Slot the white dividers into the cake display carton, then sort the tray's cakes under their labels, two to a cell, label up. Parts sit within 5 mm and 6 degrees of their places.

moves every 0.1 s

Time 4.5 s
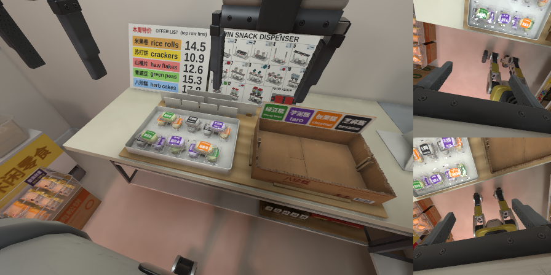C547 R519532303500600500595500470110e583494275 L448526308500600500596500471110e392482264 E517547

hold
B500500502
B499500508
B498500517
B497500526
B496500534
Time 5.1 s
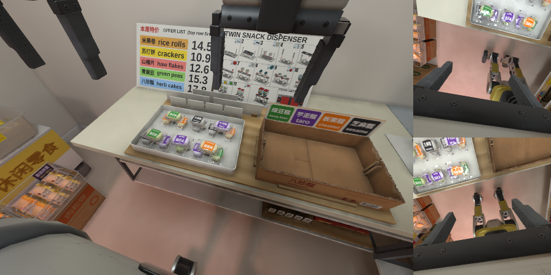C547 R519532303500600500596500470110e583494275 L448526308500600500596500471110e392482264 E517547

R499500500 L499500500 B495500542
B494500550
L499500499 B494499557
B493499562
B492500568
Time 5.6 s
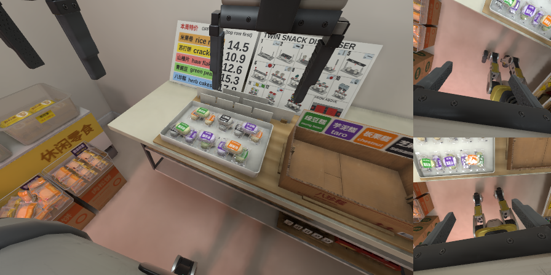C547 R519532303500600500596500470110e582494276 L448526308500600500596500470110e391482260 E517547

B491500573
B491499577
B491499580
R500500500 B491499582
B490499584
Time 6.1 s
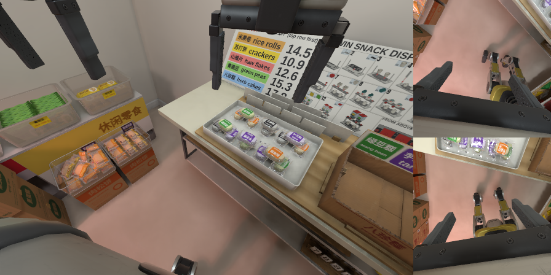C547 R519532303500600500596500470110e583494275 L448526308500600500596500471110e392482263 E517547

L499500500 B490499585
B490500584
B491500583
B491499580
B491499577
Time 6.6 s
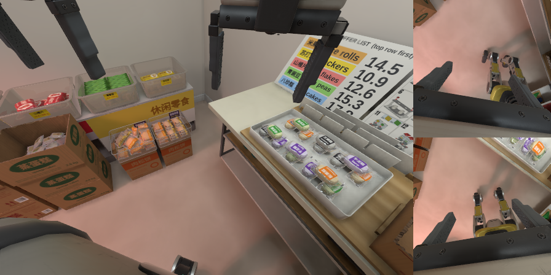C547 R519532303500600500595500470110e583494275 L447526308500600500596500470110e392482263 E517547

B492499574
B492500569
B493500564
R501500500 B493500557
B494499550
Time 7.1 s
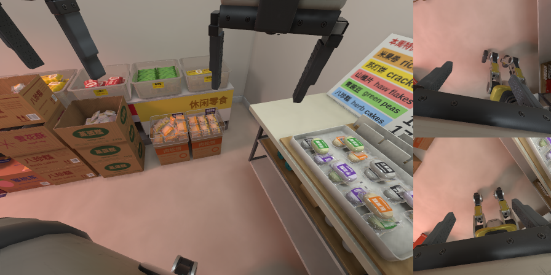C547 R519532303500600500596500470110e583494275 L447526308500600500596500470110e392482263 E517547

L501500500 B495499543
B496500536
B497500527
R500500500 B498500518
L501500500 B499500510
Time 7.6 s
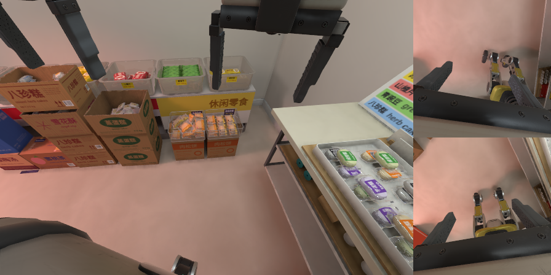C547 R519532303500600500595500470110e583494275 L448526308500600500596500470110e392482263 E517547

R502500500 L502500501 B503500504
L501500501 B511500503
B524500505
B537501508
B548501511
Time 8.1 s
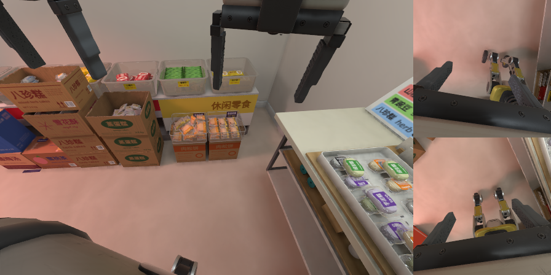C547 R519532303500600500596500470110e584494275 L448526308500600500596500470110e392482264 E517547

B556501513
B561500515
B564500515
B565501515
B563501515
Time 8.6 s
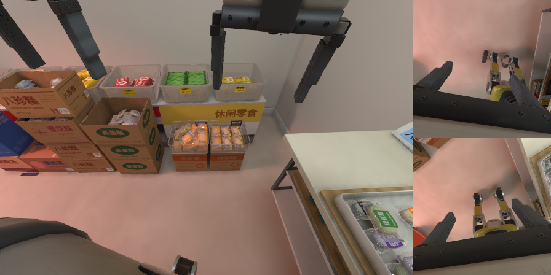C547 R519532303500600500595500470110e583494275 L448526308500600500596500470110e392482264 E517547

B558501514
B550501512
B541501509
B530500507
B517500504
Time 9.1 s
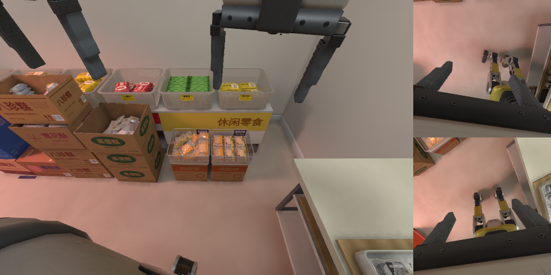C548 R519532303500600500596500470110e583494274 L448526308500600500596500470110e392482263 E517548

B505500500
B500500492
B499500481
B500500469
B501500459
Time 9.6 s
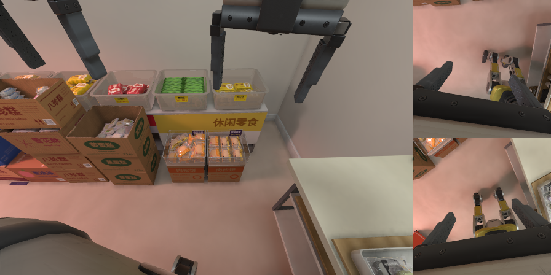C547 R519532303500600500596500470110e584494274 L448526308500600500596500470110e393482265 E517547

L501500500 B501500449
R501500499 B501500440
B501500433
B501500428
B501500423
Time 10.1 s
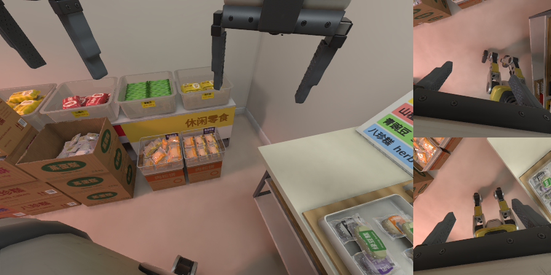C547 R519532303500600500595500470110e584494274 L448526308500600500596500470110e392482264 E517547

B500500420
L501500500 B500500419
B500500420
B501500422
B501500426
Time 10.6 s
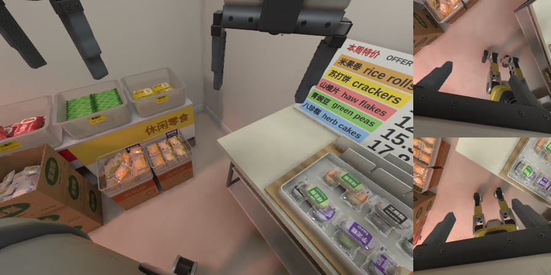C547 R519532303500600500595500470110e584494275 L448526309500600500596500470110e393481264 E517547

B501500432
B500500439
B500500447
L499500500 B500500456
L499500500 B500500466
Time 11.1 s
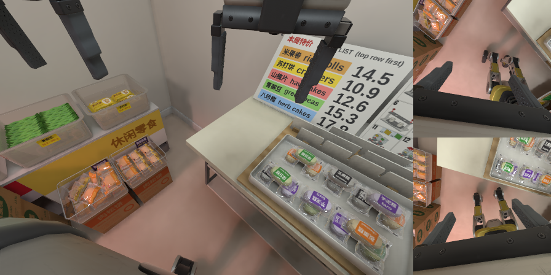C547 R519532303500600500596500470110e584494275 L448526309500600500596500470110e392481264 E517547

R499500501 B500500478
L499500499 B500500489
R499500500
L499500500
hold
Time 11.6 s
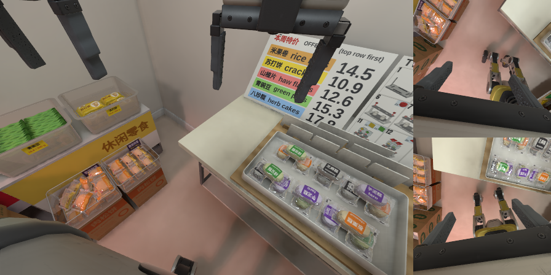C547 R519532303500600500595500470110e583494275 L448526308500600500596500470110e392482264 E517547

hold
hold
E489500
E464500
E431499
E397499
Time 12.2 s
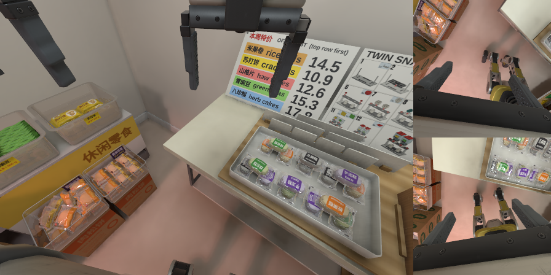C547 R506532305500600500599500487110e575494288 L435526298500600500599500487110e388482245 E507547

E373499
E362499
E366499
E385499
E417499
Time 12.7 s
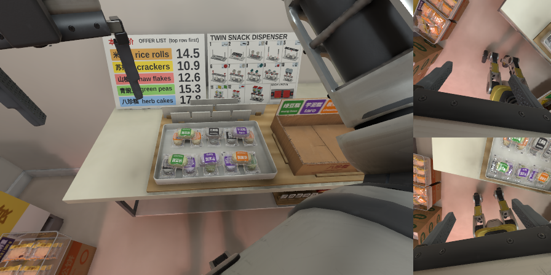C547 R458532292500600500585500552110e522494322 L407526242500600500585500552110e404482171 E469547

hold
hold
hold
hold
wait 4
R500500498499500500500
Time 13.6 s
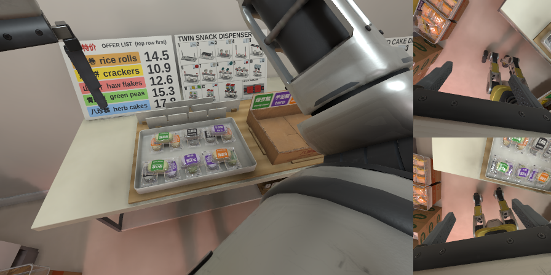C547 R451532287500600500579500561110e511494324 L406526232500600500579500561110e411482161 E462547

R500500495497501500500
R500501492494501501500e503499501
R500501488491502501500e505499502
R500499484488503501500e505500503
R499497479485503502500e505501503
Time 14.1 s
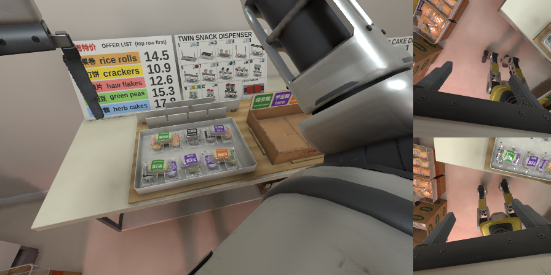C547 R451532282499599487581509558110e513494324 L406526232500600500579500561110e411482161 E462547

R499496476483504502500e507501504
R499492473480506501500e508501504
R498488471477508501500e509501505
R496483470474510501500e511501505
R494478470472512500500e511502506
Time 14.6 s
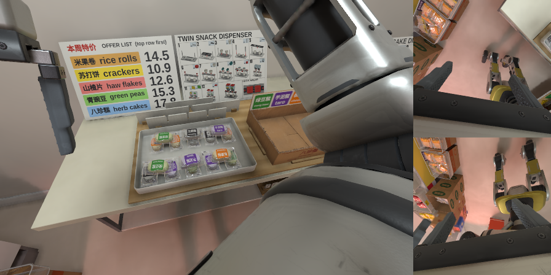C547 R450527267492587452586530540110e517494327 L406526232500600500579500561110e411482161 E462547

R492471471470514500500e512502506
R489465475468516499500e513502506
R486459481466519498500e515502506
R482454488464521496500e515503506
R478451498463523494500e515504506
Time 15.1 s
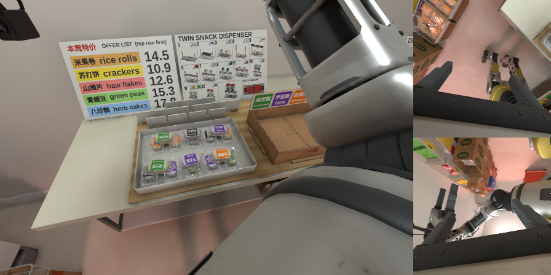C547 R443508256472547416592537489110e524495330 L406526232500600500579500561110e411482161 E462547

R475449510462525492500e516504506
R472451523461527490500e517504506
R470456536460528488500e518504506
R469465549460530486500e518505506
R470475560460531484500e518505505
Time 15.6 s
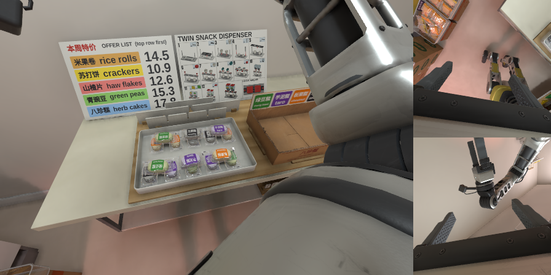C547 R428484270433497426574490434110e533497332 L406526232500600500579500561110e411482161 E462547

R473488569460531482500e518506505
R479503575460531479500e518506504
R486518578460530477500
R494532576460530475500e518506503
R502546573459530473500
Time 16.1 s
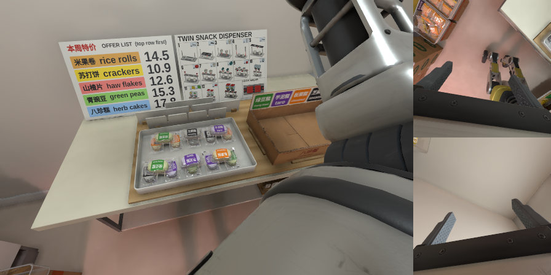C547 R419488309402494480516420442110e543499334 L406526232500600500579500561110e411482161 E462547

R511558570457530472500
R519563566454531473500
R528566558454531473500
R536566548457531474500
R543565541463531476500
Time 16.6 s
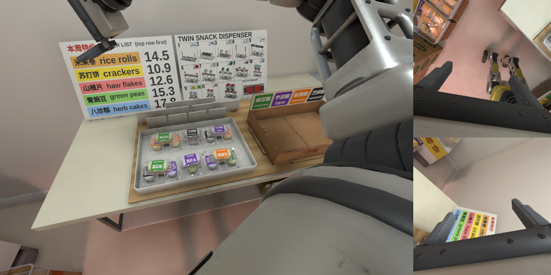C547 R431521341413545519460412526110e550503335 L406526232500600500579500561110e411482161 E462547

R549562536469530477500e511511502
R553557531473529478500e511512502
R555552524476528478500e511513502
R555545517479527479500e509512502
R553540510481525481500
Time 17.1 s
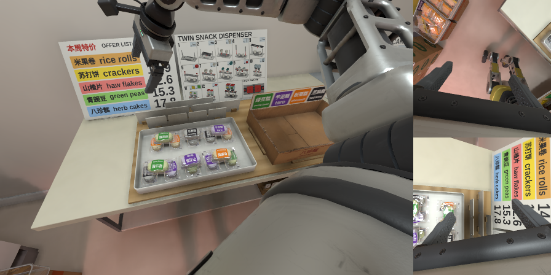C547 R459550356452584523464457583110e557510336 L406526232500600500579500561110e411482161 E462547

R550533505483522482500
R547528502485520483500
R543522499487518484500
R538518497489516486500e507508500
R533514496490513488500e506507500
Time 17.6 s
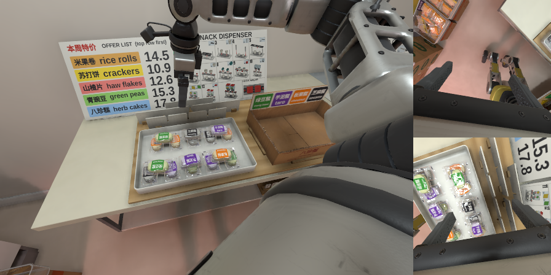C547 R483564356485598510490489599110e562513336 L406526232500600500579500561110e411482161 E462547

R527510496492510489500e504506500
R521507496494508491500
R516505497496506494500
R511503498497504496500
R505502499
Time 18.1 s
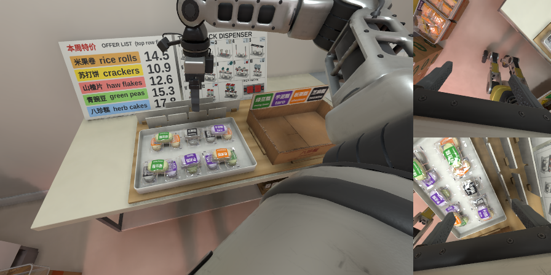C547 R494568355499600500504500600110e564515336 L406526232500600500579500561110e411482161 E462547

hold
hold
hold
R498507508500496500478
R496516517500492500460
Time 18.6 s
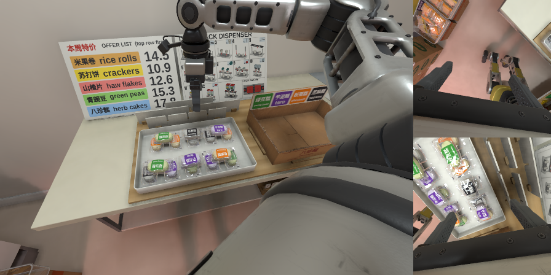C547 R494569356500600500502500600105e563516336 L406526232500600500579500561110e411482161 E462547

R493526527500487500460
R492530532501485500460
R493529529501487500465
R495524522501490500500
R497519514501494500500
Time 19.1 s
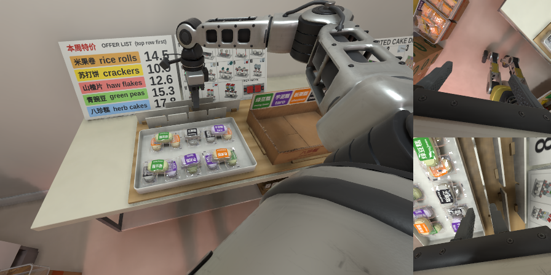C547 R490584370500600500478500598030e555521339 L406526232500600500579500561110e411482161 E462547

R498515508
R499508504
R500503501
R500500500
hold
R500501500
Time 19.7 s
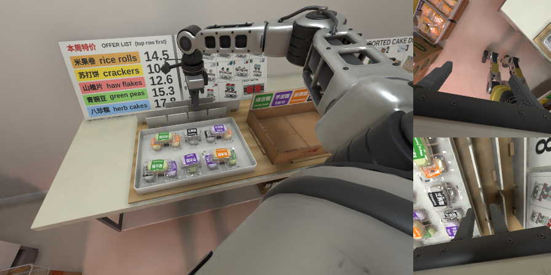C547 R490587372500600501478500597030e554523339 L406526232500600500579500561110e411482161 E462547

R498508501
R497517502
R497525502499501500500e494508501
R498529501e494508501
R499526500500500500500
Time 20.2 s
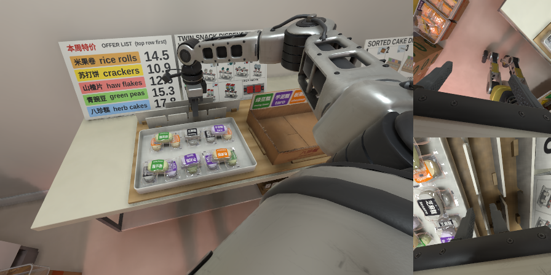C547 R489595372500600500479500598030e551527340 L406526232500600500579500561110e411482161 E462547

R500519500
R500511500
R500505501
hold
R500500500
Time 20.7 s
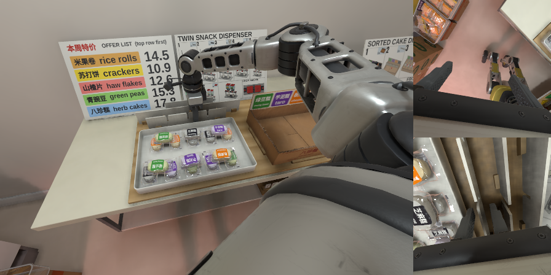C547 R489602372500600500478500598030e550529340 L406526232500600500579500561110e411482161 E462547

R500500500500500500470
hold
hold
hold
hold
hold
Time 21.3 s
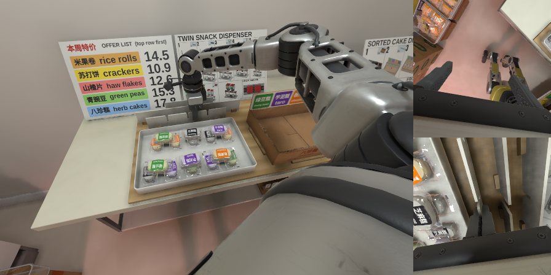C547 R489602372500600500478500598003e550529340 L406526232500600500579500561110e411482161 E462547

R500491500
R500480500
R501470499
R503465498
R511461492
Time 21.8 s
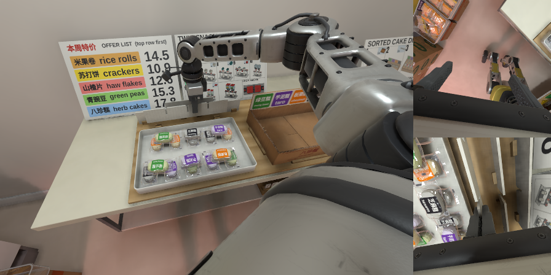C547 R489593372500600500478500598003e553525340 L406526232500600500579500561110e411482161 E462547

R521461485e528482493
R534474478
R543490473
R548500473
R550501476
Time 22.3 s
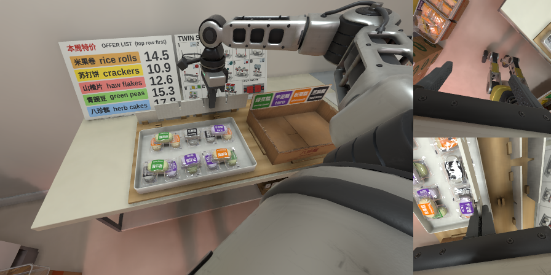C547 R505580362500600501478499598003e574522333 L406526232500600500579500561110e411482161 E462547

R552501480
R553501484
R554501488
R555501491
R555500495
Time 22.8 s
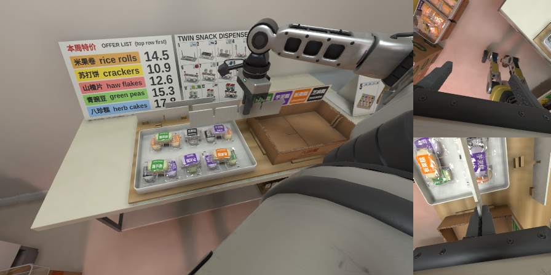C547 R535580353500600500478500598003e598529316 L406526232500600500579500561110e411482161 E462547

R555501498
R555501502e523514465
R555501504e519514467
R554501506e514512472
R554501506e511510475
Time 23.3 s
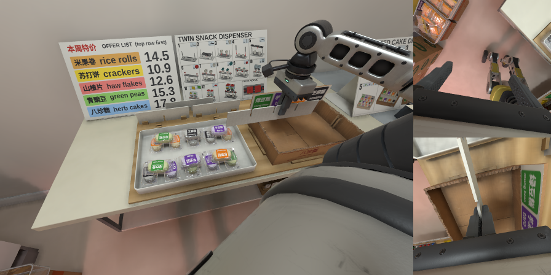C547 R564581354499600500478500598003e610536298 L406526232500600500579500561110e411482161 E462547

R555501506
R554500507
R548502506
R540503505
R527505503
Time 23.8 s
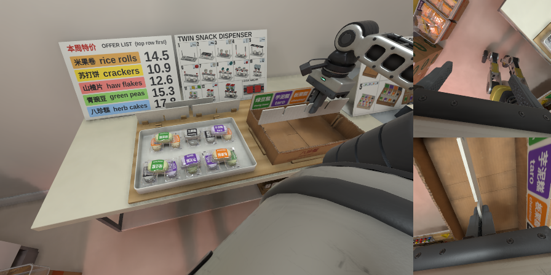C547 R589581357500600500478500598003e613538289 L406526232500600500579500561110e411482161 E462547

R516507502
R507505501e500503499
R502502501e500503499
Re500502499
hold
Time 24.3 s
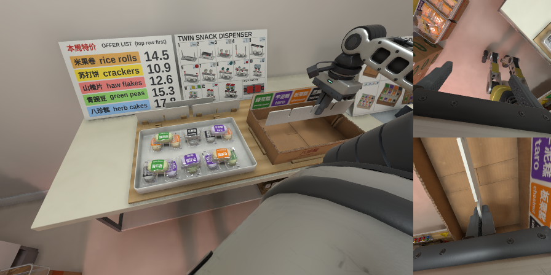C547 R595583357500600500478500598003e613539288 L406526232500600500579500561110e411482161 E462547

hold
hold
R500501500500500499500
R500501500501500498500
R500503500
R500504499
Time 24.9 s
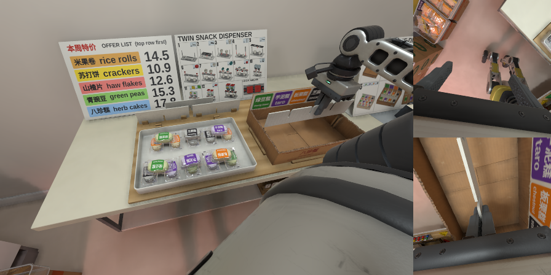C547 R595584357502600501478499598003e613539288 L406526232500600500579500561110e411482161 E462547

R500505499
R498503500
R498503500
R499504500500500501500
R500506500
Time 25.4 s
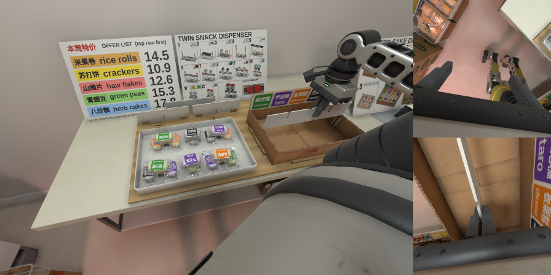C547 R594586357502600501478499598003e613539288 L406526232500600500579500561110e411482161 E462547

R500506500500500501500
R501506500
R501506500500500501500
R501506500
R500506500
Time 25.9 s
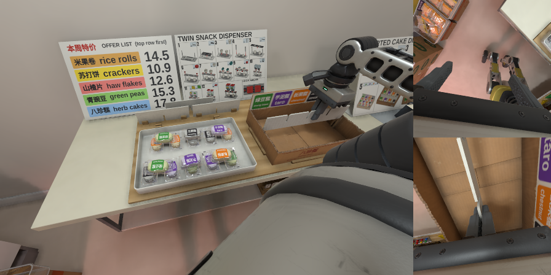C547 R595589357500600501478499598003e613539287 L406526232500600500579500561110e411482161 E462547

R501506500
R500505500
R500505500
R500506500
R500506500
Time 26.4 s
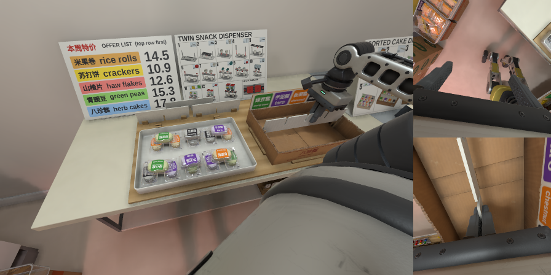C547 R595593357500600501478499598003e614539287 L406526232500600500579500561110e411482161 E462547

R500506500
R500506500
R500506500
R500505500
R500505500e499504501
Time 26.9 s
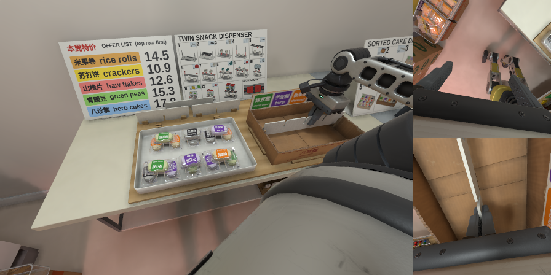C547 R595596357500600501478499598003e614539287 L406526232500600500579500561110e411482161 E462547

R500506500
R500506500
R500506500
R500506500
R500506500
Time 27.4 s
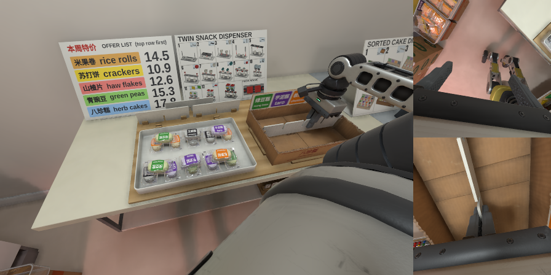C547 R595599357500600501478499598003e613540287 L406526232500600500579500561110e411482161 E462547

R500506500
R500505500
R500504500
hold
hold
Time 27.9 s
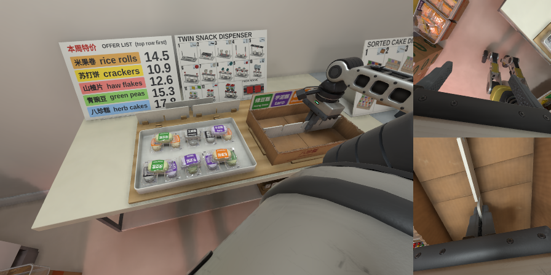C547 R595601357500600501478499598003e613540287 L406526232500600500579500561110e411482161 E462547

R500501500499500500527
hold
hold
hold
hold
R500493500
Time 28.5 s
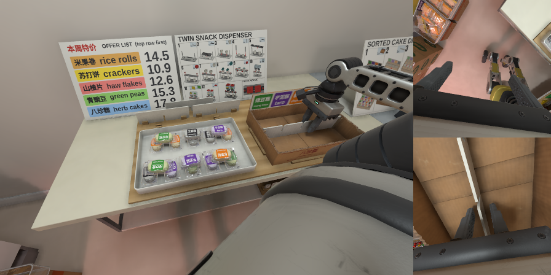C547 R595601357500600500478500598030e613540288 L406526232500600500579500561110e411482161 E462547

R500482500
R495472499
R486466499e499499504
R471470499e498500507
R457481498e496498513
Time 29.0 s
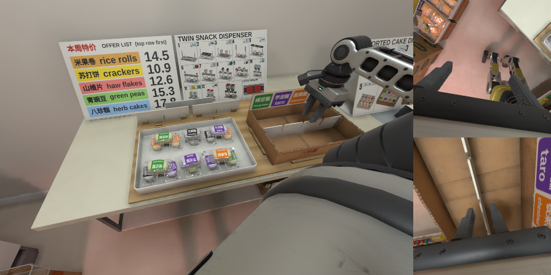C547 R591589357500600500478500598030e613539289 L406526232500600500579500561110e411482161 E462547

R448491497e494494519
R445497496e492494522
R445500497
R445500499
R446501501
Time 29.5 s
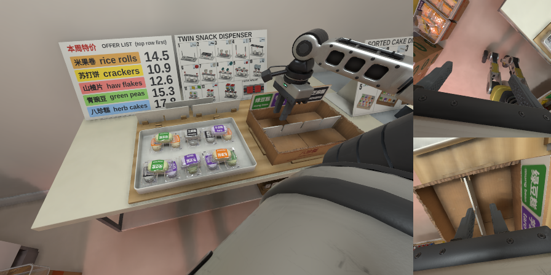C547 R560585356500600500478500598030e608535302 L406526232500600500579500561110e411482161 E462547

R445501504
R447500510
R449500517
R455501527
R462501537
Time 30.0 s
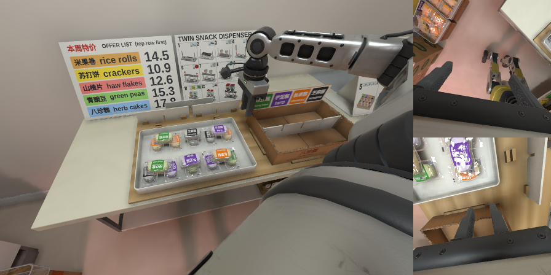C547 R535586361500600500478500598030e592527322 L406526232500600500579500561110e411482161 E462547

R472501545e460489529
R480501550e460490525
R487501547e464495520
R491503539500499500500e468498515
R494506528
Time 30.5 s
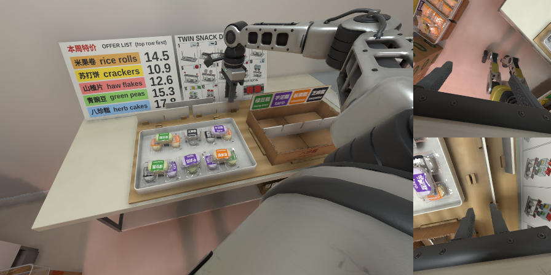C547 R522587386500600499478501598030e572523334 L406526232500600500579500561110e411482161 E462547

R496508518
R499507510
hold
hold
R501501500
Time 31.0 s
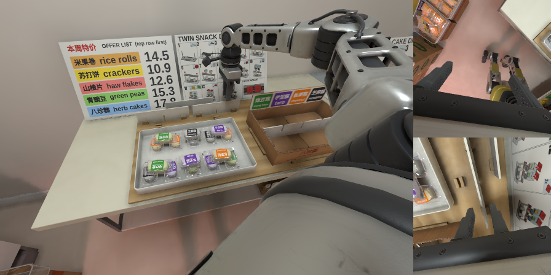C547 R521589391500600499477501597030e567524336 L406526232500600500579500561110e411482161 E462547

R502508501
R503516502
R503523501
R501525500
R501522500
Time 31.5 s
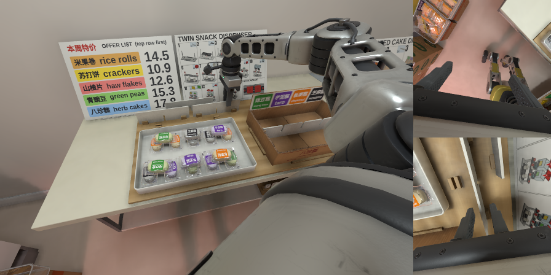C547 R522598391500600499478501597030e566528337 L406526232500600500579500561110e411482161 E462547

R500516500
R500509500
hold
R500501500
R500501500500501500470
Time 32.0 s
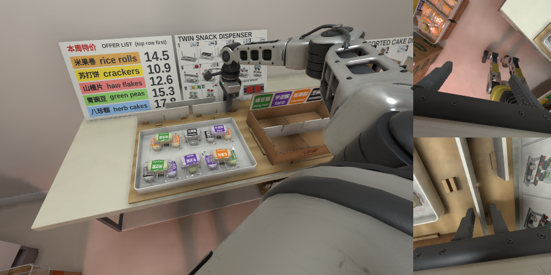C547 R522603391500600500478500597030e566529337 L406526232500600500579500561110e411482161 E462547

hold
hold
hold
hold
hold
R499491501
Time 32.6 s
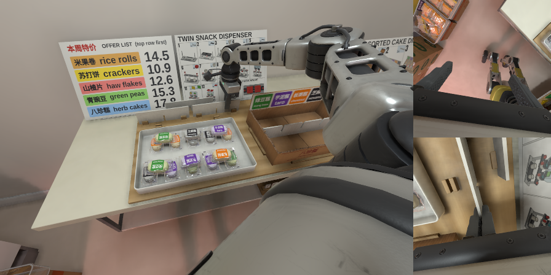C547 R522603391500600499478501598003e565529337 L406526232500600500579500561110e411482161 E462547

R499480500
R500470500501504501500e506487498
R501465498501508500500e507484497
R501461487500512500500
R502461475499516500500
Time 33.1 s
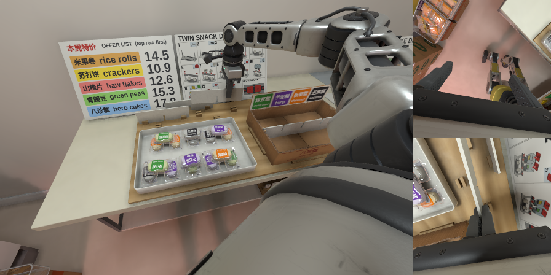C547 R522585388500600500492500600003e570523335 L406526232500600500579500561110e411482161 E462547

R503473462500517500500
R504489452499518500500
R504499446499518500500
R505501445499518500500
R509500446499517500500
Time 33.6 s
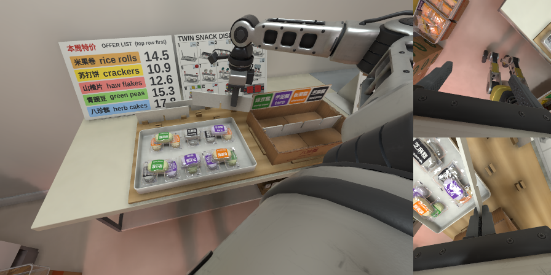C547 R525580362500600501524499597003e586524326 L406526232500600500579500561110e411482161 E462547

R514501447499517500500
R522501451499518500500
R530501456499518500500
R539501464498518500500
R546502474499518500500e533524452
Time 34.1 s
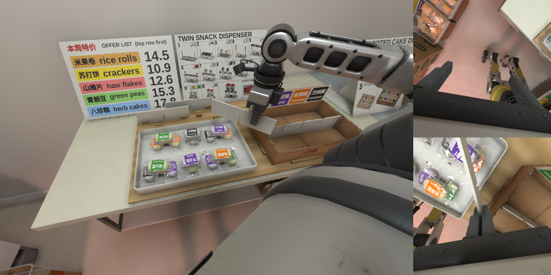C547 R537580341499600501551500586003e603531310 L406526232500600500579500561110e411482161 E462547

R552502485499517500500e528526450
R553502494499517500500e521522453
R555502501499518499500e516514457
R555502506499518499500e512499464
R555501509500517499500e510492468
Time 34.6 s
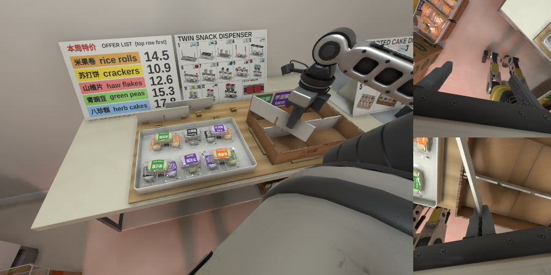C547 R568581339499600499578501563003e614540286 L406526232500600500579500561110e411482161 E462547

R554501510500517499500
R554501509500518500500e505494478
R554501509500518500500e504492482
R553500509501517499500
R551500509501517499500
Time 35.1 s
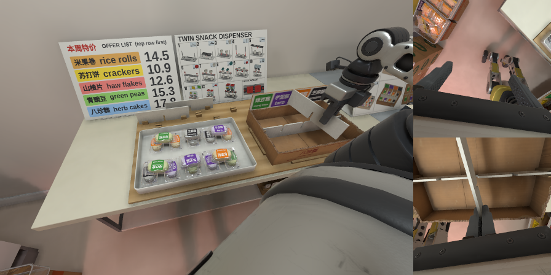C547 R596582343499600500594501535003e616536275 L406526232500600500579500561110e411482161 E462547

R544502509500514499500
R534503508500511500500
R521505508500506500500
R511507507
R504506505500500499500
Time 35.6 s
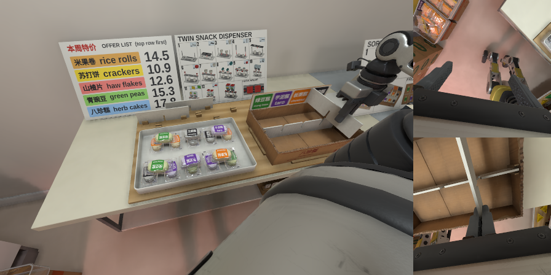C547 R610584347499600500598501522003e616535276 L406526232500600500579500561110e411482161 E462547

hold
R500500501
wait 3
R499500501
R499500504
R499501506500500499500
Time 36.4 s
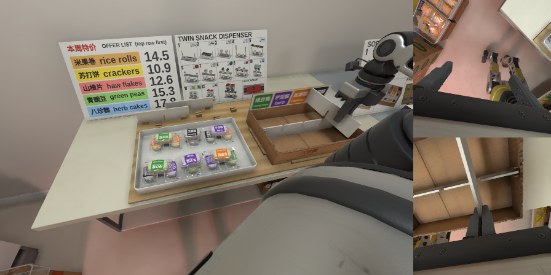C547 R609584349499600500597501522003e616535277 L406526232500600500579500561110e411482161 E462547

R499501505
R500503503
R500505501e500504499
R500506501
R500506501
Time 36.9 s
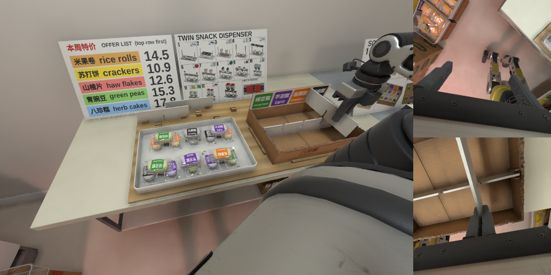C547 R609585350500600500598500522003e616535278 L406526232500600500579500561110e411482161 E462547

R500506501500500500500
R500507501
R500507500
R500506500
R499506500
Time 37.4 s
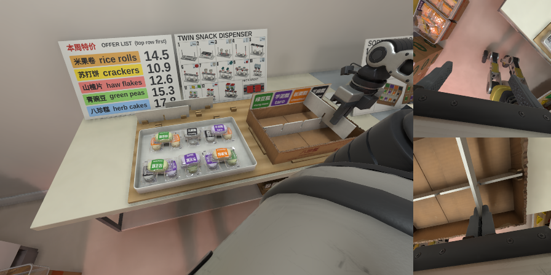C547 R609589350500600500598500522003e616535278 L406525232500600500579500561110e411482161 E462547

R499506500
R500507500
R500507500
R500506500
R500506500
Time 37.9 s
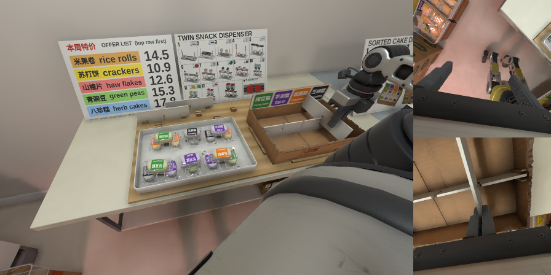C547 R609592350500600500598500522003e616536278 L406525232500600500579500561110e411482161 E462547

R500506500
R500506500
R500506500
R500506500
R500508500
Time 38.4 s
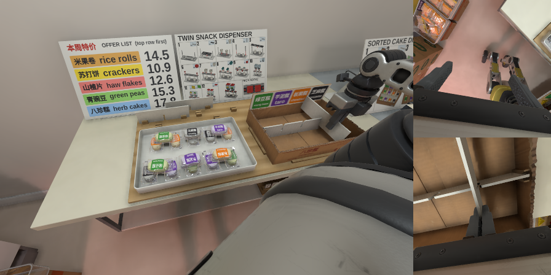C547 R609594350500600501598500522003e616536278 L406525232500600500579500561110e411482161 E462547

R500500501
hold
hold
hold
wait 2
R501500500
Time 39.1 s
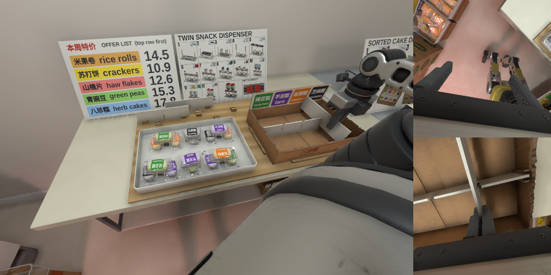C547 R609594350500600500598500522003e616535278 L406525232500600500579500561110e411482161 E462547

R502500499
R503501499501499500500
R502503499
R501505499500500500500
R500505500
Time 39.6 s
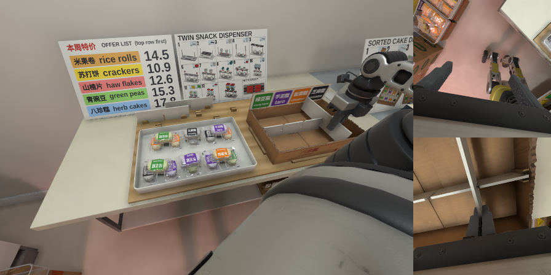C547 R610595349500600501597500523003e616536277 L406525232500600500579500561110e411482161 E462547

R500506500
R500506500
R500506500
R500505500
R500506500
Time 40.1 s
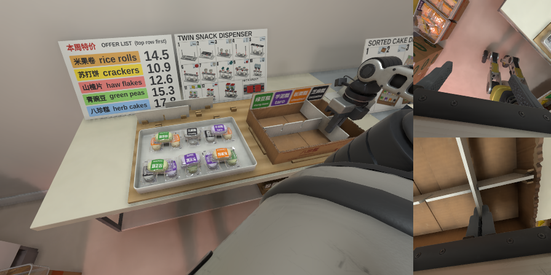C547 R610598349500600500597500523003e616536277 L406525232500600500579500561110e411482161 E462547

R500506500
R500506500
R500504500
R500502500
hold
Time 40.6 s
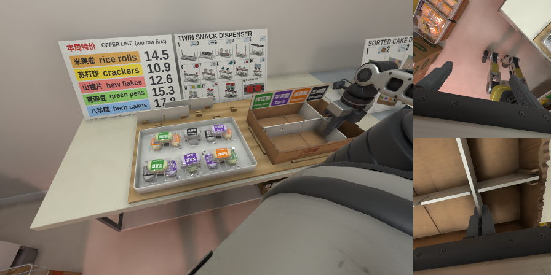C547 R610601349500600501597500523003e616536278 L406525232500600500579500561110e411482161 E462547

hold
R500500500500500500527
hold
hold
hold
R500494500
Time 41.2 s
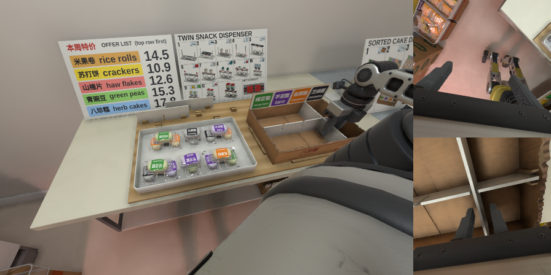C547 R610601349500600501597500523030e616536278 L406525232500600500579500561110e411482161 E462547

R500483500
R496471501500498500500
R490463501500494500500e500498501
R476466504500489500500
R460478507500485500500
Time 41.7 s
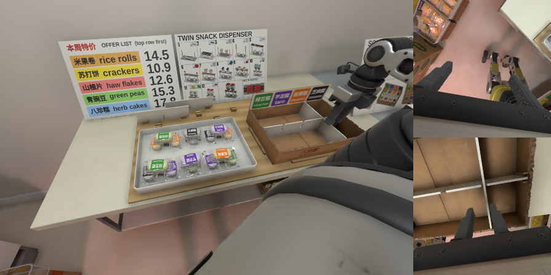C547 R607588350500600501596500528030e616535278 L406525232500600500579500561110e411482161 E462547

R448490509499483500500
R444496509499483500500
R444499510500483500500
R444500510500483500500
R444500510500483500500e487500533
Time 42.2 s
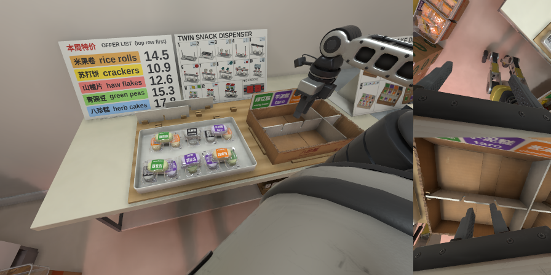C547 R577583355501600500581499559030e612532292 L406526232500600500579500561110e411482161 E462547

R444500509500483501500
R444500510500482501500
R444501509500482500500
R444501510500483500500
R444500511500483500500
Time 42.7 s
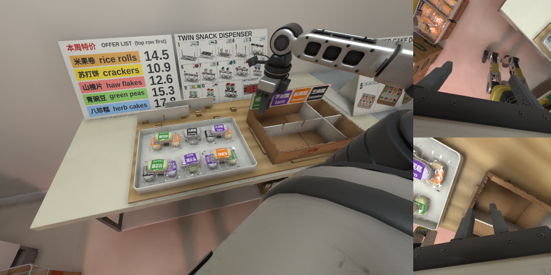C547 R547584360501600500558499581030e601530313 L406525232500600500579500561110e411482161 E462547

R444500511500483501500
R445500511500483501500
R445500512500483500500
R445500512500483500500e455493529
R444500513500483500500
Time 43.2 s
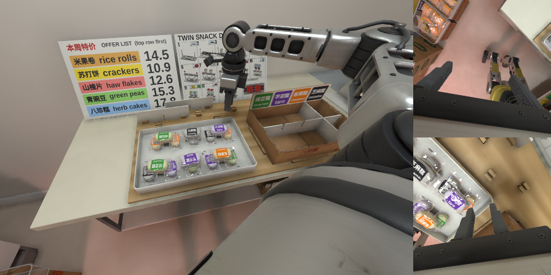C547 R517584366501600500530500595030e580527331 L406525232500600500579500561110e411482161 E462547

R445500513500482501500
R445501513500482501500
R445501513501483500500
R445501513501483500500
R445501514500483501500
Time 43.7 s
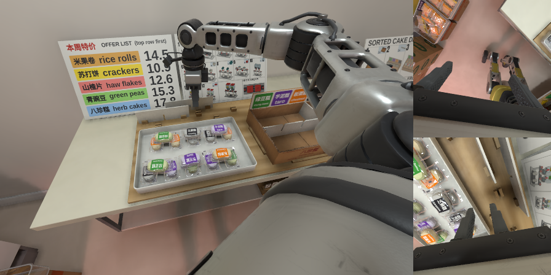C547 R488584373501600500498500600030e551526340 L406525232500600500579500561110e411482161 E462547

R450502513500484501500
R458503511501487500500
R470504508501491500500
R481508505
R491508504e488501497
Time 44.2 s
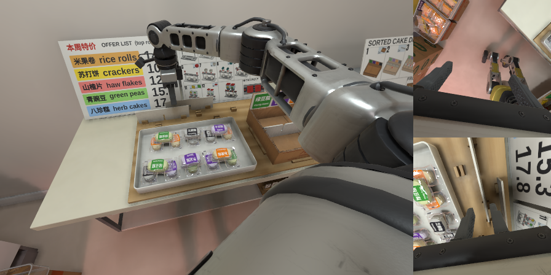C547 R468586378501600499478501597030e528528339 L406525232500600500579500561110e411482161 E462547

R497504502
hold
hold
R500500501
hold
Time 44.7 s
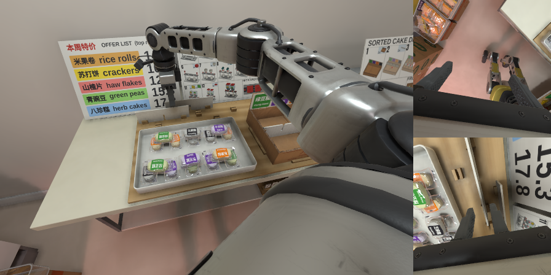C547 R467587379500600500478500598030e527528339 L406525232500600500579500561110e411482161 E462547

hold
R501508501
R501516501
R501524501
R500526500
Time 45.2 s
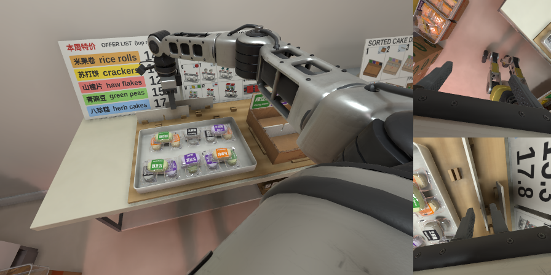C547 R467593379500600500478500598030e527531339 L406525232500600500579500561110e411482161 E462547

R500523500
R500516500
R500509500
R500504500
hold
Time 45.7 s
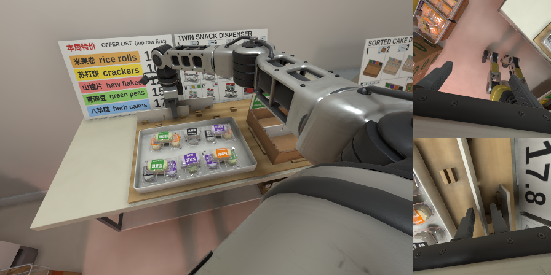C547 R467601379500600500478500598030e526535338 L406525232500600500579500561110e411482161 E462547

hold
R500500500500500500470
hold
hold
hold
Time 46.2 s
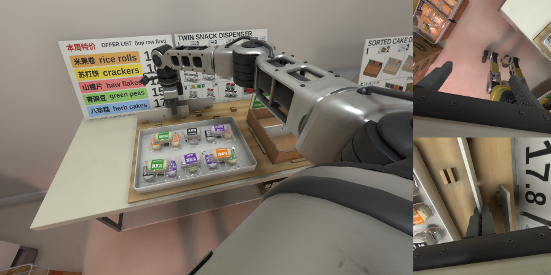C547 R467601379500600500478500598003e526535338 L406525232500600500579500561110e411482161 E462547

hold
hold
R500491500
R500480500500501500500
R501469500500504500500
R503463498500509501500e509479502 Le500500499
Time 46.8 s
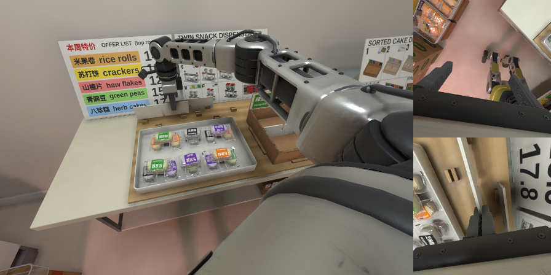C547 R467595379500600500479500598003e527532339 L406525232500600500579500561110e411482161 E462547

R513460492500513500500
R525462484500516500500
R537476477499517500500
R545491473499517500500
R548500470499517500500
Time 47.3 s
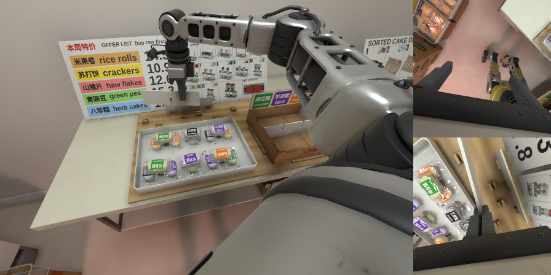C547 R482578370500600501508499600003e548524340 L406525232500600500579500561110e411482161 E462547

R549501469499518500500e555499491
R549501469499518499500e552499487
R549501470499517499500e551503483
R549501470499517500500e549505479
R549501470499517500500
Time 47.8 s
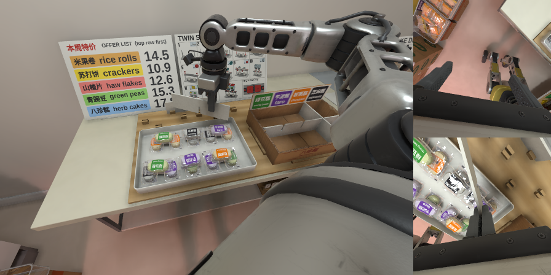C547 R507579354500600501539500592003e577525332 L406526232500600500579500561110e411482161 E462547

R549501470499517500500
R549500470499518500500
R550501472499518499500
R551501475499517499500
R553501479499517500500
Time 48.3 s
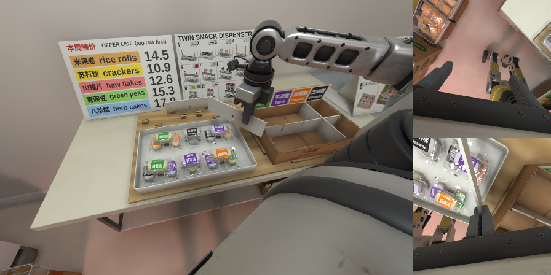C547 R533579339500600500566500575003e601529313 L406526232500600500579500561110e411482161 E462547

R555501482499517500500e534514445
R556501488500517499500
R555501493500517499500
R556501500499518499500
R556501507500517500500e508507464
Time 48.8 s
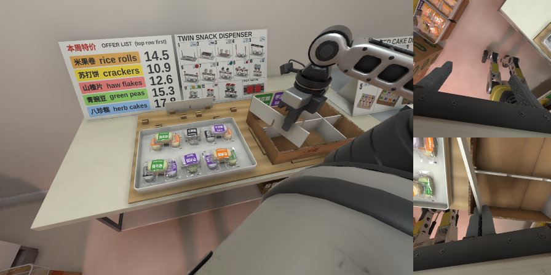C547 R560580334499600500585501553003e615535285 L406526232500600500579500561110e411482161 E462547

R555502513500517500500e505506473
R553502515500517499500e503505481
R545502515500514499500
R535503513500511499500
R522505511
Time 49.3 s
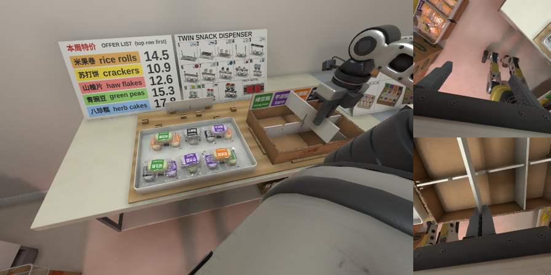C547 R586580340499600499596501527003e616537276 L406526232500600500579500561110e411482161 E462547

R512507510501502499500
R504506506
R501502503500500500500
hold
hold
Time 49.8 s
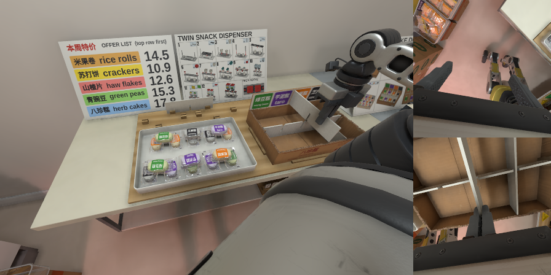C547 R591583344500600500597500523003e616536277 L406526232500600500579500561110e411482161 E462547

hold
R499500501
R499501503500501500500
R499502505
R499502505
R499503503
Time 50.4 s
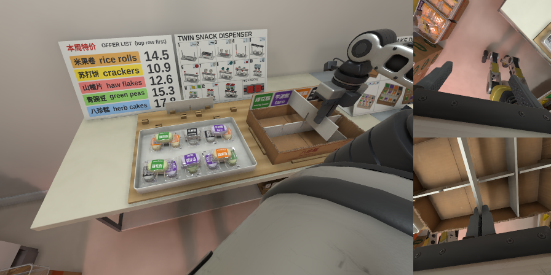C547 R591583345500600500597500523003e616536278 L406526232500600500579500561110e411482161 E462547

R499505501
R500506500
R500506501
R500506501
R500506500
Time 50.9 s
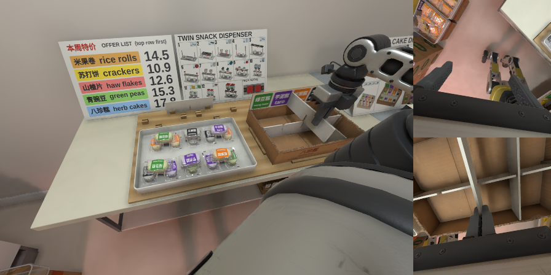C547 R590586346500600500597500522003e616536279 L406526232500600500579500561110e411482161 E462547

R500506500
R500506500
R500505499e500505498
R500506499
R500506500
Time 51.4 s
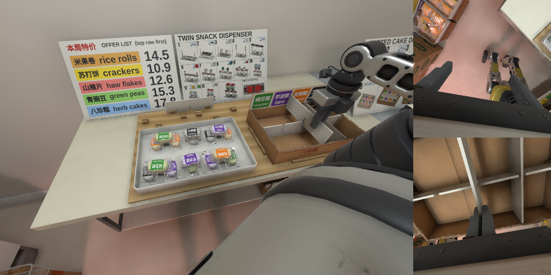C547 R590589345500600500597500523003e616537278 L406526232500600500579500561110e411482161 E462547

R501506500
R500506500
R500506500
R500505500
R500505500
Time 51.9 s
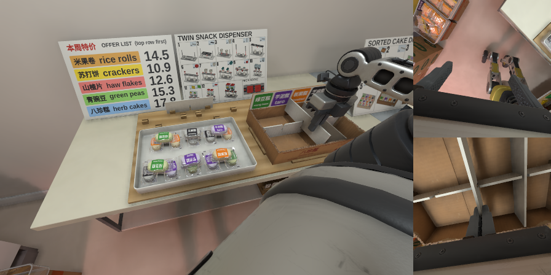C547 R591592345500600500597500523003e616537278 L406526232500600500579500561110e411482161 E462547

R500506500
R500506500
R500506500
R500506500
R500506500
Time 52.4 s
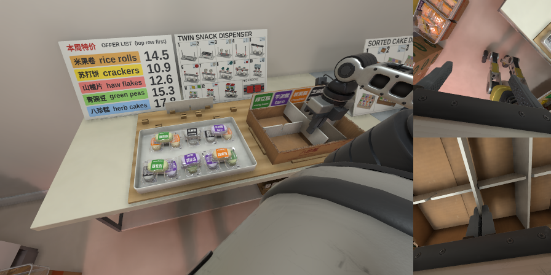C547 R591595345500600500597500522003e616537278 L406526232500600500579500561110e411482161 E462547

R500506500
R500505500
R500505500
R500506500
R500506500
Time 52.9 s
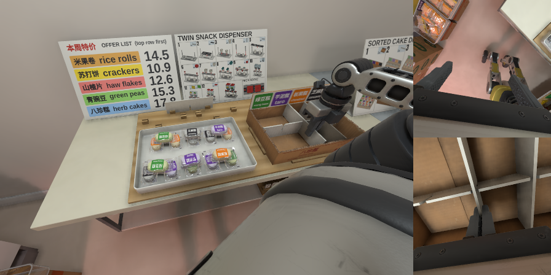C547 R591598345500600500597500522003e616537278 L406526232500600500579500561110e411482161 E462547

R500505500
R500503500
hold
hold
R500502499500501500527
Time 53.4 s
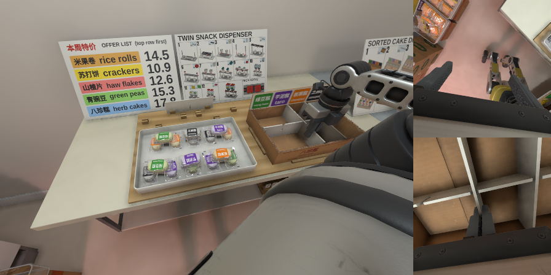C547 R591599346500600500597500523003e616537278 L406526232500600500579500561110e411482161 E462547

hold
hold
R500499500
R500497500
R500488500
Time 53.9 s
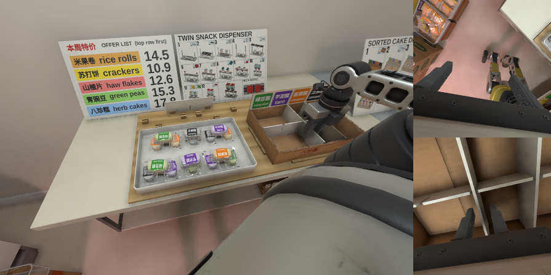C547 R591599345500600500598500522030e616537278 L406526232500600500579500561110e411482161 E462547

R498477501500498500500e500501500
R493468502500494500500e499500505
R485467505500490500500e499498509
R473475509500485500500e496495521
R461486512500482500500e493497529
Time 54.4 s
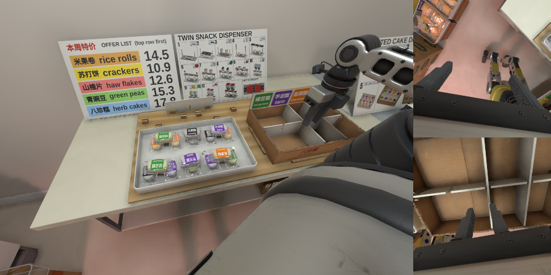C547 R584585347500600500594500535030e615536282 L406525232500600500579500561110e411482161 E462547

R456494513500481500500
R455498514500481500500
R455500514500481500500
R455500514500481500500
R455500515500481501500
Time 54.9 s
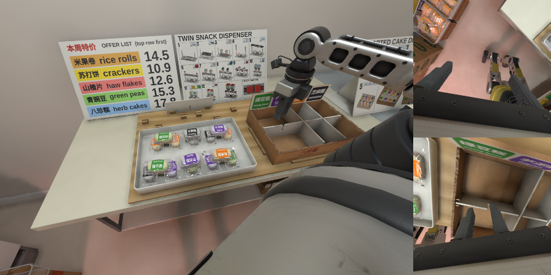C547 R560584355500600500576500565030e608533301 L406526232500600500579500561110e411482161 E462547

R455500515500482501500
R456500517500482500500
R457500518500481500500
R457500519500481500500
R457500520500481500500
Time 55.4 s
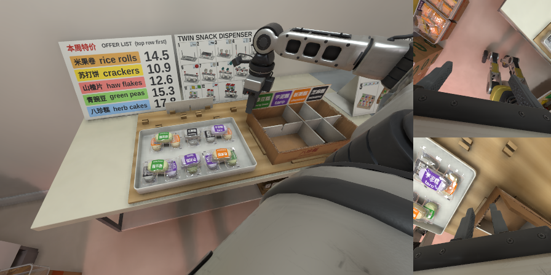C547 R537584364500600499549500587030e594528320 L406526232500600500579500561110e411482161 E462547

R458500522501481500500
R460500524501481501500
R461500526500482501500e461493523
R461500528500482500500
R463500529501481500500
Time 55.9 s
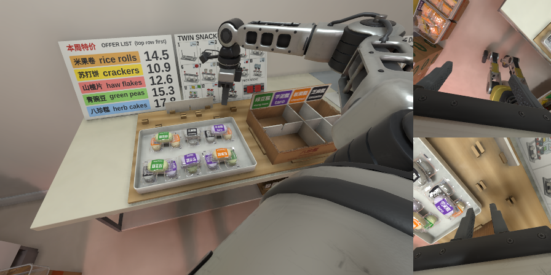C547 R518584375500600499520501598030e573525334 L406526232500600500579500561110e411482161 E462547

R464501529501481500500
R465501531501481500500
R466501530501482501500
R472503525501485501500
R478505520501489500500
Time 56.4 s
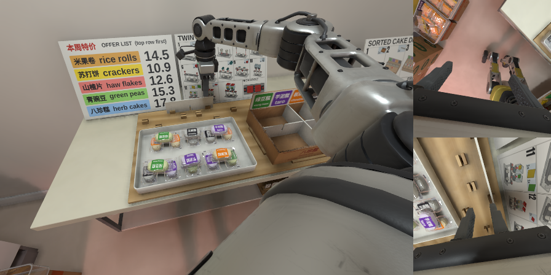C547 R499584391500600500486500599030e548526340 L406526232500600500579500561110e411482161 E462547

R485507514
R491509509500498500500
R496506504
R499502501
hold
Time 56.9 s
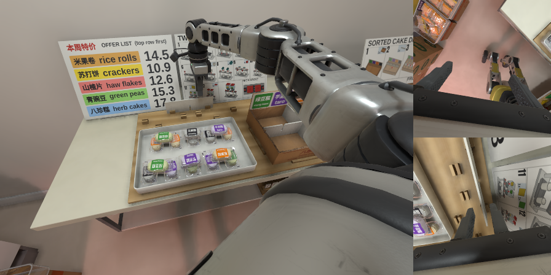C547 R493587396500600499478501598030e538528340 L406525232500600500579500561110e411482161 E462547

hold
R501508500
R501516500501501500500
R501524500
R500526501e496509500
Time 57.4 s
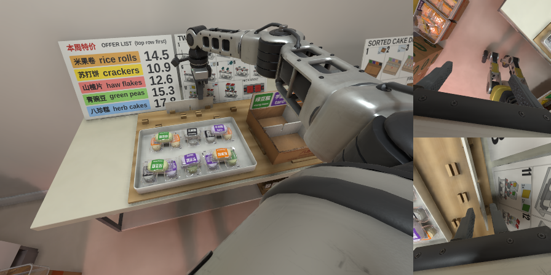C547 R493593396500600500479500598030e539531340 L406525232500600500579500561110e411482161 E462547

R500522500
R500515500
R500509500
R500504500
hold
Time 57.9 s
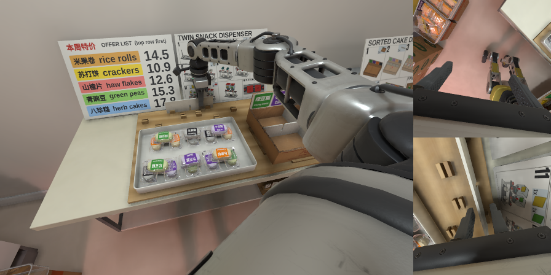C547 R493600396500600500479500598030e538534340 L406525232500600500579500561110e411482161 E462547

hold
hold
R500501500500500500470
hold
hold
hold
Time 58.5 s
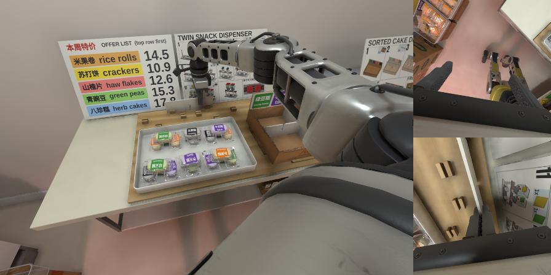C547 R493601396500600500479500598003e538534340 L406525232500600500579500561110e411482161 E462547

hold
hold
R500490500
R500480500500501500500
R500471500500505500500
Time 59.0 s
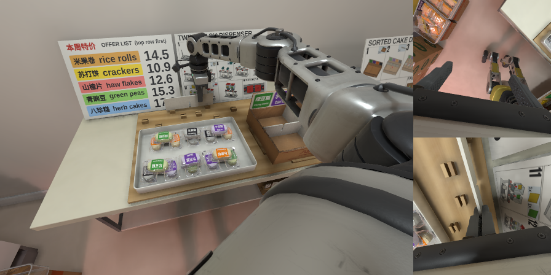C547 R493595396500600501480499598003e539532340 L406525232500600500579500561110e411482161 E462547

R502467499500509500500
R507463492500514500500
R513462484499517500500e528478499
R521473474499519500500
R528488466499519500500
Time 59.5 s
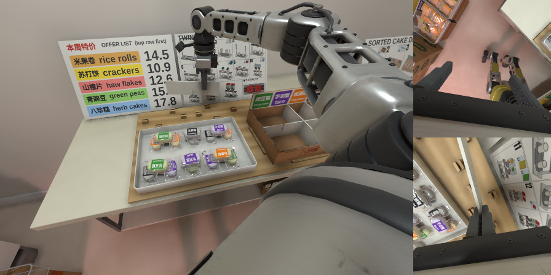C547 R498579390500600501505499600003e551523340 L406525232500600500579500561110e411482161 E462547

R531497462499519500500
R532499462499519500500
R531500461499519500500
R532501461499519500500
R532501461499519500500
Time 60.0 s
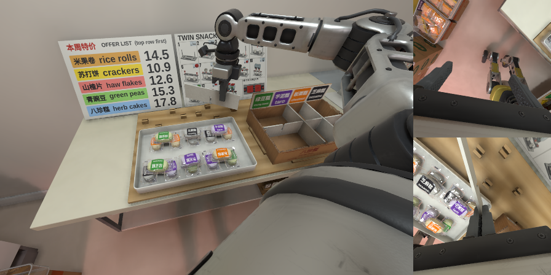C547 R517578368500600501542499591003e577524332 L406525232500600500579500561110e411482161 E462547

R532501461499519500500
R531500462499519500500
R532500462499519500500
R533501463499519499500
R534501463499519499500
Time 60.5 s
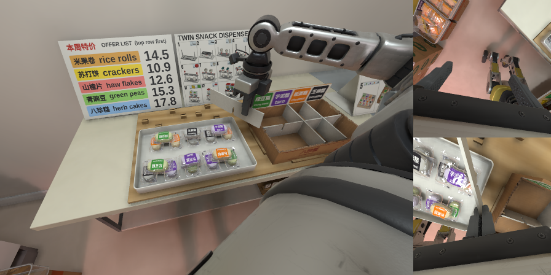C547 R532578350500600501568499573003e596528318 L406525232500600500579500561110e411482161 E462547

R536501465499519500500
R538501468499519500500e530514456
R541501472499519500500e527517453
R543502479499519500500e522517452
R546502491499519500500
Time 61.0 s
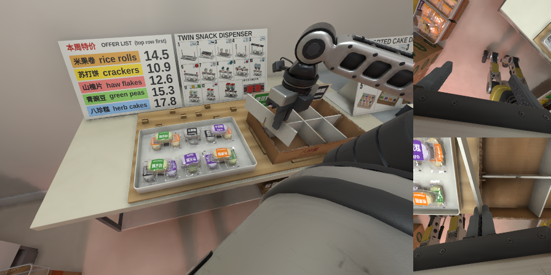C547 R552579334500600501589500545003e611536294 L406525232500600500579500561110e411482161 E462547

R545502502500518499500
R539503509500515499500
R530504511500512499500e504495486
R519506511500507500500e502493494
R510507509
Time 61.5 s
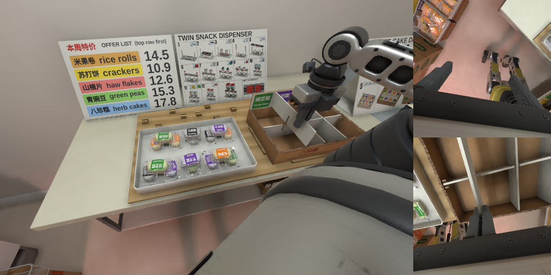C547 R570581338500600500598500522003e615536282 L406525232500600500579500561110e411482161 E462547

R504505506
R501502503
hold
R500500500
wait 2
R500501501
R499502503
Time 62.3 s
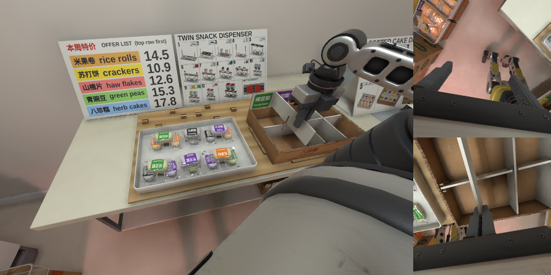C547 R572582340500600500598500522003e615536282 L406525232500600500579500561110e411482161 E462547

R498503504
R499503504
R500504503500499500500
R500505501
R500506500
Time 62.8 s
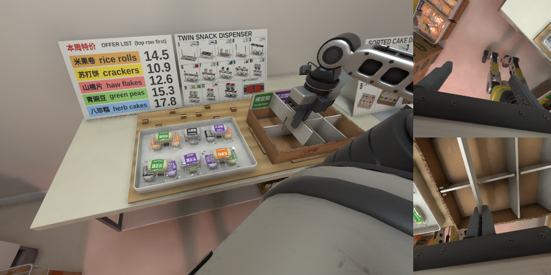C547 R571584341500600500597500523003e615535284 L406525232500600500579500561110e411482161 E462547

R500506500
R500506500
R500506500
R500506499
R500506499
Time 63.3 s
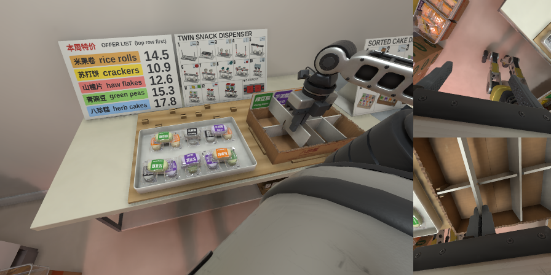C547 R571588341500600500597500522003e615535283 L406525232500600500579500561110e411482161 E462547

R500506499
R500505500
R500505500
R500506500
R500506500
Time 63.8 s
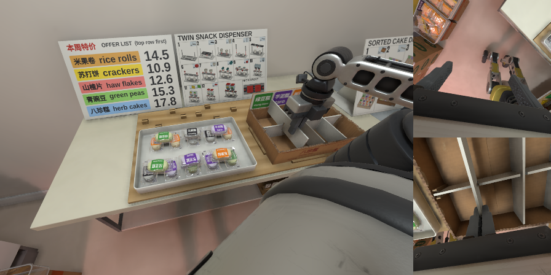C547 R571591341500600500597500522003e615535283 L406525232500600500579500561110e411482161 E462547

R500506500
R500506500
R500506500
R500505500
R500505500
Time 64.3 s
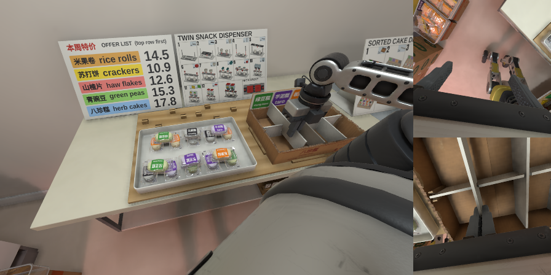C547 R571594341500600500597500522003e615535283 L406525232500600500579500561110e411482161 E462547

R500506500
R500506500e499503501
R500506500
R500506500
R500506500
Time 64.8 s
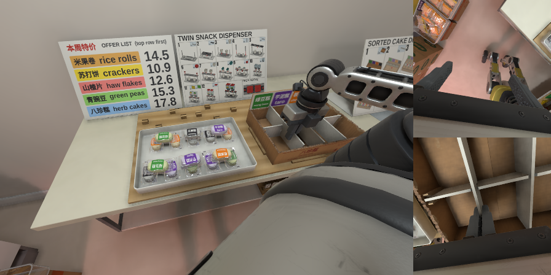C547 R571597341500600500597500522003e615535283 L406526232500600500579500561110e411482161 E462547

R500505500
R500506500
R500506500
R500504500
R500502500
hold
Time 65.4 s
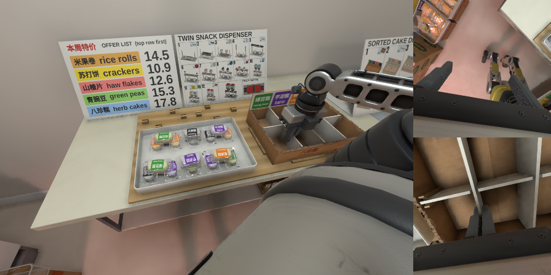C547 R571600341500600500597500522003e615535284 L406526232500600500579500561110e411482161 E462547

hold
R500500500
hold
hold
hold
R500500500500500500527
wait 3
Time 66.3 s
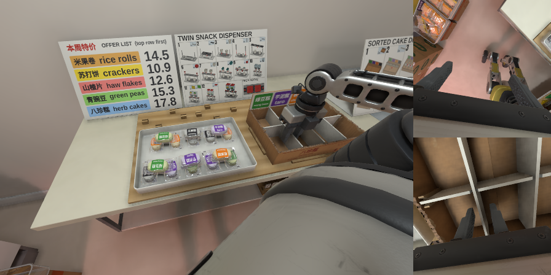C547 R571600341500600500597500522030e615535284 L406526232500600500579500561110e411482161 E462547

R500497500
R500487500
R499477500500499500500
R498472500500495500500
R493473501500490500500
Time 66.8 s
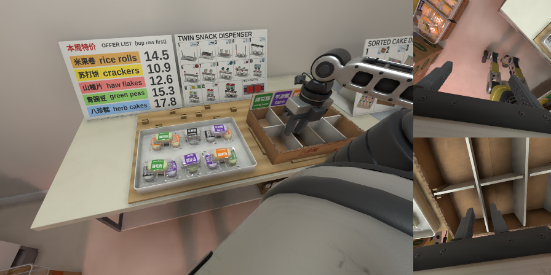C547 R571590341500600500596500527030e615535283 L406526232500600500579500561110e411482161 E462547

R485480503500485500500
R478488505500482500500e494500520
R474495505499481500500e493500523
R473498504500480500529
R473500504500480500500
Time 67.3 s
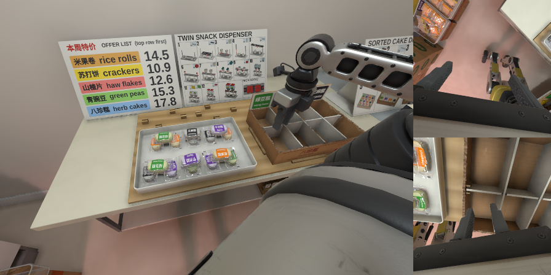C547 R558585343500600500582500558048e612534293 L406526232500600500579500561110e411482161 E462547

R473500505500481500500
R473501505500481500500
R473501505500481500500
R473501505500481500500
R473500505500481500500
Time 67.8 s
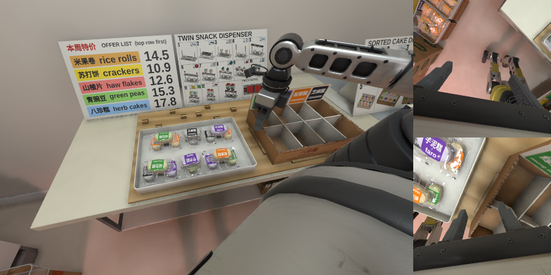C547 R544586346500600500557500582059e606531306 L406526232500600500579500561110e411482161 E462547

R473500505500480501500
R473500505500480501500
R473501505500481500500
R473501505500481500500
R473501505500481500500
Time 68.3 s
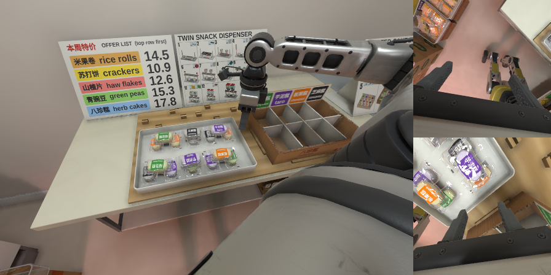C547 R530586348500600500524500597059e596529318 L406526232500600500579500561110e411482161 E462547

R473501504500480500500
R473501504500480500500
R473502505500481501500e478495516
R474505505500484501500e479494515
R477509504501487500500
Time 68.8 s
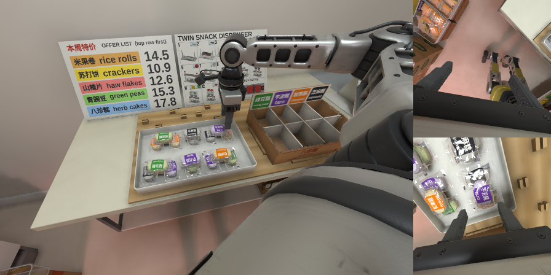C547 R515588351500600499490501600059e585527327 L406526232500600500579500561110e411482161 E462547

R484515503
R490517502500498500500
R496511500
hold
hold
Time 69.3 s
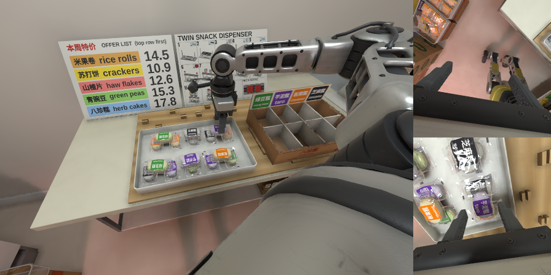C547 R512593351500600500486500599059e580528331 L406526232500600500579500561110e411482161 E462547

hold
R501508501500501500500
R501515501500502500500
R501517501
R500514500
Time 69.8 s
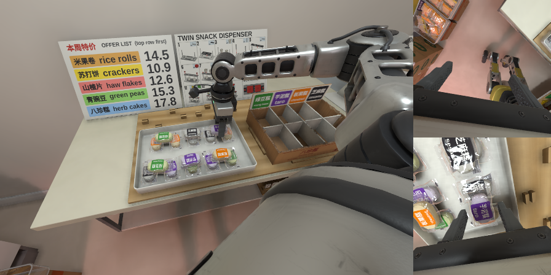C547 R512598351500600500488500599059e580529331 L406526232500600500579500561110e411482161 E462547

R500509500
R500504500
hold
hold
R500500500500500501474
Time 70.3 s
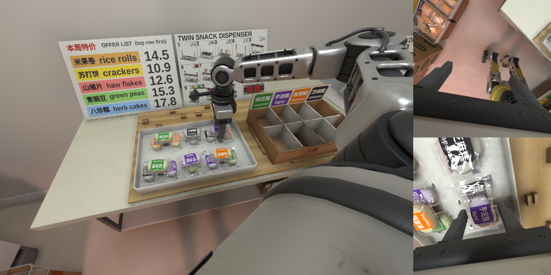C547 R512600351500600500488500599059e579529331 L406526232500600500579500561110e411482161 E462547

hold
hold
hold
hold
hold
R500489500
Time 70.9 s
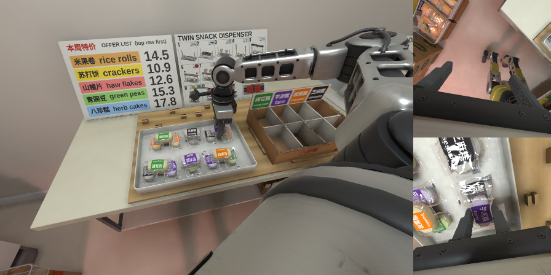C547 R512600352499600500488500599034e580529331 L406526232500600500579500561110e411482161 E462547

R501477500500501500500
R504470500500507500500
R509471499500514499500
R518477499500518499500
R526484499500520500500
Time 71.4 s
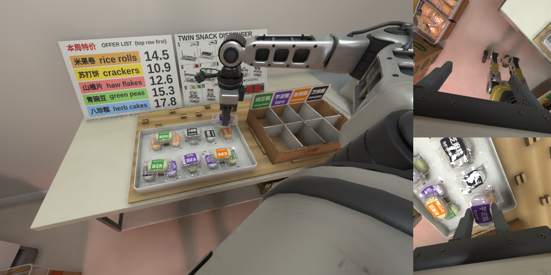C547 R518586351500600500509500600034e584527328 L406526232500600500579500561110e411482161 E462547

R531491499500520500500
R533496499500519500500
R533499500500519500500
R533499501500520500500
R533500503500520499500
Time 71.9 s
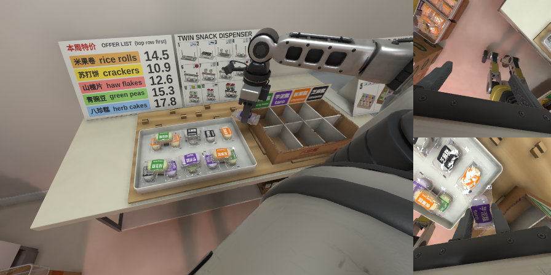C547 R535584351499600501544500590034e597529317 L406526232500600500579500561110e411482161 E462547

R533501505500519499500
R533501507500519500500
R533500509500519500500
R532500510500519500500
R531500511500519500500
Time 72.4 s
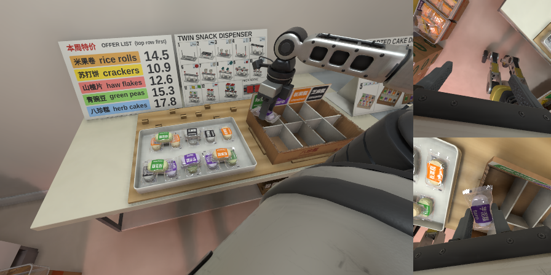C547 R552585355500600500573500569034e605530307 L406526232500600500579500561110e411482161 E462547

R531501512500520500500e506505488
R531501513500520499500e505505491
R530500514500519499500e504503493
R530500514500519500500e504501493
R528501513500518500500e503503494
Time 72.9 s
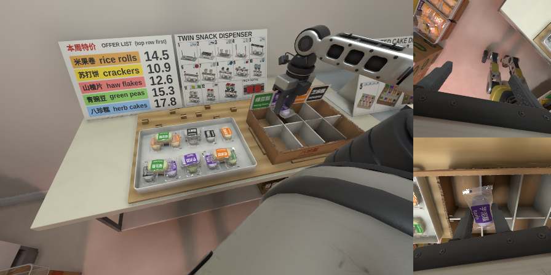C547 R569585363500600500592500539034e608532302 L406526232500600500579500561110e411482161 E462547

R524502512500515500500e501502498
R518505511500510500500e500500500
R512507510
R506504506500501499500
hold
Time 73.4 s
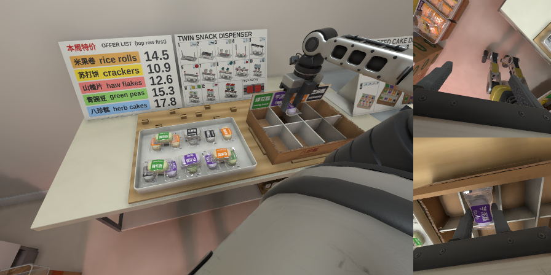C547 R575587367500600500596500527034e608532302 L406526232500600500579500561110e411482161 E462547

R500500501
hold
hold
hold
R499509500
R499520500
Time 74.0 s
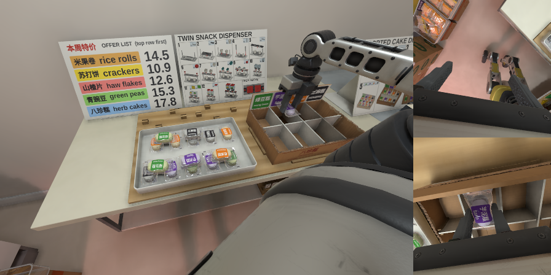C547 R575590367501600500596499527034e607532303 L406526232500600500579500561110e411482161 E462547

R500530500500501501500
R500534500
R500531500
R500523500
R500513500
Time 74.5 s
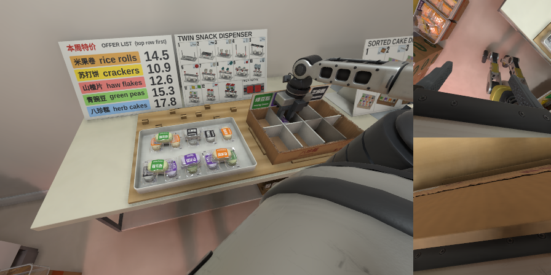C547 R575605367500600500596500526034e607532304 L406526232500600500579500561110e411482161 E462547

R500506500500500500514
hold
hold
hold
hold
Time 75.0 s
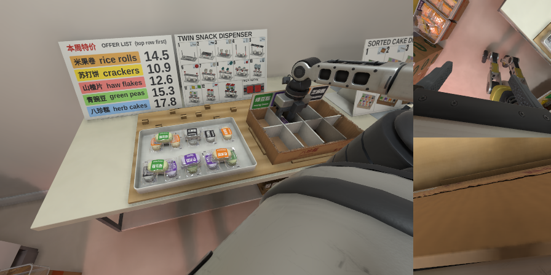C547 R575605367500600500596500526048e606532305 L406526232500600500579500561110e411482161 E462547

hold
R500489499
R500478499
R500468500
R499464500500499500500
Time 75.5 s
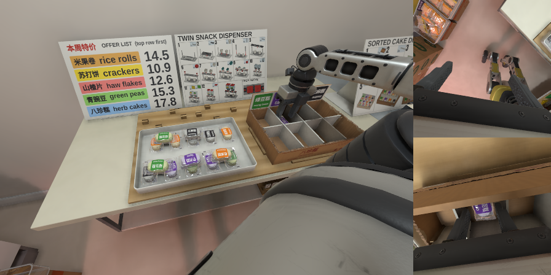C547 R575595367500600500596500526048e607532303 L406526232500600500579500561110e411482161 E462547

R494466496500494500500
R489472492500488500500
R481483487500484500500e500503499
R475492483500482499511e500505499
R472497481500482499500
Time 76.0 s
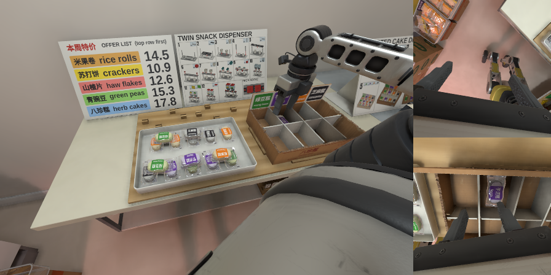C547 R568585362500600501588500547057e608532302 L406526232500600500579500561110e411482161 E462547

R472499480500482500500
R472501480499481500500
R472501480499481500500
R472501481499482500500
R472501480500482501500
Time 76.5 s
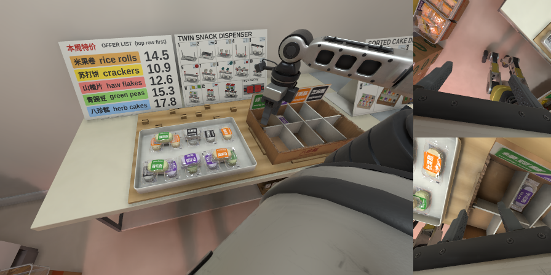C547 R553585352501600500568499574059e607532304 L406526232500600500579500561110e411482161 E462547

R472501480500482501500
R472501480500482500500
R472501481500482500500
R472501481500481500500
R472500480499481500500
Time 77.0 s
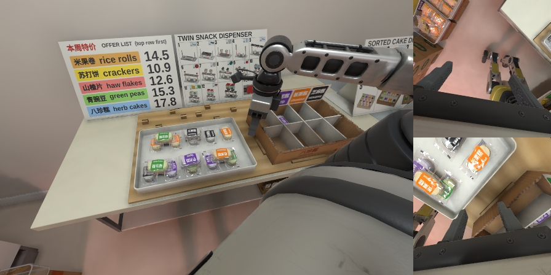C547 R537586340500600501536499593059e603530310 L406526232500600500579500561110e411482161 E462547

R472500480499482500500
R472501480500482500500
R472501481500482500500
R472501481500482500500
R472503481500482501500
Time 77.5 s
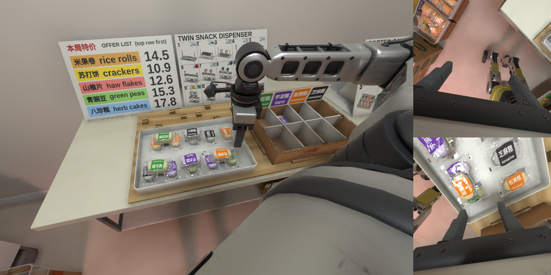C547 R522586330501600501503499600059e594529320 L406526232500600500579500561110e411482161 E462547

R474506481500484501500e477495519 Le500500501
R477509483499488500500
R483513489499493500500
R491517494
R497512498
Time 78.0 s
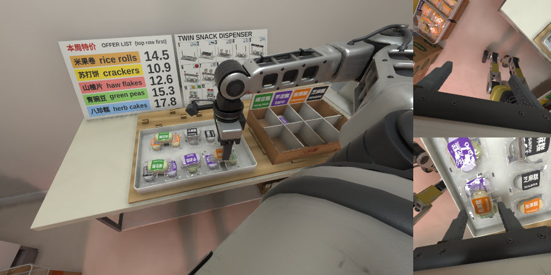C547 R513592323500600500488500599059e584528328 L406526232500600500579500561110e411482161 E462547

R499504499
hold
hold
R500508500
R500515501
R500517501
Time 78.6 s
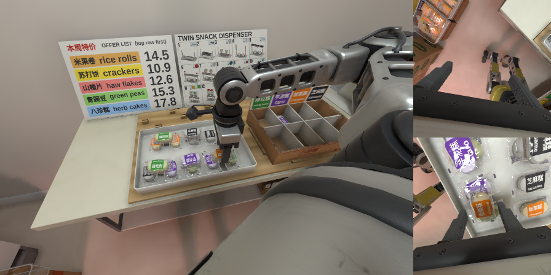C547 R512596323500600500488500599059e583529328 L406526232500600500579500561110e411482161 E462547

R500514500
R500509500501500500500
R500504500
hold
hold
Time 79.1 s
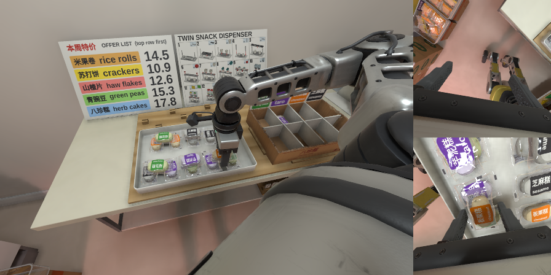C547 R512600323500600501488499599059e583530329 L406526232500600500579500561110e411482161 E462547

R500500500500500500473
hold
hold
hold
hold
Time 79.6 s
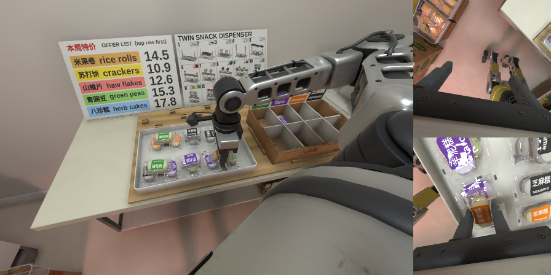C547 R512600323500600501488499599033e583530329 L406526232500600500579500561110e411482161 E462547

hold
hold
hold
hold
hold
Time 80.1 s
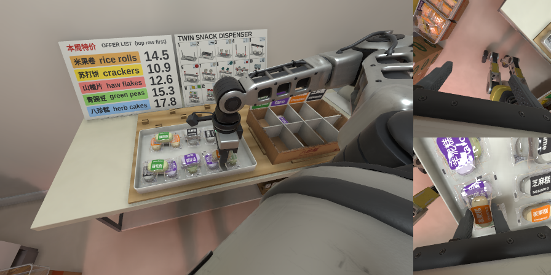C547 R512600323500600501488499599033e583530329 L406526232500600500579500561110e411482161 E462547

R500489500
R502477501500501500500
R509469505500507500500
R518469510500514500500
R528476516500518500500
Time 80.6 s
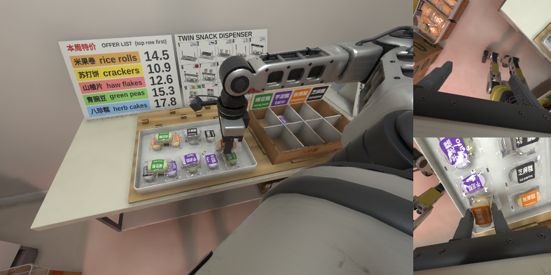C547 R516589326500600501498499600033e588528325 L406526232500600500579500561110e411482161 E462547

R535486520500519500500
R539494523500520500500
R541498523500520500500
R541500523500519500500
R541500523500519500500
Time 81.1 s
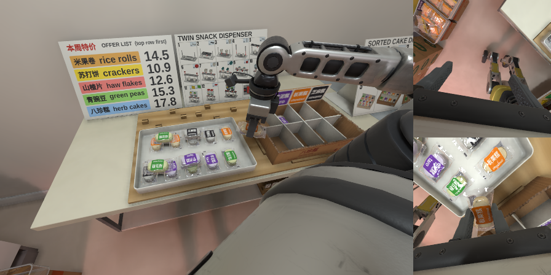C547 R536585337499600500533500594033e603530309 L406526232500600500579500561110e411482161 E462547

R541500524500520499500e514507476
R541500524500520499500e512507480
R540501523500519500500e509505483
R540501523500519500500e507503486
R540500523500519500500e505503489
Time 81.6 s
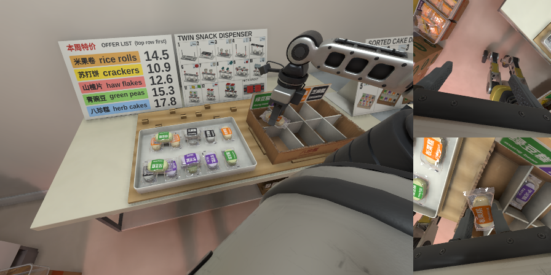C547 R558585349499600500564501576033e610533299 L406525232500600500579500561110e411482161 E462547

R540500523500520499500e504501492
R541501523500520499500e502502495
R541501523500519499500
R540500524501519500500
R540500523501519500500
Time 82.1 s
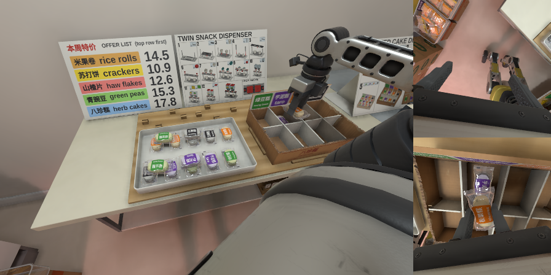C547 R580585362499600500587501549033e611534296 L406526232500600500579500561110e411482161 E462547

R537500522500518499500
R532502520500515499500
R523505517500510499500
R513506513501505500500
R505504507
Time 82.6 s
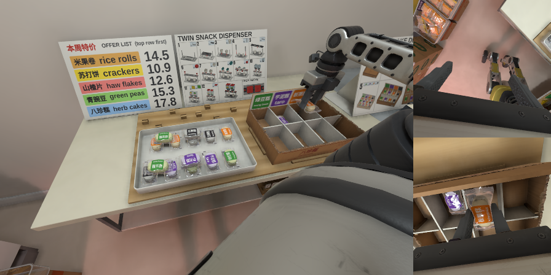C547 R594587371500600500596501527033e609532301 L406526232500600500579500561110e411482161 E462547

hold
R500500500
hold
R500502500
R500510500500500499500
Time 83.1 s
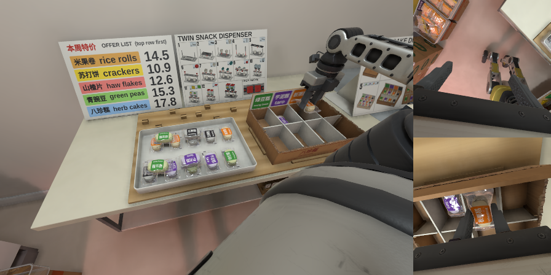C547 R595588372500600500596500527033e609532301 L406526232500600500579500561110e411482161 E462547

R500519500
R500529501
R500534501
R501530500e497503505
R500522500e498504503
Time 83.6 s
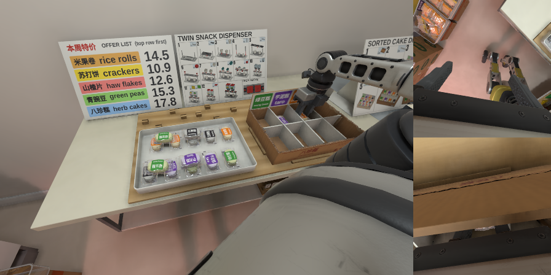C547 R595603372501600500596500527033e608532303 L406526232500600500579500561110e411482161 E462547

R500513500
R500506500500500500515
hold
hold
hold
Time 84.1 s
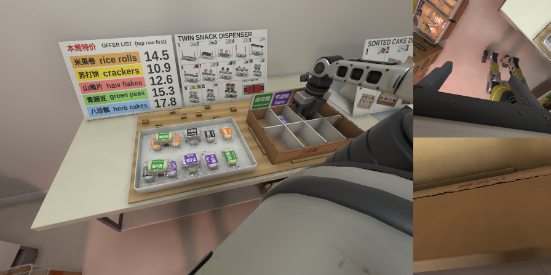C547 R595605372501600500596500527048e607533303 L406526232500600500579500561110e411482161 E462547

hold
hold
hold
R500489500
R500478500
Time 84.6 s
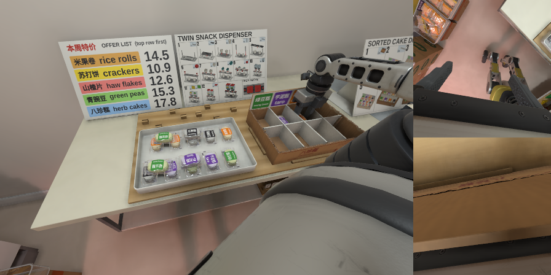C547 R595602372500600500596500527048e607533303 L406526232500600500579500561110e411482161 E462547

R500468499
R498463499500499500500
R489465497500494500500
R477471495499488500500
R465482492499484500500
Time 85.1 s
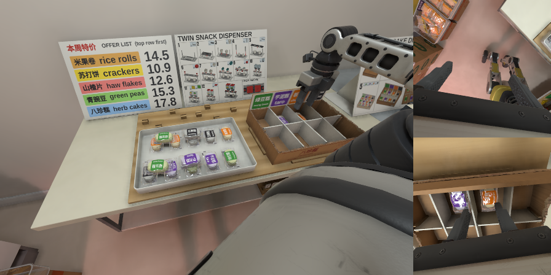C547 R588586371500600500592500538048e608532301 L406526232500600500579500561110e411482161 E462547

R456493490500482500511
R452499488500482500500
R452501488500482500500
R452501489499481501500
R452501489499481501500
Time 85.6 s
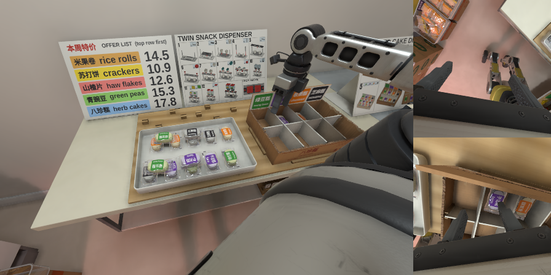C547 R563585365500600500574500567059e606531305 L406526232500600500579500561110e411482161 E462547

R451501488500482501500
R452501488500482500500
R452500489500481500500
R452500489500481500500
R452501488500482501500
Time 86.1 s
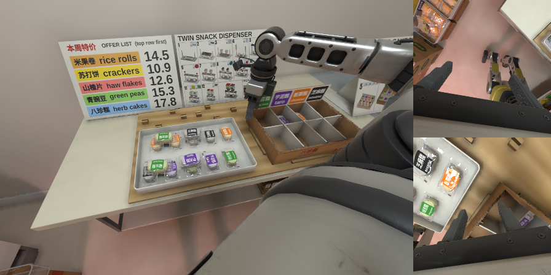C547 R538585358501600500547499588059e598529316 L406526232500600500579500561110e411482161 E462547

R452501488500482501500
R452500489500482500500e472493525 Le500500501
R452500489500481500500e470491524
R453500489500481501500
R453501488499482500500
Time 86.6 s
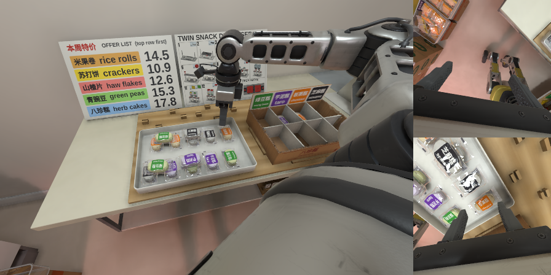C547 R515585353500600500518500598059e583526329 L406526232500600500579500561110e411482161 E462547

R452501489500482500500
R452502489500482501500
R456505489500484501500
R463509490500487500500e466498511
R475514494500493500500
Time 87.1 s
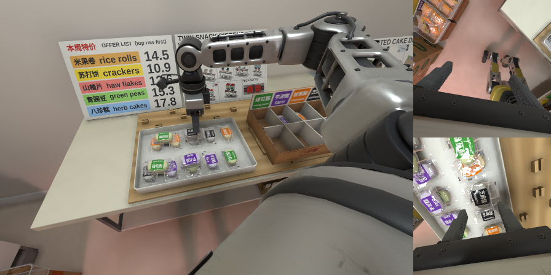C547 R490588347501600500487500599059e562525338 L406526232500600500579500561110e411482161 E462547

R487516497
R496512499500500501500
hold
hold
hold
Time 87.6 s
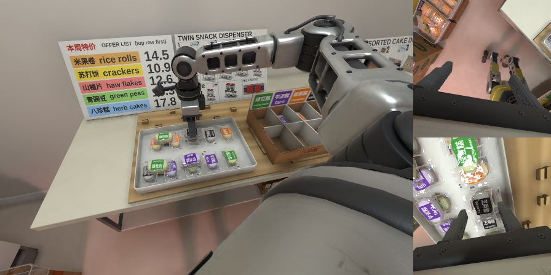C547 R488592346500600500486500599059e559526339 L406526232500600500579500561110e411482161 E462547

R500507501
R500515502
R501518501
R500515500
R500509500
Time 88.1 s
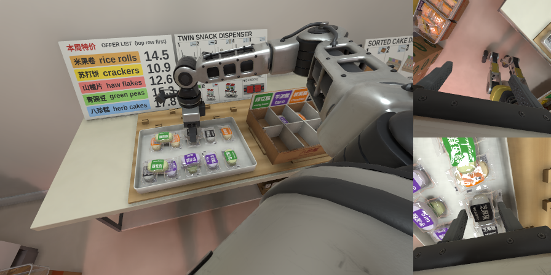C547 R488599347500600500486500599059e558529339 L406526232500600500579500561110e411482161 E462547

R500505500
hold
hold
R500499500500500500473
R500500500
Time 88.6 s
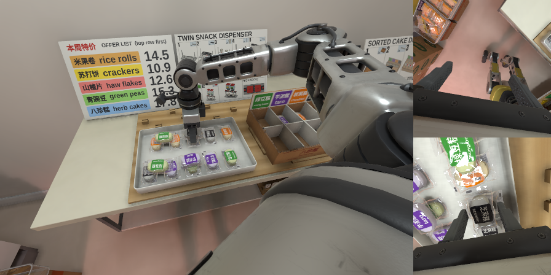C547 R488600347500600500486500599042e558529339 L406526232500600500579500561110e411482161 E462547

hold
hold
hold
hold
R500489500
R502478500
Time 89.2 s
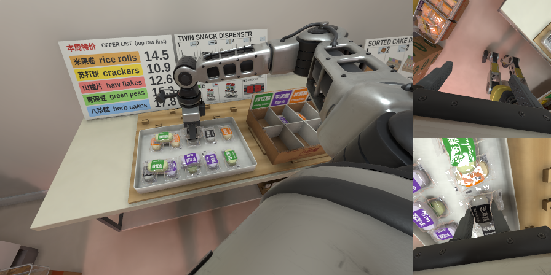C547 R488597347500600500486500599033e558529339 L406526232500600500579500561110e411482161 E462547

R511469501500505500500
R522467502500511500500
R536474503500515500500
R547484504500517500500e543495483
R552493504499517500500
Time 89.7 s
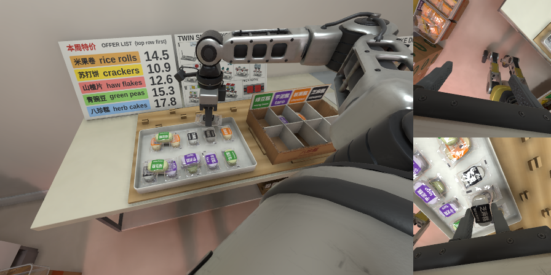C547 R505584348499600500510500600033e573525334 L406526232500600500579500561110e411482161 E462547

R553498504499516500500
R554501506500516499500
R553500507500517499500
R553500508500517499500
R552500509500516500500
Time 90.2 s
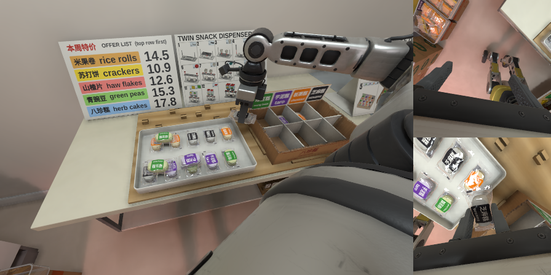C547 R530584351500600500536500593033e595529319 L406526232500600500579500561110e411482161 E462547

R552501510500516500500
R552501511500517499500
R552500512500517499500
R552500513500516500500e514507476
R552500514500516500500e512508479
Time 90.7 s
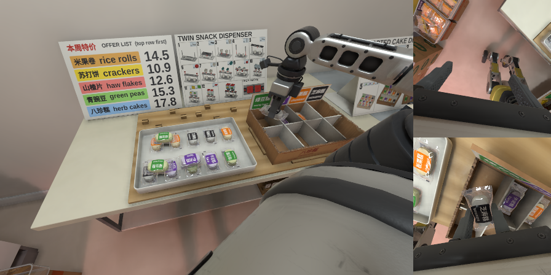C547 R561585358499600500565500576033e607532304 L406526232500600500579500561110e411482161 E462547

R551500515500516499500e508505485
R551501516500517499500e506503488
R550501516500517500500e504504491
R551500517500517500500
R551500517500516499500
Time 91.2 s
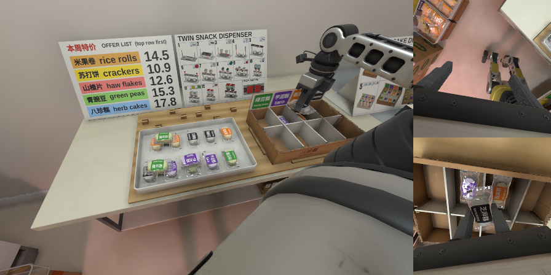C547 R588585366499600500585501553033e610534298 L406526232500600500579500561110e411482161 E462547

R550501517500516499500
R549501517501516499500
R545501516501515499500
R539501514500513499500
R527504513500508500500
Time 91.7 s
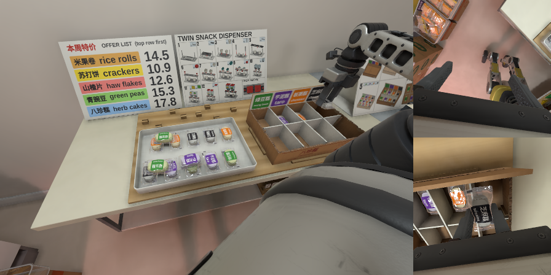C547 R610585373500600499595500530033e608532302 L406526232500600500579500561110e411482161 E462547

R515506511
R506504507501501499500
R501501503
hold
hold
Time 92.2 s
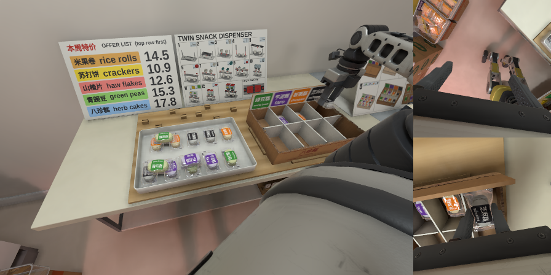C547 R614587376500600500596500527033e606532305 L406526232500600500579500561110e411482161 E462547

R500510500
R500521500
R500530500
R500534500
R500530500
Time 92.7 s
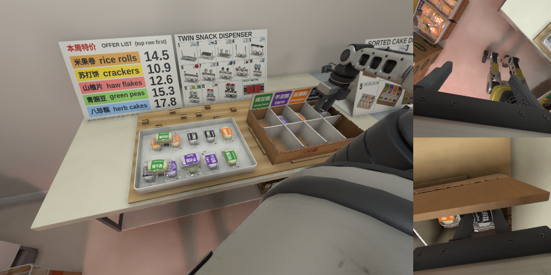C547 R614600376500600500596500527033e606532306 L406526232500600500579500561110e411482161 E462547

R500523500
R500513500
R500506500500500500515
hold
hold
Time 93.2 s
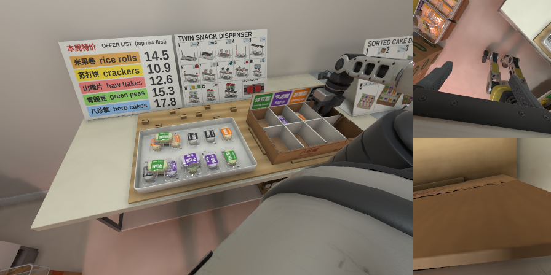C547 R614605376500600500596500527048e605532307 L406526232500600500579500561110e411482161 E462547

hold
hold
hold
R500489500
R500476500e504502494
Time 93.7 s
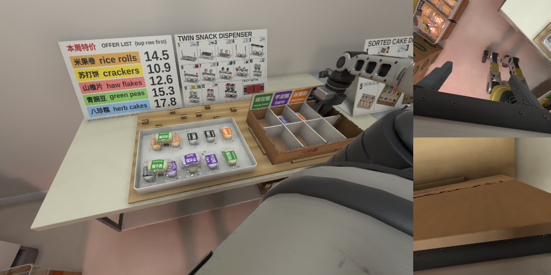C547 R614602376500600500596500527048e605532307 L406526232500600500579500561110e411482161 E462547

R500466499e505502493
R498462498500499500500e504503494
R486465493500493500500
R472472487500487500500
R460484481499483500500
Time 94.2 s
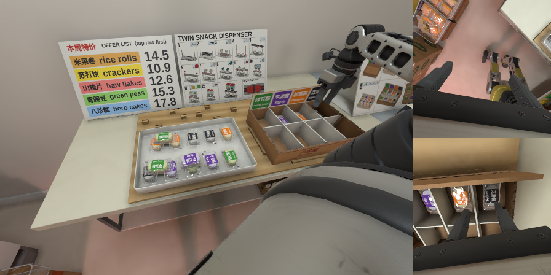C547 R607585373500600501592500539048e608533301 L406526232500600500579500561110e411482161 E462547

R452494477499482500511
R449500476499482500500
R448501476499481500500
R448502476499481501500e502503495
R448502475499481501500e500505499
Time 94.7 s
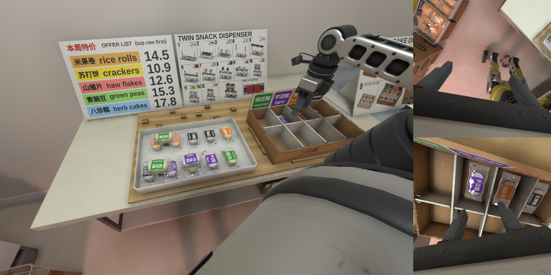C547 R583584362501600500576499565059e611534295 L406526232500600500579500561110e411482161 E462547

R448501475499482501500
R448501476500482501500
R448502475499481501500
R448501475499481501500
R448501476499481500500
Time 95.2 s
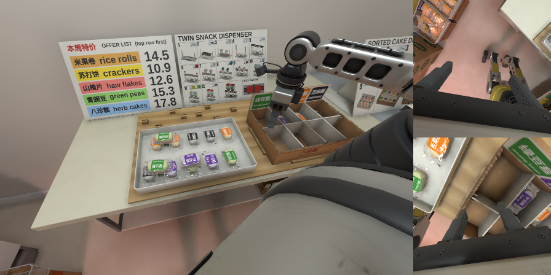C547 R556585349500600500550500587059e609533300 L406526232500600500579500561110e411482161 E462547

R448501476500482500500
R449501476500482501500
R449501476499482501500
R449501476499481501500
R449500476500481500500
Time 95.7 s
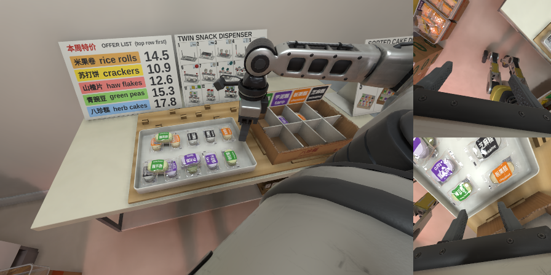C547 R526586335500600500515500599059e598529316 L406526232500600500579500561110e411482161 E462547

R450500476500482500500e460491535
R449501476500482501500e456489534
R449501477500482501500
R450501476499482500500
R454504478499484500500
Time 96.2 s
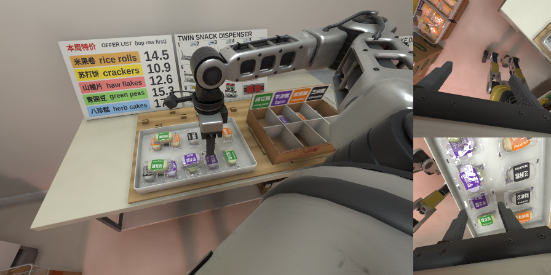C547 R501586323501600500485500599059e572524334 L406526232500600500579500561110e411482161 E462547

R459509481500487501500
R473515487500492501500
R486517494
R495512499
hold
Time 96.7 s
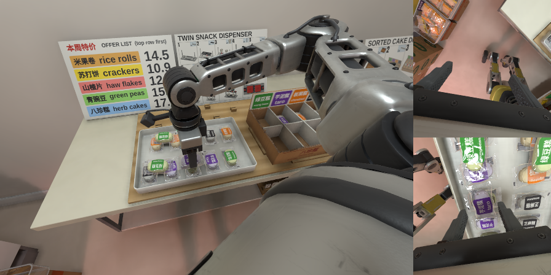C547 R489592317500600500472500596059e557526339 L406526232500600500579500561110e411482161 E462547

hold
hold
R500508501
R500516501e499503501
R500518501
R500514501
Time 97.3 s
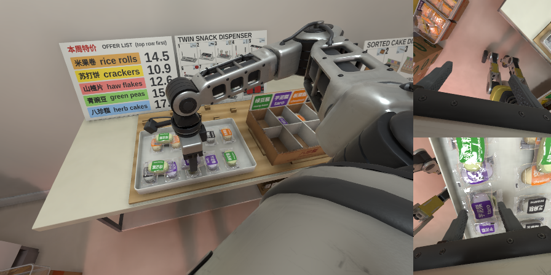C547 R489599318500600500472500596059e556529339 L406527232500600500579500561110e411482161 E462547

R500509500
R500504500
hold
hold
R500500500500500500473
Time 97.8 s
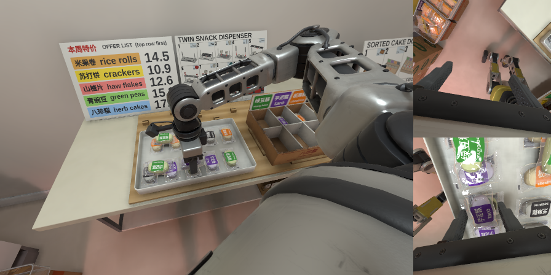C547 R489601318500600500472500596059e556530339 L406527232500600500579500561110e411482161 E462547

hold
hold
hold
hold
hold
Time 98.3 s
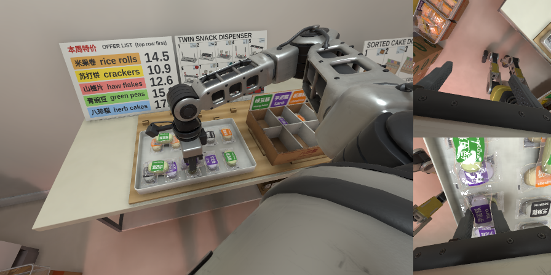C547 R489601318500600500472500596033e556530339 L406527232500600500579500561110e411482161 E462547

hold
hold
hold
hold
R500498500
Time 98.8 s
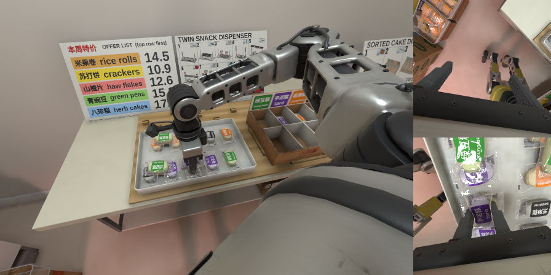C547 R489601318500600500472500596033e556530339 L406527232500600500579500561110e411482161 E462547

R500489500
R502478500500501500500
R508470502500507500500
R516470504500514500500
R527477507500518500500
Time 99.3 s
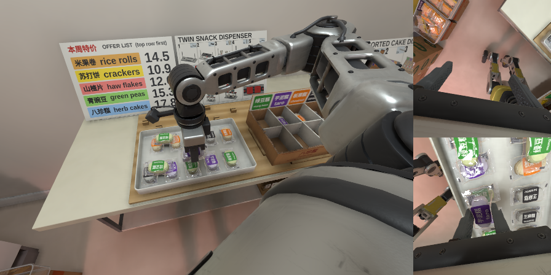C547 R492590319500600500482500598033e561526338 L406527232500600500579500561110e411482161 E462547

R536485509500519500500
R540492510500520500500
R541497510500520500500
R541500510500519499500
R541501510500519499500
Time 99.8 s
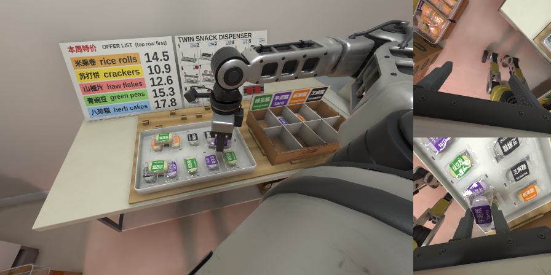C547 R510586323499600500515500599033e585527327 L406527232500600500579500561110e411482161 E462547

R541501510500519500500
R541500511500519500500
R541500511500519499500
R540500510500520499500
R541500510500520500500e524509462
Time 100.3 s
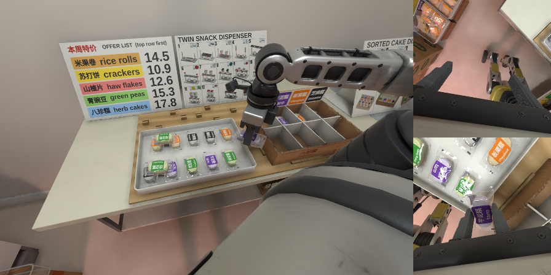C547 R534586329500600500551500586033e604530309 L406527232500600500579500561110e411482160 E462547

R541501510500519500500e521510463
R541501510500519500500
R541500510500519499500
R541500511500519499500
R540500511500519500500
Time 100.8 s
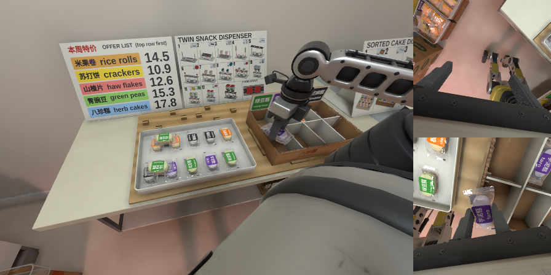C547 R554586334500600500576500565033e613534290 L406527232500600500579500561110e411482161 E462547

R541501510500520500500e507507474
R541501510500519500500
R538501510500518499500
R534501509500516499500
R526504507500511500500
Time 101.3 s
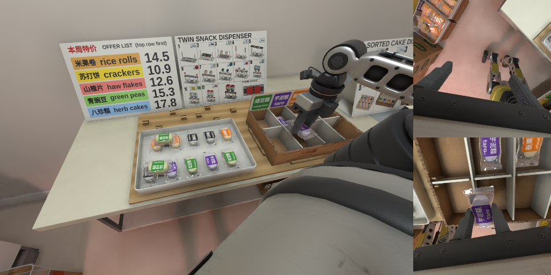C547 R577587340500600500594500533033e616536279 L406527232500600500579500561110e410482160 E462547

R518506504500506500500
R509505502
R503502501
hold
hold
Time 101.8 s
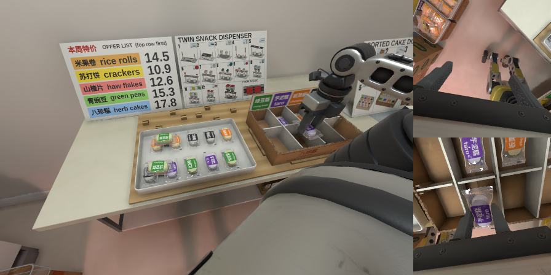C547 R582589341500600500596500528033e616536278 L406527232500600500579500561110e411482160 E462547

hold
hold
R500509500500501500500e500504499
R500520499e500503499
R500530500500501500500e500502500
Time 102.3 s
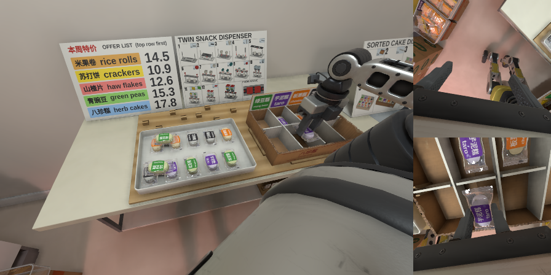C547 R582593341500600500596500527033e616536277 L406527232500600500579500561110e411482161 E462547

R500534500e500502501
R500530500
R500523500
R499512500
R500505500501500500514
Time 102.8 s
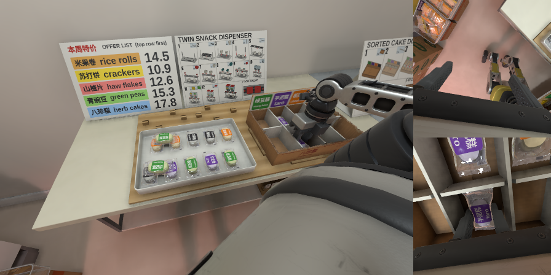C547 R581606341500600500596500527033e616537279 L406527232500600500579500561110e411482160 E462547

hold
R500501499
hold
R500500500
hold
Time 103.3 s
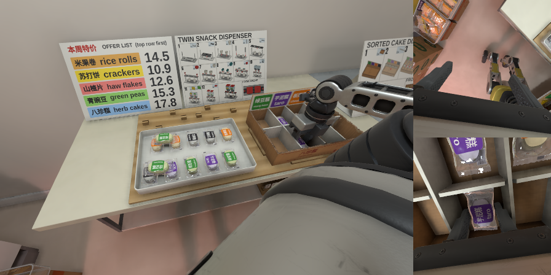C547 R581607341500600501596500527047e616537279 L406527232500600500579500561110e411482161 E462547

hold
hold
R500489500
R500477500
R500468500e500501497
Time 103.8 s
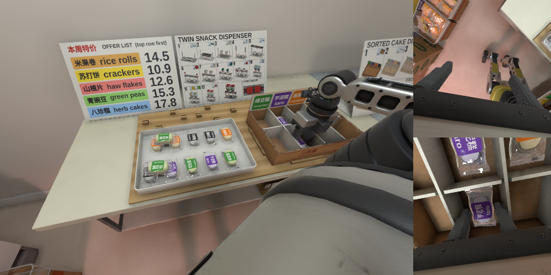C547 R582602341500600501596500527047e616536278 L406527232500600500579500561110e411482161 E462547

R498464500499499500500e500502499
R487465500499494500500
R474471500500488499500
R460483501500484499500
R451493501500482500511
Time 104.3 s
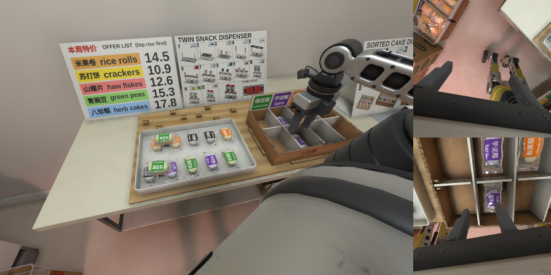C547 R572586341501600501591499541047e615535283 L406527232500600500579500561110e411482161 E462547

R448499500499481500500
R447501500499481500500
R447501500500482501500
R447501500500482501500
R448501500500481500500
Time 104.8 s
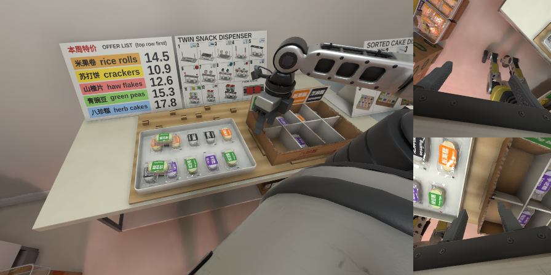C547 R544586341500600500572500569058e606531305 L406527232500600500579500561110e410482161 E462547

R447501501500481500500
R447501501500482501500
R447501500500482501500
R447501500500481501500e456492534
R448500501500481500500e455489531
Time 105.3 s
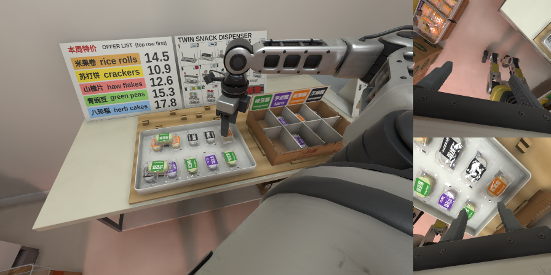C547 R515587341500600500544500590058e586527327 L406527232500600500579500561110e411482161 E462547

R448500501500482500500
R448500500500482500500
R447501500500482501500
R447501500500482501500
R447501500500481501500
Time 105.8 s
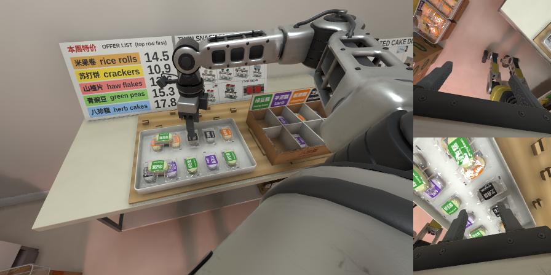C547 R490587342501600500515500599058e559524339 L406527232500600500579500561110e411482161 E462547

R449502500500482500500
R452505501500484501500
R459509500500487501500
R473514500e473505499
R487517501501498500500e485504499
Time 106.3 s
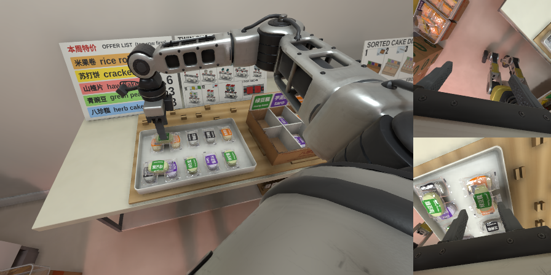C547 R465591341501600499487501599058e536526340 L406527232500600500579500561110e411482161 E462547

R496512501
hold
hold
hold
hold
R501508501
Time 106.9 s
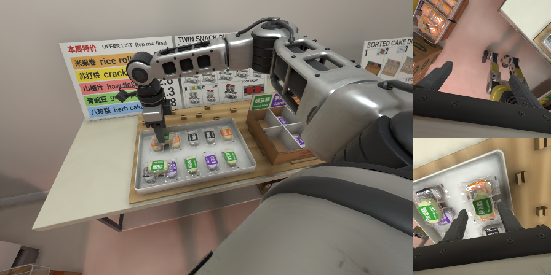C547 R464594342501600500486500599058e534527340 L406527232500600500579500561110e411482161 E462547

R501516502500500501500
R501518502
R500514501
R500509500
hold
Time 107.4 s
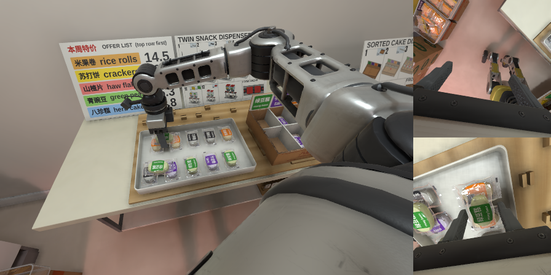C547 R464601342500600500486500599058e534531340 L406527232500600500579500561110e411482161 E462547

R500501500
R500500500500500500474
hold
hold
R499500500
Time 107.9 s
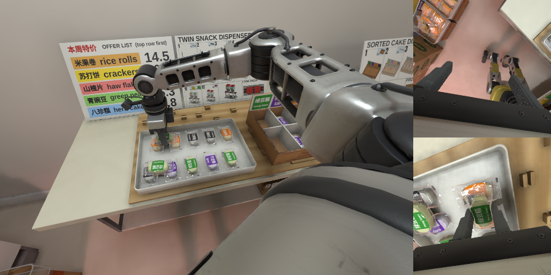C547 R464601342500600500486500599033e534531340 L406527232500600500579500561110e411482161 E462547

hold
hold
hold
hold
R500488500
R502476500500501500500
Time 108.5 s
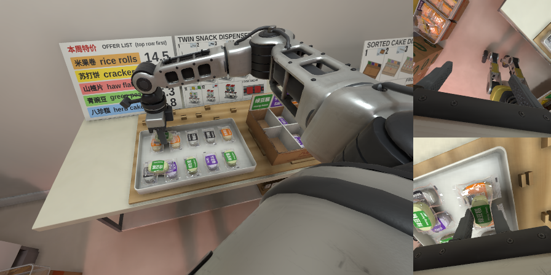C547 R464598342500600500486500599033e535530340 L406527232500600500579500561110e411482160 E462547

R510468502500507500500
R520469503500514500500
R532476506500519500500e533485500
R541486507500520500500
R545493507499520500500
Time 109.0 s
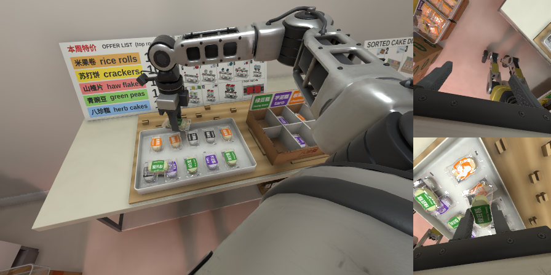C547 R476586344499600500511500599033e548523340 L406527232500600500579500561110e411482161 E462547

R545497507499519499500
R545499508500519499500
R546500508500520499500
R546500508500520500500
R546500508500519500500
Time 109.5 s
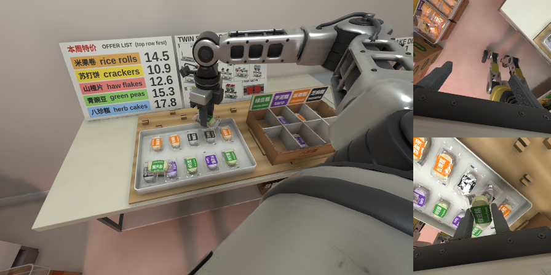C547 R501585348500600500546500589033e571525335 L406527232500600500579500561110e411482161 E462547

R545500508500519500500
R545500508500520499500
R545501509499520499500
R545501510499519500500
R546501510500519500500
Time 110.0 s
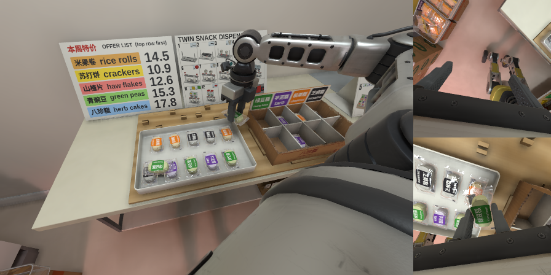C547 R527586354499600500577501564033e591528323 L406527232500600500579500561110e411482161 E462547

R546501510500519499500
R545501511500520499500
R543501512500520500500
R541501512500518500500
R536502512500515500500
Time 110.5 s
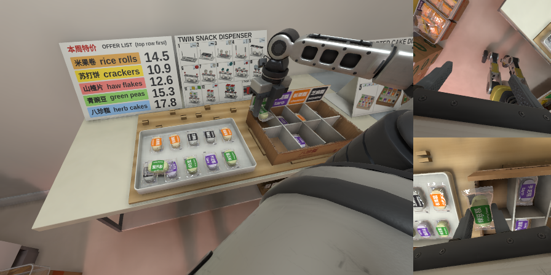C547 R550586360499600500594501534034e602530311 L406527232500600500579500561110e411482161 E462547

R526505512500510499500
R515507510500505499500
R507505506
hold
hold
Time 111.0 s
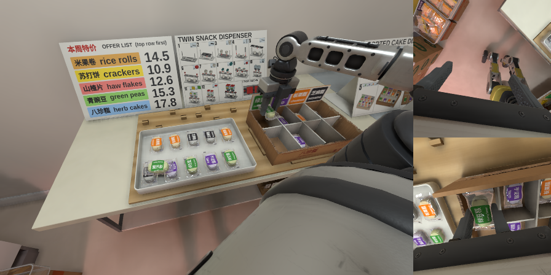C547 R556588363500600500596500527034e604530309 L406527232500600500579500561110e411482161 E462547

hold
R500510500
R499520499501501500500
R499530499
R499533500
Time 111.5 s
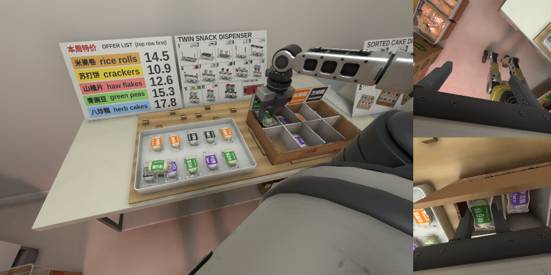C547 R556598363500600500596500527034e603530309 L406527232500600500579500561110e411482161 E462547

R501530500
R500523500
R500513500
R500505500500500500514
R500501500
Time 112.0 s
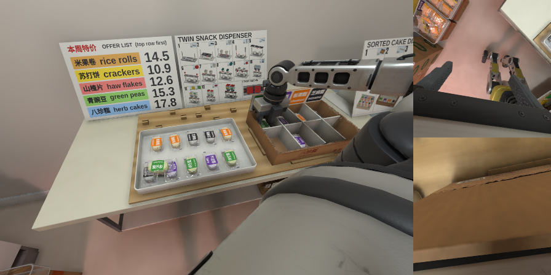C547 R556606363500600500596500527048e602530311 L406527232500600500579500561110e411482161 E462547

hold
hold
hold
hold
hold
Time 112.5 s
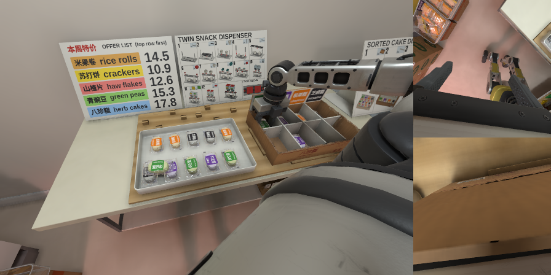C547 R556606363500600500596500527047e602530311 L406527232500600500579500561110e411482161 E462547

hold
hold
hold
hold
hold
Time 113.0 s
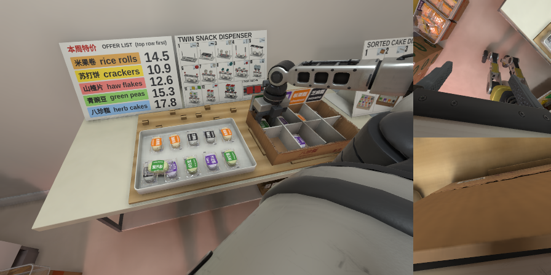C547 R556606363500600500596500527048e602530311 L406527232500600500579500561110e411482161 E462547

hold
hold
hold
hold
R500489500
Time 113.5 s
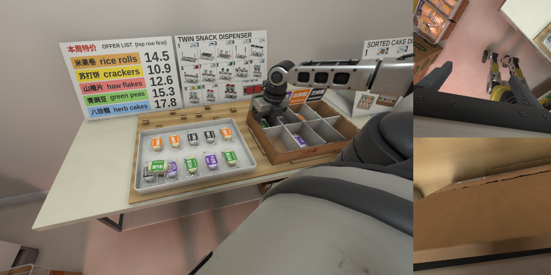C547 R556606363500600500596500527048e602530311 L406527232500600500579500561110e411482161 E462547

R500476500
R500465500
R498462499500499500500
R488465493500493500500
R475473486499486500500
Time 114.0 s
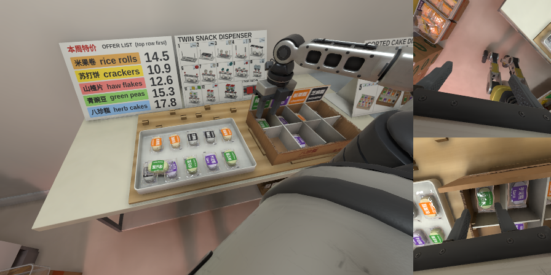C547 R552588361500600501594500533048e604530309 L406527232500600500579500561110e411482161 E462547

R464485481499482500500
R459494478500481500511
R456499476500480500500
R455501475500480500500
R455501475500481500500
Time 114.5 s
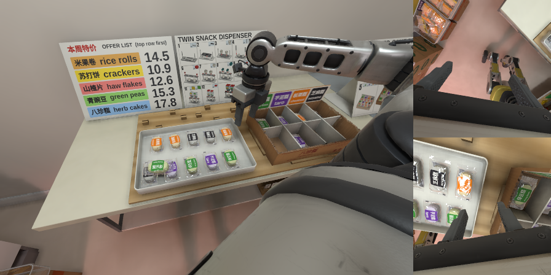C547 R530586349500600501577499564059e597529317 L406527232500600500579500561110e411482161 E462547

R456501476500481500500
R456501476499481500500e471497524 Le500500500
R456501475499480501500e468496524
R456500476500480501500e464496523
R456501475500481500500
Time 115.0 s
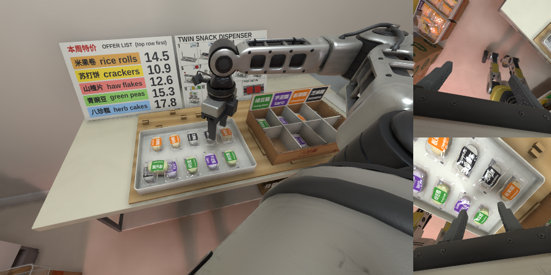C547 R507586336500600500549500587059e581528330 L406527232500600500579500561110e411482161 E462547

R455500476500481500500
R456501476499481500500
R456501476499481501500
R456501475500480501500
R456500475500480501500e449497508
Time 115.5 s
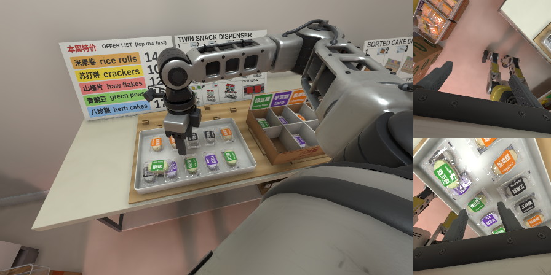C547 R483586322500600500515500599059e556528339 L406527232500600500579500561110e411482161 E462547

R456501476500481500500
R459504478500483500500
R464509480500486501500
R476514487500492501500
R487517493
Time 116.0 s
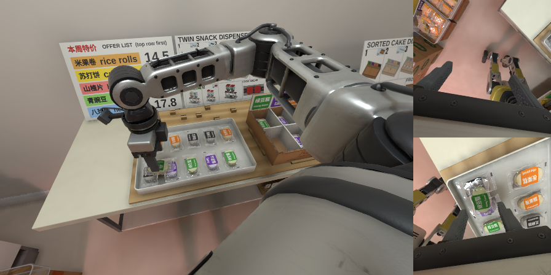C547 R466590313500600500492500600059e533530340 L406527232500600500579500561110e411482161 E462547

R495512497
hold
R500501500
hold
R501502500
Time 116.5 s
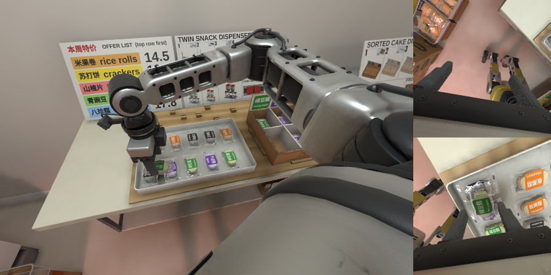C547 R465593312500600500492500600059e531532340 L406527232500600500579500561110e411482161 E462547

R501508501
R500515501
R500517501
R500515500
R500510500
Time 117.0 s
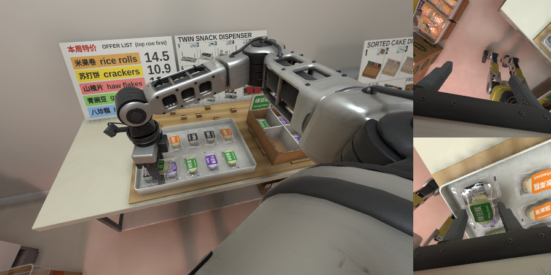C547 R465600313500600500492500600059e531535339 L406527232500600500579500561110e411482161 E462547

hold
R500501500
R500500500500500500474
hold
R500501500
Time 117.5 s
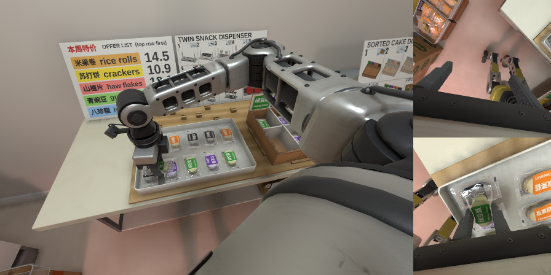C547 R465601313500600500492500600034e531536339 L406527232500600500579500561110e411482161 E462547

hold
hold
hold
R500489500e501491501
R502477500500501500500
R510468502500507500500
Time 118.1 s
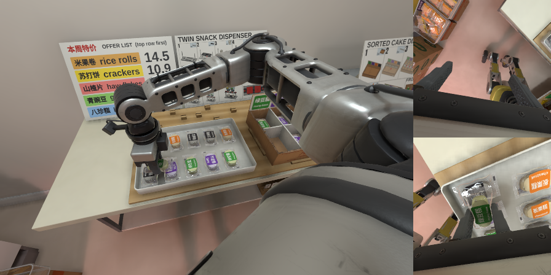C547 R465598313500600500492500600033e532533340 L406527232500600500579500561110e411482160 E462547

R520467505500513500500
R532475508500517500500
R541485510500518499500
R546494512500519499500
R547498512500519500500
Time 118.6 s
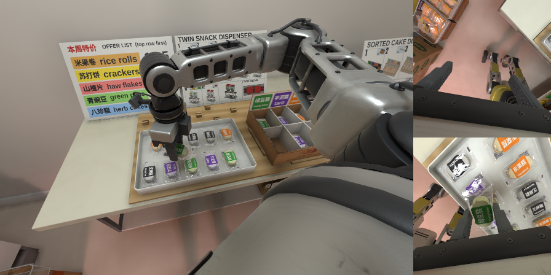C547 R480586316500600500518500598040e551528340 L406527232500600500579500561110e411482161 E462547

R548500512499519500500e553498488
R548500511499519499500
R547500511500519499500
R547500512500518500500
R547501512500518500500
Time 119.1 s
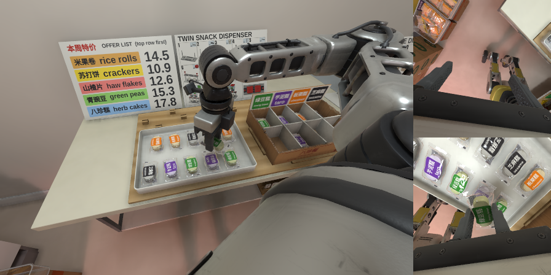C547 R508585323499600500554500584034e580528331 L406526232500600500579500561110e411482161 E462547

R547501512500519499500
R547500512500519499500
R547500511500519499500
R548500511500519499500
R548500512500519500500
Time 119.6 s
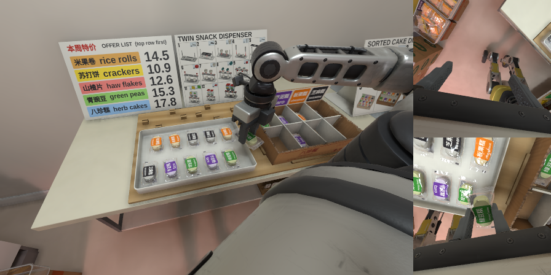C547 R530585329500600500577500563034e602530310 L406526232500600500579500561110e411482161 E462547

R547500512500519500500
R547501512500518499500
R544501511500517499500e515502465
R540501510500515499500e512504470
R530504508500511500500
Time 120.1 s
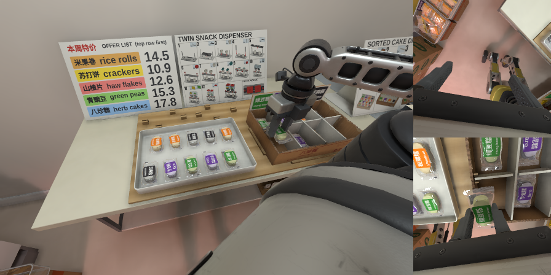C547 R557586335500600500595500532034e613531290 L406526232500600500579500561110e411482161 E462547

R519507505500506500500
R509505502
hold
hold
hold
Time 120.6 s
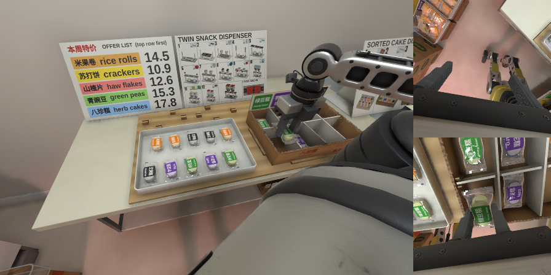C547 R562588337500600499596500527034e614531287 L406527232500600500579500561110e411482161 E462547

R500510500
R500521501501500499500
R500530501
R500533500
R500530500e498502504
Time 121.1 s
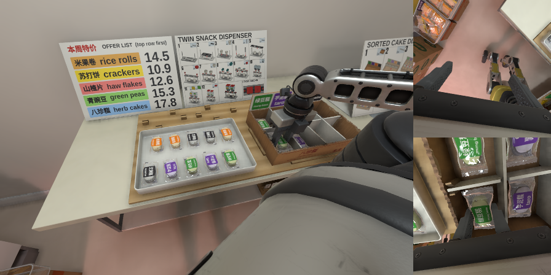C547 R562599337501600500596499527034e614530289 L406527232500600500579500561110e411482161 E462547

R500523500
R500513500
R500506500500500501514
R500502500
hold
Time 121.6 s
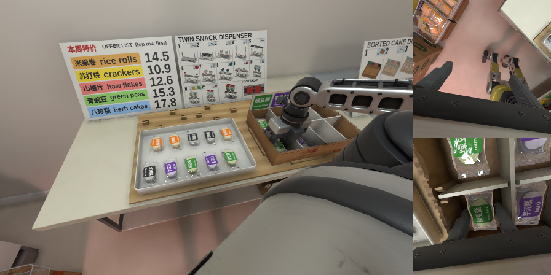C547 R562606337500600500596500527048e613531290 L406527232500600500579500561110e411482161 E462547

hold
hold
hold
R500490500
R500479500
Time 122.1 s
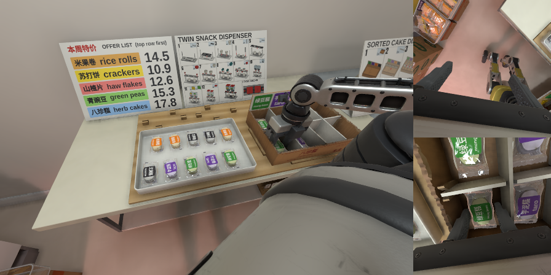C547 R562604337500600500596500527048e613531290 L406527232500600500579500561110e411482160 E462547

R500469500
R498464500
R490464503
R480469507500501499500
R467481513
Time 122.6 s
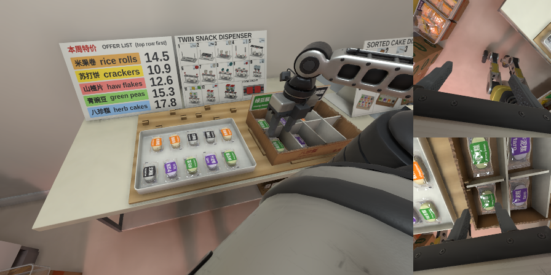C547 R556586339500600501596499526048e613530291 L406527232500600500579500561110e411482161 E462547

R457494517499502500505
R452503518499503500500
R451507517
R452511517500502500500
R454514516500502501500
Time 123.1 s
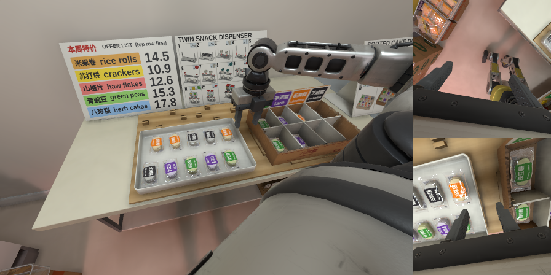C547 R531589348501600499597499522053e598530316 L406527232500600500579500561110e411482161 E462547

R460517515501502501500
R468520512
R480521508e481501516
R491519503500500500500
R497510501
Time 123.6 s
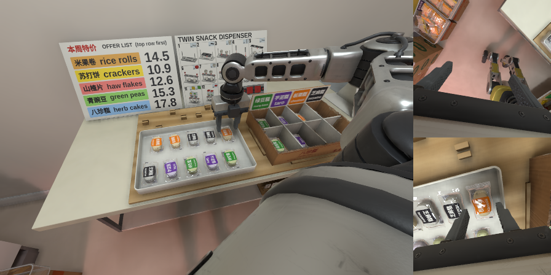C547 R519599352501600500598499521053e585531327 L406527232500600500579500561110e411482161 E462547

hold
hold
hold
R500508501
R501516501
R501518500
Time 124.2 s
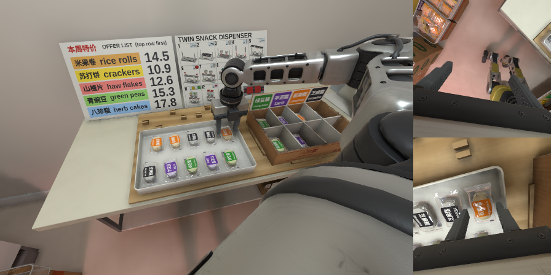C547 R519602353501600500598499521053e585532328 L406527232500600500579500561110e411482161 E462547

R500514500
R500509500
hold
R500501500
hold
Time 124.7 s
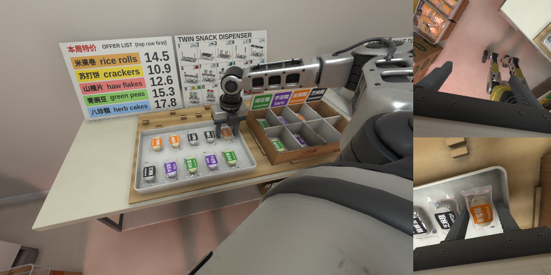C547 R519607353500600500598500521053e584533328 L406527232500600500579500561110e411482161 E462547

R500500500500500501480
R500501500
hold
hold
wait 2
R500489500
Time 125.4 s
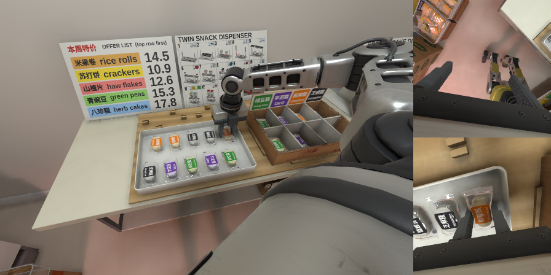C547 R519607353500600500598500521034e584533328 L406527232500600500579500561110e411482161 E462547

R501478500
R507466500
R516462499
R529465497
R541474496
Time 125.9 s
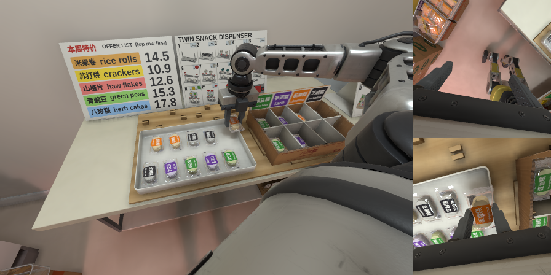C547 R526591352499600500598501521038e592530322 L406527232500600500579500561110e411482161 E462547

R548484496
R551491495499500499500
R552495496
R552497495e524505460
R553499495e521506461
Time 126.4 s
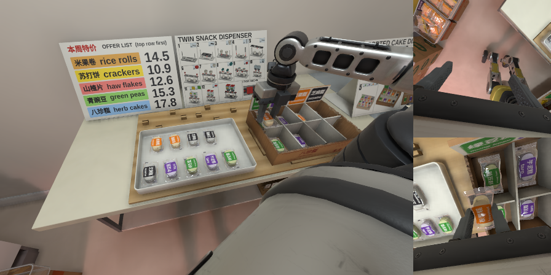C547 R553585350500600500598500521034e607530303 L406527232500600500579500561110e411482161 E462547

R553500495e518505462
R552501496500499499500e515502464
R552501496e512503466
R553500496
R552500496500500500500
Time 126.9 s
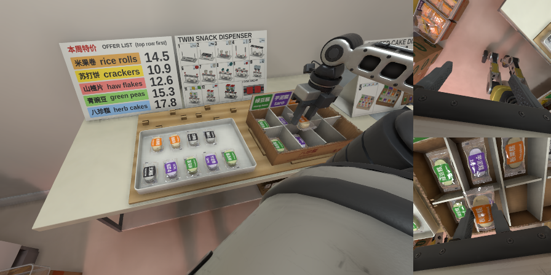C547 R578586348500600500598500522034e615532284 L406527232500600500579500561110e411482161 E462547

R549501495
R543502496
R532504497
R520506499
R509505500
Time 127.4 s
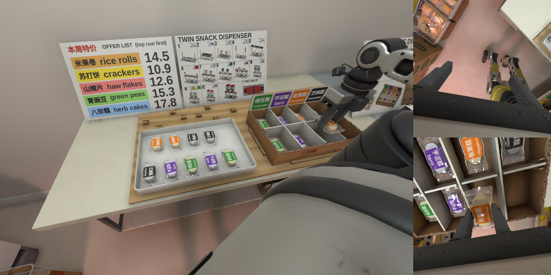C547 R600588345500600500597500522034e617532275 L406527232500600500579500561110e411482161 E462547

hold
hold
hold
R500509500e500504499
R500520500e500506499
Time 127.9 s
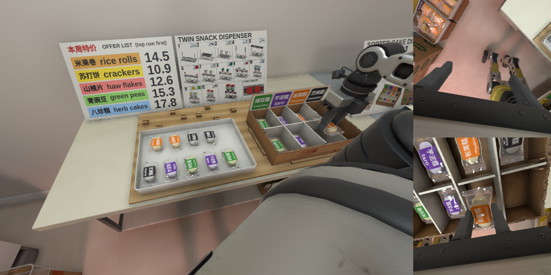C547 R601591345500600500597500522034e617532275 L406527232500600500579500561110e411482161 E462547

R500530500
R500534500
R500531500
R500523500
R500513500
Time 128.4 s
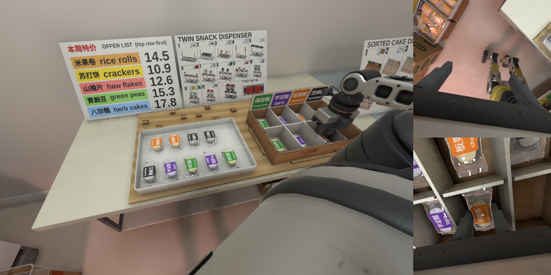C547 R601605345500600500597500522034e616533277 L406527232500600500579500561110e411482161 E462547

R500506500500501500514
hold
R500500500500500500500
R500500500
hold
hold
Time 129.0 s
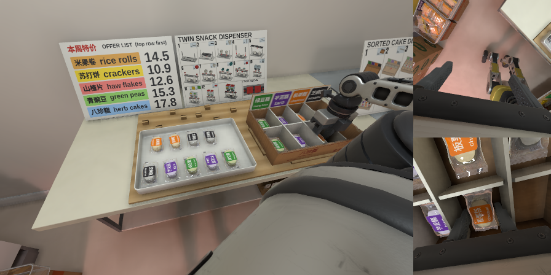C547 R601606346500600500598500522048e616533277 L406527232500600500579500561110e411482161 E462547

R500489500
R500477500e501500494
R500467499e501500493
R498464499
R487465499
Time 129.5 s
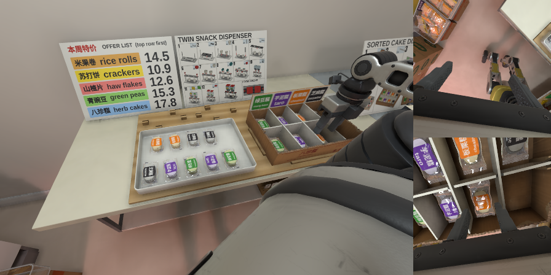C547 R600592345500600500598500522048e616533275 L406527232500600500579500561110e411482161 E462547

R473471497
R460482496
R451493494500500500509e498501513
R447499494e497503517
R446500493e495501523
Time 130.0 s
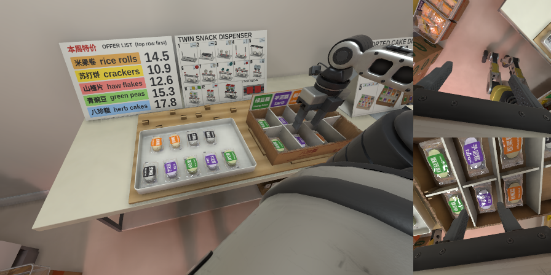C547 R577586343501600500598499522057e616533280 L406527232500600500579500561110e411482161 E462547

R446501493e493497528
R447502492e492498529
R447502491e489497533
R447503489e485497536
R447505487e482498538
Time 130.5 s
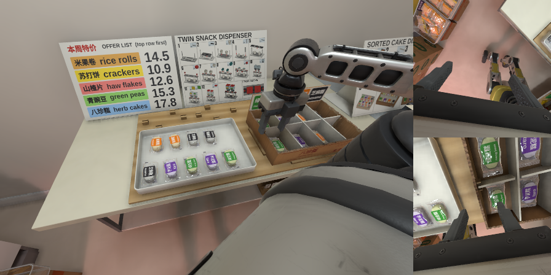C547 R548586338501600500598499522057e610531297 L406527232500600500579500561110e411482161 E462547

R449506485
R451508482
R454511479
R460516479
R467520481500499501500
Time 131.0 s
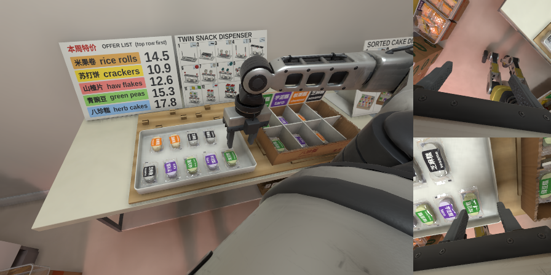C547 R525593328501600500598499522057e597530317 L406526232500600500579500561110e411482161 E462547

R479521487
R490519494
R497512498
hold
R500500500
hold
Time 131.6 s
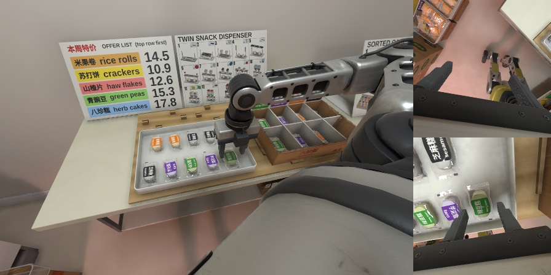C547 R520599325500600500597500523057e591531322 L406526232500600500579500561110e411482161 E462547

R500501500
R500508501
R500515501
R500516501
R500514500
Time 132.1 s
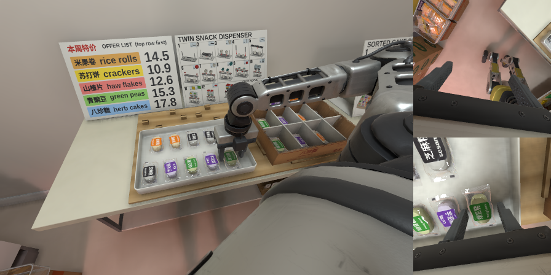C547 R520604325500600500597500523057e590532323 L406526232500600500579500561110e411482161 E462547

R500509500
R500504500
hold
hold
R500500500500500500475
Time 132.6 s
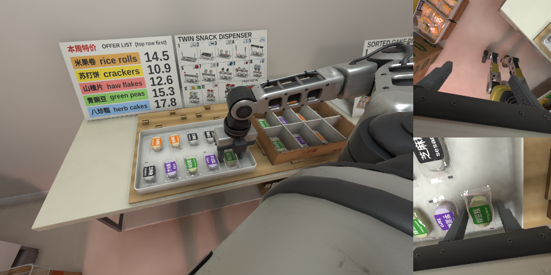C547 R520606325500600500597500523057e590533323 L406526232500600500579500561110e411482161 E462547

hold
hold
hold
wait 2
R500489500
R501476501
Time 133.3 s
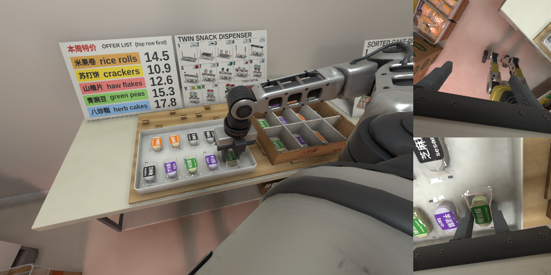C547 R520605325500600500597500523033e590533323 L406526232500600500579500561110e411482161 E462547

R505464506
R512459512
R523464523
R533475532
R538486538
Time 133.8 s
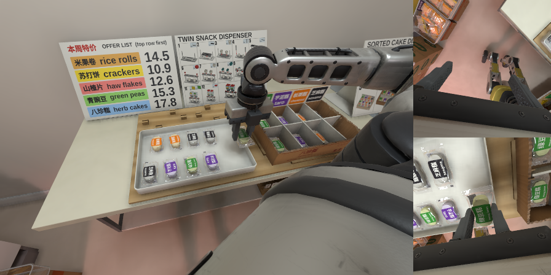C547 R529587334500600500597500523033e599529315 L406527232500600500579500561110e411482161 E462547

R539494539
R540499540
R540500539e508503490 Le499500500
R536501536e504504494
R531502533
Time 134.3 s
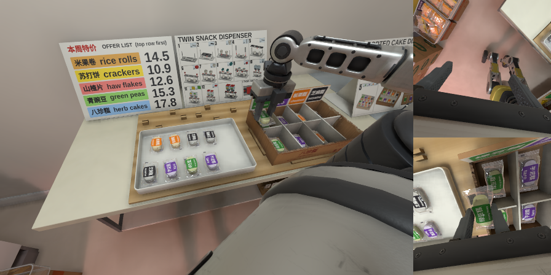C547 R549586355499600500597501523033e604530308 L406527232500600500579500561110e410482161 E462547

R522505525
R512507518
R504505509
R501502503
hold
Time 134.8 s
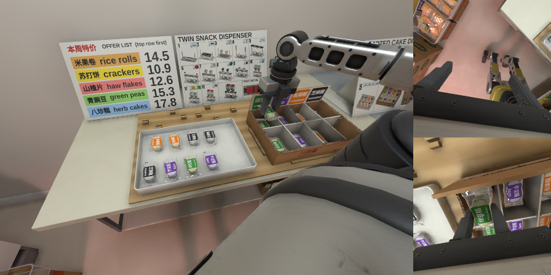C547 R556588363500600500597500523033e604530309 L406527232500600500579500561110e410482161 E462547

hold
R500506500
R500514500500501499500
R500521500
R500524500500500500500
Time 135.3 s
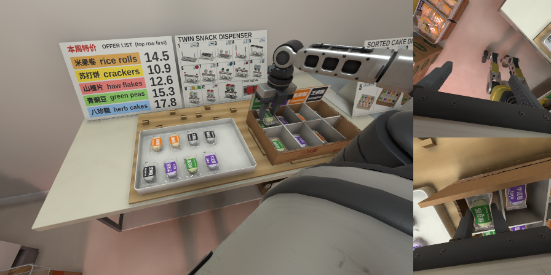C547 R556595363501600500598499522033e603530309 L406527232500600500579500561110e411482161 E462547

R500521500
R500515500
R500509500
R499504500500500500515
R499501500
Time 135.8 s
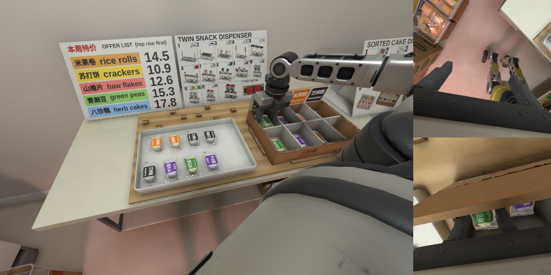C547 R556601363501600500598499522048e603530310 L406527232500600500579500561110e410482161 E462547

hold
hold
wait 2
R500490500
R500480500
R497470499
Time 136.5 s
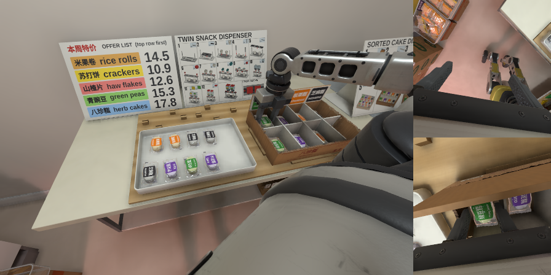C547 R556596363501600500598499522048e603530310 L406527232500600500579500561110e410482161 E462547

R491468497500501500500
R474477494
R459491490500502500500
R451501488
R451505488500502500509
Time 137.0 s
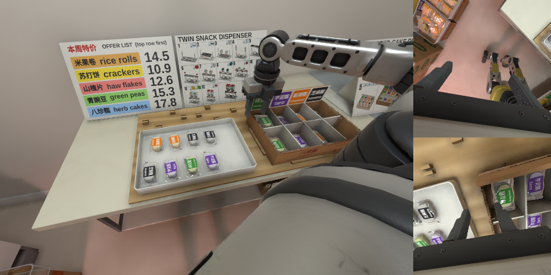C547 R543587360500600500598499520048e598529316 L406527232500600500579500561110e411482161 E462547

R451507487
R451507487500502501500e471497525 Le500500500
R450508488500502501500
R452507489500502501500
R457512489
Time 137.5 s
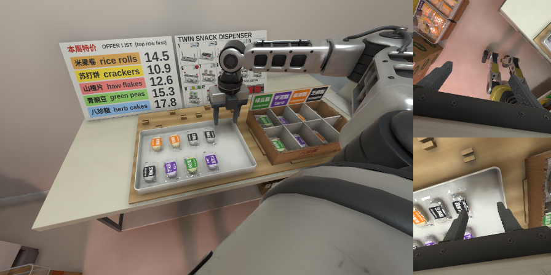C547 R515591352500600500599500516057e582529329 L406527232500600500579500561110e411482161 E462547

R464515491500501500500
R477517494
R489517497
R498511499
R500504500
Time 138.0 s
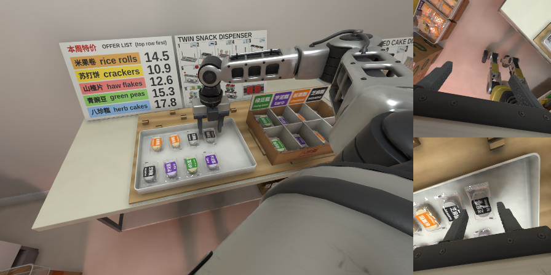C547 R504599350501600500599499515057e573531334 L406527232500600500579500561110e411482161 E462547

hold
hold
R500508500500499501500
R501516500499498501500
R501518501
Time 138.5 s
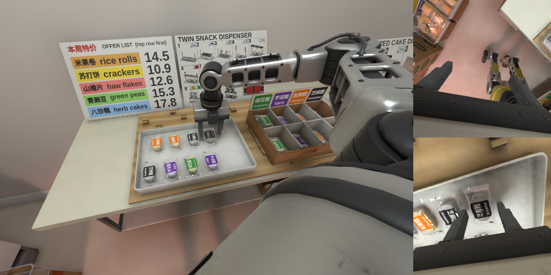C547 R504602350500600500599500517057e573532334 L406527232500600500579500561110e410482161 E462547

R500514500
R499508500
R500504500
hold
hold
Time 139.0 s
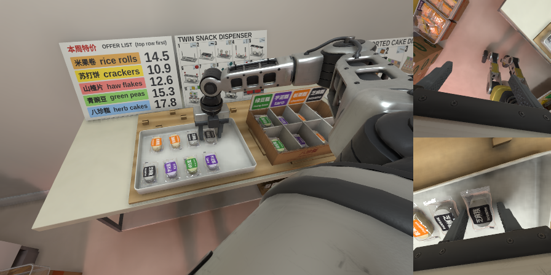C547 R504607350500600499599501517057e572534334 L406527232500600500579500561110e410482161 E462547

R500500500500500500476
hold
hold
hold
hold
hold
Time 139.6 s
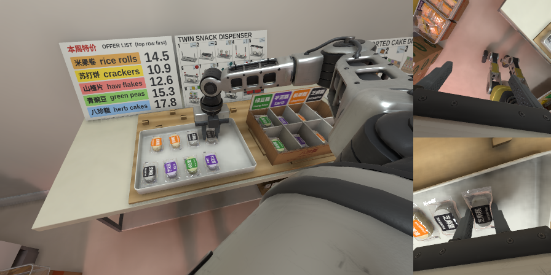C547 R504607350500600499599501517034e572534334 L406527232500600500579500561110e411482161 E462547

R500488500
R501475500
R510464500
R521460500500499500500
R536465500
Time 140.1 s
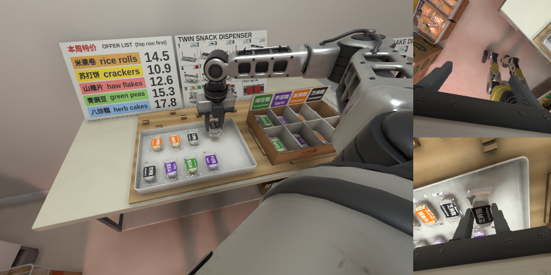C547 R508593350499600500598501518034e578530332 L406527232500600500579500561110e411482161 E462547

R548476500
R555486500500499499500
R557492500
R557497500
R557499500
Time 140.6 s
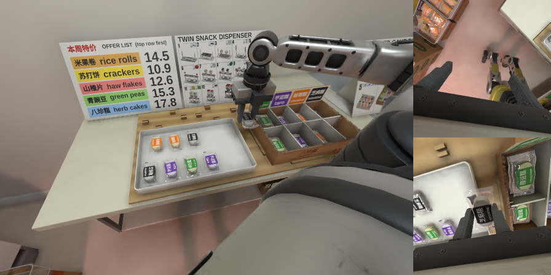C547 R536585350500600500598500519034e599529314 L406527232500600500579500561110e410482161 E462547

R557500500500499500500e529505459 Le500500500
R558501500e525507459
R558501500
R558501500
R557500500500499499500
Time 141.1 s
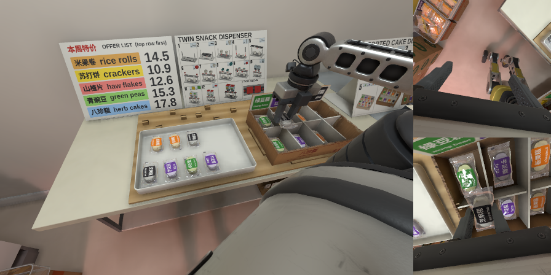C547 R567586350499600500598501520034e612532293 L406527232500600500579500561110e410482161 E462547

R557500500e510502470
R557500501e507503475
R557500501e505504479
R557500500500499499500
R557501500
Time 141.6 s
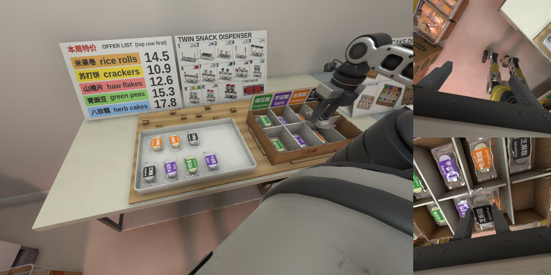C547 R597586350499600500598501521034e616533280 L406527232500600500579500561110e410482161 E462547

R554501500
R549501500
R537504501500499500500
R523506501e500503500
R510505501e500504500 Le501499500
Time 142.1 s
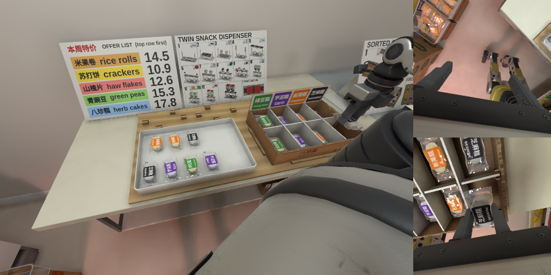C547 R619587350499600500597501522034e616532278 L406526232500600500579500561110e411482161 E462547

R503501500501500499500
hold
hold
hold
R500510501
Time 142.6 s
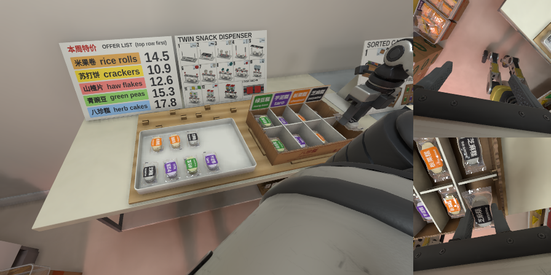C547 R620588350500600501597500523034e616533277 L406527232500600500579500561110e411482161 E462547

R500521501
R500530501499500500500
R500533500
R500530500
R500523500
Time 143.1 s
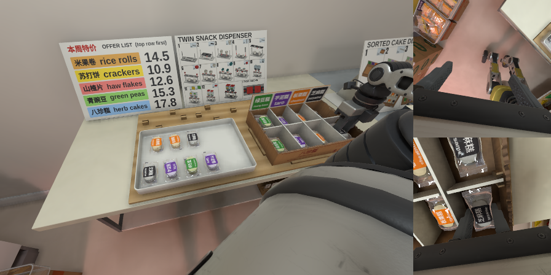C547 R620603350500600499597500522034e616535279 L406527232500600500579500561110e411482160 E462547

R500513500
R500506500500500500514
hold
hold
R500500500
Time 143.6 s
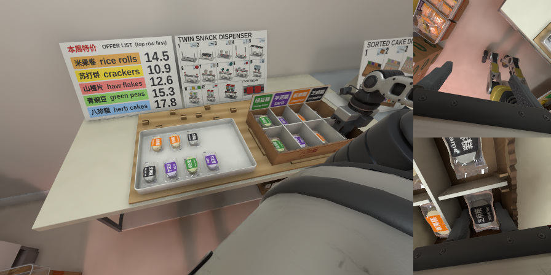C547 R620606350500600499597500523048e616535280 L406527232500600500579500561110e411482161 E462547

hold
hold
R500489500e500503496
R500477500e501499495
R500468500e501496495
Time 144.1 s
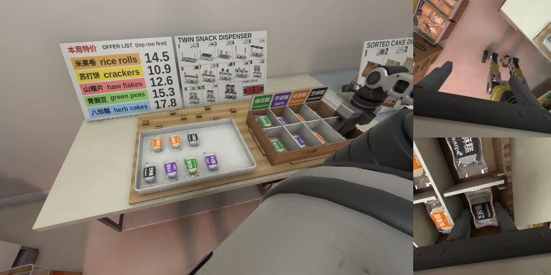C547 R620604350500600500597500522048e616536279 L406527232500600500579500561110e411482160 E462547

R498464499
R488464497
R474470493500500500500
R461482490
R452493488500500500508
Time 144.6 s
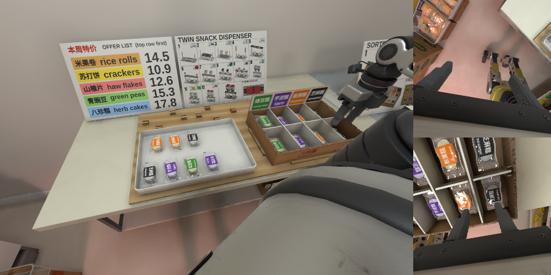C547 R613586348500600500597500522048e616533275 L406527232500600500579500561110e411482161 E462547

R448499488e500502499
R447500488e500503501
R447501488e499502506
R447501487e499501509
R447501487
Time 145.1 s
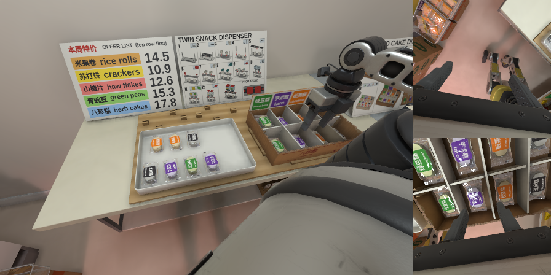C547 R583586341501600501597499522056e616533277 L406527232500600500579500561110e411482161 E462547

R447501487
R447501488
R447502487
R447502487e488501535
R448503487
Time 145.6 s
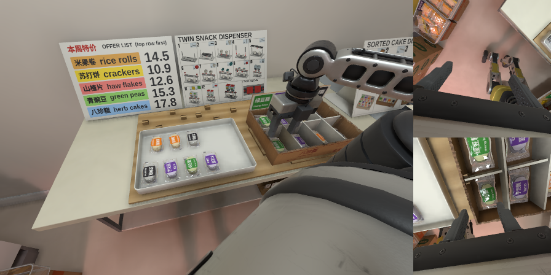C547 R555586334501600500597499522056e613532291 L406527232500600500579500561110e411482161 E462547

R448503488
R448505487
R447506488
R448507487
R448508487
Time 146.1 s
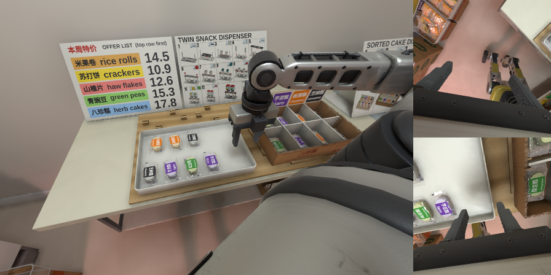C547 R527589327501600500597499523056e598530316 L406527232500600500579500561110e411482160 E462547

R449510488
R454513489
R462516491
R476518494
R488518497
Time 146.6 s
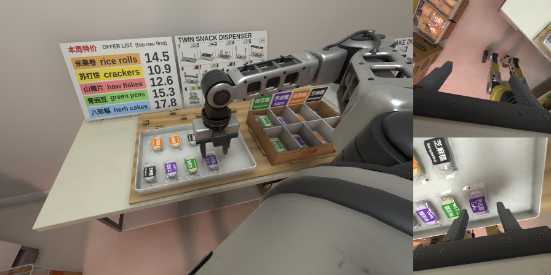C547 R506597322501600500597499522056e576531333 L406527232500600500579500561110e411482160 E462547

R496512499
hold
hold
hold
R500508500
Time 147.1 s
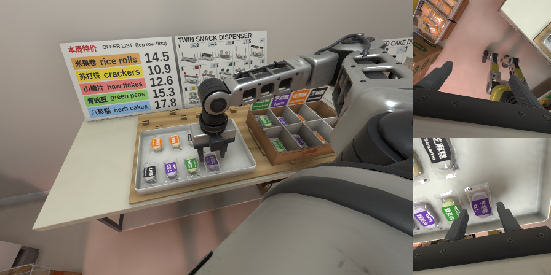C547 R504600322500600500597500522056e575532333 L406527232500600500579500561110e411482161 E462547

R500515500
R500517500
R500514500
R500509500
Re498498501
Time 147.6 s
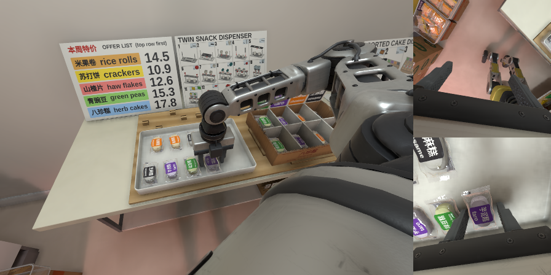C547 R504607322500600500597500522056e573535334 L406527232500600500579500561110e411482160 E462547

R500501500
hold
hold
R500500500500500500477
hold
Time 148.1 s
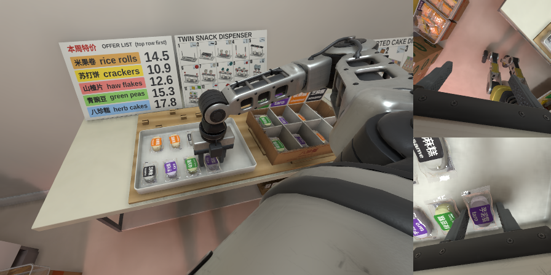C547 R504606322500600500597500523038e573533334 L406526232500600500579500561110e411482161 E462547

hold
hold
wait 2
R500490500
R501477500
R507466504
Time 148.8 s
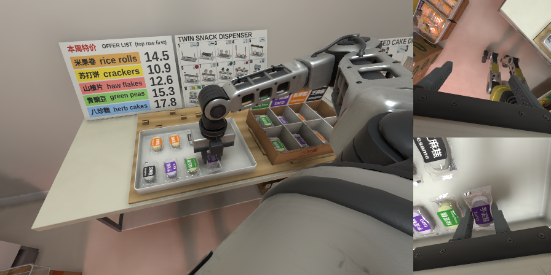C547 R505602322500600500597500522034e574532333 L406526232500600500579500561110e411482161 E462547

R515461509
R527466517
R537475523
R544485527
R546491528
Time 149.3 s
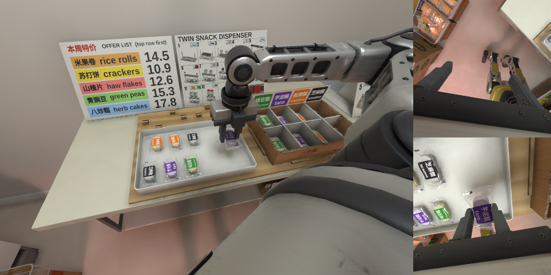C547 R517587330500600500597500523034e592529322 L406526232500600500579500561110e411482161 E462547

R546496528
R546499529
R546500529
R547500529
R546501528
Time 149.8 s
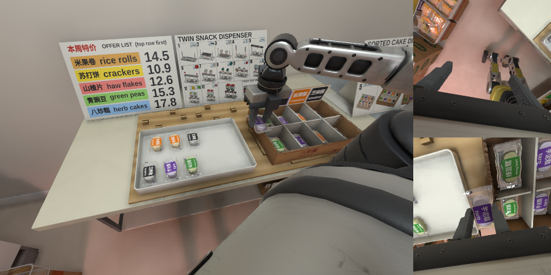C547 R544586346500600500597500522034e605530307 L406526232500600500579500561110e411482161 E462547

R546501528e510504483 Le499500500
R546500528e507506487
R545500528
R542501526
R536502524
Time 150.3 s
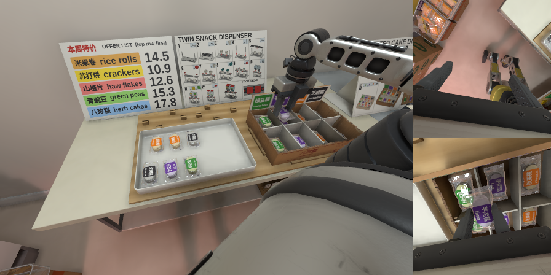C547 R568586361500600500597500523034e608531301 L406527232500600500579500561110e410482161 E462547

R524505519
R513506514
R505504507
R501502503
hold
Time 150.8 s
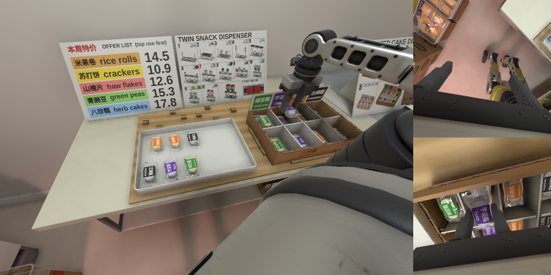C547 R576588367500600500597500523034e608531302 L406527232500600500579500561110e410482161 E462547

R500500500
hold
hold
hold
hold
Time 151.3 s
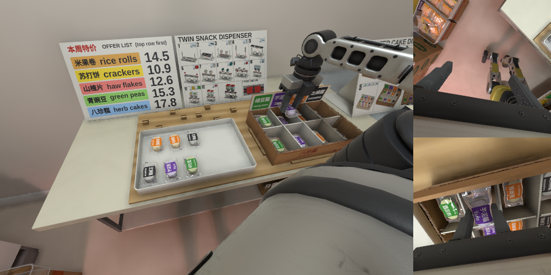C547 R576588367500600500597500523034e608531302 L406527232500600500579500561110e410482161 E462547

hold
R499506500
R499514501500501500500
R500521501
R500524501
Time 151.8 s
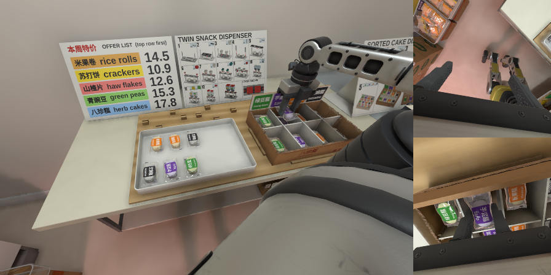C547 R575594367500600500598500522034e607531303 L406527232500600500579500561110e410482161 E462547

R500521500
R500515500
R500508500
R500504500500500500514
hold
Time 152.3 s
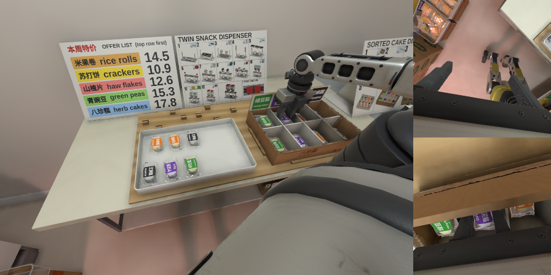C547 R575601367500600500598500522036e607531304 L406527232500600500579500561110e410482161 E462547

hold
hold
hold
hold
R500490500
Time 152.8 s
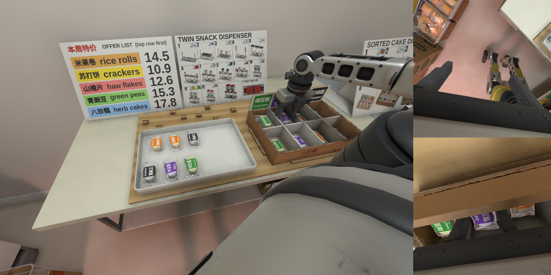C547 R575601367500600500598500522048e607531304 L406527232500600500579500561110e410482161 E462547

R499479499
R495469498
R489467497
R474476494
R458489490
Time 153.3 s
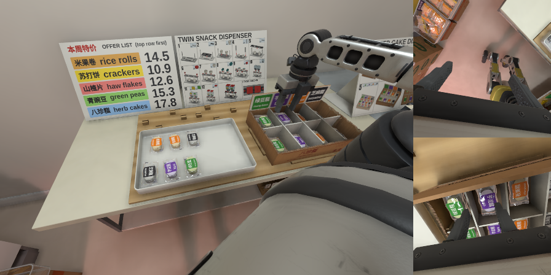C547 R570587366500600500598500521048e607530304 L406527232500600500579500561110e410482161 E462547

R450499488
R449503488500500500507
R449504488
R449504488
R448504487
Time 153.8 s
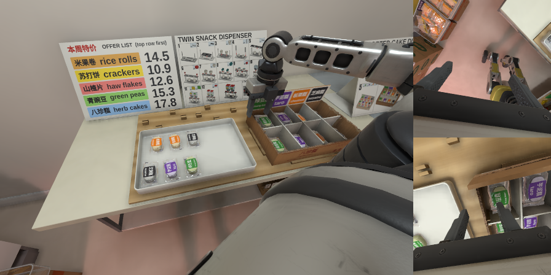C547 R546588360501600500598499522055e599529315 L406527232500600500579500561110e410482161 E462547

R448505487
R449505488500499501500e472496526 Le500500501
R449504488
R450503488
R449504487
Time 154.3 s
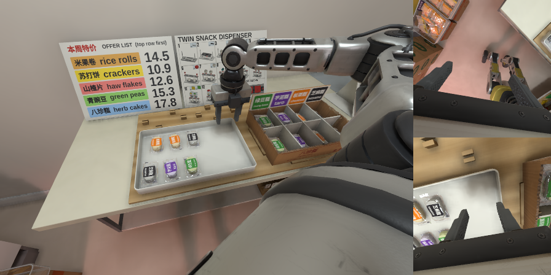C547 R516590353500600501597500522055e583528328 L406527232500600500579500561110e411482161 E462547

R449504488
R450505488
R455509489
R462512491
R475516494e476503507
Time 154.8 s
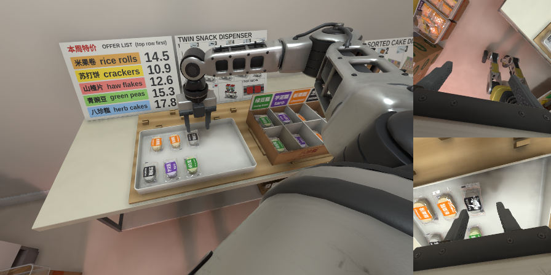C547 R493593348500600500597500522055e562529338 L406527232500600500579500561110e411482161 E462547

R488517497
R496511500
hold
R500500500
hold
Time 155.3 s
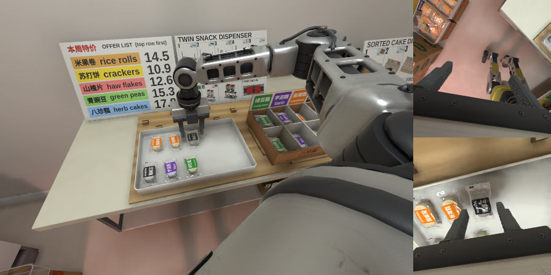C547 R488599346500600500597500522055e559530339 L406527232500600500579500561110e410482161 E462547

R500501500
R500508501499501500500
R500516501
R501518500500501500500
R500515499
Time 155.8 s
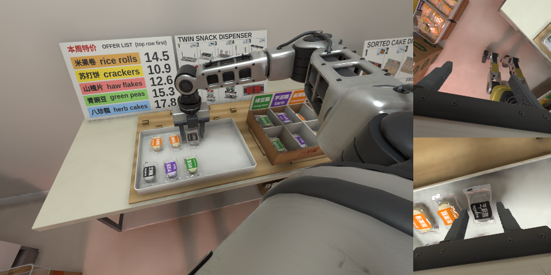C547 R488604347500600500598500521055e558533339 L406527232500600500579500561110e411482161 E462547

R500509500
R500504500
hold
R500500500500500500478
hold
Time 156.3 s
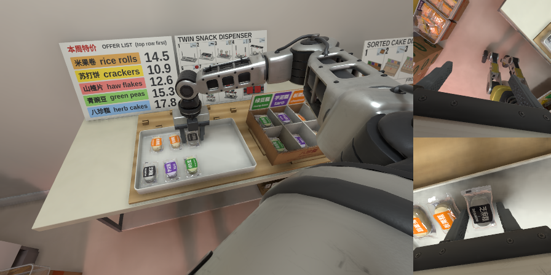C547 R488607347500600500598500521050e558534339 L406527232500600500579500561110e410482161 E462547

R500501500
hold
hold
hold
R500489500
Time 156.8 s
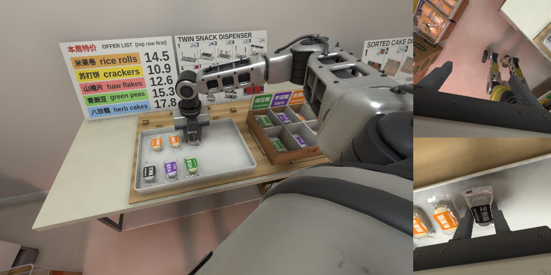C547 R488607346500600500598500521034e558534339 L406527232500600500579500561110e410482161 E462547

R502477500
R508465501
R517460501
R531465502e532486490
R544475503e541491485
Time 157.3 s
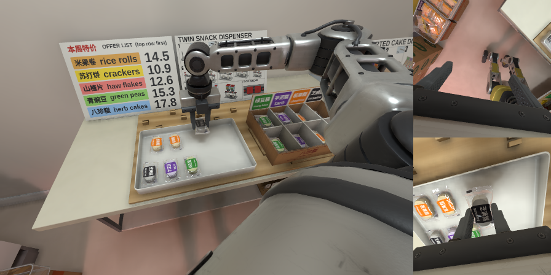C547 R498589347500600500598500521034e567528337 L406527232500600500579500561110e411482161 E462547

R552484504e547496479
R553490504
R554496503
R554498504
R554500505
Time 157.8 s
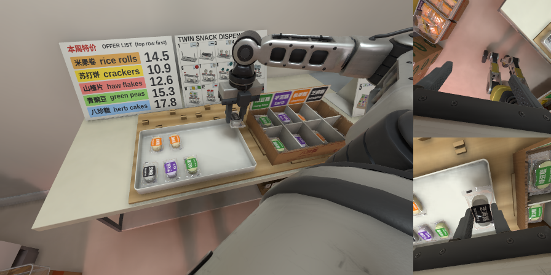C547 R523585349499600500598501521034e591528323 L406527232500600500579500561110e411482161 E462547

R554500506
R554501507
R554500509
R554500510
R553501512500499499500e516506472
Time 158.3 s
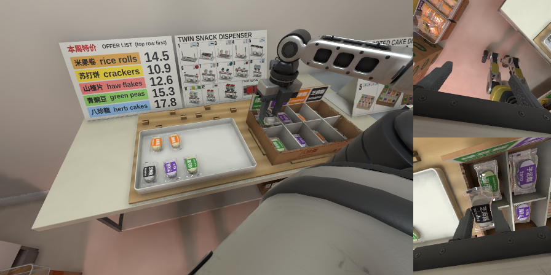C547 R555585354499600500598501521034e606530305 L406527232500600500579500561110e410482161 E462547

R552501514
R552501515
R552500516
R552500517
R551501519
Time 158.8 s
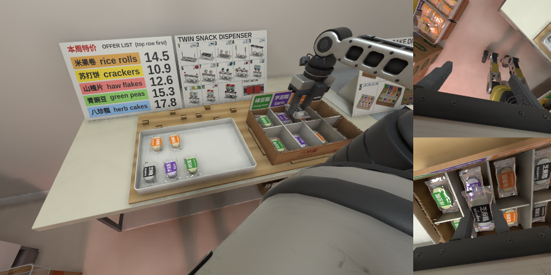C547 R580586361500600500598500522034e611532296 L406527232500600500579500561110e410482161 E462547

R551501520e499501502
R550500520e498502504
R549500520e496500508
R546501519e494498512
R540502517e492499516
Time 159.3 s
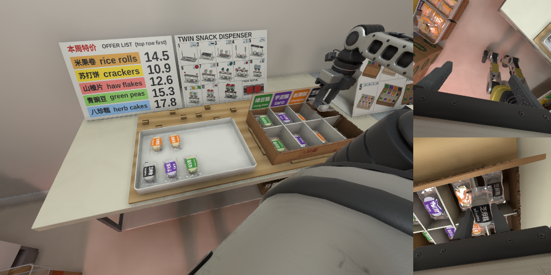C547 R609586372499600499598501522034e609531299 L406526232500600500579500561110e411482161 E462547

R527505515
R515506513
R506505508
hold
hold
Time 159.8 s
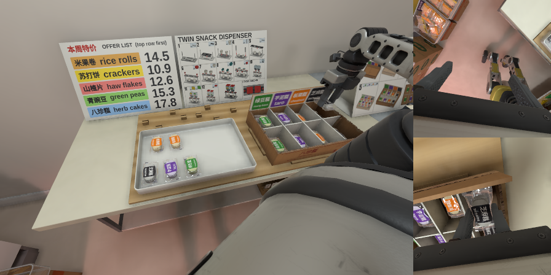C547 R615588376500600500598500522034e606531304 L406527232500600500579500561110e410482160 E462547

hold
R499506500
R499514501
R499521500
R500524500
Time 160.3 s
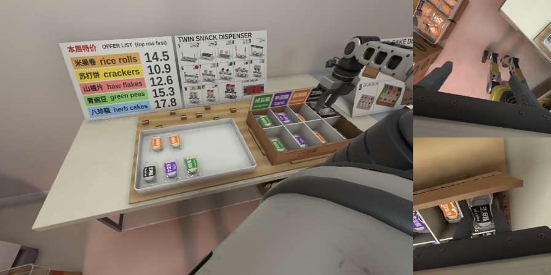C547 R614594376500600500598500522034e606531305 L406527232500600500579500561110e410482161 E462547

R500521500
R500514500
R500508500
R500504500500500500514
hold
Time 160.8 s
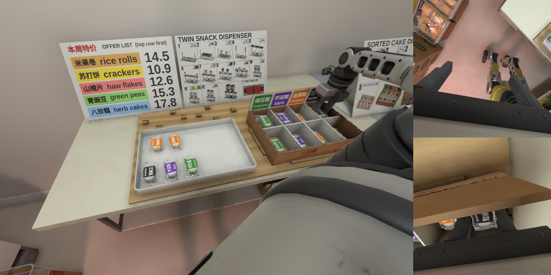C547 R614601376500600500598500522048e605531306 L406527232500600500579500561110e410482161 E462547

hold
hold
hold
hold
R500490500
R499478500
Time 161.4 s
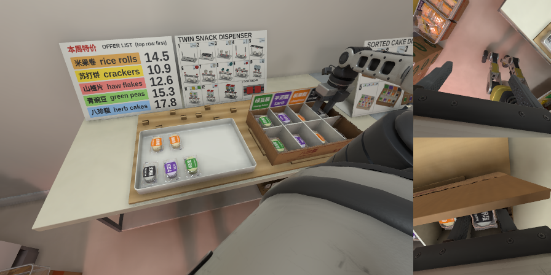C547 R614599376500600500598500522048e606531306 L406527232500600500579500561110e410482161 E462547

R495468498
R488466494
R474475487500499500500
R460487481
R452495478e508505482
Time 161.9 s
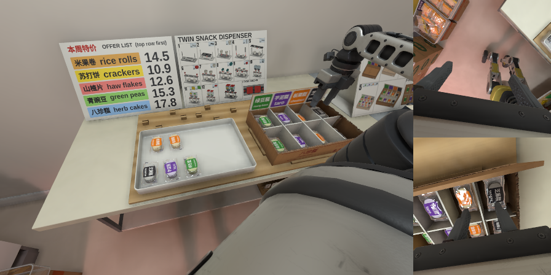C547 R604586371501600500597499523048e609531299 L406527232500600500579500561110e410482161 E462547

R450499477500500501508
R450501477
R451501476
R451501476499499500500
R450501476e498502504
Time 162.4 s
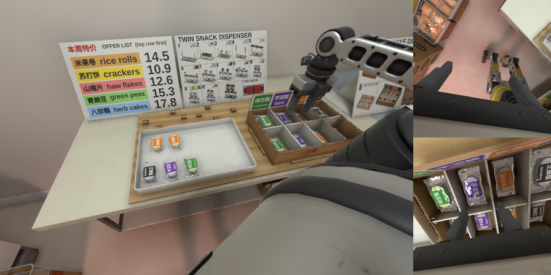C547 R578585359501600501597499523056e611532295 L406527232500600500579500561110e410482161 E462547

R449501477
R450501477
R450502477
R451502477499499501500
R451503477
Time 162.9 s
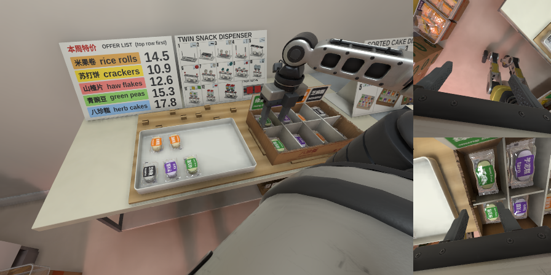C547 R552586347501600501597499524056e608531302 L406527232500600500579500561110e411482161 E462547

R451503477
R451504477
R451504477
R452505477500499501500
R452505477e465496534
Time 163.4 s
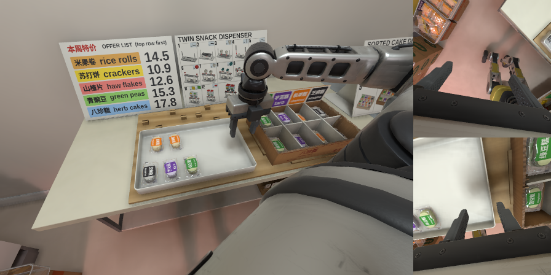C547 R528587336501600500597499525056e596529318 L406527232500600500579500561110e411482161 E462547

R452506477e459494535 Le499499500
R451506478
R452506478
R452507477
R457511479e450502520
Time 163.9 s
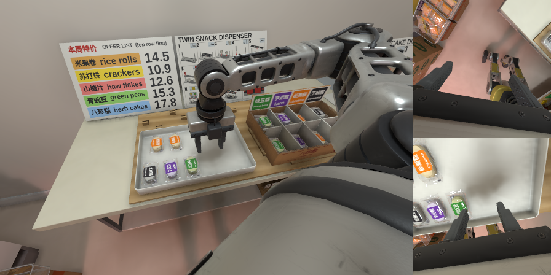C547 R500592323500600500597500525056e571529335 L406527232500600500579500561110e410482161 E462547

R463514483e454502514
R476517490
R489517495500499500500
R497512498
hold
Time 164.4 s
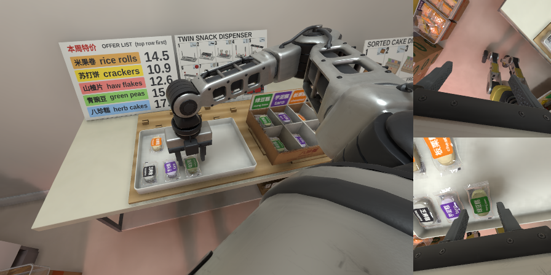C547 R489598318500600500597499526056e556530339 L406526232500600500579500561110e411482161 E462547

hold
hold
R500508501500500501500
R499515502
R500517502
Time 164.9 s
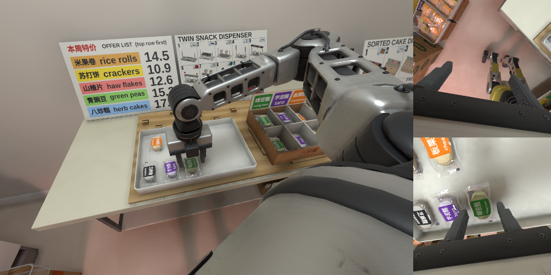C547 R489602318499600500597500526056e557532339 L406526232500600500579500561110e410482161 E462547

R500514500
R500509499
R500505500
hold
hold
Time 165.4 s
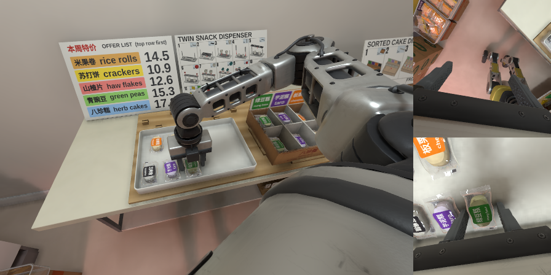C547 R489606318499600500597500526056e556534339 L406526232500600500579500561110e411482161 E462547

R500499500500500500476
R500500500
hold
hold
hold
hold
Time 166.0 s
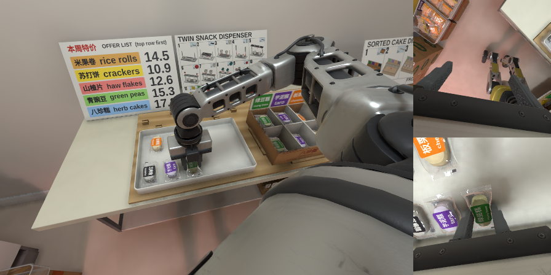C547 R489606318499600500597500526033e556534339 L406526232500600500579500561110e411482161 E462547

R500489500
R501476500
R508465502
R518461505499501500500
R532466508
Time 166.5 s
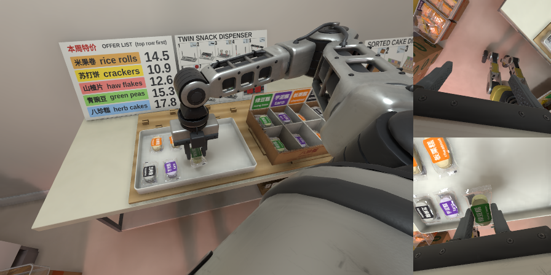C547 R494591320499600500597501525033e562529338 L406526232500600500579500561110e411482161 E462547

R543475511e550490481
R550485513e554496474
R552492513500501499500
R554497513
R554499513
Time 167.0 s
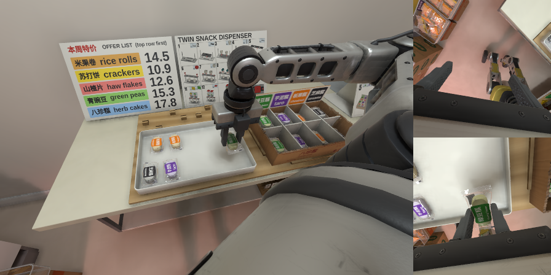C547 R521586326499600500597501524033e591528323 L406527232500600500579500561110e410482160 E462547

R554500513
R553501514500501499500e538508452
R553501514e531510453
R553501513
R550501512500501500500
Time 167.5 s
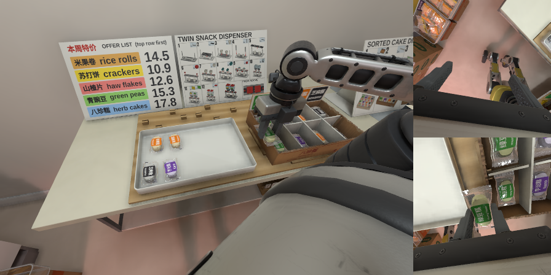C547 R547586332499600500597501523033e610532298 L406526232500600500579500561110e410482161 E462547

R545501511
R533504509
R521506506e503503488
R510505503
R503502501501500499500
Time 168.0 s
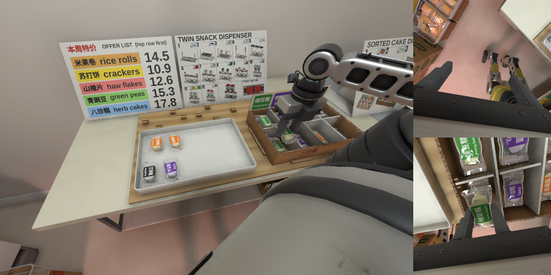C547 R562588336499600500597501523033e614534286 L406527232500600500579500561110e410482161 E462547

hold
hold
hold
R499506500
R499514501500501500500
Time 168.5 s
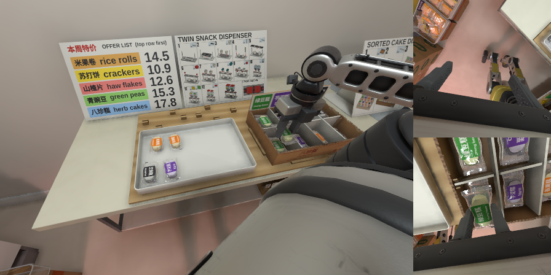C547 R562589336500600500597500523033e614533286 L406527232500600500579500561110e410482161 E462547

R499521501
R500524500
R500521499
R500515500
R500508500
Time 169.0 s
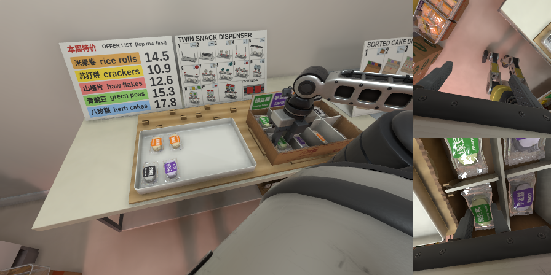C547 R562600337500600500598500522033e614532288 L406527232500600500579500561110e410482161 E462547

R500504500500500500515
hold
hold
hold
hold
hold
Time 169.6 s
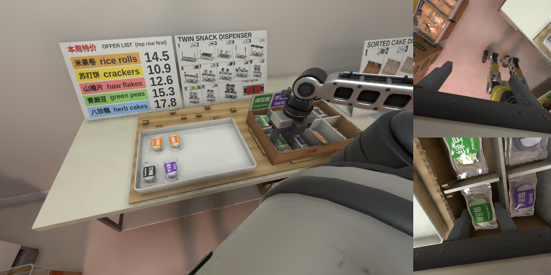C547 R562601336500600500598500522048e614532288 L406527232500600500579500561110e410482161 E462547

R500490500e500504498
R499479500e502505495
R495469500
R489467501500499500500
R472477503
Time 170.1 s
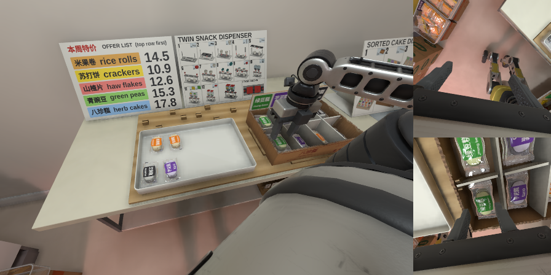C547 R560589337500600500597500522048e614533288 L406527232500600500579500561110e410482161 E462547

R457490504500499500500
R449499504499498500500
R447503504500498500508
R447504504500499500500
R448504504500499500500
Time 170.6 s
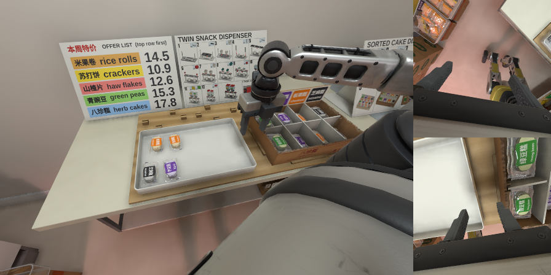C547 R534588339501600500597499525056e601530312 L406527232500600500579500561110e410482161 E462547

R448504504500498501500
R448504504500498501500
R448504504e453494533
R448504504500499500500e451493530
R447504504501498500500e449495526
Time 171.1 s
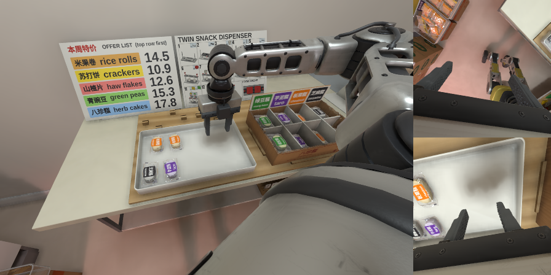C547 R506590341501600500596500527056e577527332 L406527232500600500579500561110e410482161 E462547

R448504504500498501500e451498520
R448504504500498501500
R449505504
R453508503
R461513503500499501500
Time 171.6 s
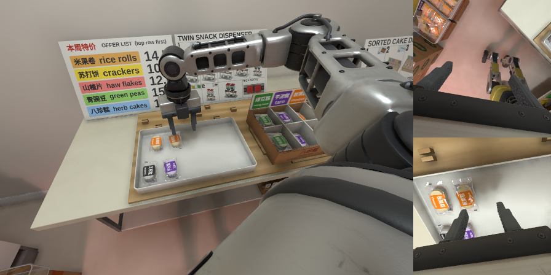C547 R482591343500600500596500530056e551526340 L406526232500600500579500561110e411482161 E462547

R475516503
R488517502
R497512501
hold
hold
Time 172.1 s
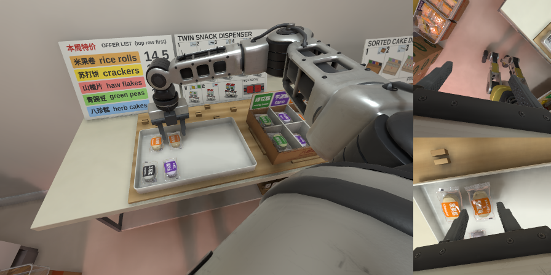C547 R472598344500600500595500530056e543530341 L406526232500600500579500561110e411482161 E462547

hold
R501508500
R501516500501501499500
R500518500
R499514500
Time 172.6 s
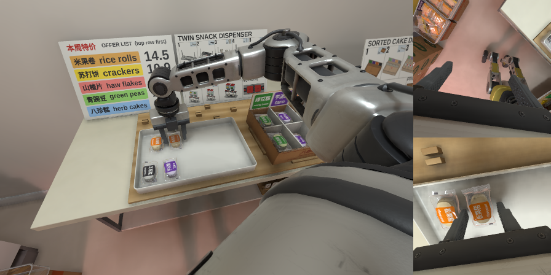C547 R472604344501600500596499530056e542532340 L406526232500600500579500561110e411482161 E462547

R500509500
R500504500
R500501500
hold
R500500500500500500476
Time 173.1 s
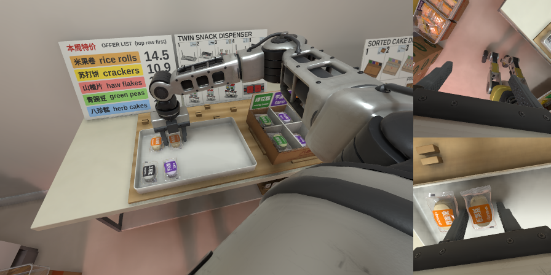C547 R472606344500600501596499530055e542533340 L406526232500600500579500561110e411482161 E462547

hold
hold
hold
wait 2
R500488500
R502475500e505485501
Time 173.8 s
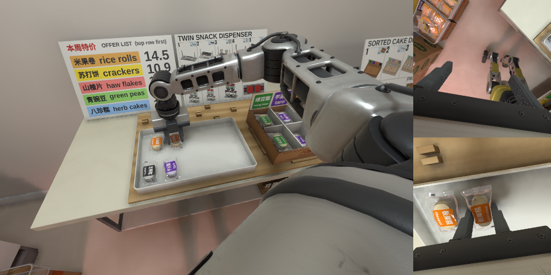C547 R472604343501600500596499530033e542532340 L406526232500600500579500561110e411482161 E462547

R509463502
R519459503499501500500
R534465506
R546475508500501500500
R553486509
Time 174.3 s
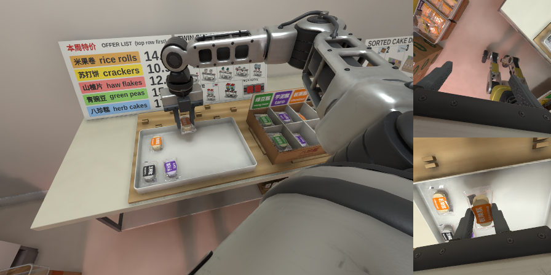C547 R486586346500600500596500528033e558525339 L406526232500600500579500561110e411482161 E462547

R556493509e551499485
R556497510500501500500e549500481
R556499510e548502477
R556501510499501499500
R556500511499501499500
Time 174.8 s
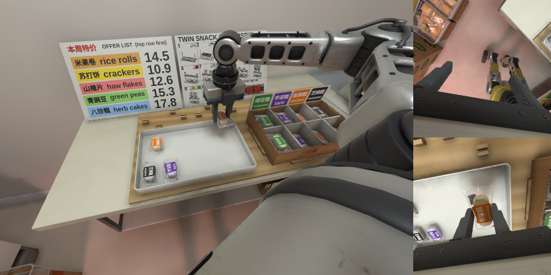C547 R515585351500600500596500527033e584527328 L406527232500600500579500561110e410482161 E462547

R556500512
R556501512
R555501512500501499500
R555501513
R555500513500501500500
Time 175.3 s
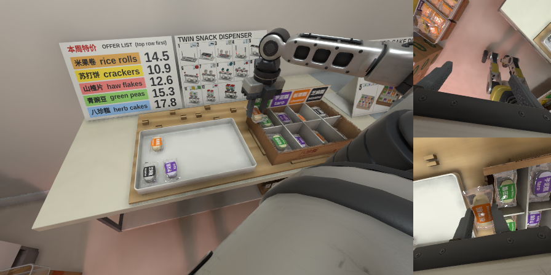C547 R542586357500600500597500526033e601530312 L406527232500600500579500561110e410482161 E462547

R556500514
R555501514501501500500e513506477
R555501514e511506482
R555501515500501499500e508504485
R554501515e505503490
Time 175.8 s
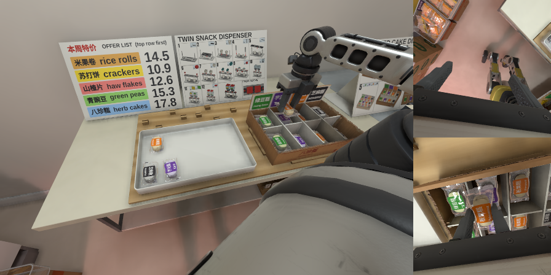C547 R575586365500600500597500524033e608532301 L406527232500600500579500561110e410482161 E462547

R550501514500501500500
R545502513
R532504512500501499500
R518506510
R507504506
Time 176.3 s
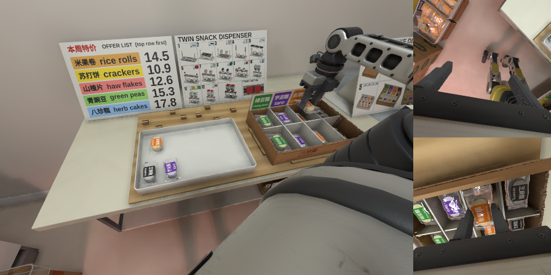C547 R595588371500600499597501523033e608532301 L406527232500600500579500561110e410482161 E462547

hold
R500500500
R499500500501500500500
hold
R500500500
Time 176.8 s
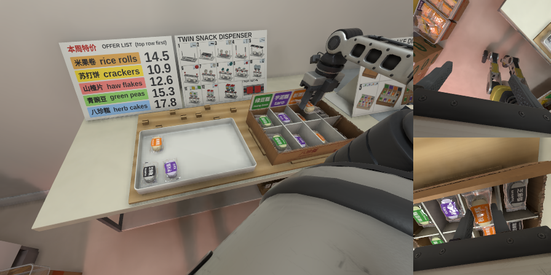C547 R595588372500600500597500523033e609532301 L406527232500600500579500561110e410482161 E462547

R500501500
R500507500
R500514500500501500500
R499520500
R499524500
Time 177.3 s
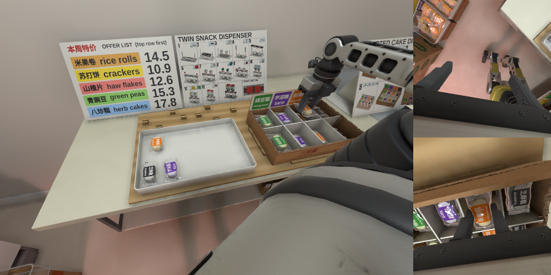C547 R595592372500600500598500522033e608532301 L406527232500600500579500561110e410482161 E462547

R500521500
R501515500
R500508500
R500504500500500500515
hold
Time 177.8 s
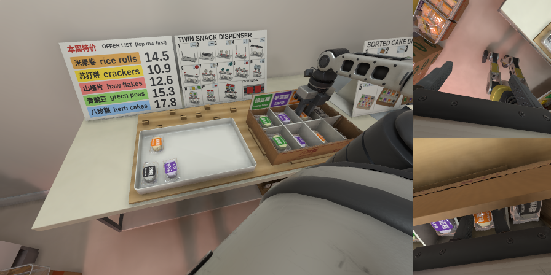C547 R595601372500600500598500522042e608532302 L406527232500600500579500561110e410482161 E462547

R500501500
hold
hold
hold
R500488500
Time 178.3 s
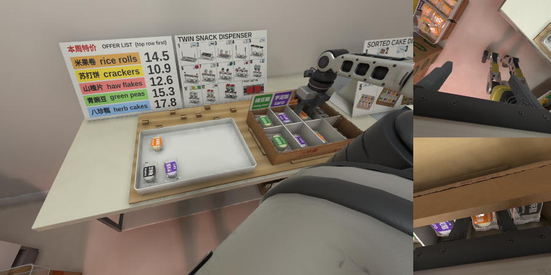C547 R595601372500600500598500522048e608532302 L406527232500600500579500561110e410482161 E462547

R499476500
R494466497
R486465493
R471475486500499500500e502505495
R456488480
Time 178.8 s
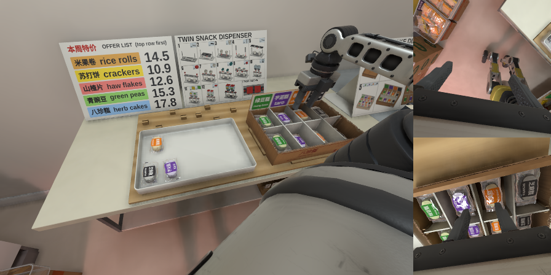C547 R588586369500600500597500523048e609532299 L406527232500600500579500561110e410482161 E462547

R449496477499499500500
R449500476499499500508
R448501475
R448502475500499501500
R448502476
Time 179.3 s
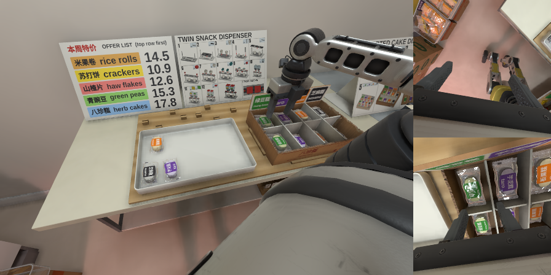C547 R562585356500600501597499524056e608532301 L406527232500600500579500561110e410482161 E462547

R449502476499498501500
R449502475
R448502475
R448503476500499500500
R449504476
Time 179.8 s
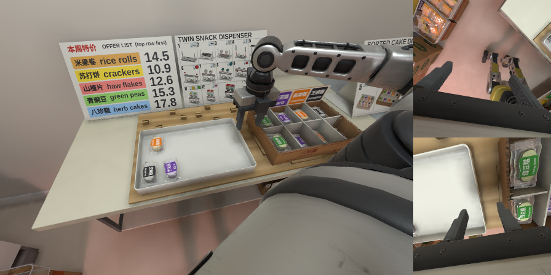C547 R532587342500600500596499527056e600530314 L406527232500600500579500561110e410482161 E462547

R450504476500499500500
R450504476499499501500e463493533 Le500500500
R449504476499499501500
R449504477500499501500
R449506476500498500500
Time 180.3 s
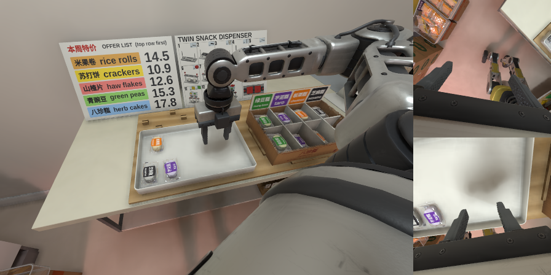C547 R505589329500600500596500529056e579527331 L406527232500600500579500561110e410482161 E462547

R449505476
R449505476e442498519
R450506476500499501500e444498514
R454509478e446501508
R461513481
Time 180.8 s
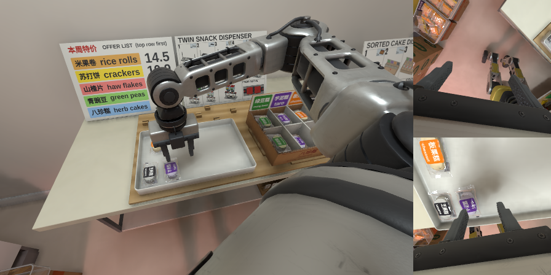C547 R481593318500600500595500530056e549527340 L406527232500600500579500561110e410482161 E462547

R474517488
R486517494
R496512498
R499505500
hold
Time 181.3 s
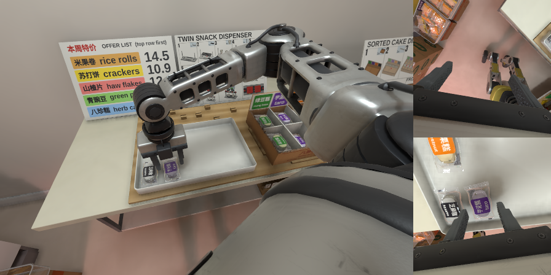C547 R473599315500600500595500530056e539530340 L406526232500600500579500561110e411482161 E462547

hold
R500508500
R500516500
R500518500
R500514500500501500500
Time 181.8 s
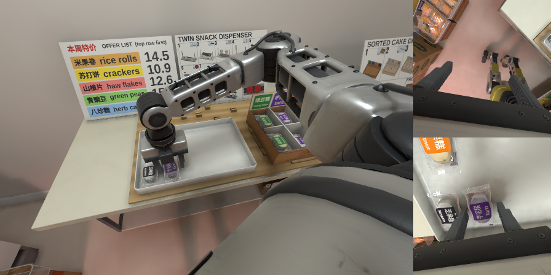C547 R473605315500600500595500530056e539532340 L406526232500600500579500561110e411482161 E462547

R501509500
R500504501
hold
hold
R500500499500500500476
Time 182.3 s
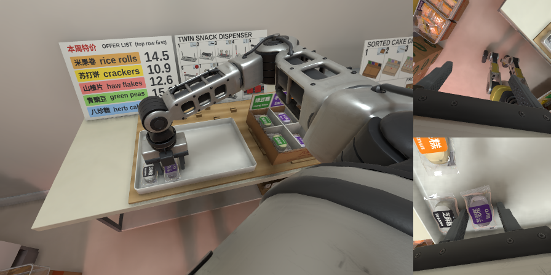C547 R473606315500600500596500529051e539534340 L406526232500600500579500561110e411482161 E462547

hold
R500501500
hold
hold
hold
R500488500
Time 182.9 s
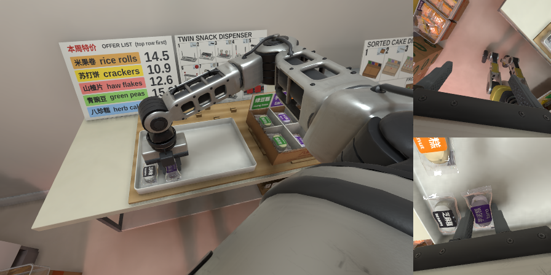C547 R473606315500600500596500529033e539534340 L406526232500600500579500561110e411482161 E462547

R502476500
R509465502e513480501 Le500499500
R519461505
R532465508500501500500
R544475511
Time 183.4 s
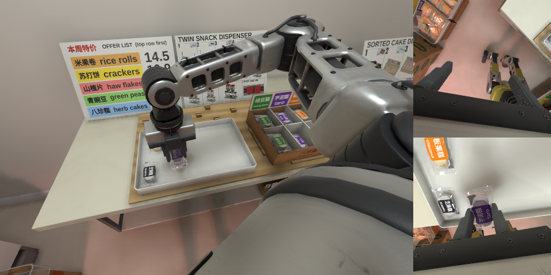C547 R481590317500600500596500529033e549526340 L406527232500600500579500561110e411482161 E462547

R550485513
R552492513499501500500
R554496513
R554498513500501499500
R554500513
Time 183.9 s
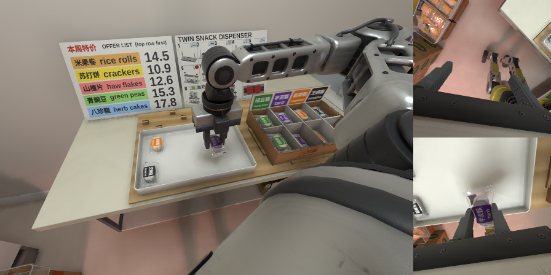C547 R509585323499600500596501527033e581527330 L406527232500600500579500561110e410482161 E462547

R553501513500501499500
R554501513
R554501513500501499500
R554501514e536509451
R554500514500501500500e529512452
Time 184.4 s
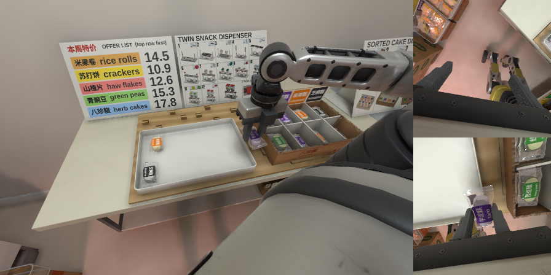C547 R537586330500600499597500526033e605531306 L406527232500600500579500561110e410482161 E462547

R553500513500501500500
R554501513500501499500
R554501514501501499500
R553500513
R550500512500501499500e506504475
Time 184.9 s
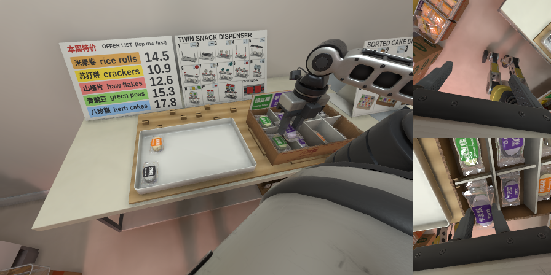C547 R566586337499600500597501524033e615534284 L406527232500600500579500561110e410482161 E462547

R545501512e504506481
R533505509e502502489
R521507505e501499494
R510505502
hold
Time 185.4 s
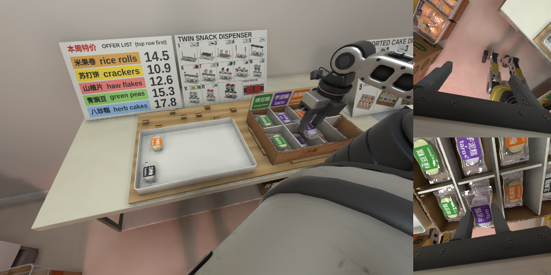C547 R582588341500600499597500524033e616535278 L406526232500600500579500561110e411482161 E462547

hold
hold
hold
hold
R500506500500501500500
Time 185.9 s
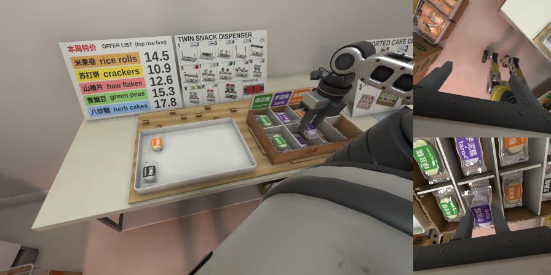C547 R582588341500600500597500523033e616535278 L406526232500600500579500561110e411482161 E462547

R499514500
R500521500501501500500
R500524500
R500521500
R500515500e499503502
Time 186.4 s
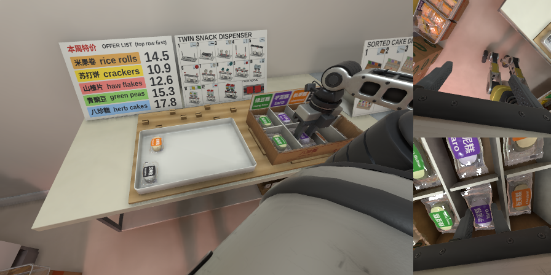C547 R581598341500600500598500522033e616535278 L406526232500600500579500561110e411482161 E462547

R500508500
R500504501500500501515
hold
R500500500500500500500
hold
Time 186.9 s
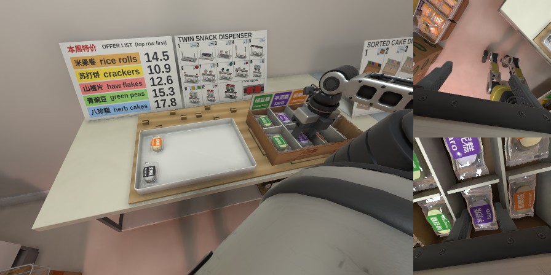C547 R581601341500600500598500522048e616536278 L406527232500600500579500561110e410482161 E462547

hold
R500500500
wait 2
R500488500
R499476500
R492467500
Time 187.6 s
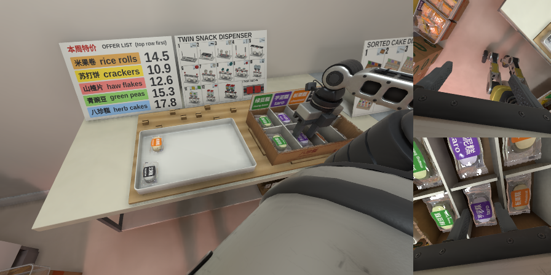C547 R581596341500600500598500522048e616535278 L406527232500600500579500561110e410482161 E462547

R482467500e499501508
R465478500e495501522
R450492500500501500500e493498531
R443500499e488494540
R443503499499501500511e485493543
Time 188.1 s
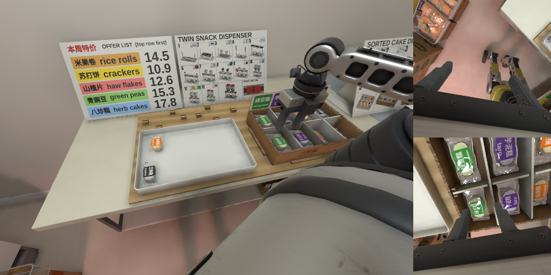C547 R562586341500600501598500521048e613534290 L406527232500600500579500561110e411482161 E462547

R443503499
R443503500
R443503500500501501500
R442503499
R442503499
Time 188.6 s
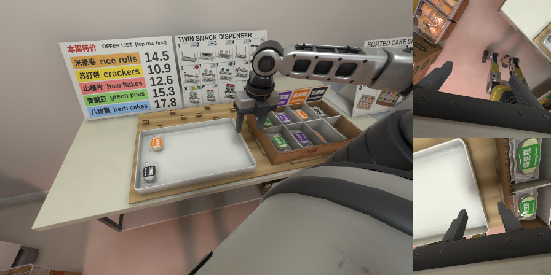C547 R531588341500600500598500520059e598530315 L406527232500600500579500561110e411482161 E462547

R443503500500501500500
R443503500e451492537
R443503499e450492532
R443503500e448494527
R443503500500501501500e446496522
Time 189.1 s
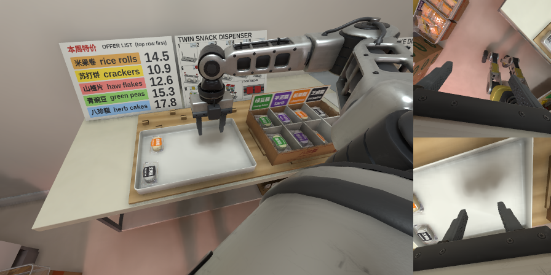C547 R501590341501600500598499519059e572526335 L406527232500600500579500561110e411482161 E462547

R443503500
R443503499
R443503499
R444504499501501500500
R448507500
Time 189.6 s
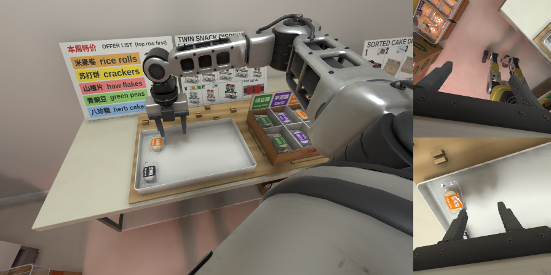C547 R470592340501600500598499517059e542526340 L406527232500600500579500561110e411482161 E462547

R455511500
R470516501500500501500e470507496
R485518501e484505498
R495512501e495503499
Re500502500
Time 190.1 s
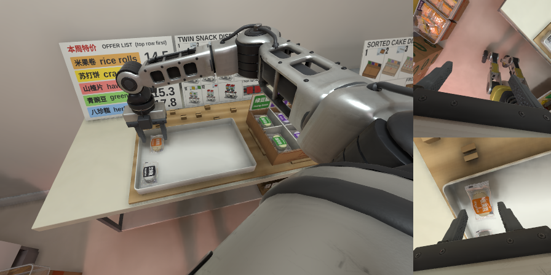C547 R456599340500600500599500517059e527529339 L406527232500600500579500561110e411482161 E462547

hold
hold
hold
hold
R500509501
R500517501
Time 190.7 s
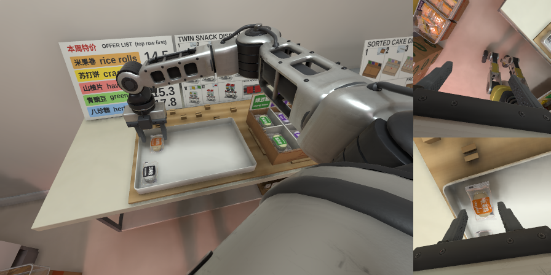C547 R456600340500600500599500517059e527530339 L406526232500600500579500561110e411482161 E462547

R500519500
R500514500
R500509500
R500505500
hold
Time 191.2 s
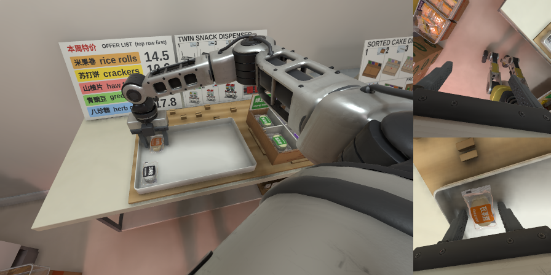C547 R456606341500600500599500517059e526533339 L406526232500600500579500561110e411482161 E462547

hold
R500500500500500500473
hold
hold
hold
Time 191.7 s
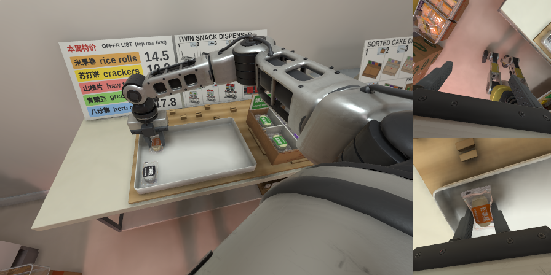C547 R456606341500600500599500517033e526533339 L406526232500600500579500561110e411482161 E462547

hold
hold
R500489500
R502477500
R508465500
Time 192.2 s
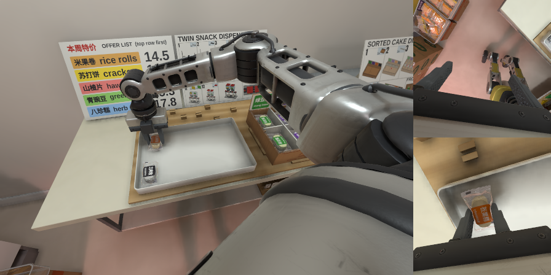C547 R456602340500600500599500517033e527531339 L406526232500600500579500561110e411482161 E462547

R518460501500499500500
R532465502e535479504
R545475502
R552485502
R554491502
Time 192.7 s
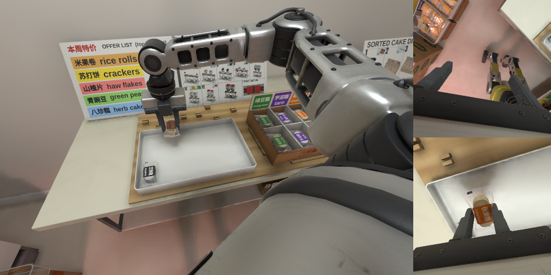C547 R475587341500600500598500518033e547524340 L406527232500600500579500561110e410482161 E462547

R555496502500499500500
R555498502
R555500502
R555501502
R555501502499499499500
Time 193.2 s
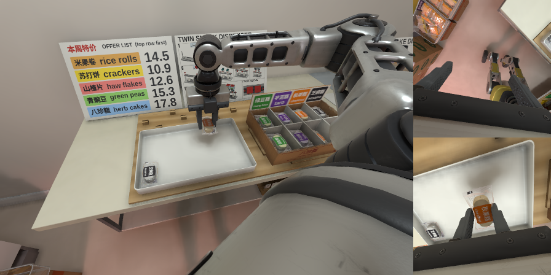C547 R501585342499600501598501519033e576526333 L406527232500600500579500561110e410482161 E462547

R555500502
R555501502
R555501502
R555501502500499499500
R554500502
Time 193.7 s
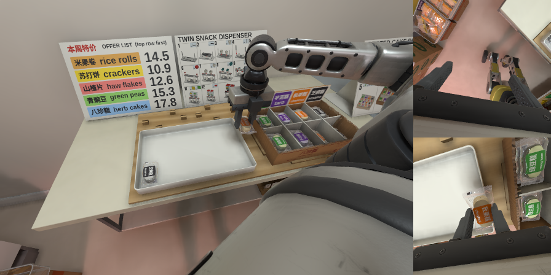C547 R530586343499600500598501520033e599530314 L406527232500600500579500561110e410482161 E462547

R554500502e530509457
R555500502e525512458
R555501503
R555501503500499500500
R555500502
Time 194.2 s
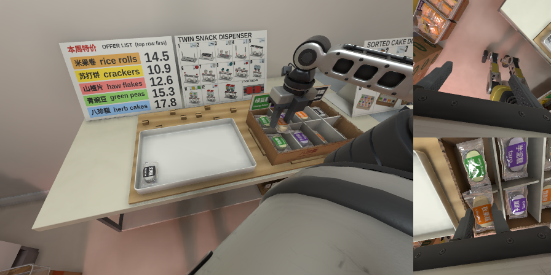C547 R562586344499600500598501521033e612534292 L406527232500600500579500561110e410482161 E462547

R554500502
R554500502e507505472
R554500502500499499500e505505476
R551501502e503504482
R546502502
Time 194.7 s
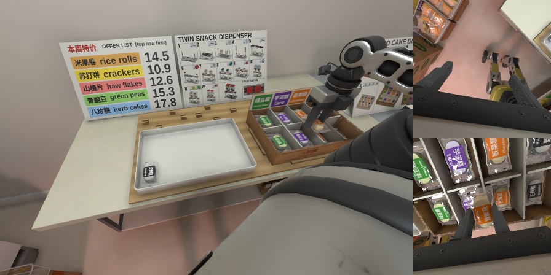C547 R591586345499600500597501522033e616537278 L406527232500600500579500561110e410482161 E462547

R534504502
R522506501
R510505501
hold
hold
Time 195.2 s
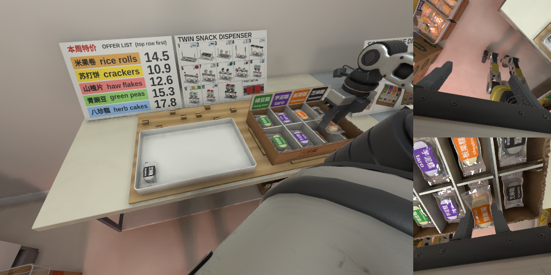C547 R601588346500600500597500523033e616536275 L406527232500600500579500561110e411482161 E462547

hold
hold
R499506500
R499514499
R500521499500499500500
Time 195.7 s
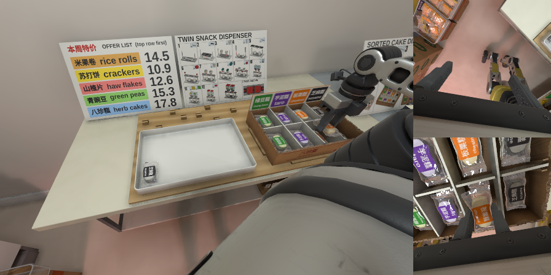C547 R601591346500600500597500523033e616537275 L406527232500600500579500561110e411482161 E462547

R500524500
R500521500
R500515500e499506501
R500508500e500504498
R500504500501500500515
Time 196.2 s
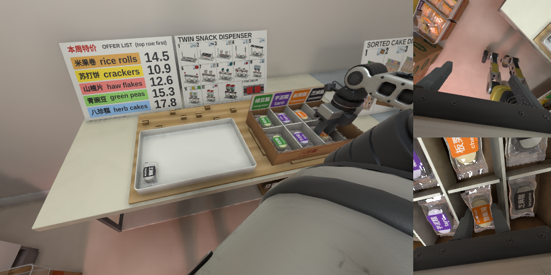C547 R601601346500600500597500523033e616538276 L406527232500600500579500561110e410482161 E462547

hold
hold
hold
hold
hold
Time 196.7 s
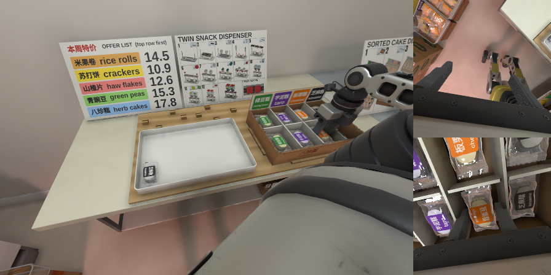C547 R601601346500600501597500523048e616538275 L406527232500600500579500561110e411482161 E462547

R500489500
R499476500
R493467498
R484466496e500498501
R468476492499501500500e499501505
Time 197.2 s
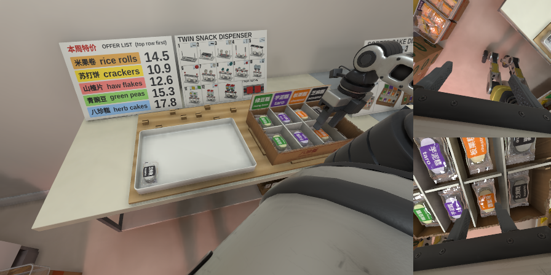C547 R596587345500600501597500523048e616536275 L406527232500600500579500561110e411482161 E462547

R453488489e499500508
R445497488e498499513
R445500487500500500465e498499515
R445501487e496497521
R445501486e494498526
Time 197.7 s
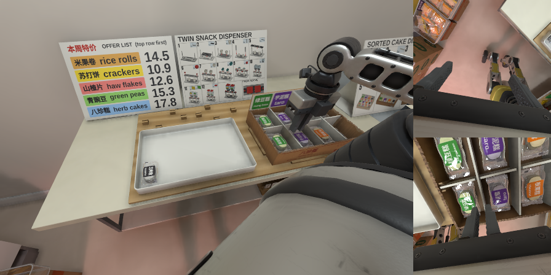C547 R568586338501600501597499522013e615536282 L406526232500600500579500561110e411482161 E462547

R444500486
R444500487
R445501487
R445501487499501501500
R445501487
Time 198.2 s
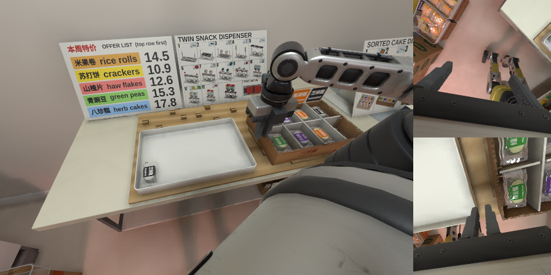C547 R538586331500600500598500522013e607532303 L406527232500600500579500561110e410482161 E462547

R445500486
R445500486
R445500487
R445501488e447488541
R445500487
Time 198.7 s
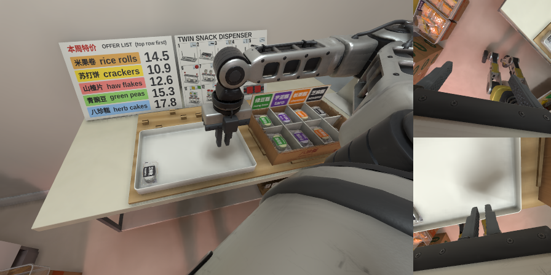C547 R509586324500600500598500522013e584526328 L406526232500600500579500561110e411482161 E462547

R445499487
R445500486
R445501487500501501500
R445501487
R445500487e440497506
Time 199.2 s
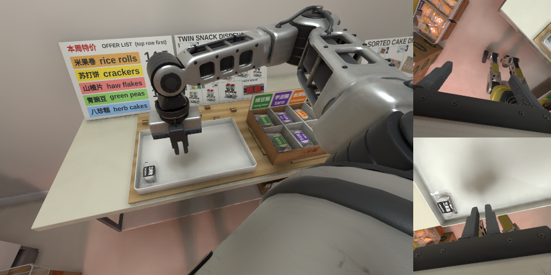C547 R480586317500600500598500520013e551523340 L406526232500600500579500561110e411482161 E462547

R445501487e440495500
R449504488
R456509490
R471514494
R485517498
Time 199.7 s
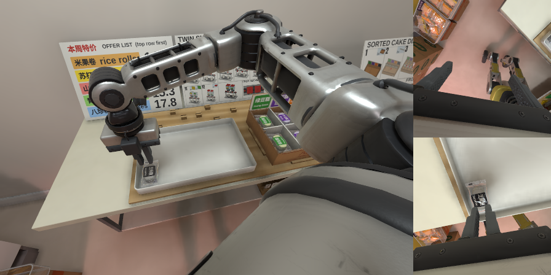C547 R458591311500600500598500521013e525524338 L406527232500600500579500561110e411482161 E462547

R495512500
hold
hold
hold
R500510501
R499519500
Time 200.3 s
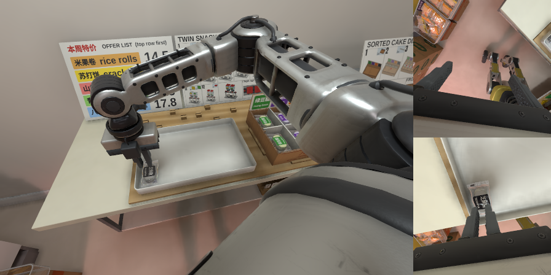C547 R457594311500600500598500521013e524527338 L406527232500600500579500561110e411482161 E462547

R500520500
R500515500
R500512500
R500511500
R502507501
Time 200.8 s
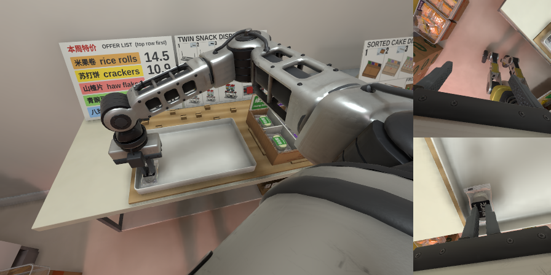C547 R457602311500600500598500521013e523531338 L406527232500600500579500561110e411482161 E462547

R504503501
R507502501
R508501502500500499500
R506499501
R504496501
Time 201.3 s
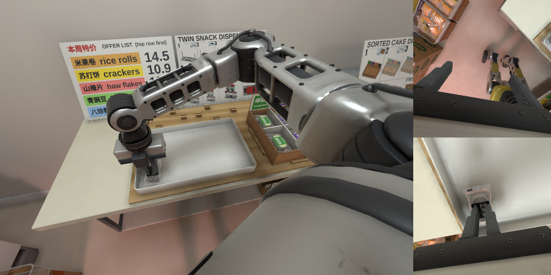C547 R460603312500600500598500521013e525531338 L406527232500600500579500561110e411482161 E462547

R502492501
R501490500
R500492500
R500496500500500500540
R500498500500500500540
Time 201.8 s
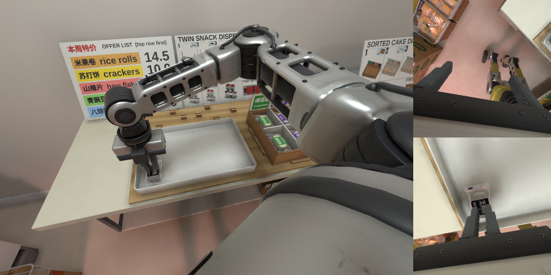C547 R460599312500600500598500521013e526530339 L406527232500600500579500561110e411482161 E462547

R500499500500500500540
R500499500500500500540
R499500500500500500540
R500500500500500500539e499495499
Re500496500
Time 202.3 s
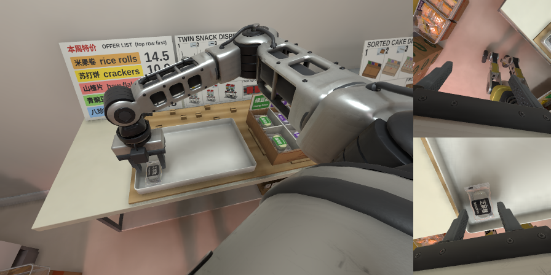C547 R460599312500600500598500521057e526529339 L406527232500600500579500561110e411482161 E462547

R500500500
hold
hold
hold
R500508499
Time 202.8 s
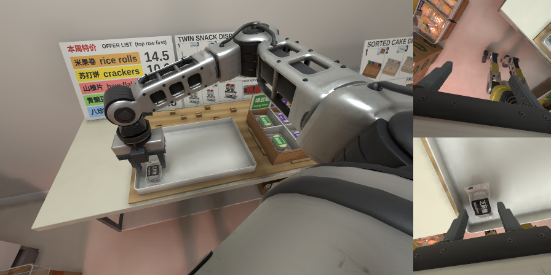C547 R460599312500600500598500521057e526528339 L406526232500600500579500561110e411482161 E462547

R500516499
R500518500
R500515500
R500509500
R500504500
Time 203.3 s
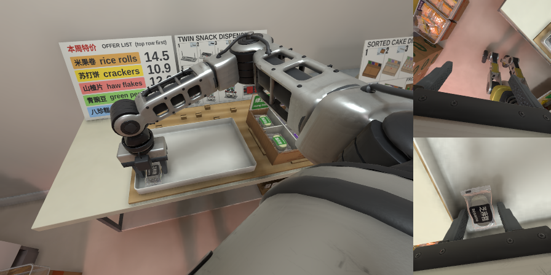C547 R460606312500600500598500521057e525532338 L406526232500600500579500561110e411482161 E462547

hold
R500501500
R500500500500500500475
R500500500
R500500500
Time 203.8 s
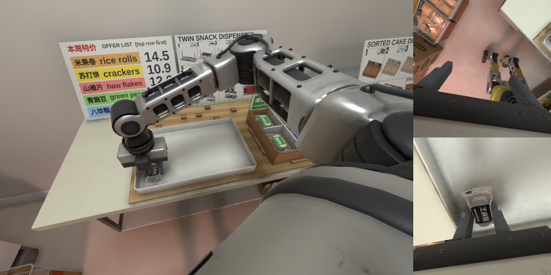C547 R460606312500600500598500521033e525533338 L406526232500600500579500561110e411482161 E462547

hold
hold
hold
hold
R500489500
R501475500
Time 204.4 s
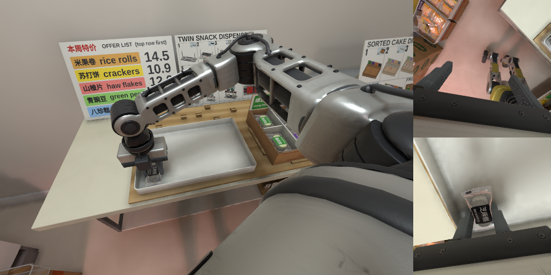C547 R460605312500600500598500521033e525532338 L406526232500600500579500561110e411482161 E462547

R509463502
R521459505e524476504
R535466509
R546476512
R553486513
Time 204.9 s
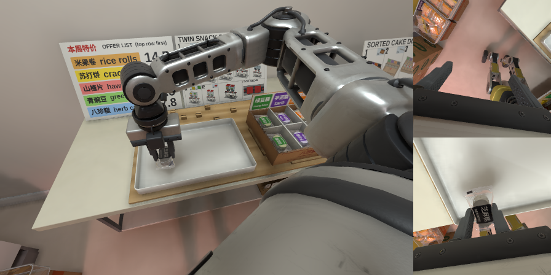C547 R471589314500600500598500521033e541523340 L406527232500600500579500561110e411482161 E462547

R555492513500499500500
R556497513
R556499514
R556501514
R556501514
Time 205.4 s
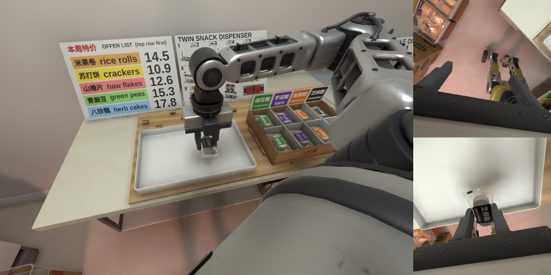C547 R503586322499600500598501521033e575525333 L406527232500600500579500561110e410482161 E462547

R556501513
R556500513
R556500513
R556501514
R556501514e535513449
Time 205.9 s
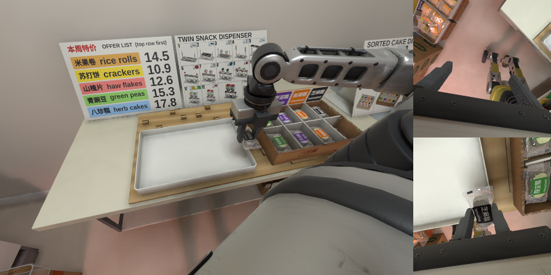C547 R533586329499600500598501522033e603530310 L406527232500600500579500561110e410482161 E462547

R556501514e527513452
R555500514e522511454
R556500514500499499500e516507459
R555500513e512507463
R555501513e509506467
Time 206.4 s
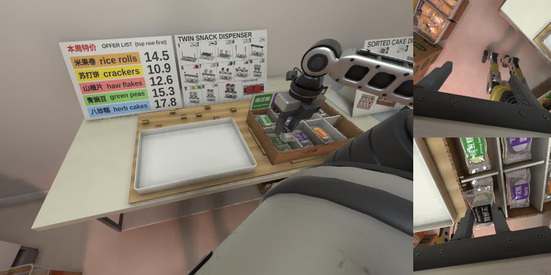C547 R563586336499600500597501522033e614536286 L406526232500600500579500561110e411482161 E462547

R555500514e505504475
R556500514e504502479
R556500514e502502486
R556501514e501500492
R555501514e501498495
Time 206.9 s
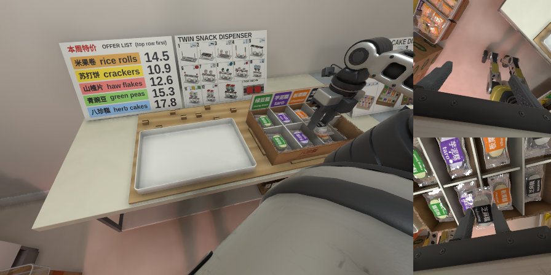C547 R589586343499600499597501522033e616537276 L406527232500600500579500561110e410482161 E462547

R555500514e500499500
R552500513
R547501513
R535504510
R522506507
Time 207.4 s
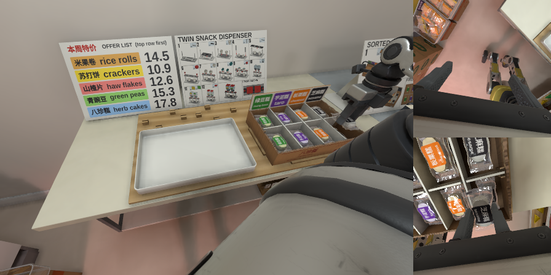C547 R617587349499600499598501522033e616536277 L406527232500600500579500561110e410482161 E462547

R510505504
hold
hold
hold
hold
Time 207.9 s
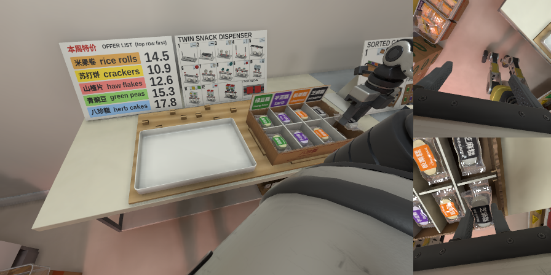C547 R621588350500600500597500522033e616536278 L406527232500600500579500561110e411482161 E462547

hold
hold
hold
R500506500
R500514501
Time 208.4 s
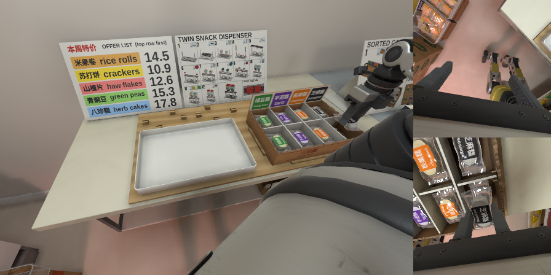C547 R620589350500600500597500522033e616536278 L406527232500600500579500561110e411482161 E462547

R500521501
R499524500e499508500
R500521499
R501515500
R501508500
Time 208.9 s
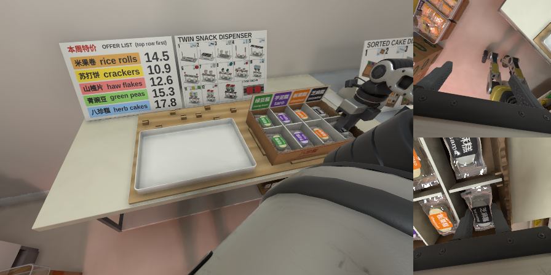C547 R621600350500600500597500522033e615539279 L406527232500600500579500561110e410482161 E462547

R499503500500500500515
R499501500
hold
hold
hold
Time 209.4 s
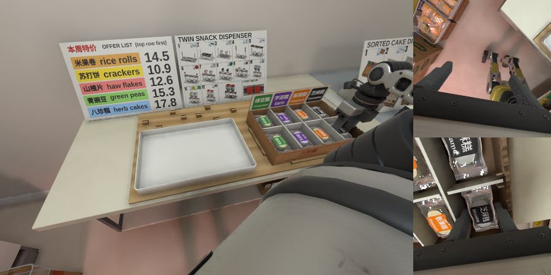C547 R620601350500600500597500522048e615539279 L406527232500600500579500561110e410482161 E462547

hold
R500490500
R500478500
R500468499
R498461498
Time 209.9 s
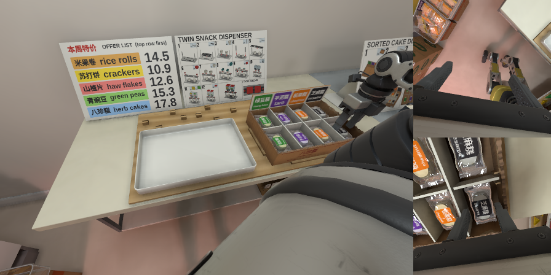C547 R620593350500600500597500522048e616537278 L406527232500600500579500561110e410482161 E462547

R492456495
R485455491
R477457486e503481489
R471461483500500500540e502471486 Le500501499
R469465482500500500540e501468485
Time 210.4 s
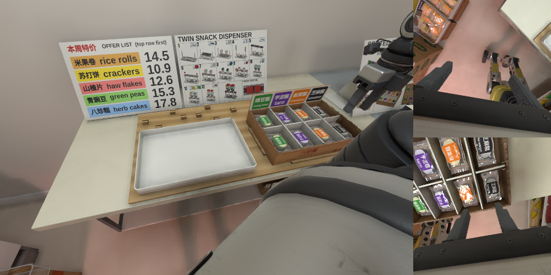C547 R611570345500600500597500522063e617528274 L406526232500600500579500561110e411482161 E462547

R470470483500500500540e499468487
R475478486499500501521e498476492
R482485490e499491496
R491492495e500498498
hold
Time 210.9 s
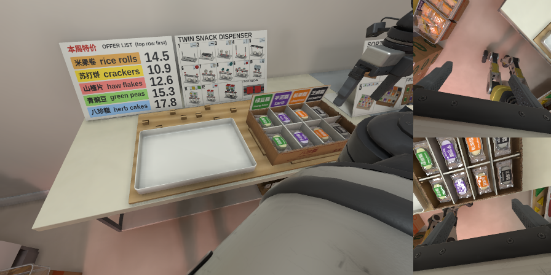C547 R600559339500600500597500522110e616519270 L406527232500600500579500561110e411482161 E462547

hold
hold
hold
hold
hold
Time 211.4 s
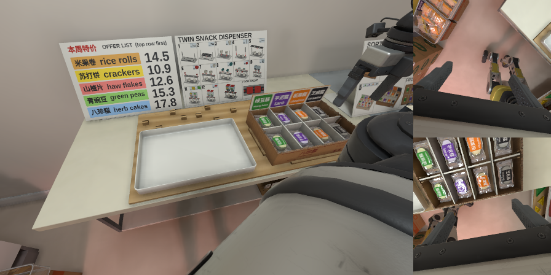C547 R600560339500600500597500522110e616519270 L406527232500600500579500561110e410482161 E462547

hold
hold
hold
hold
hold
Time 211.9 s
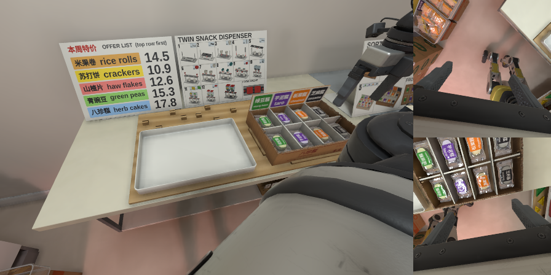C547 R600560339500600500597500522110e616519270 L406527232500600500579500561110e410482161 E462547

done
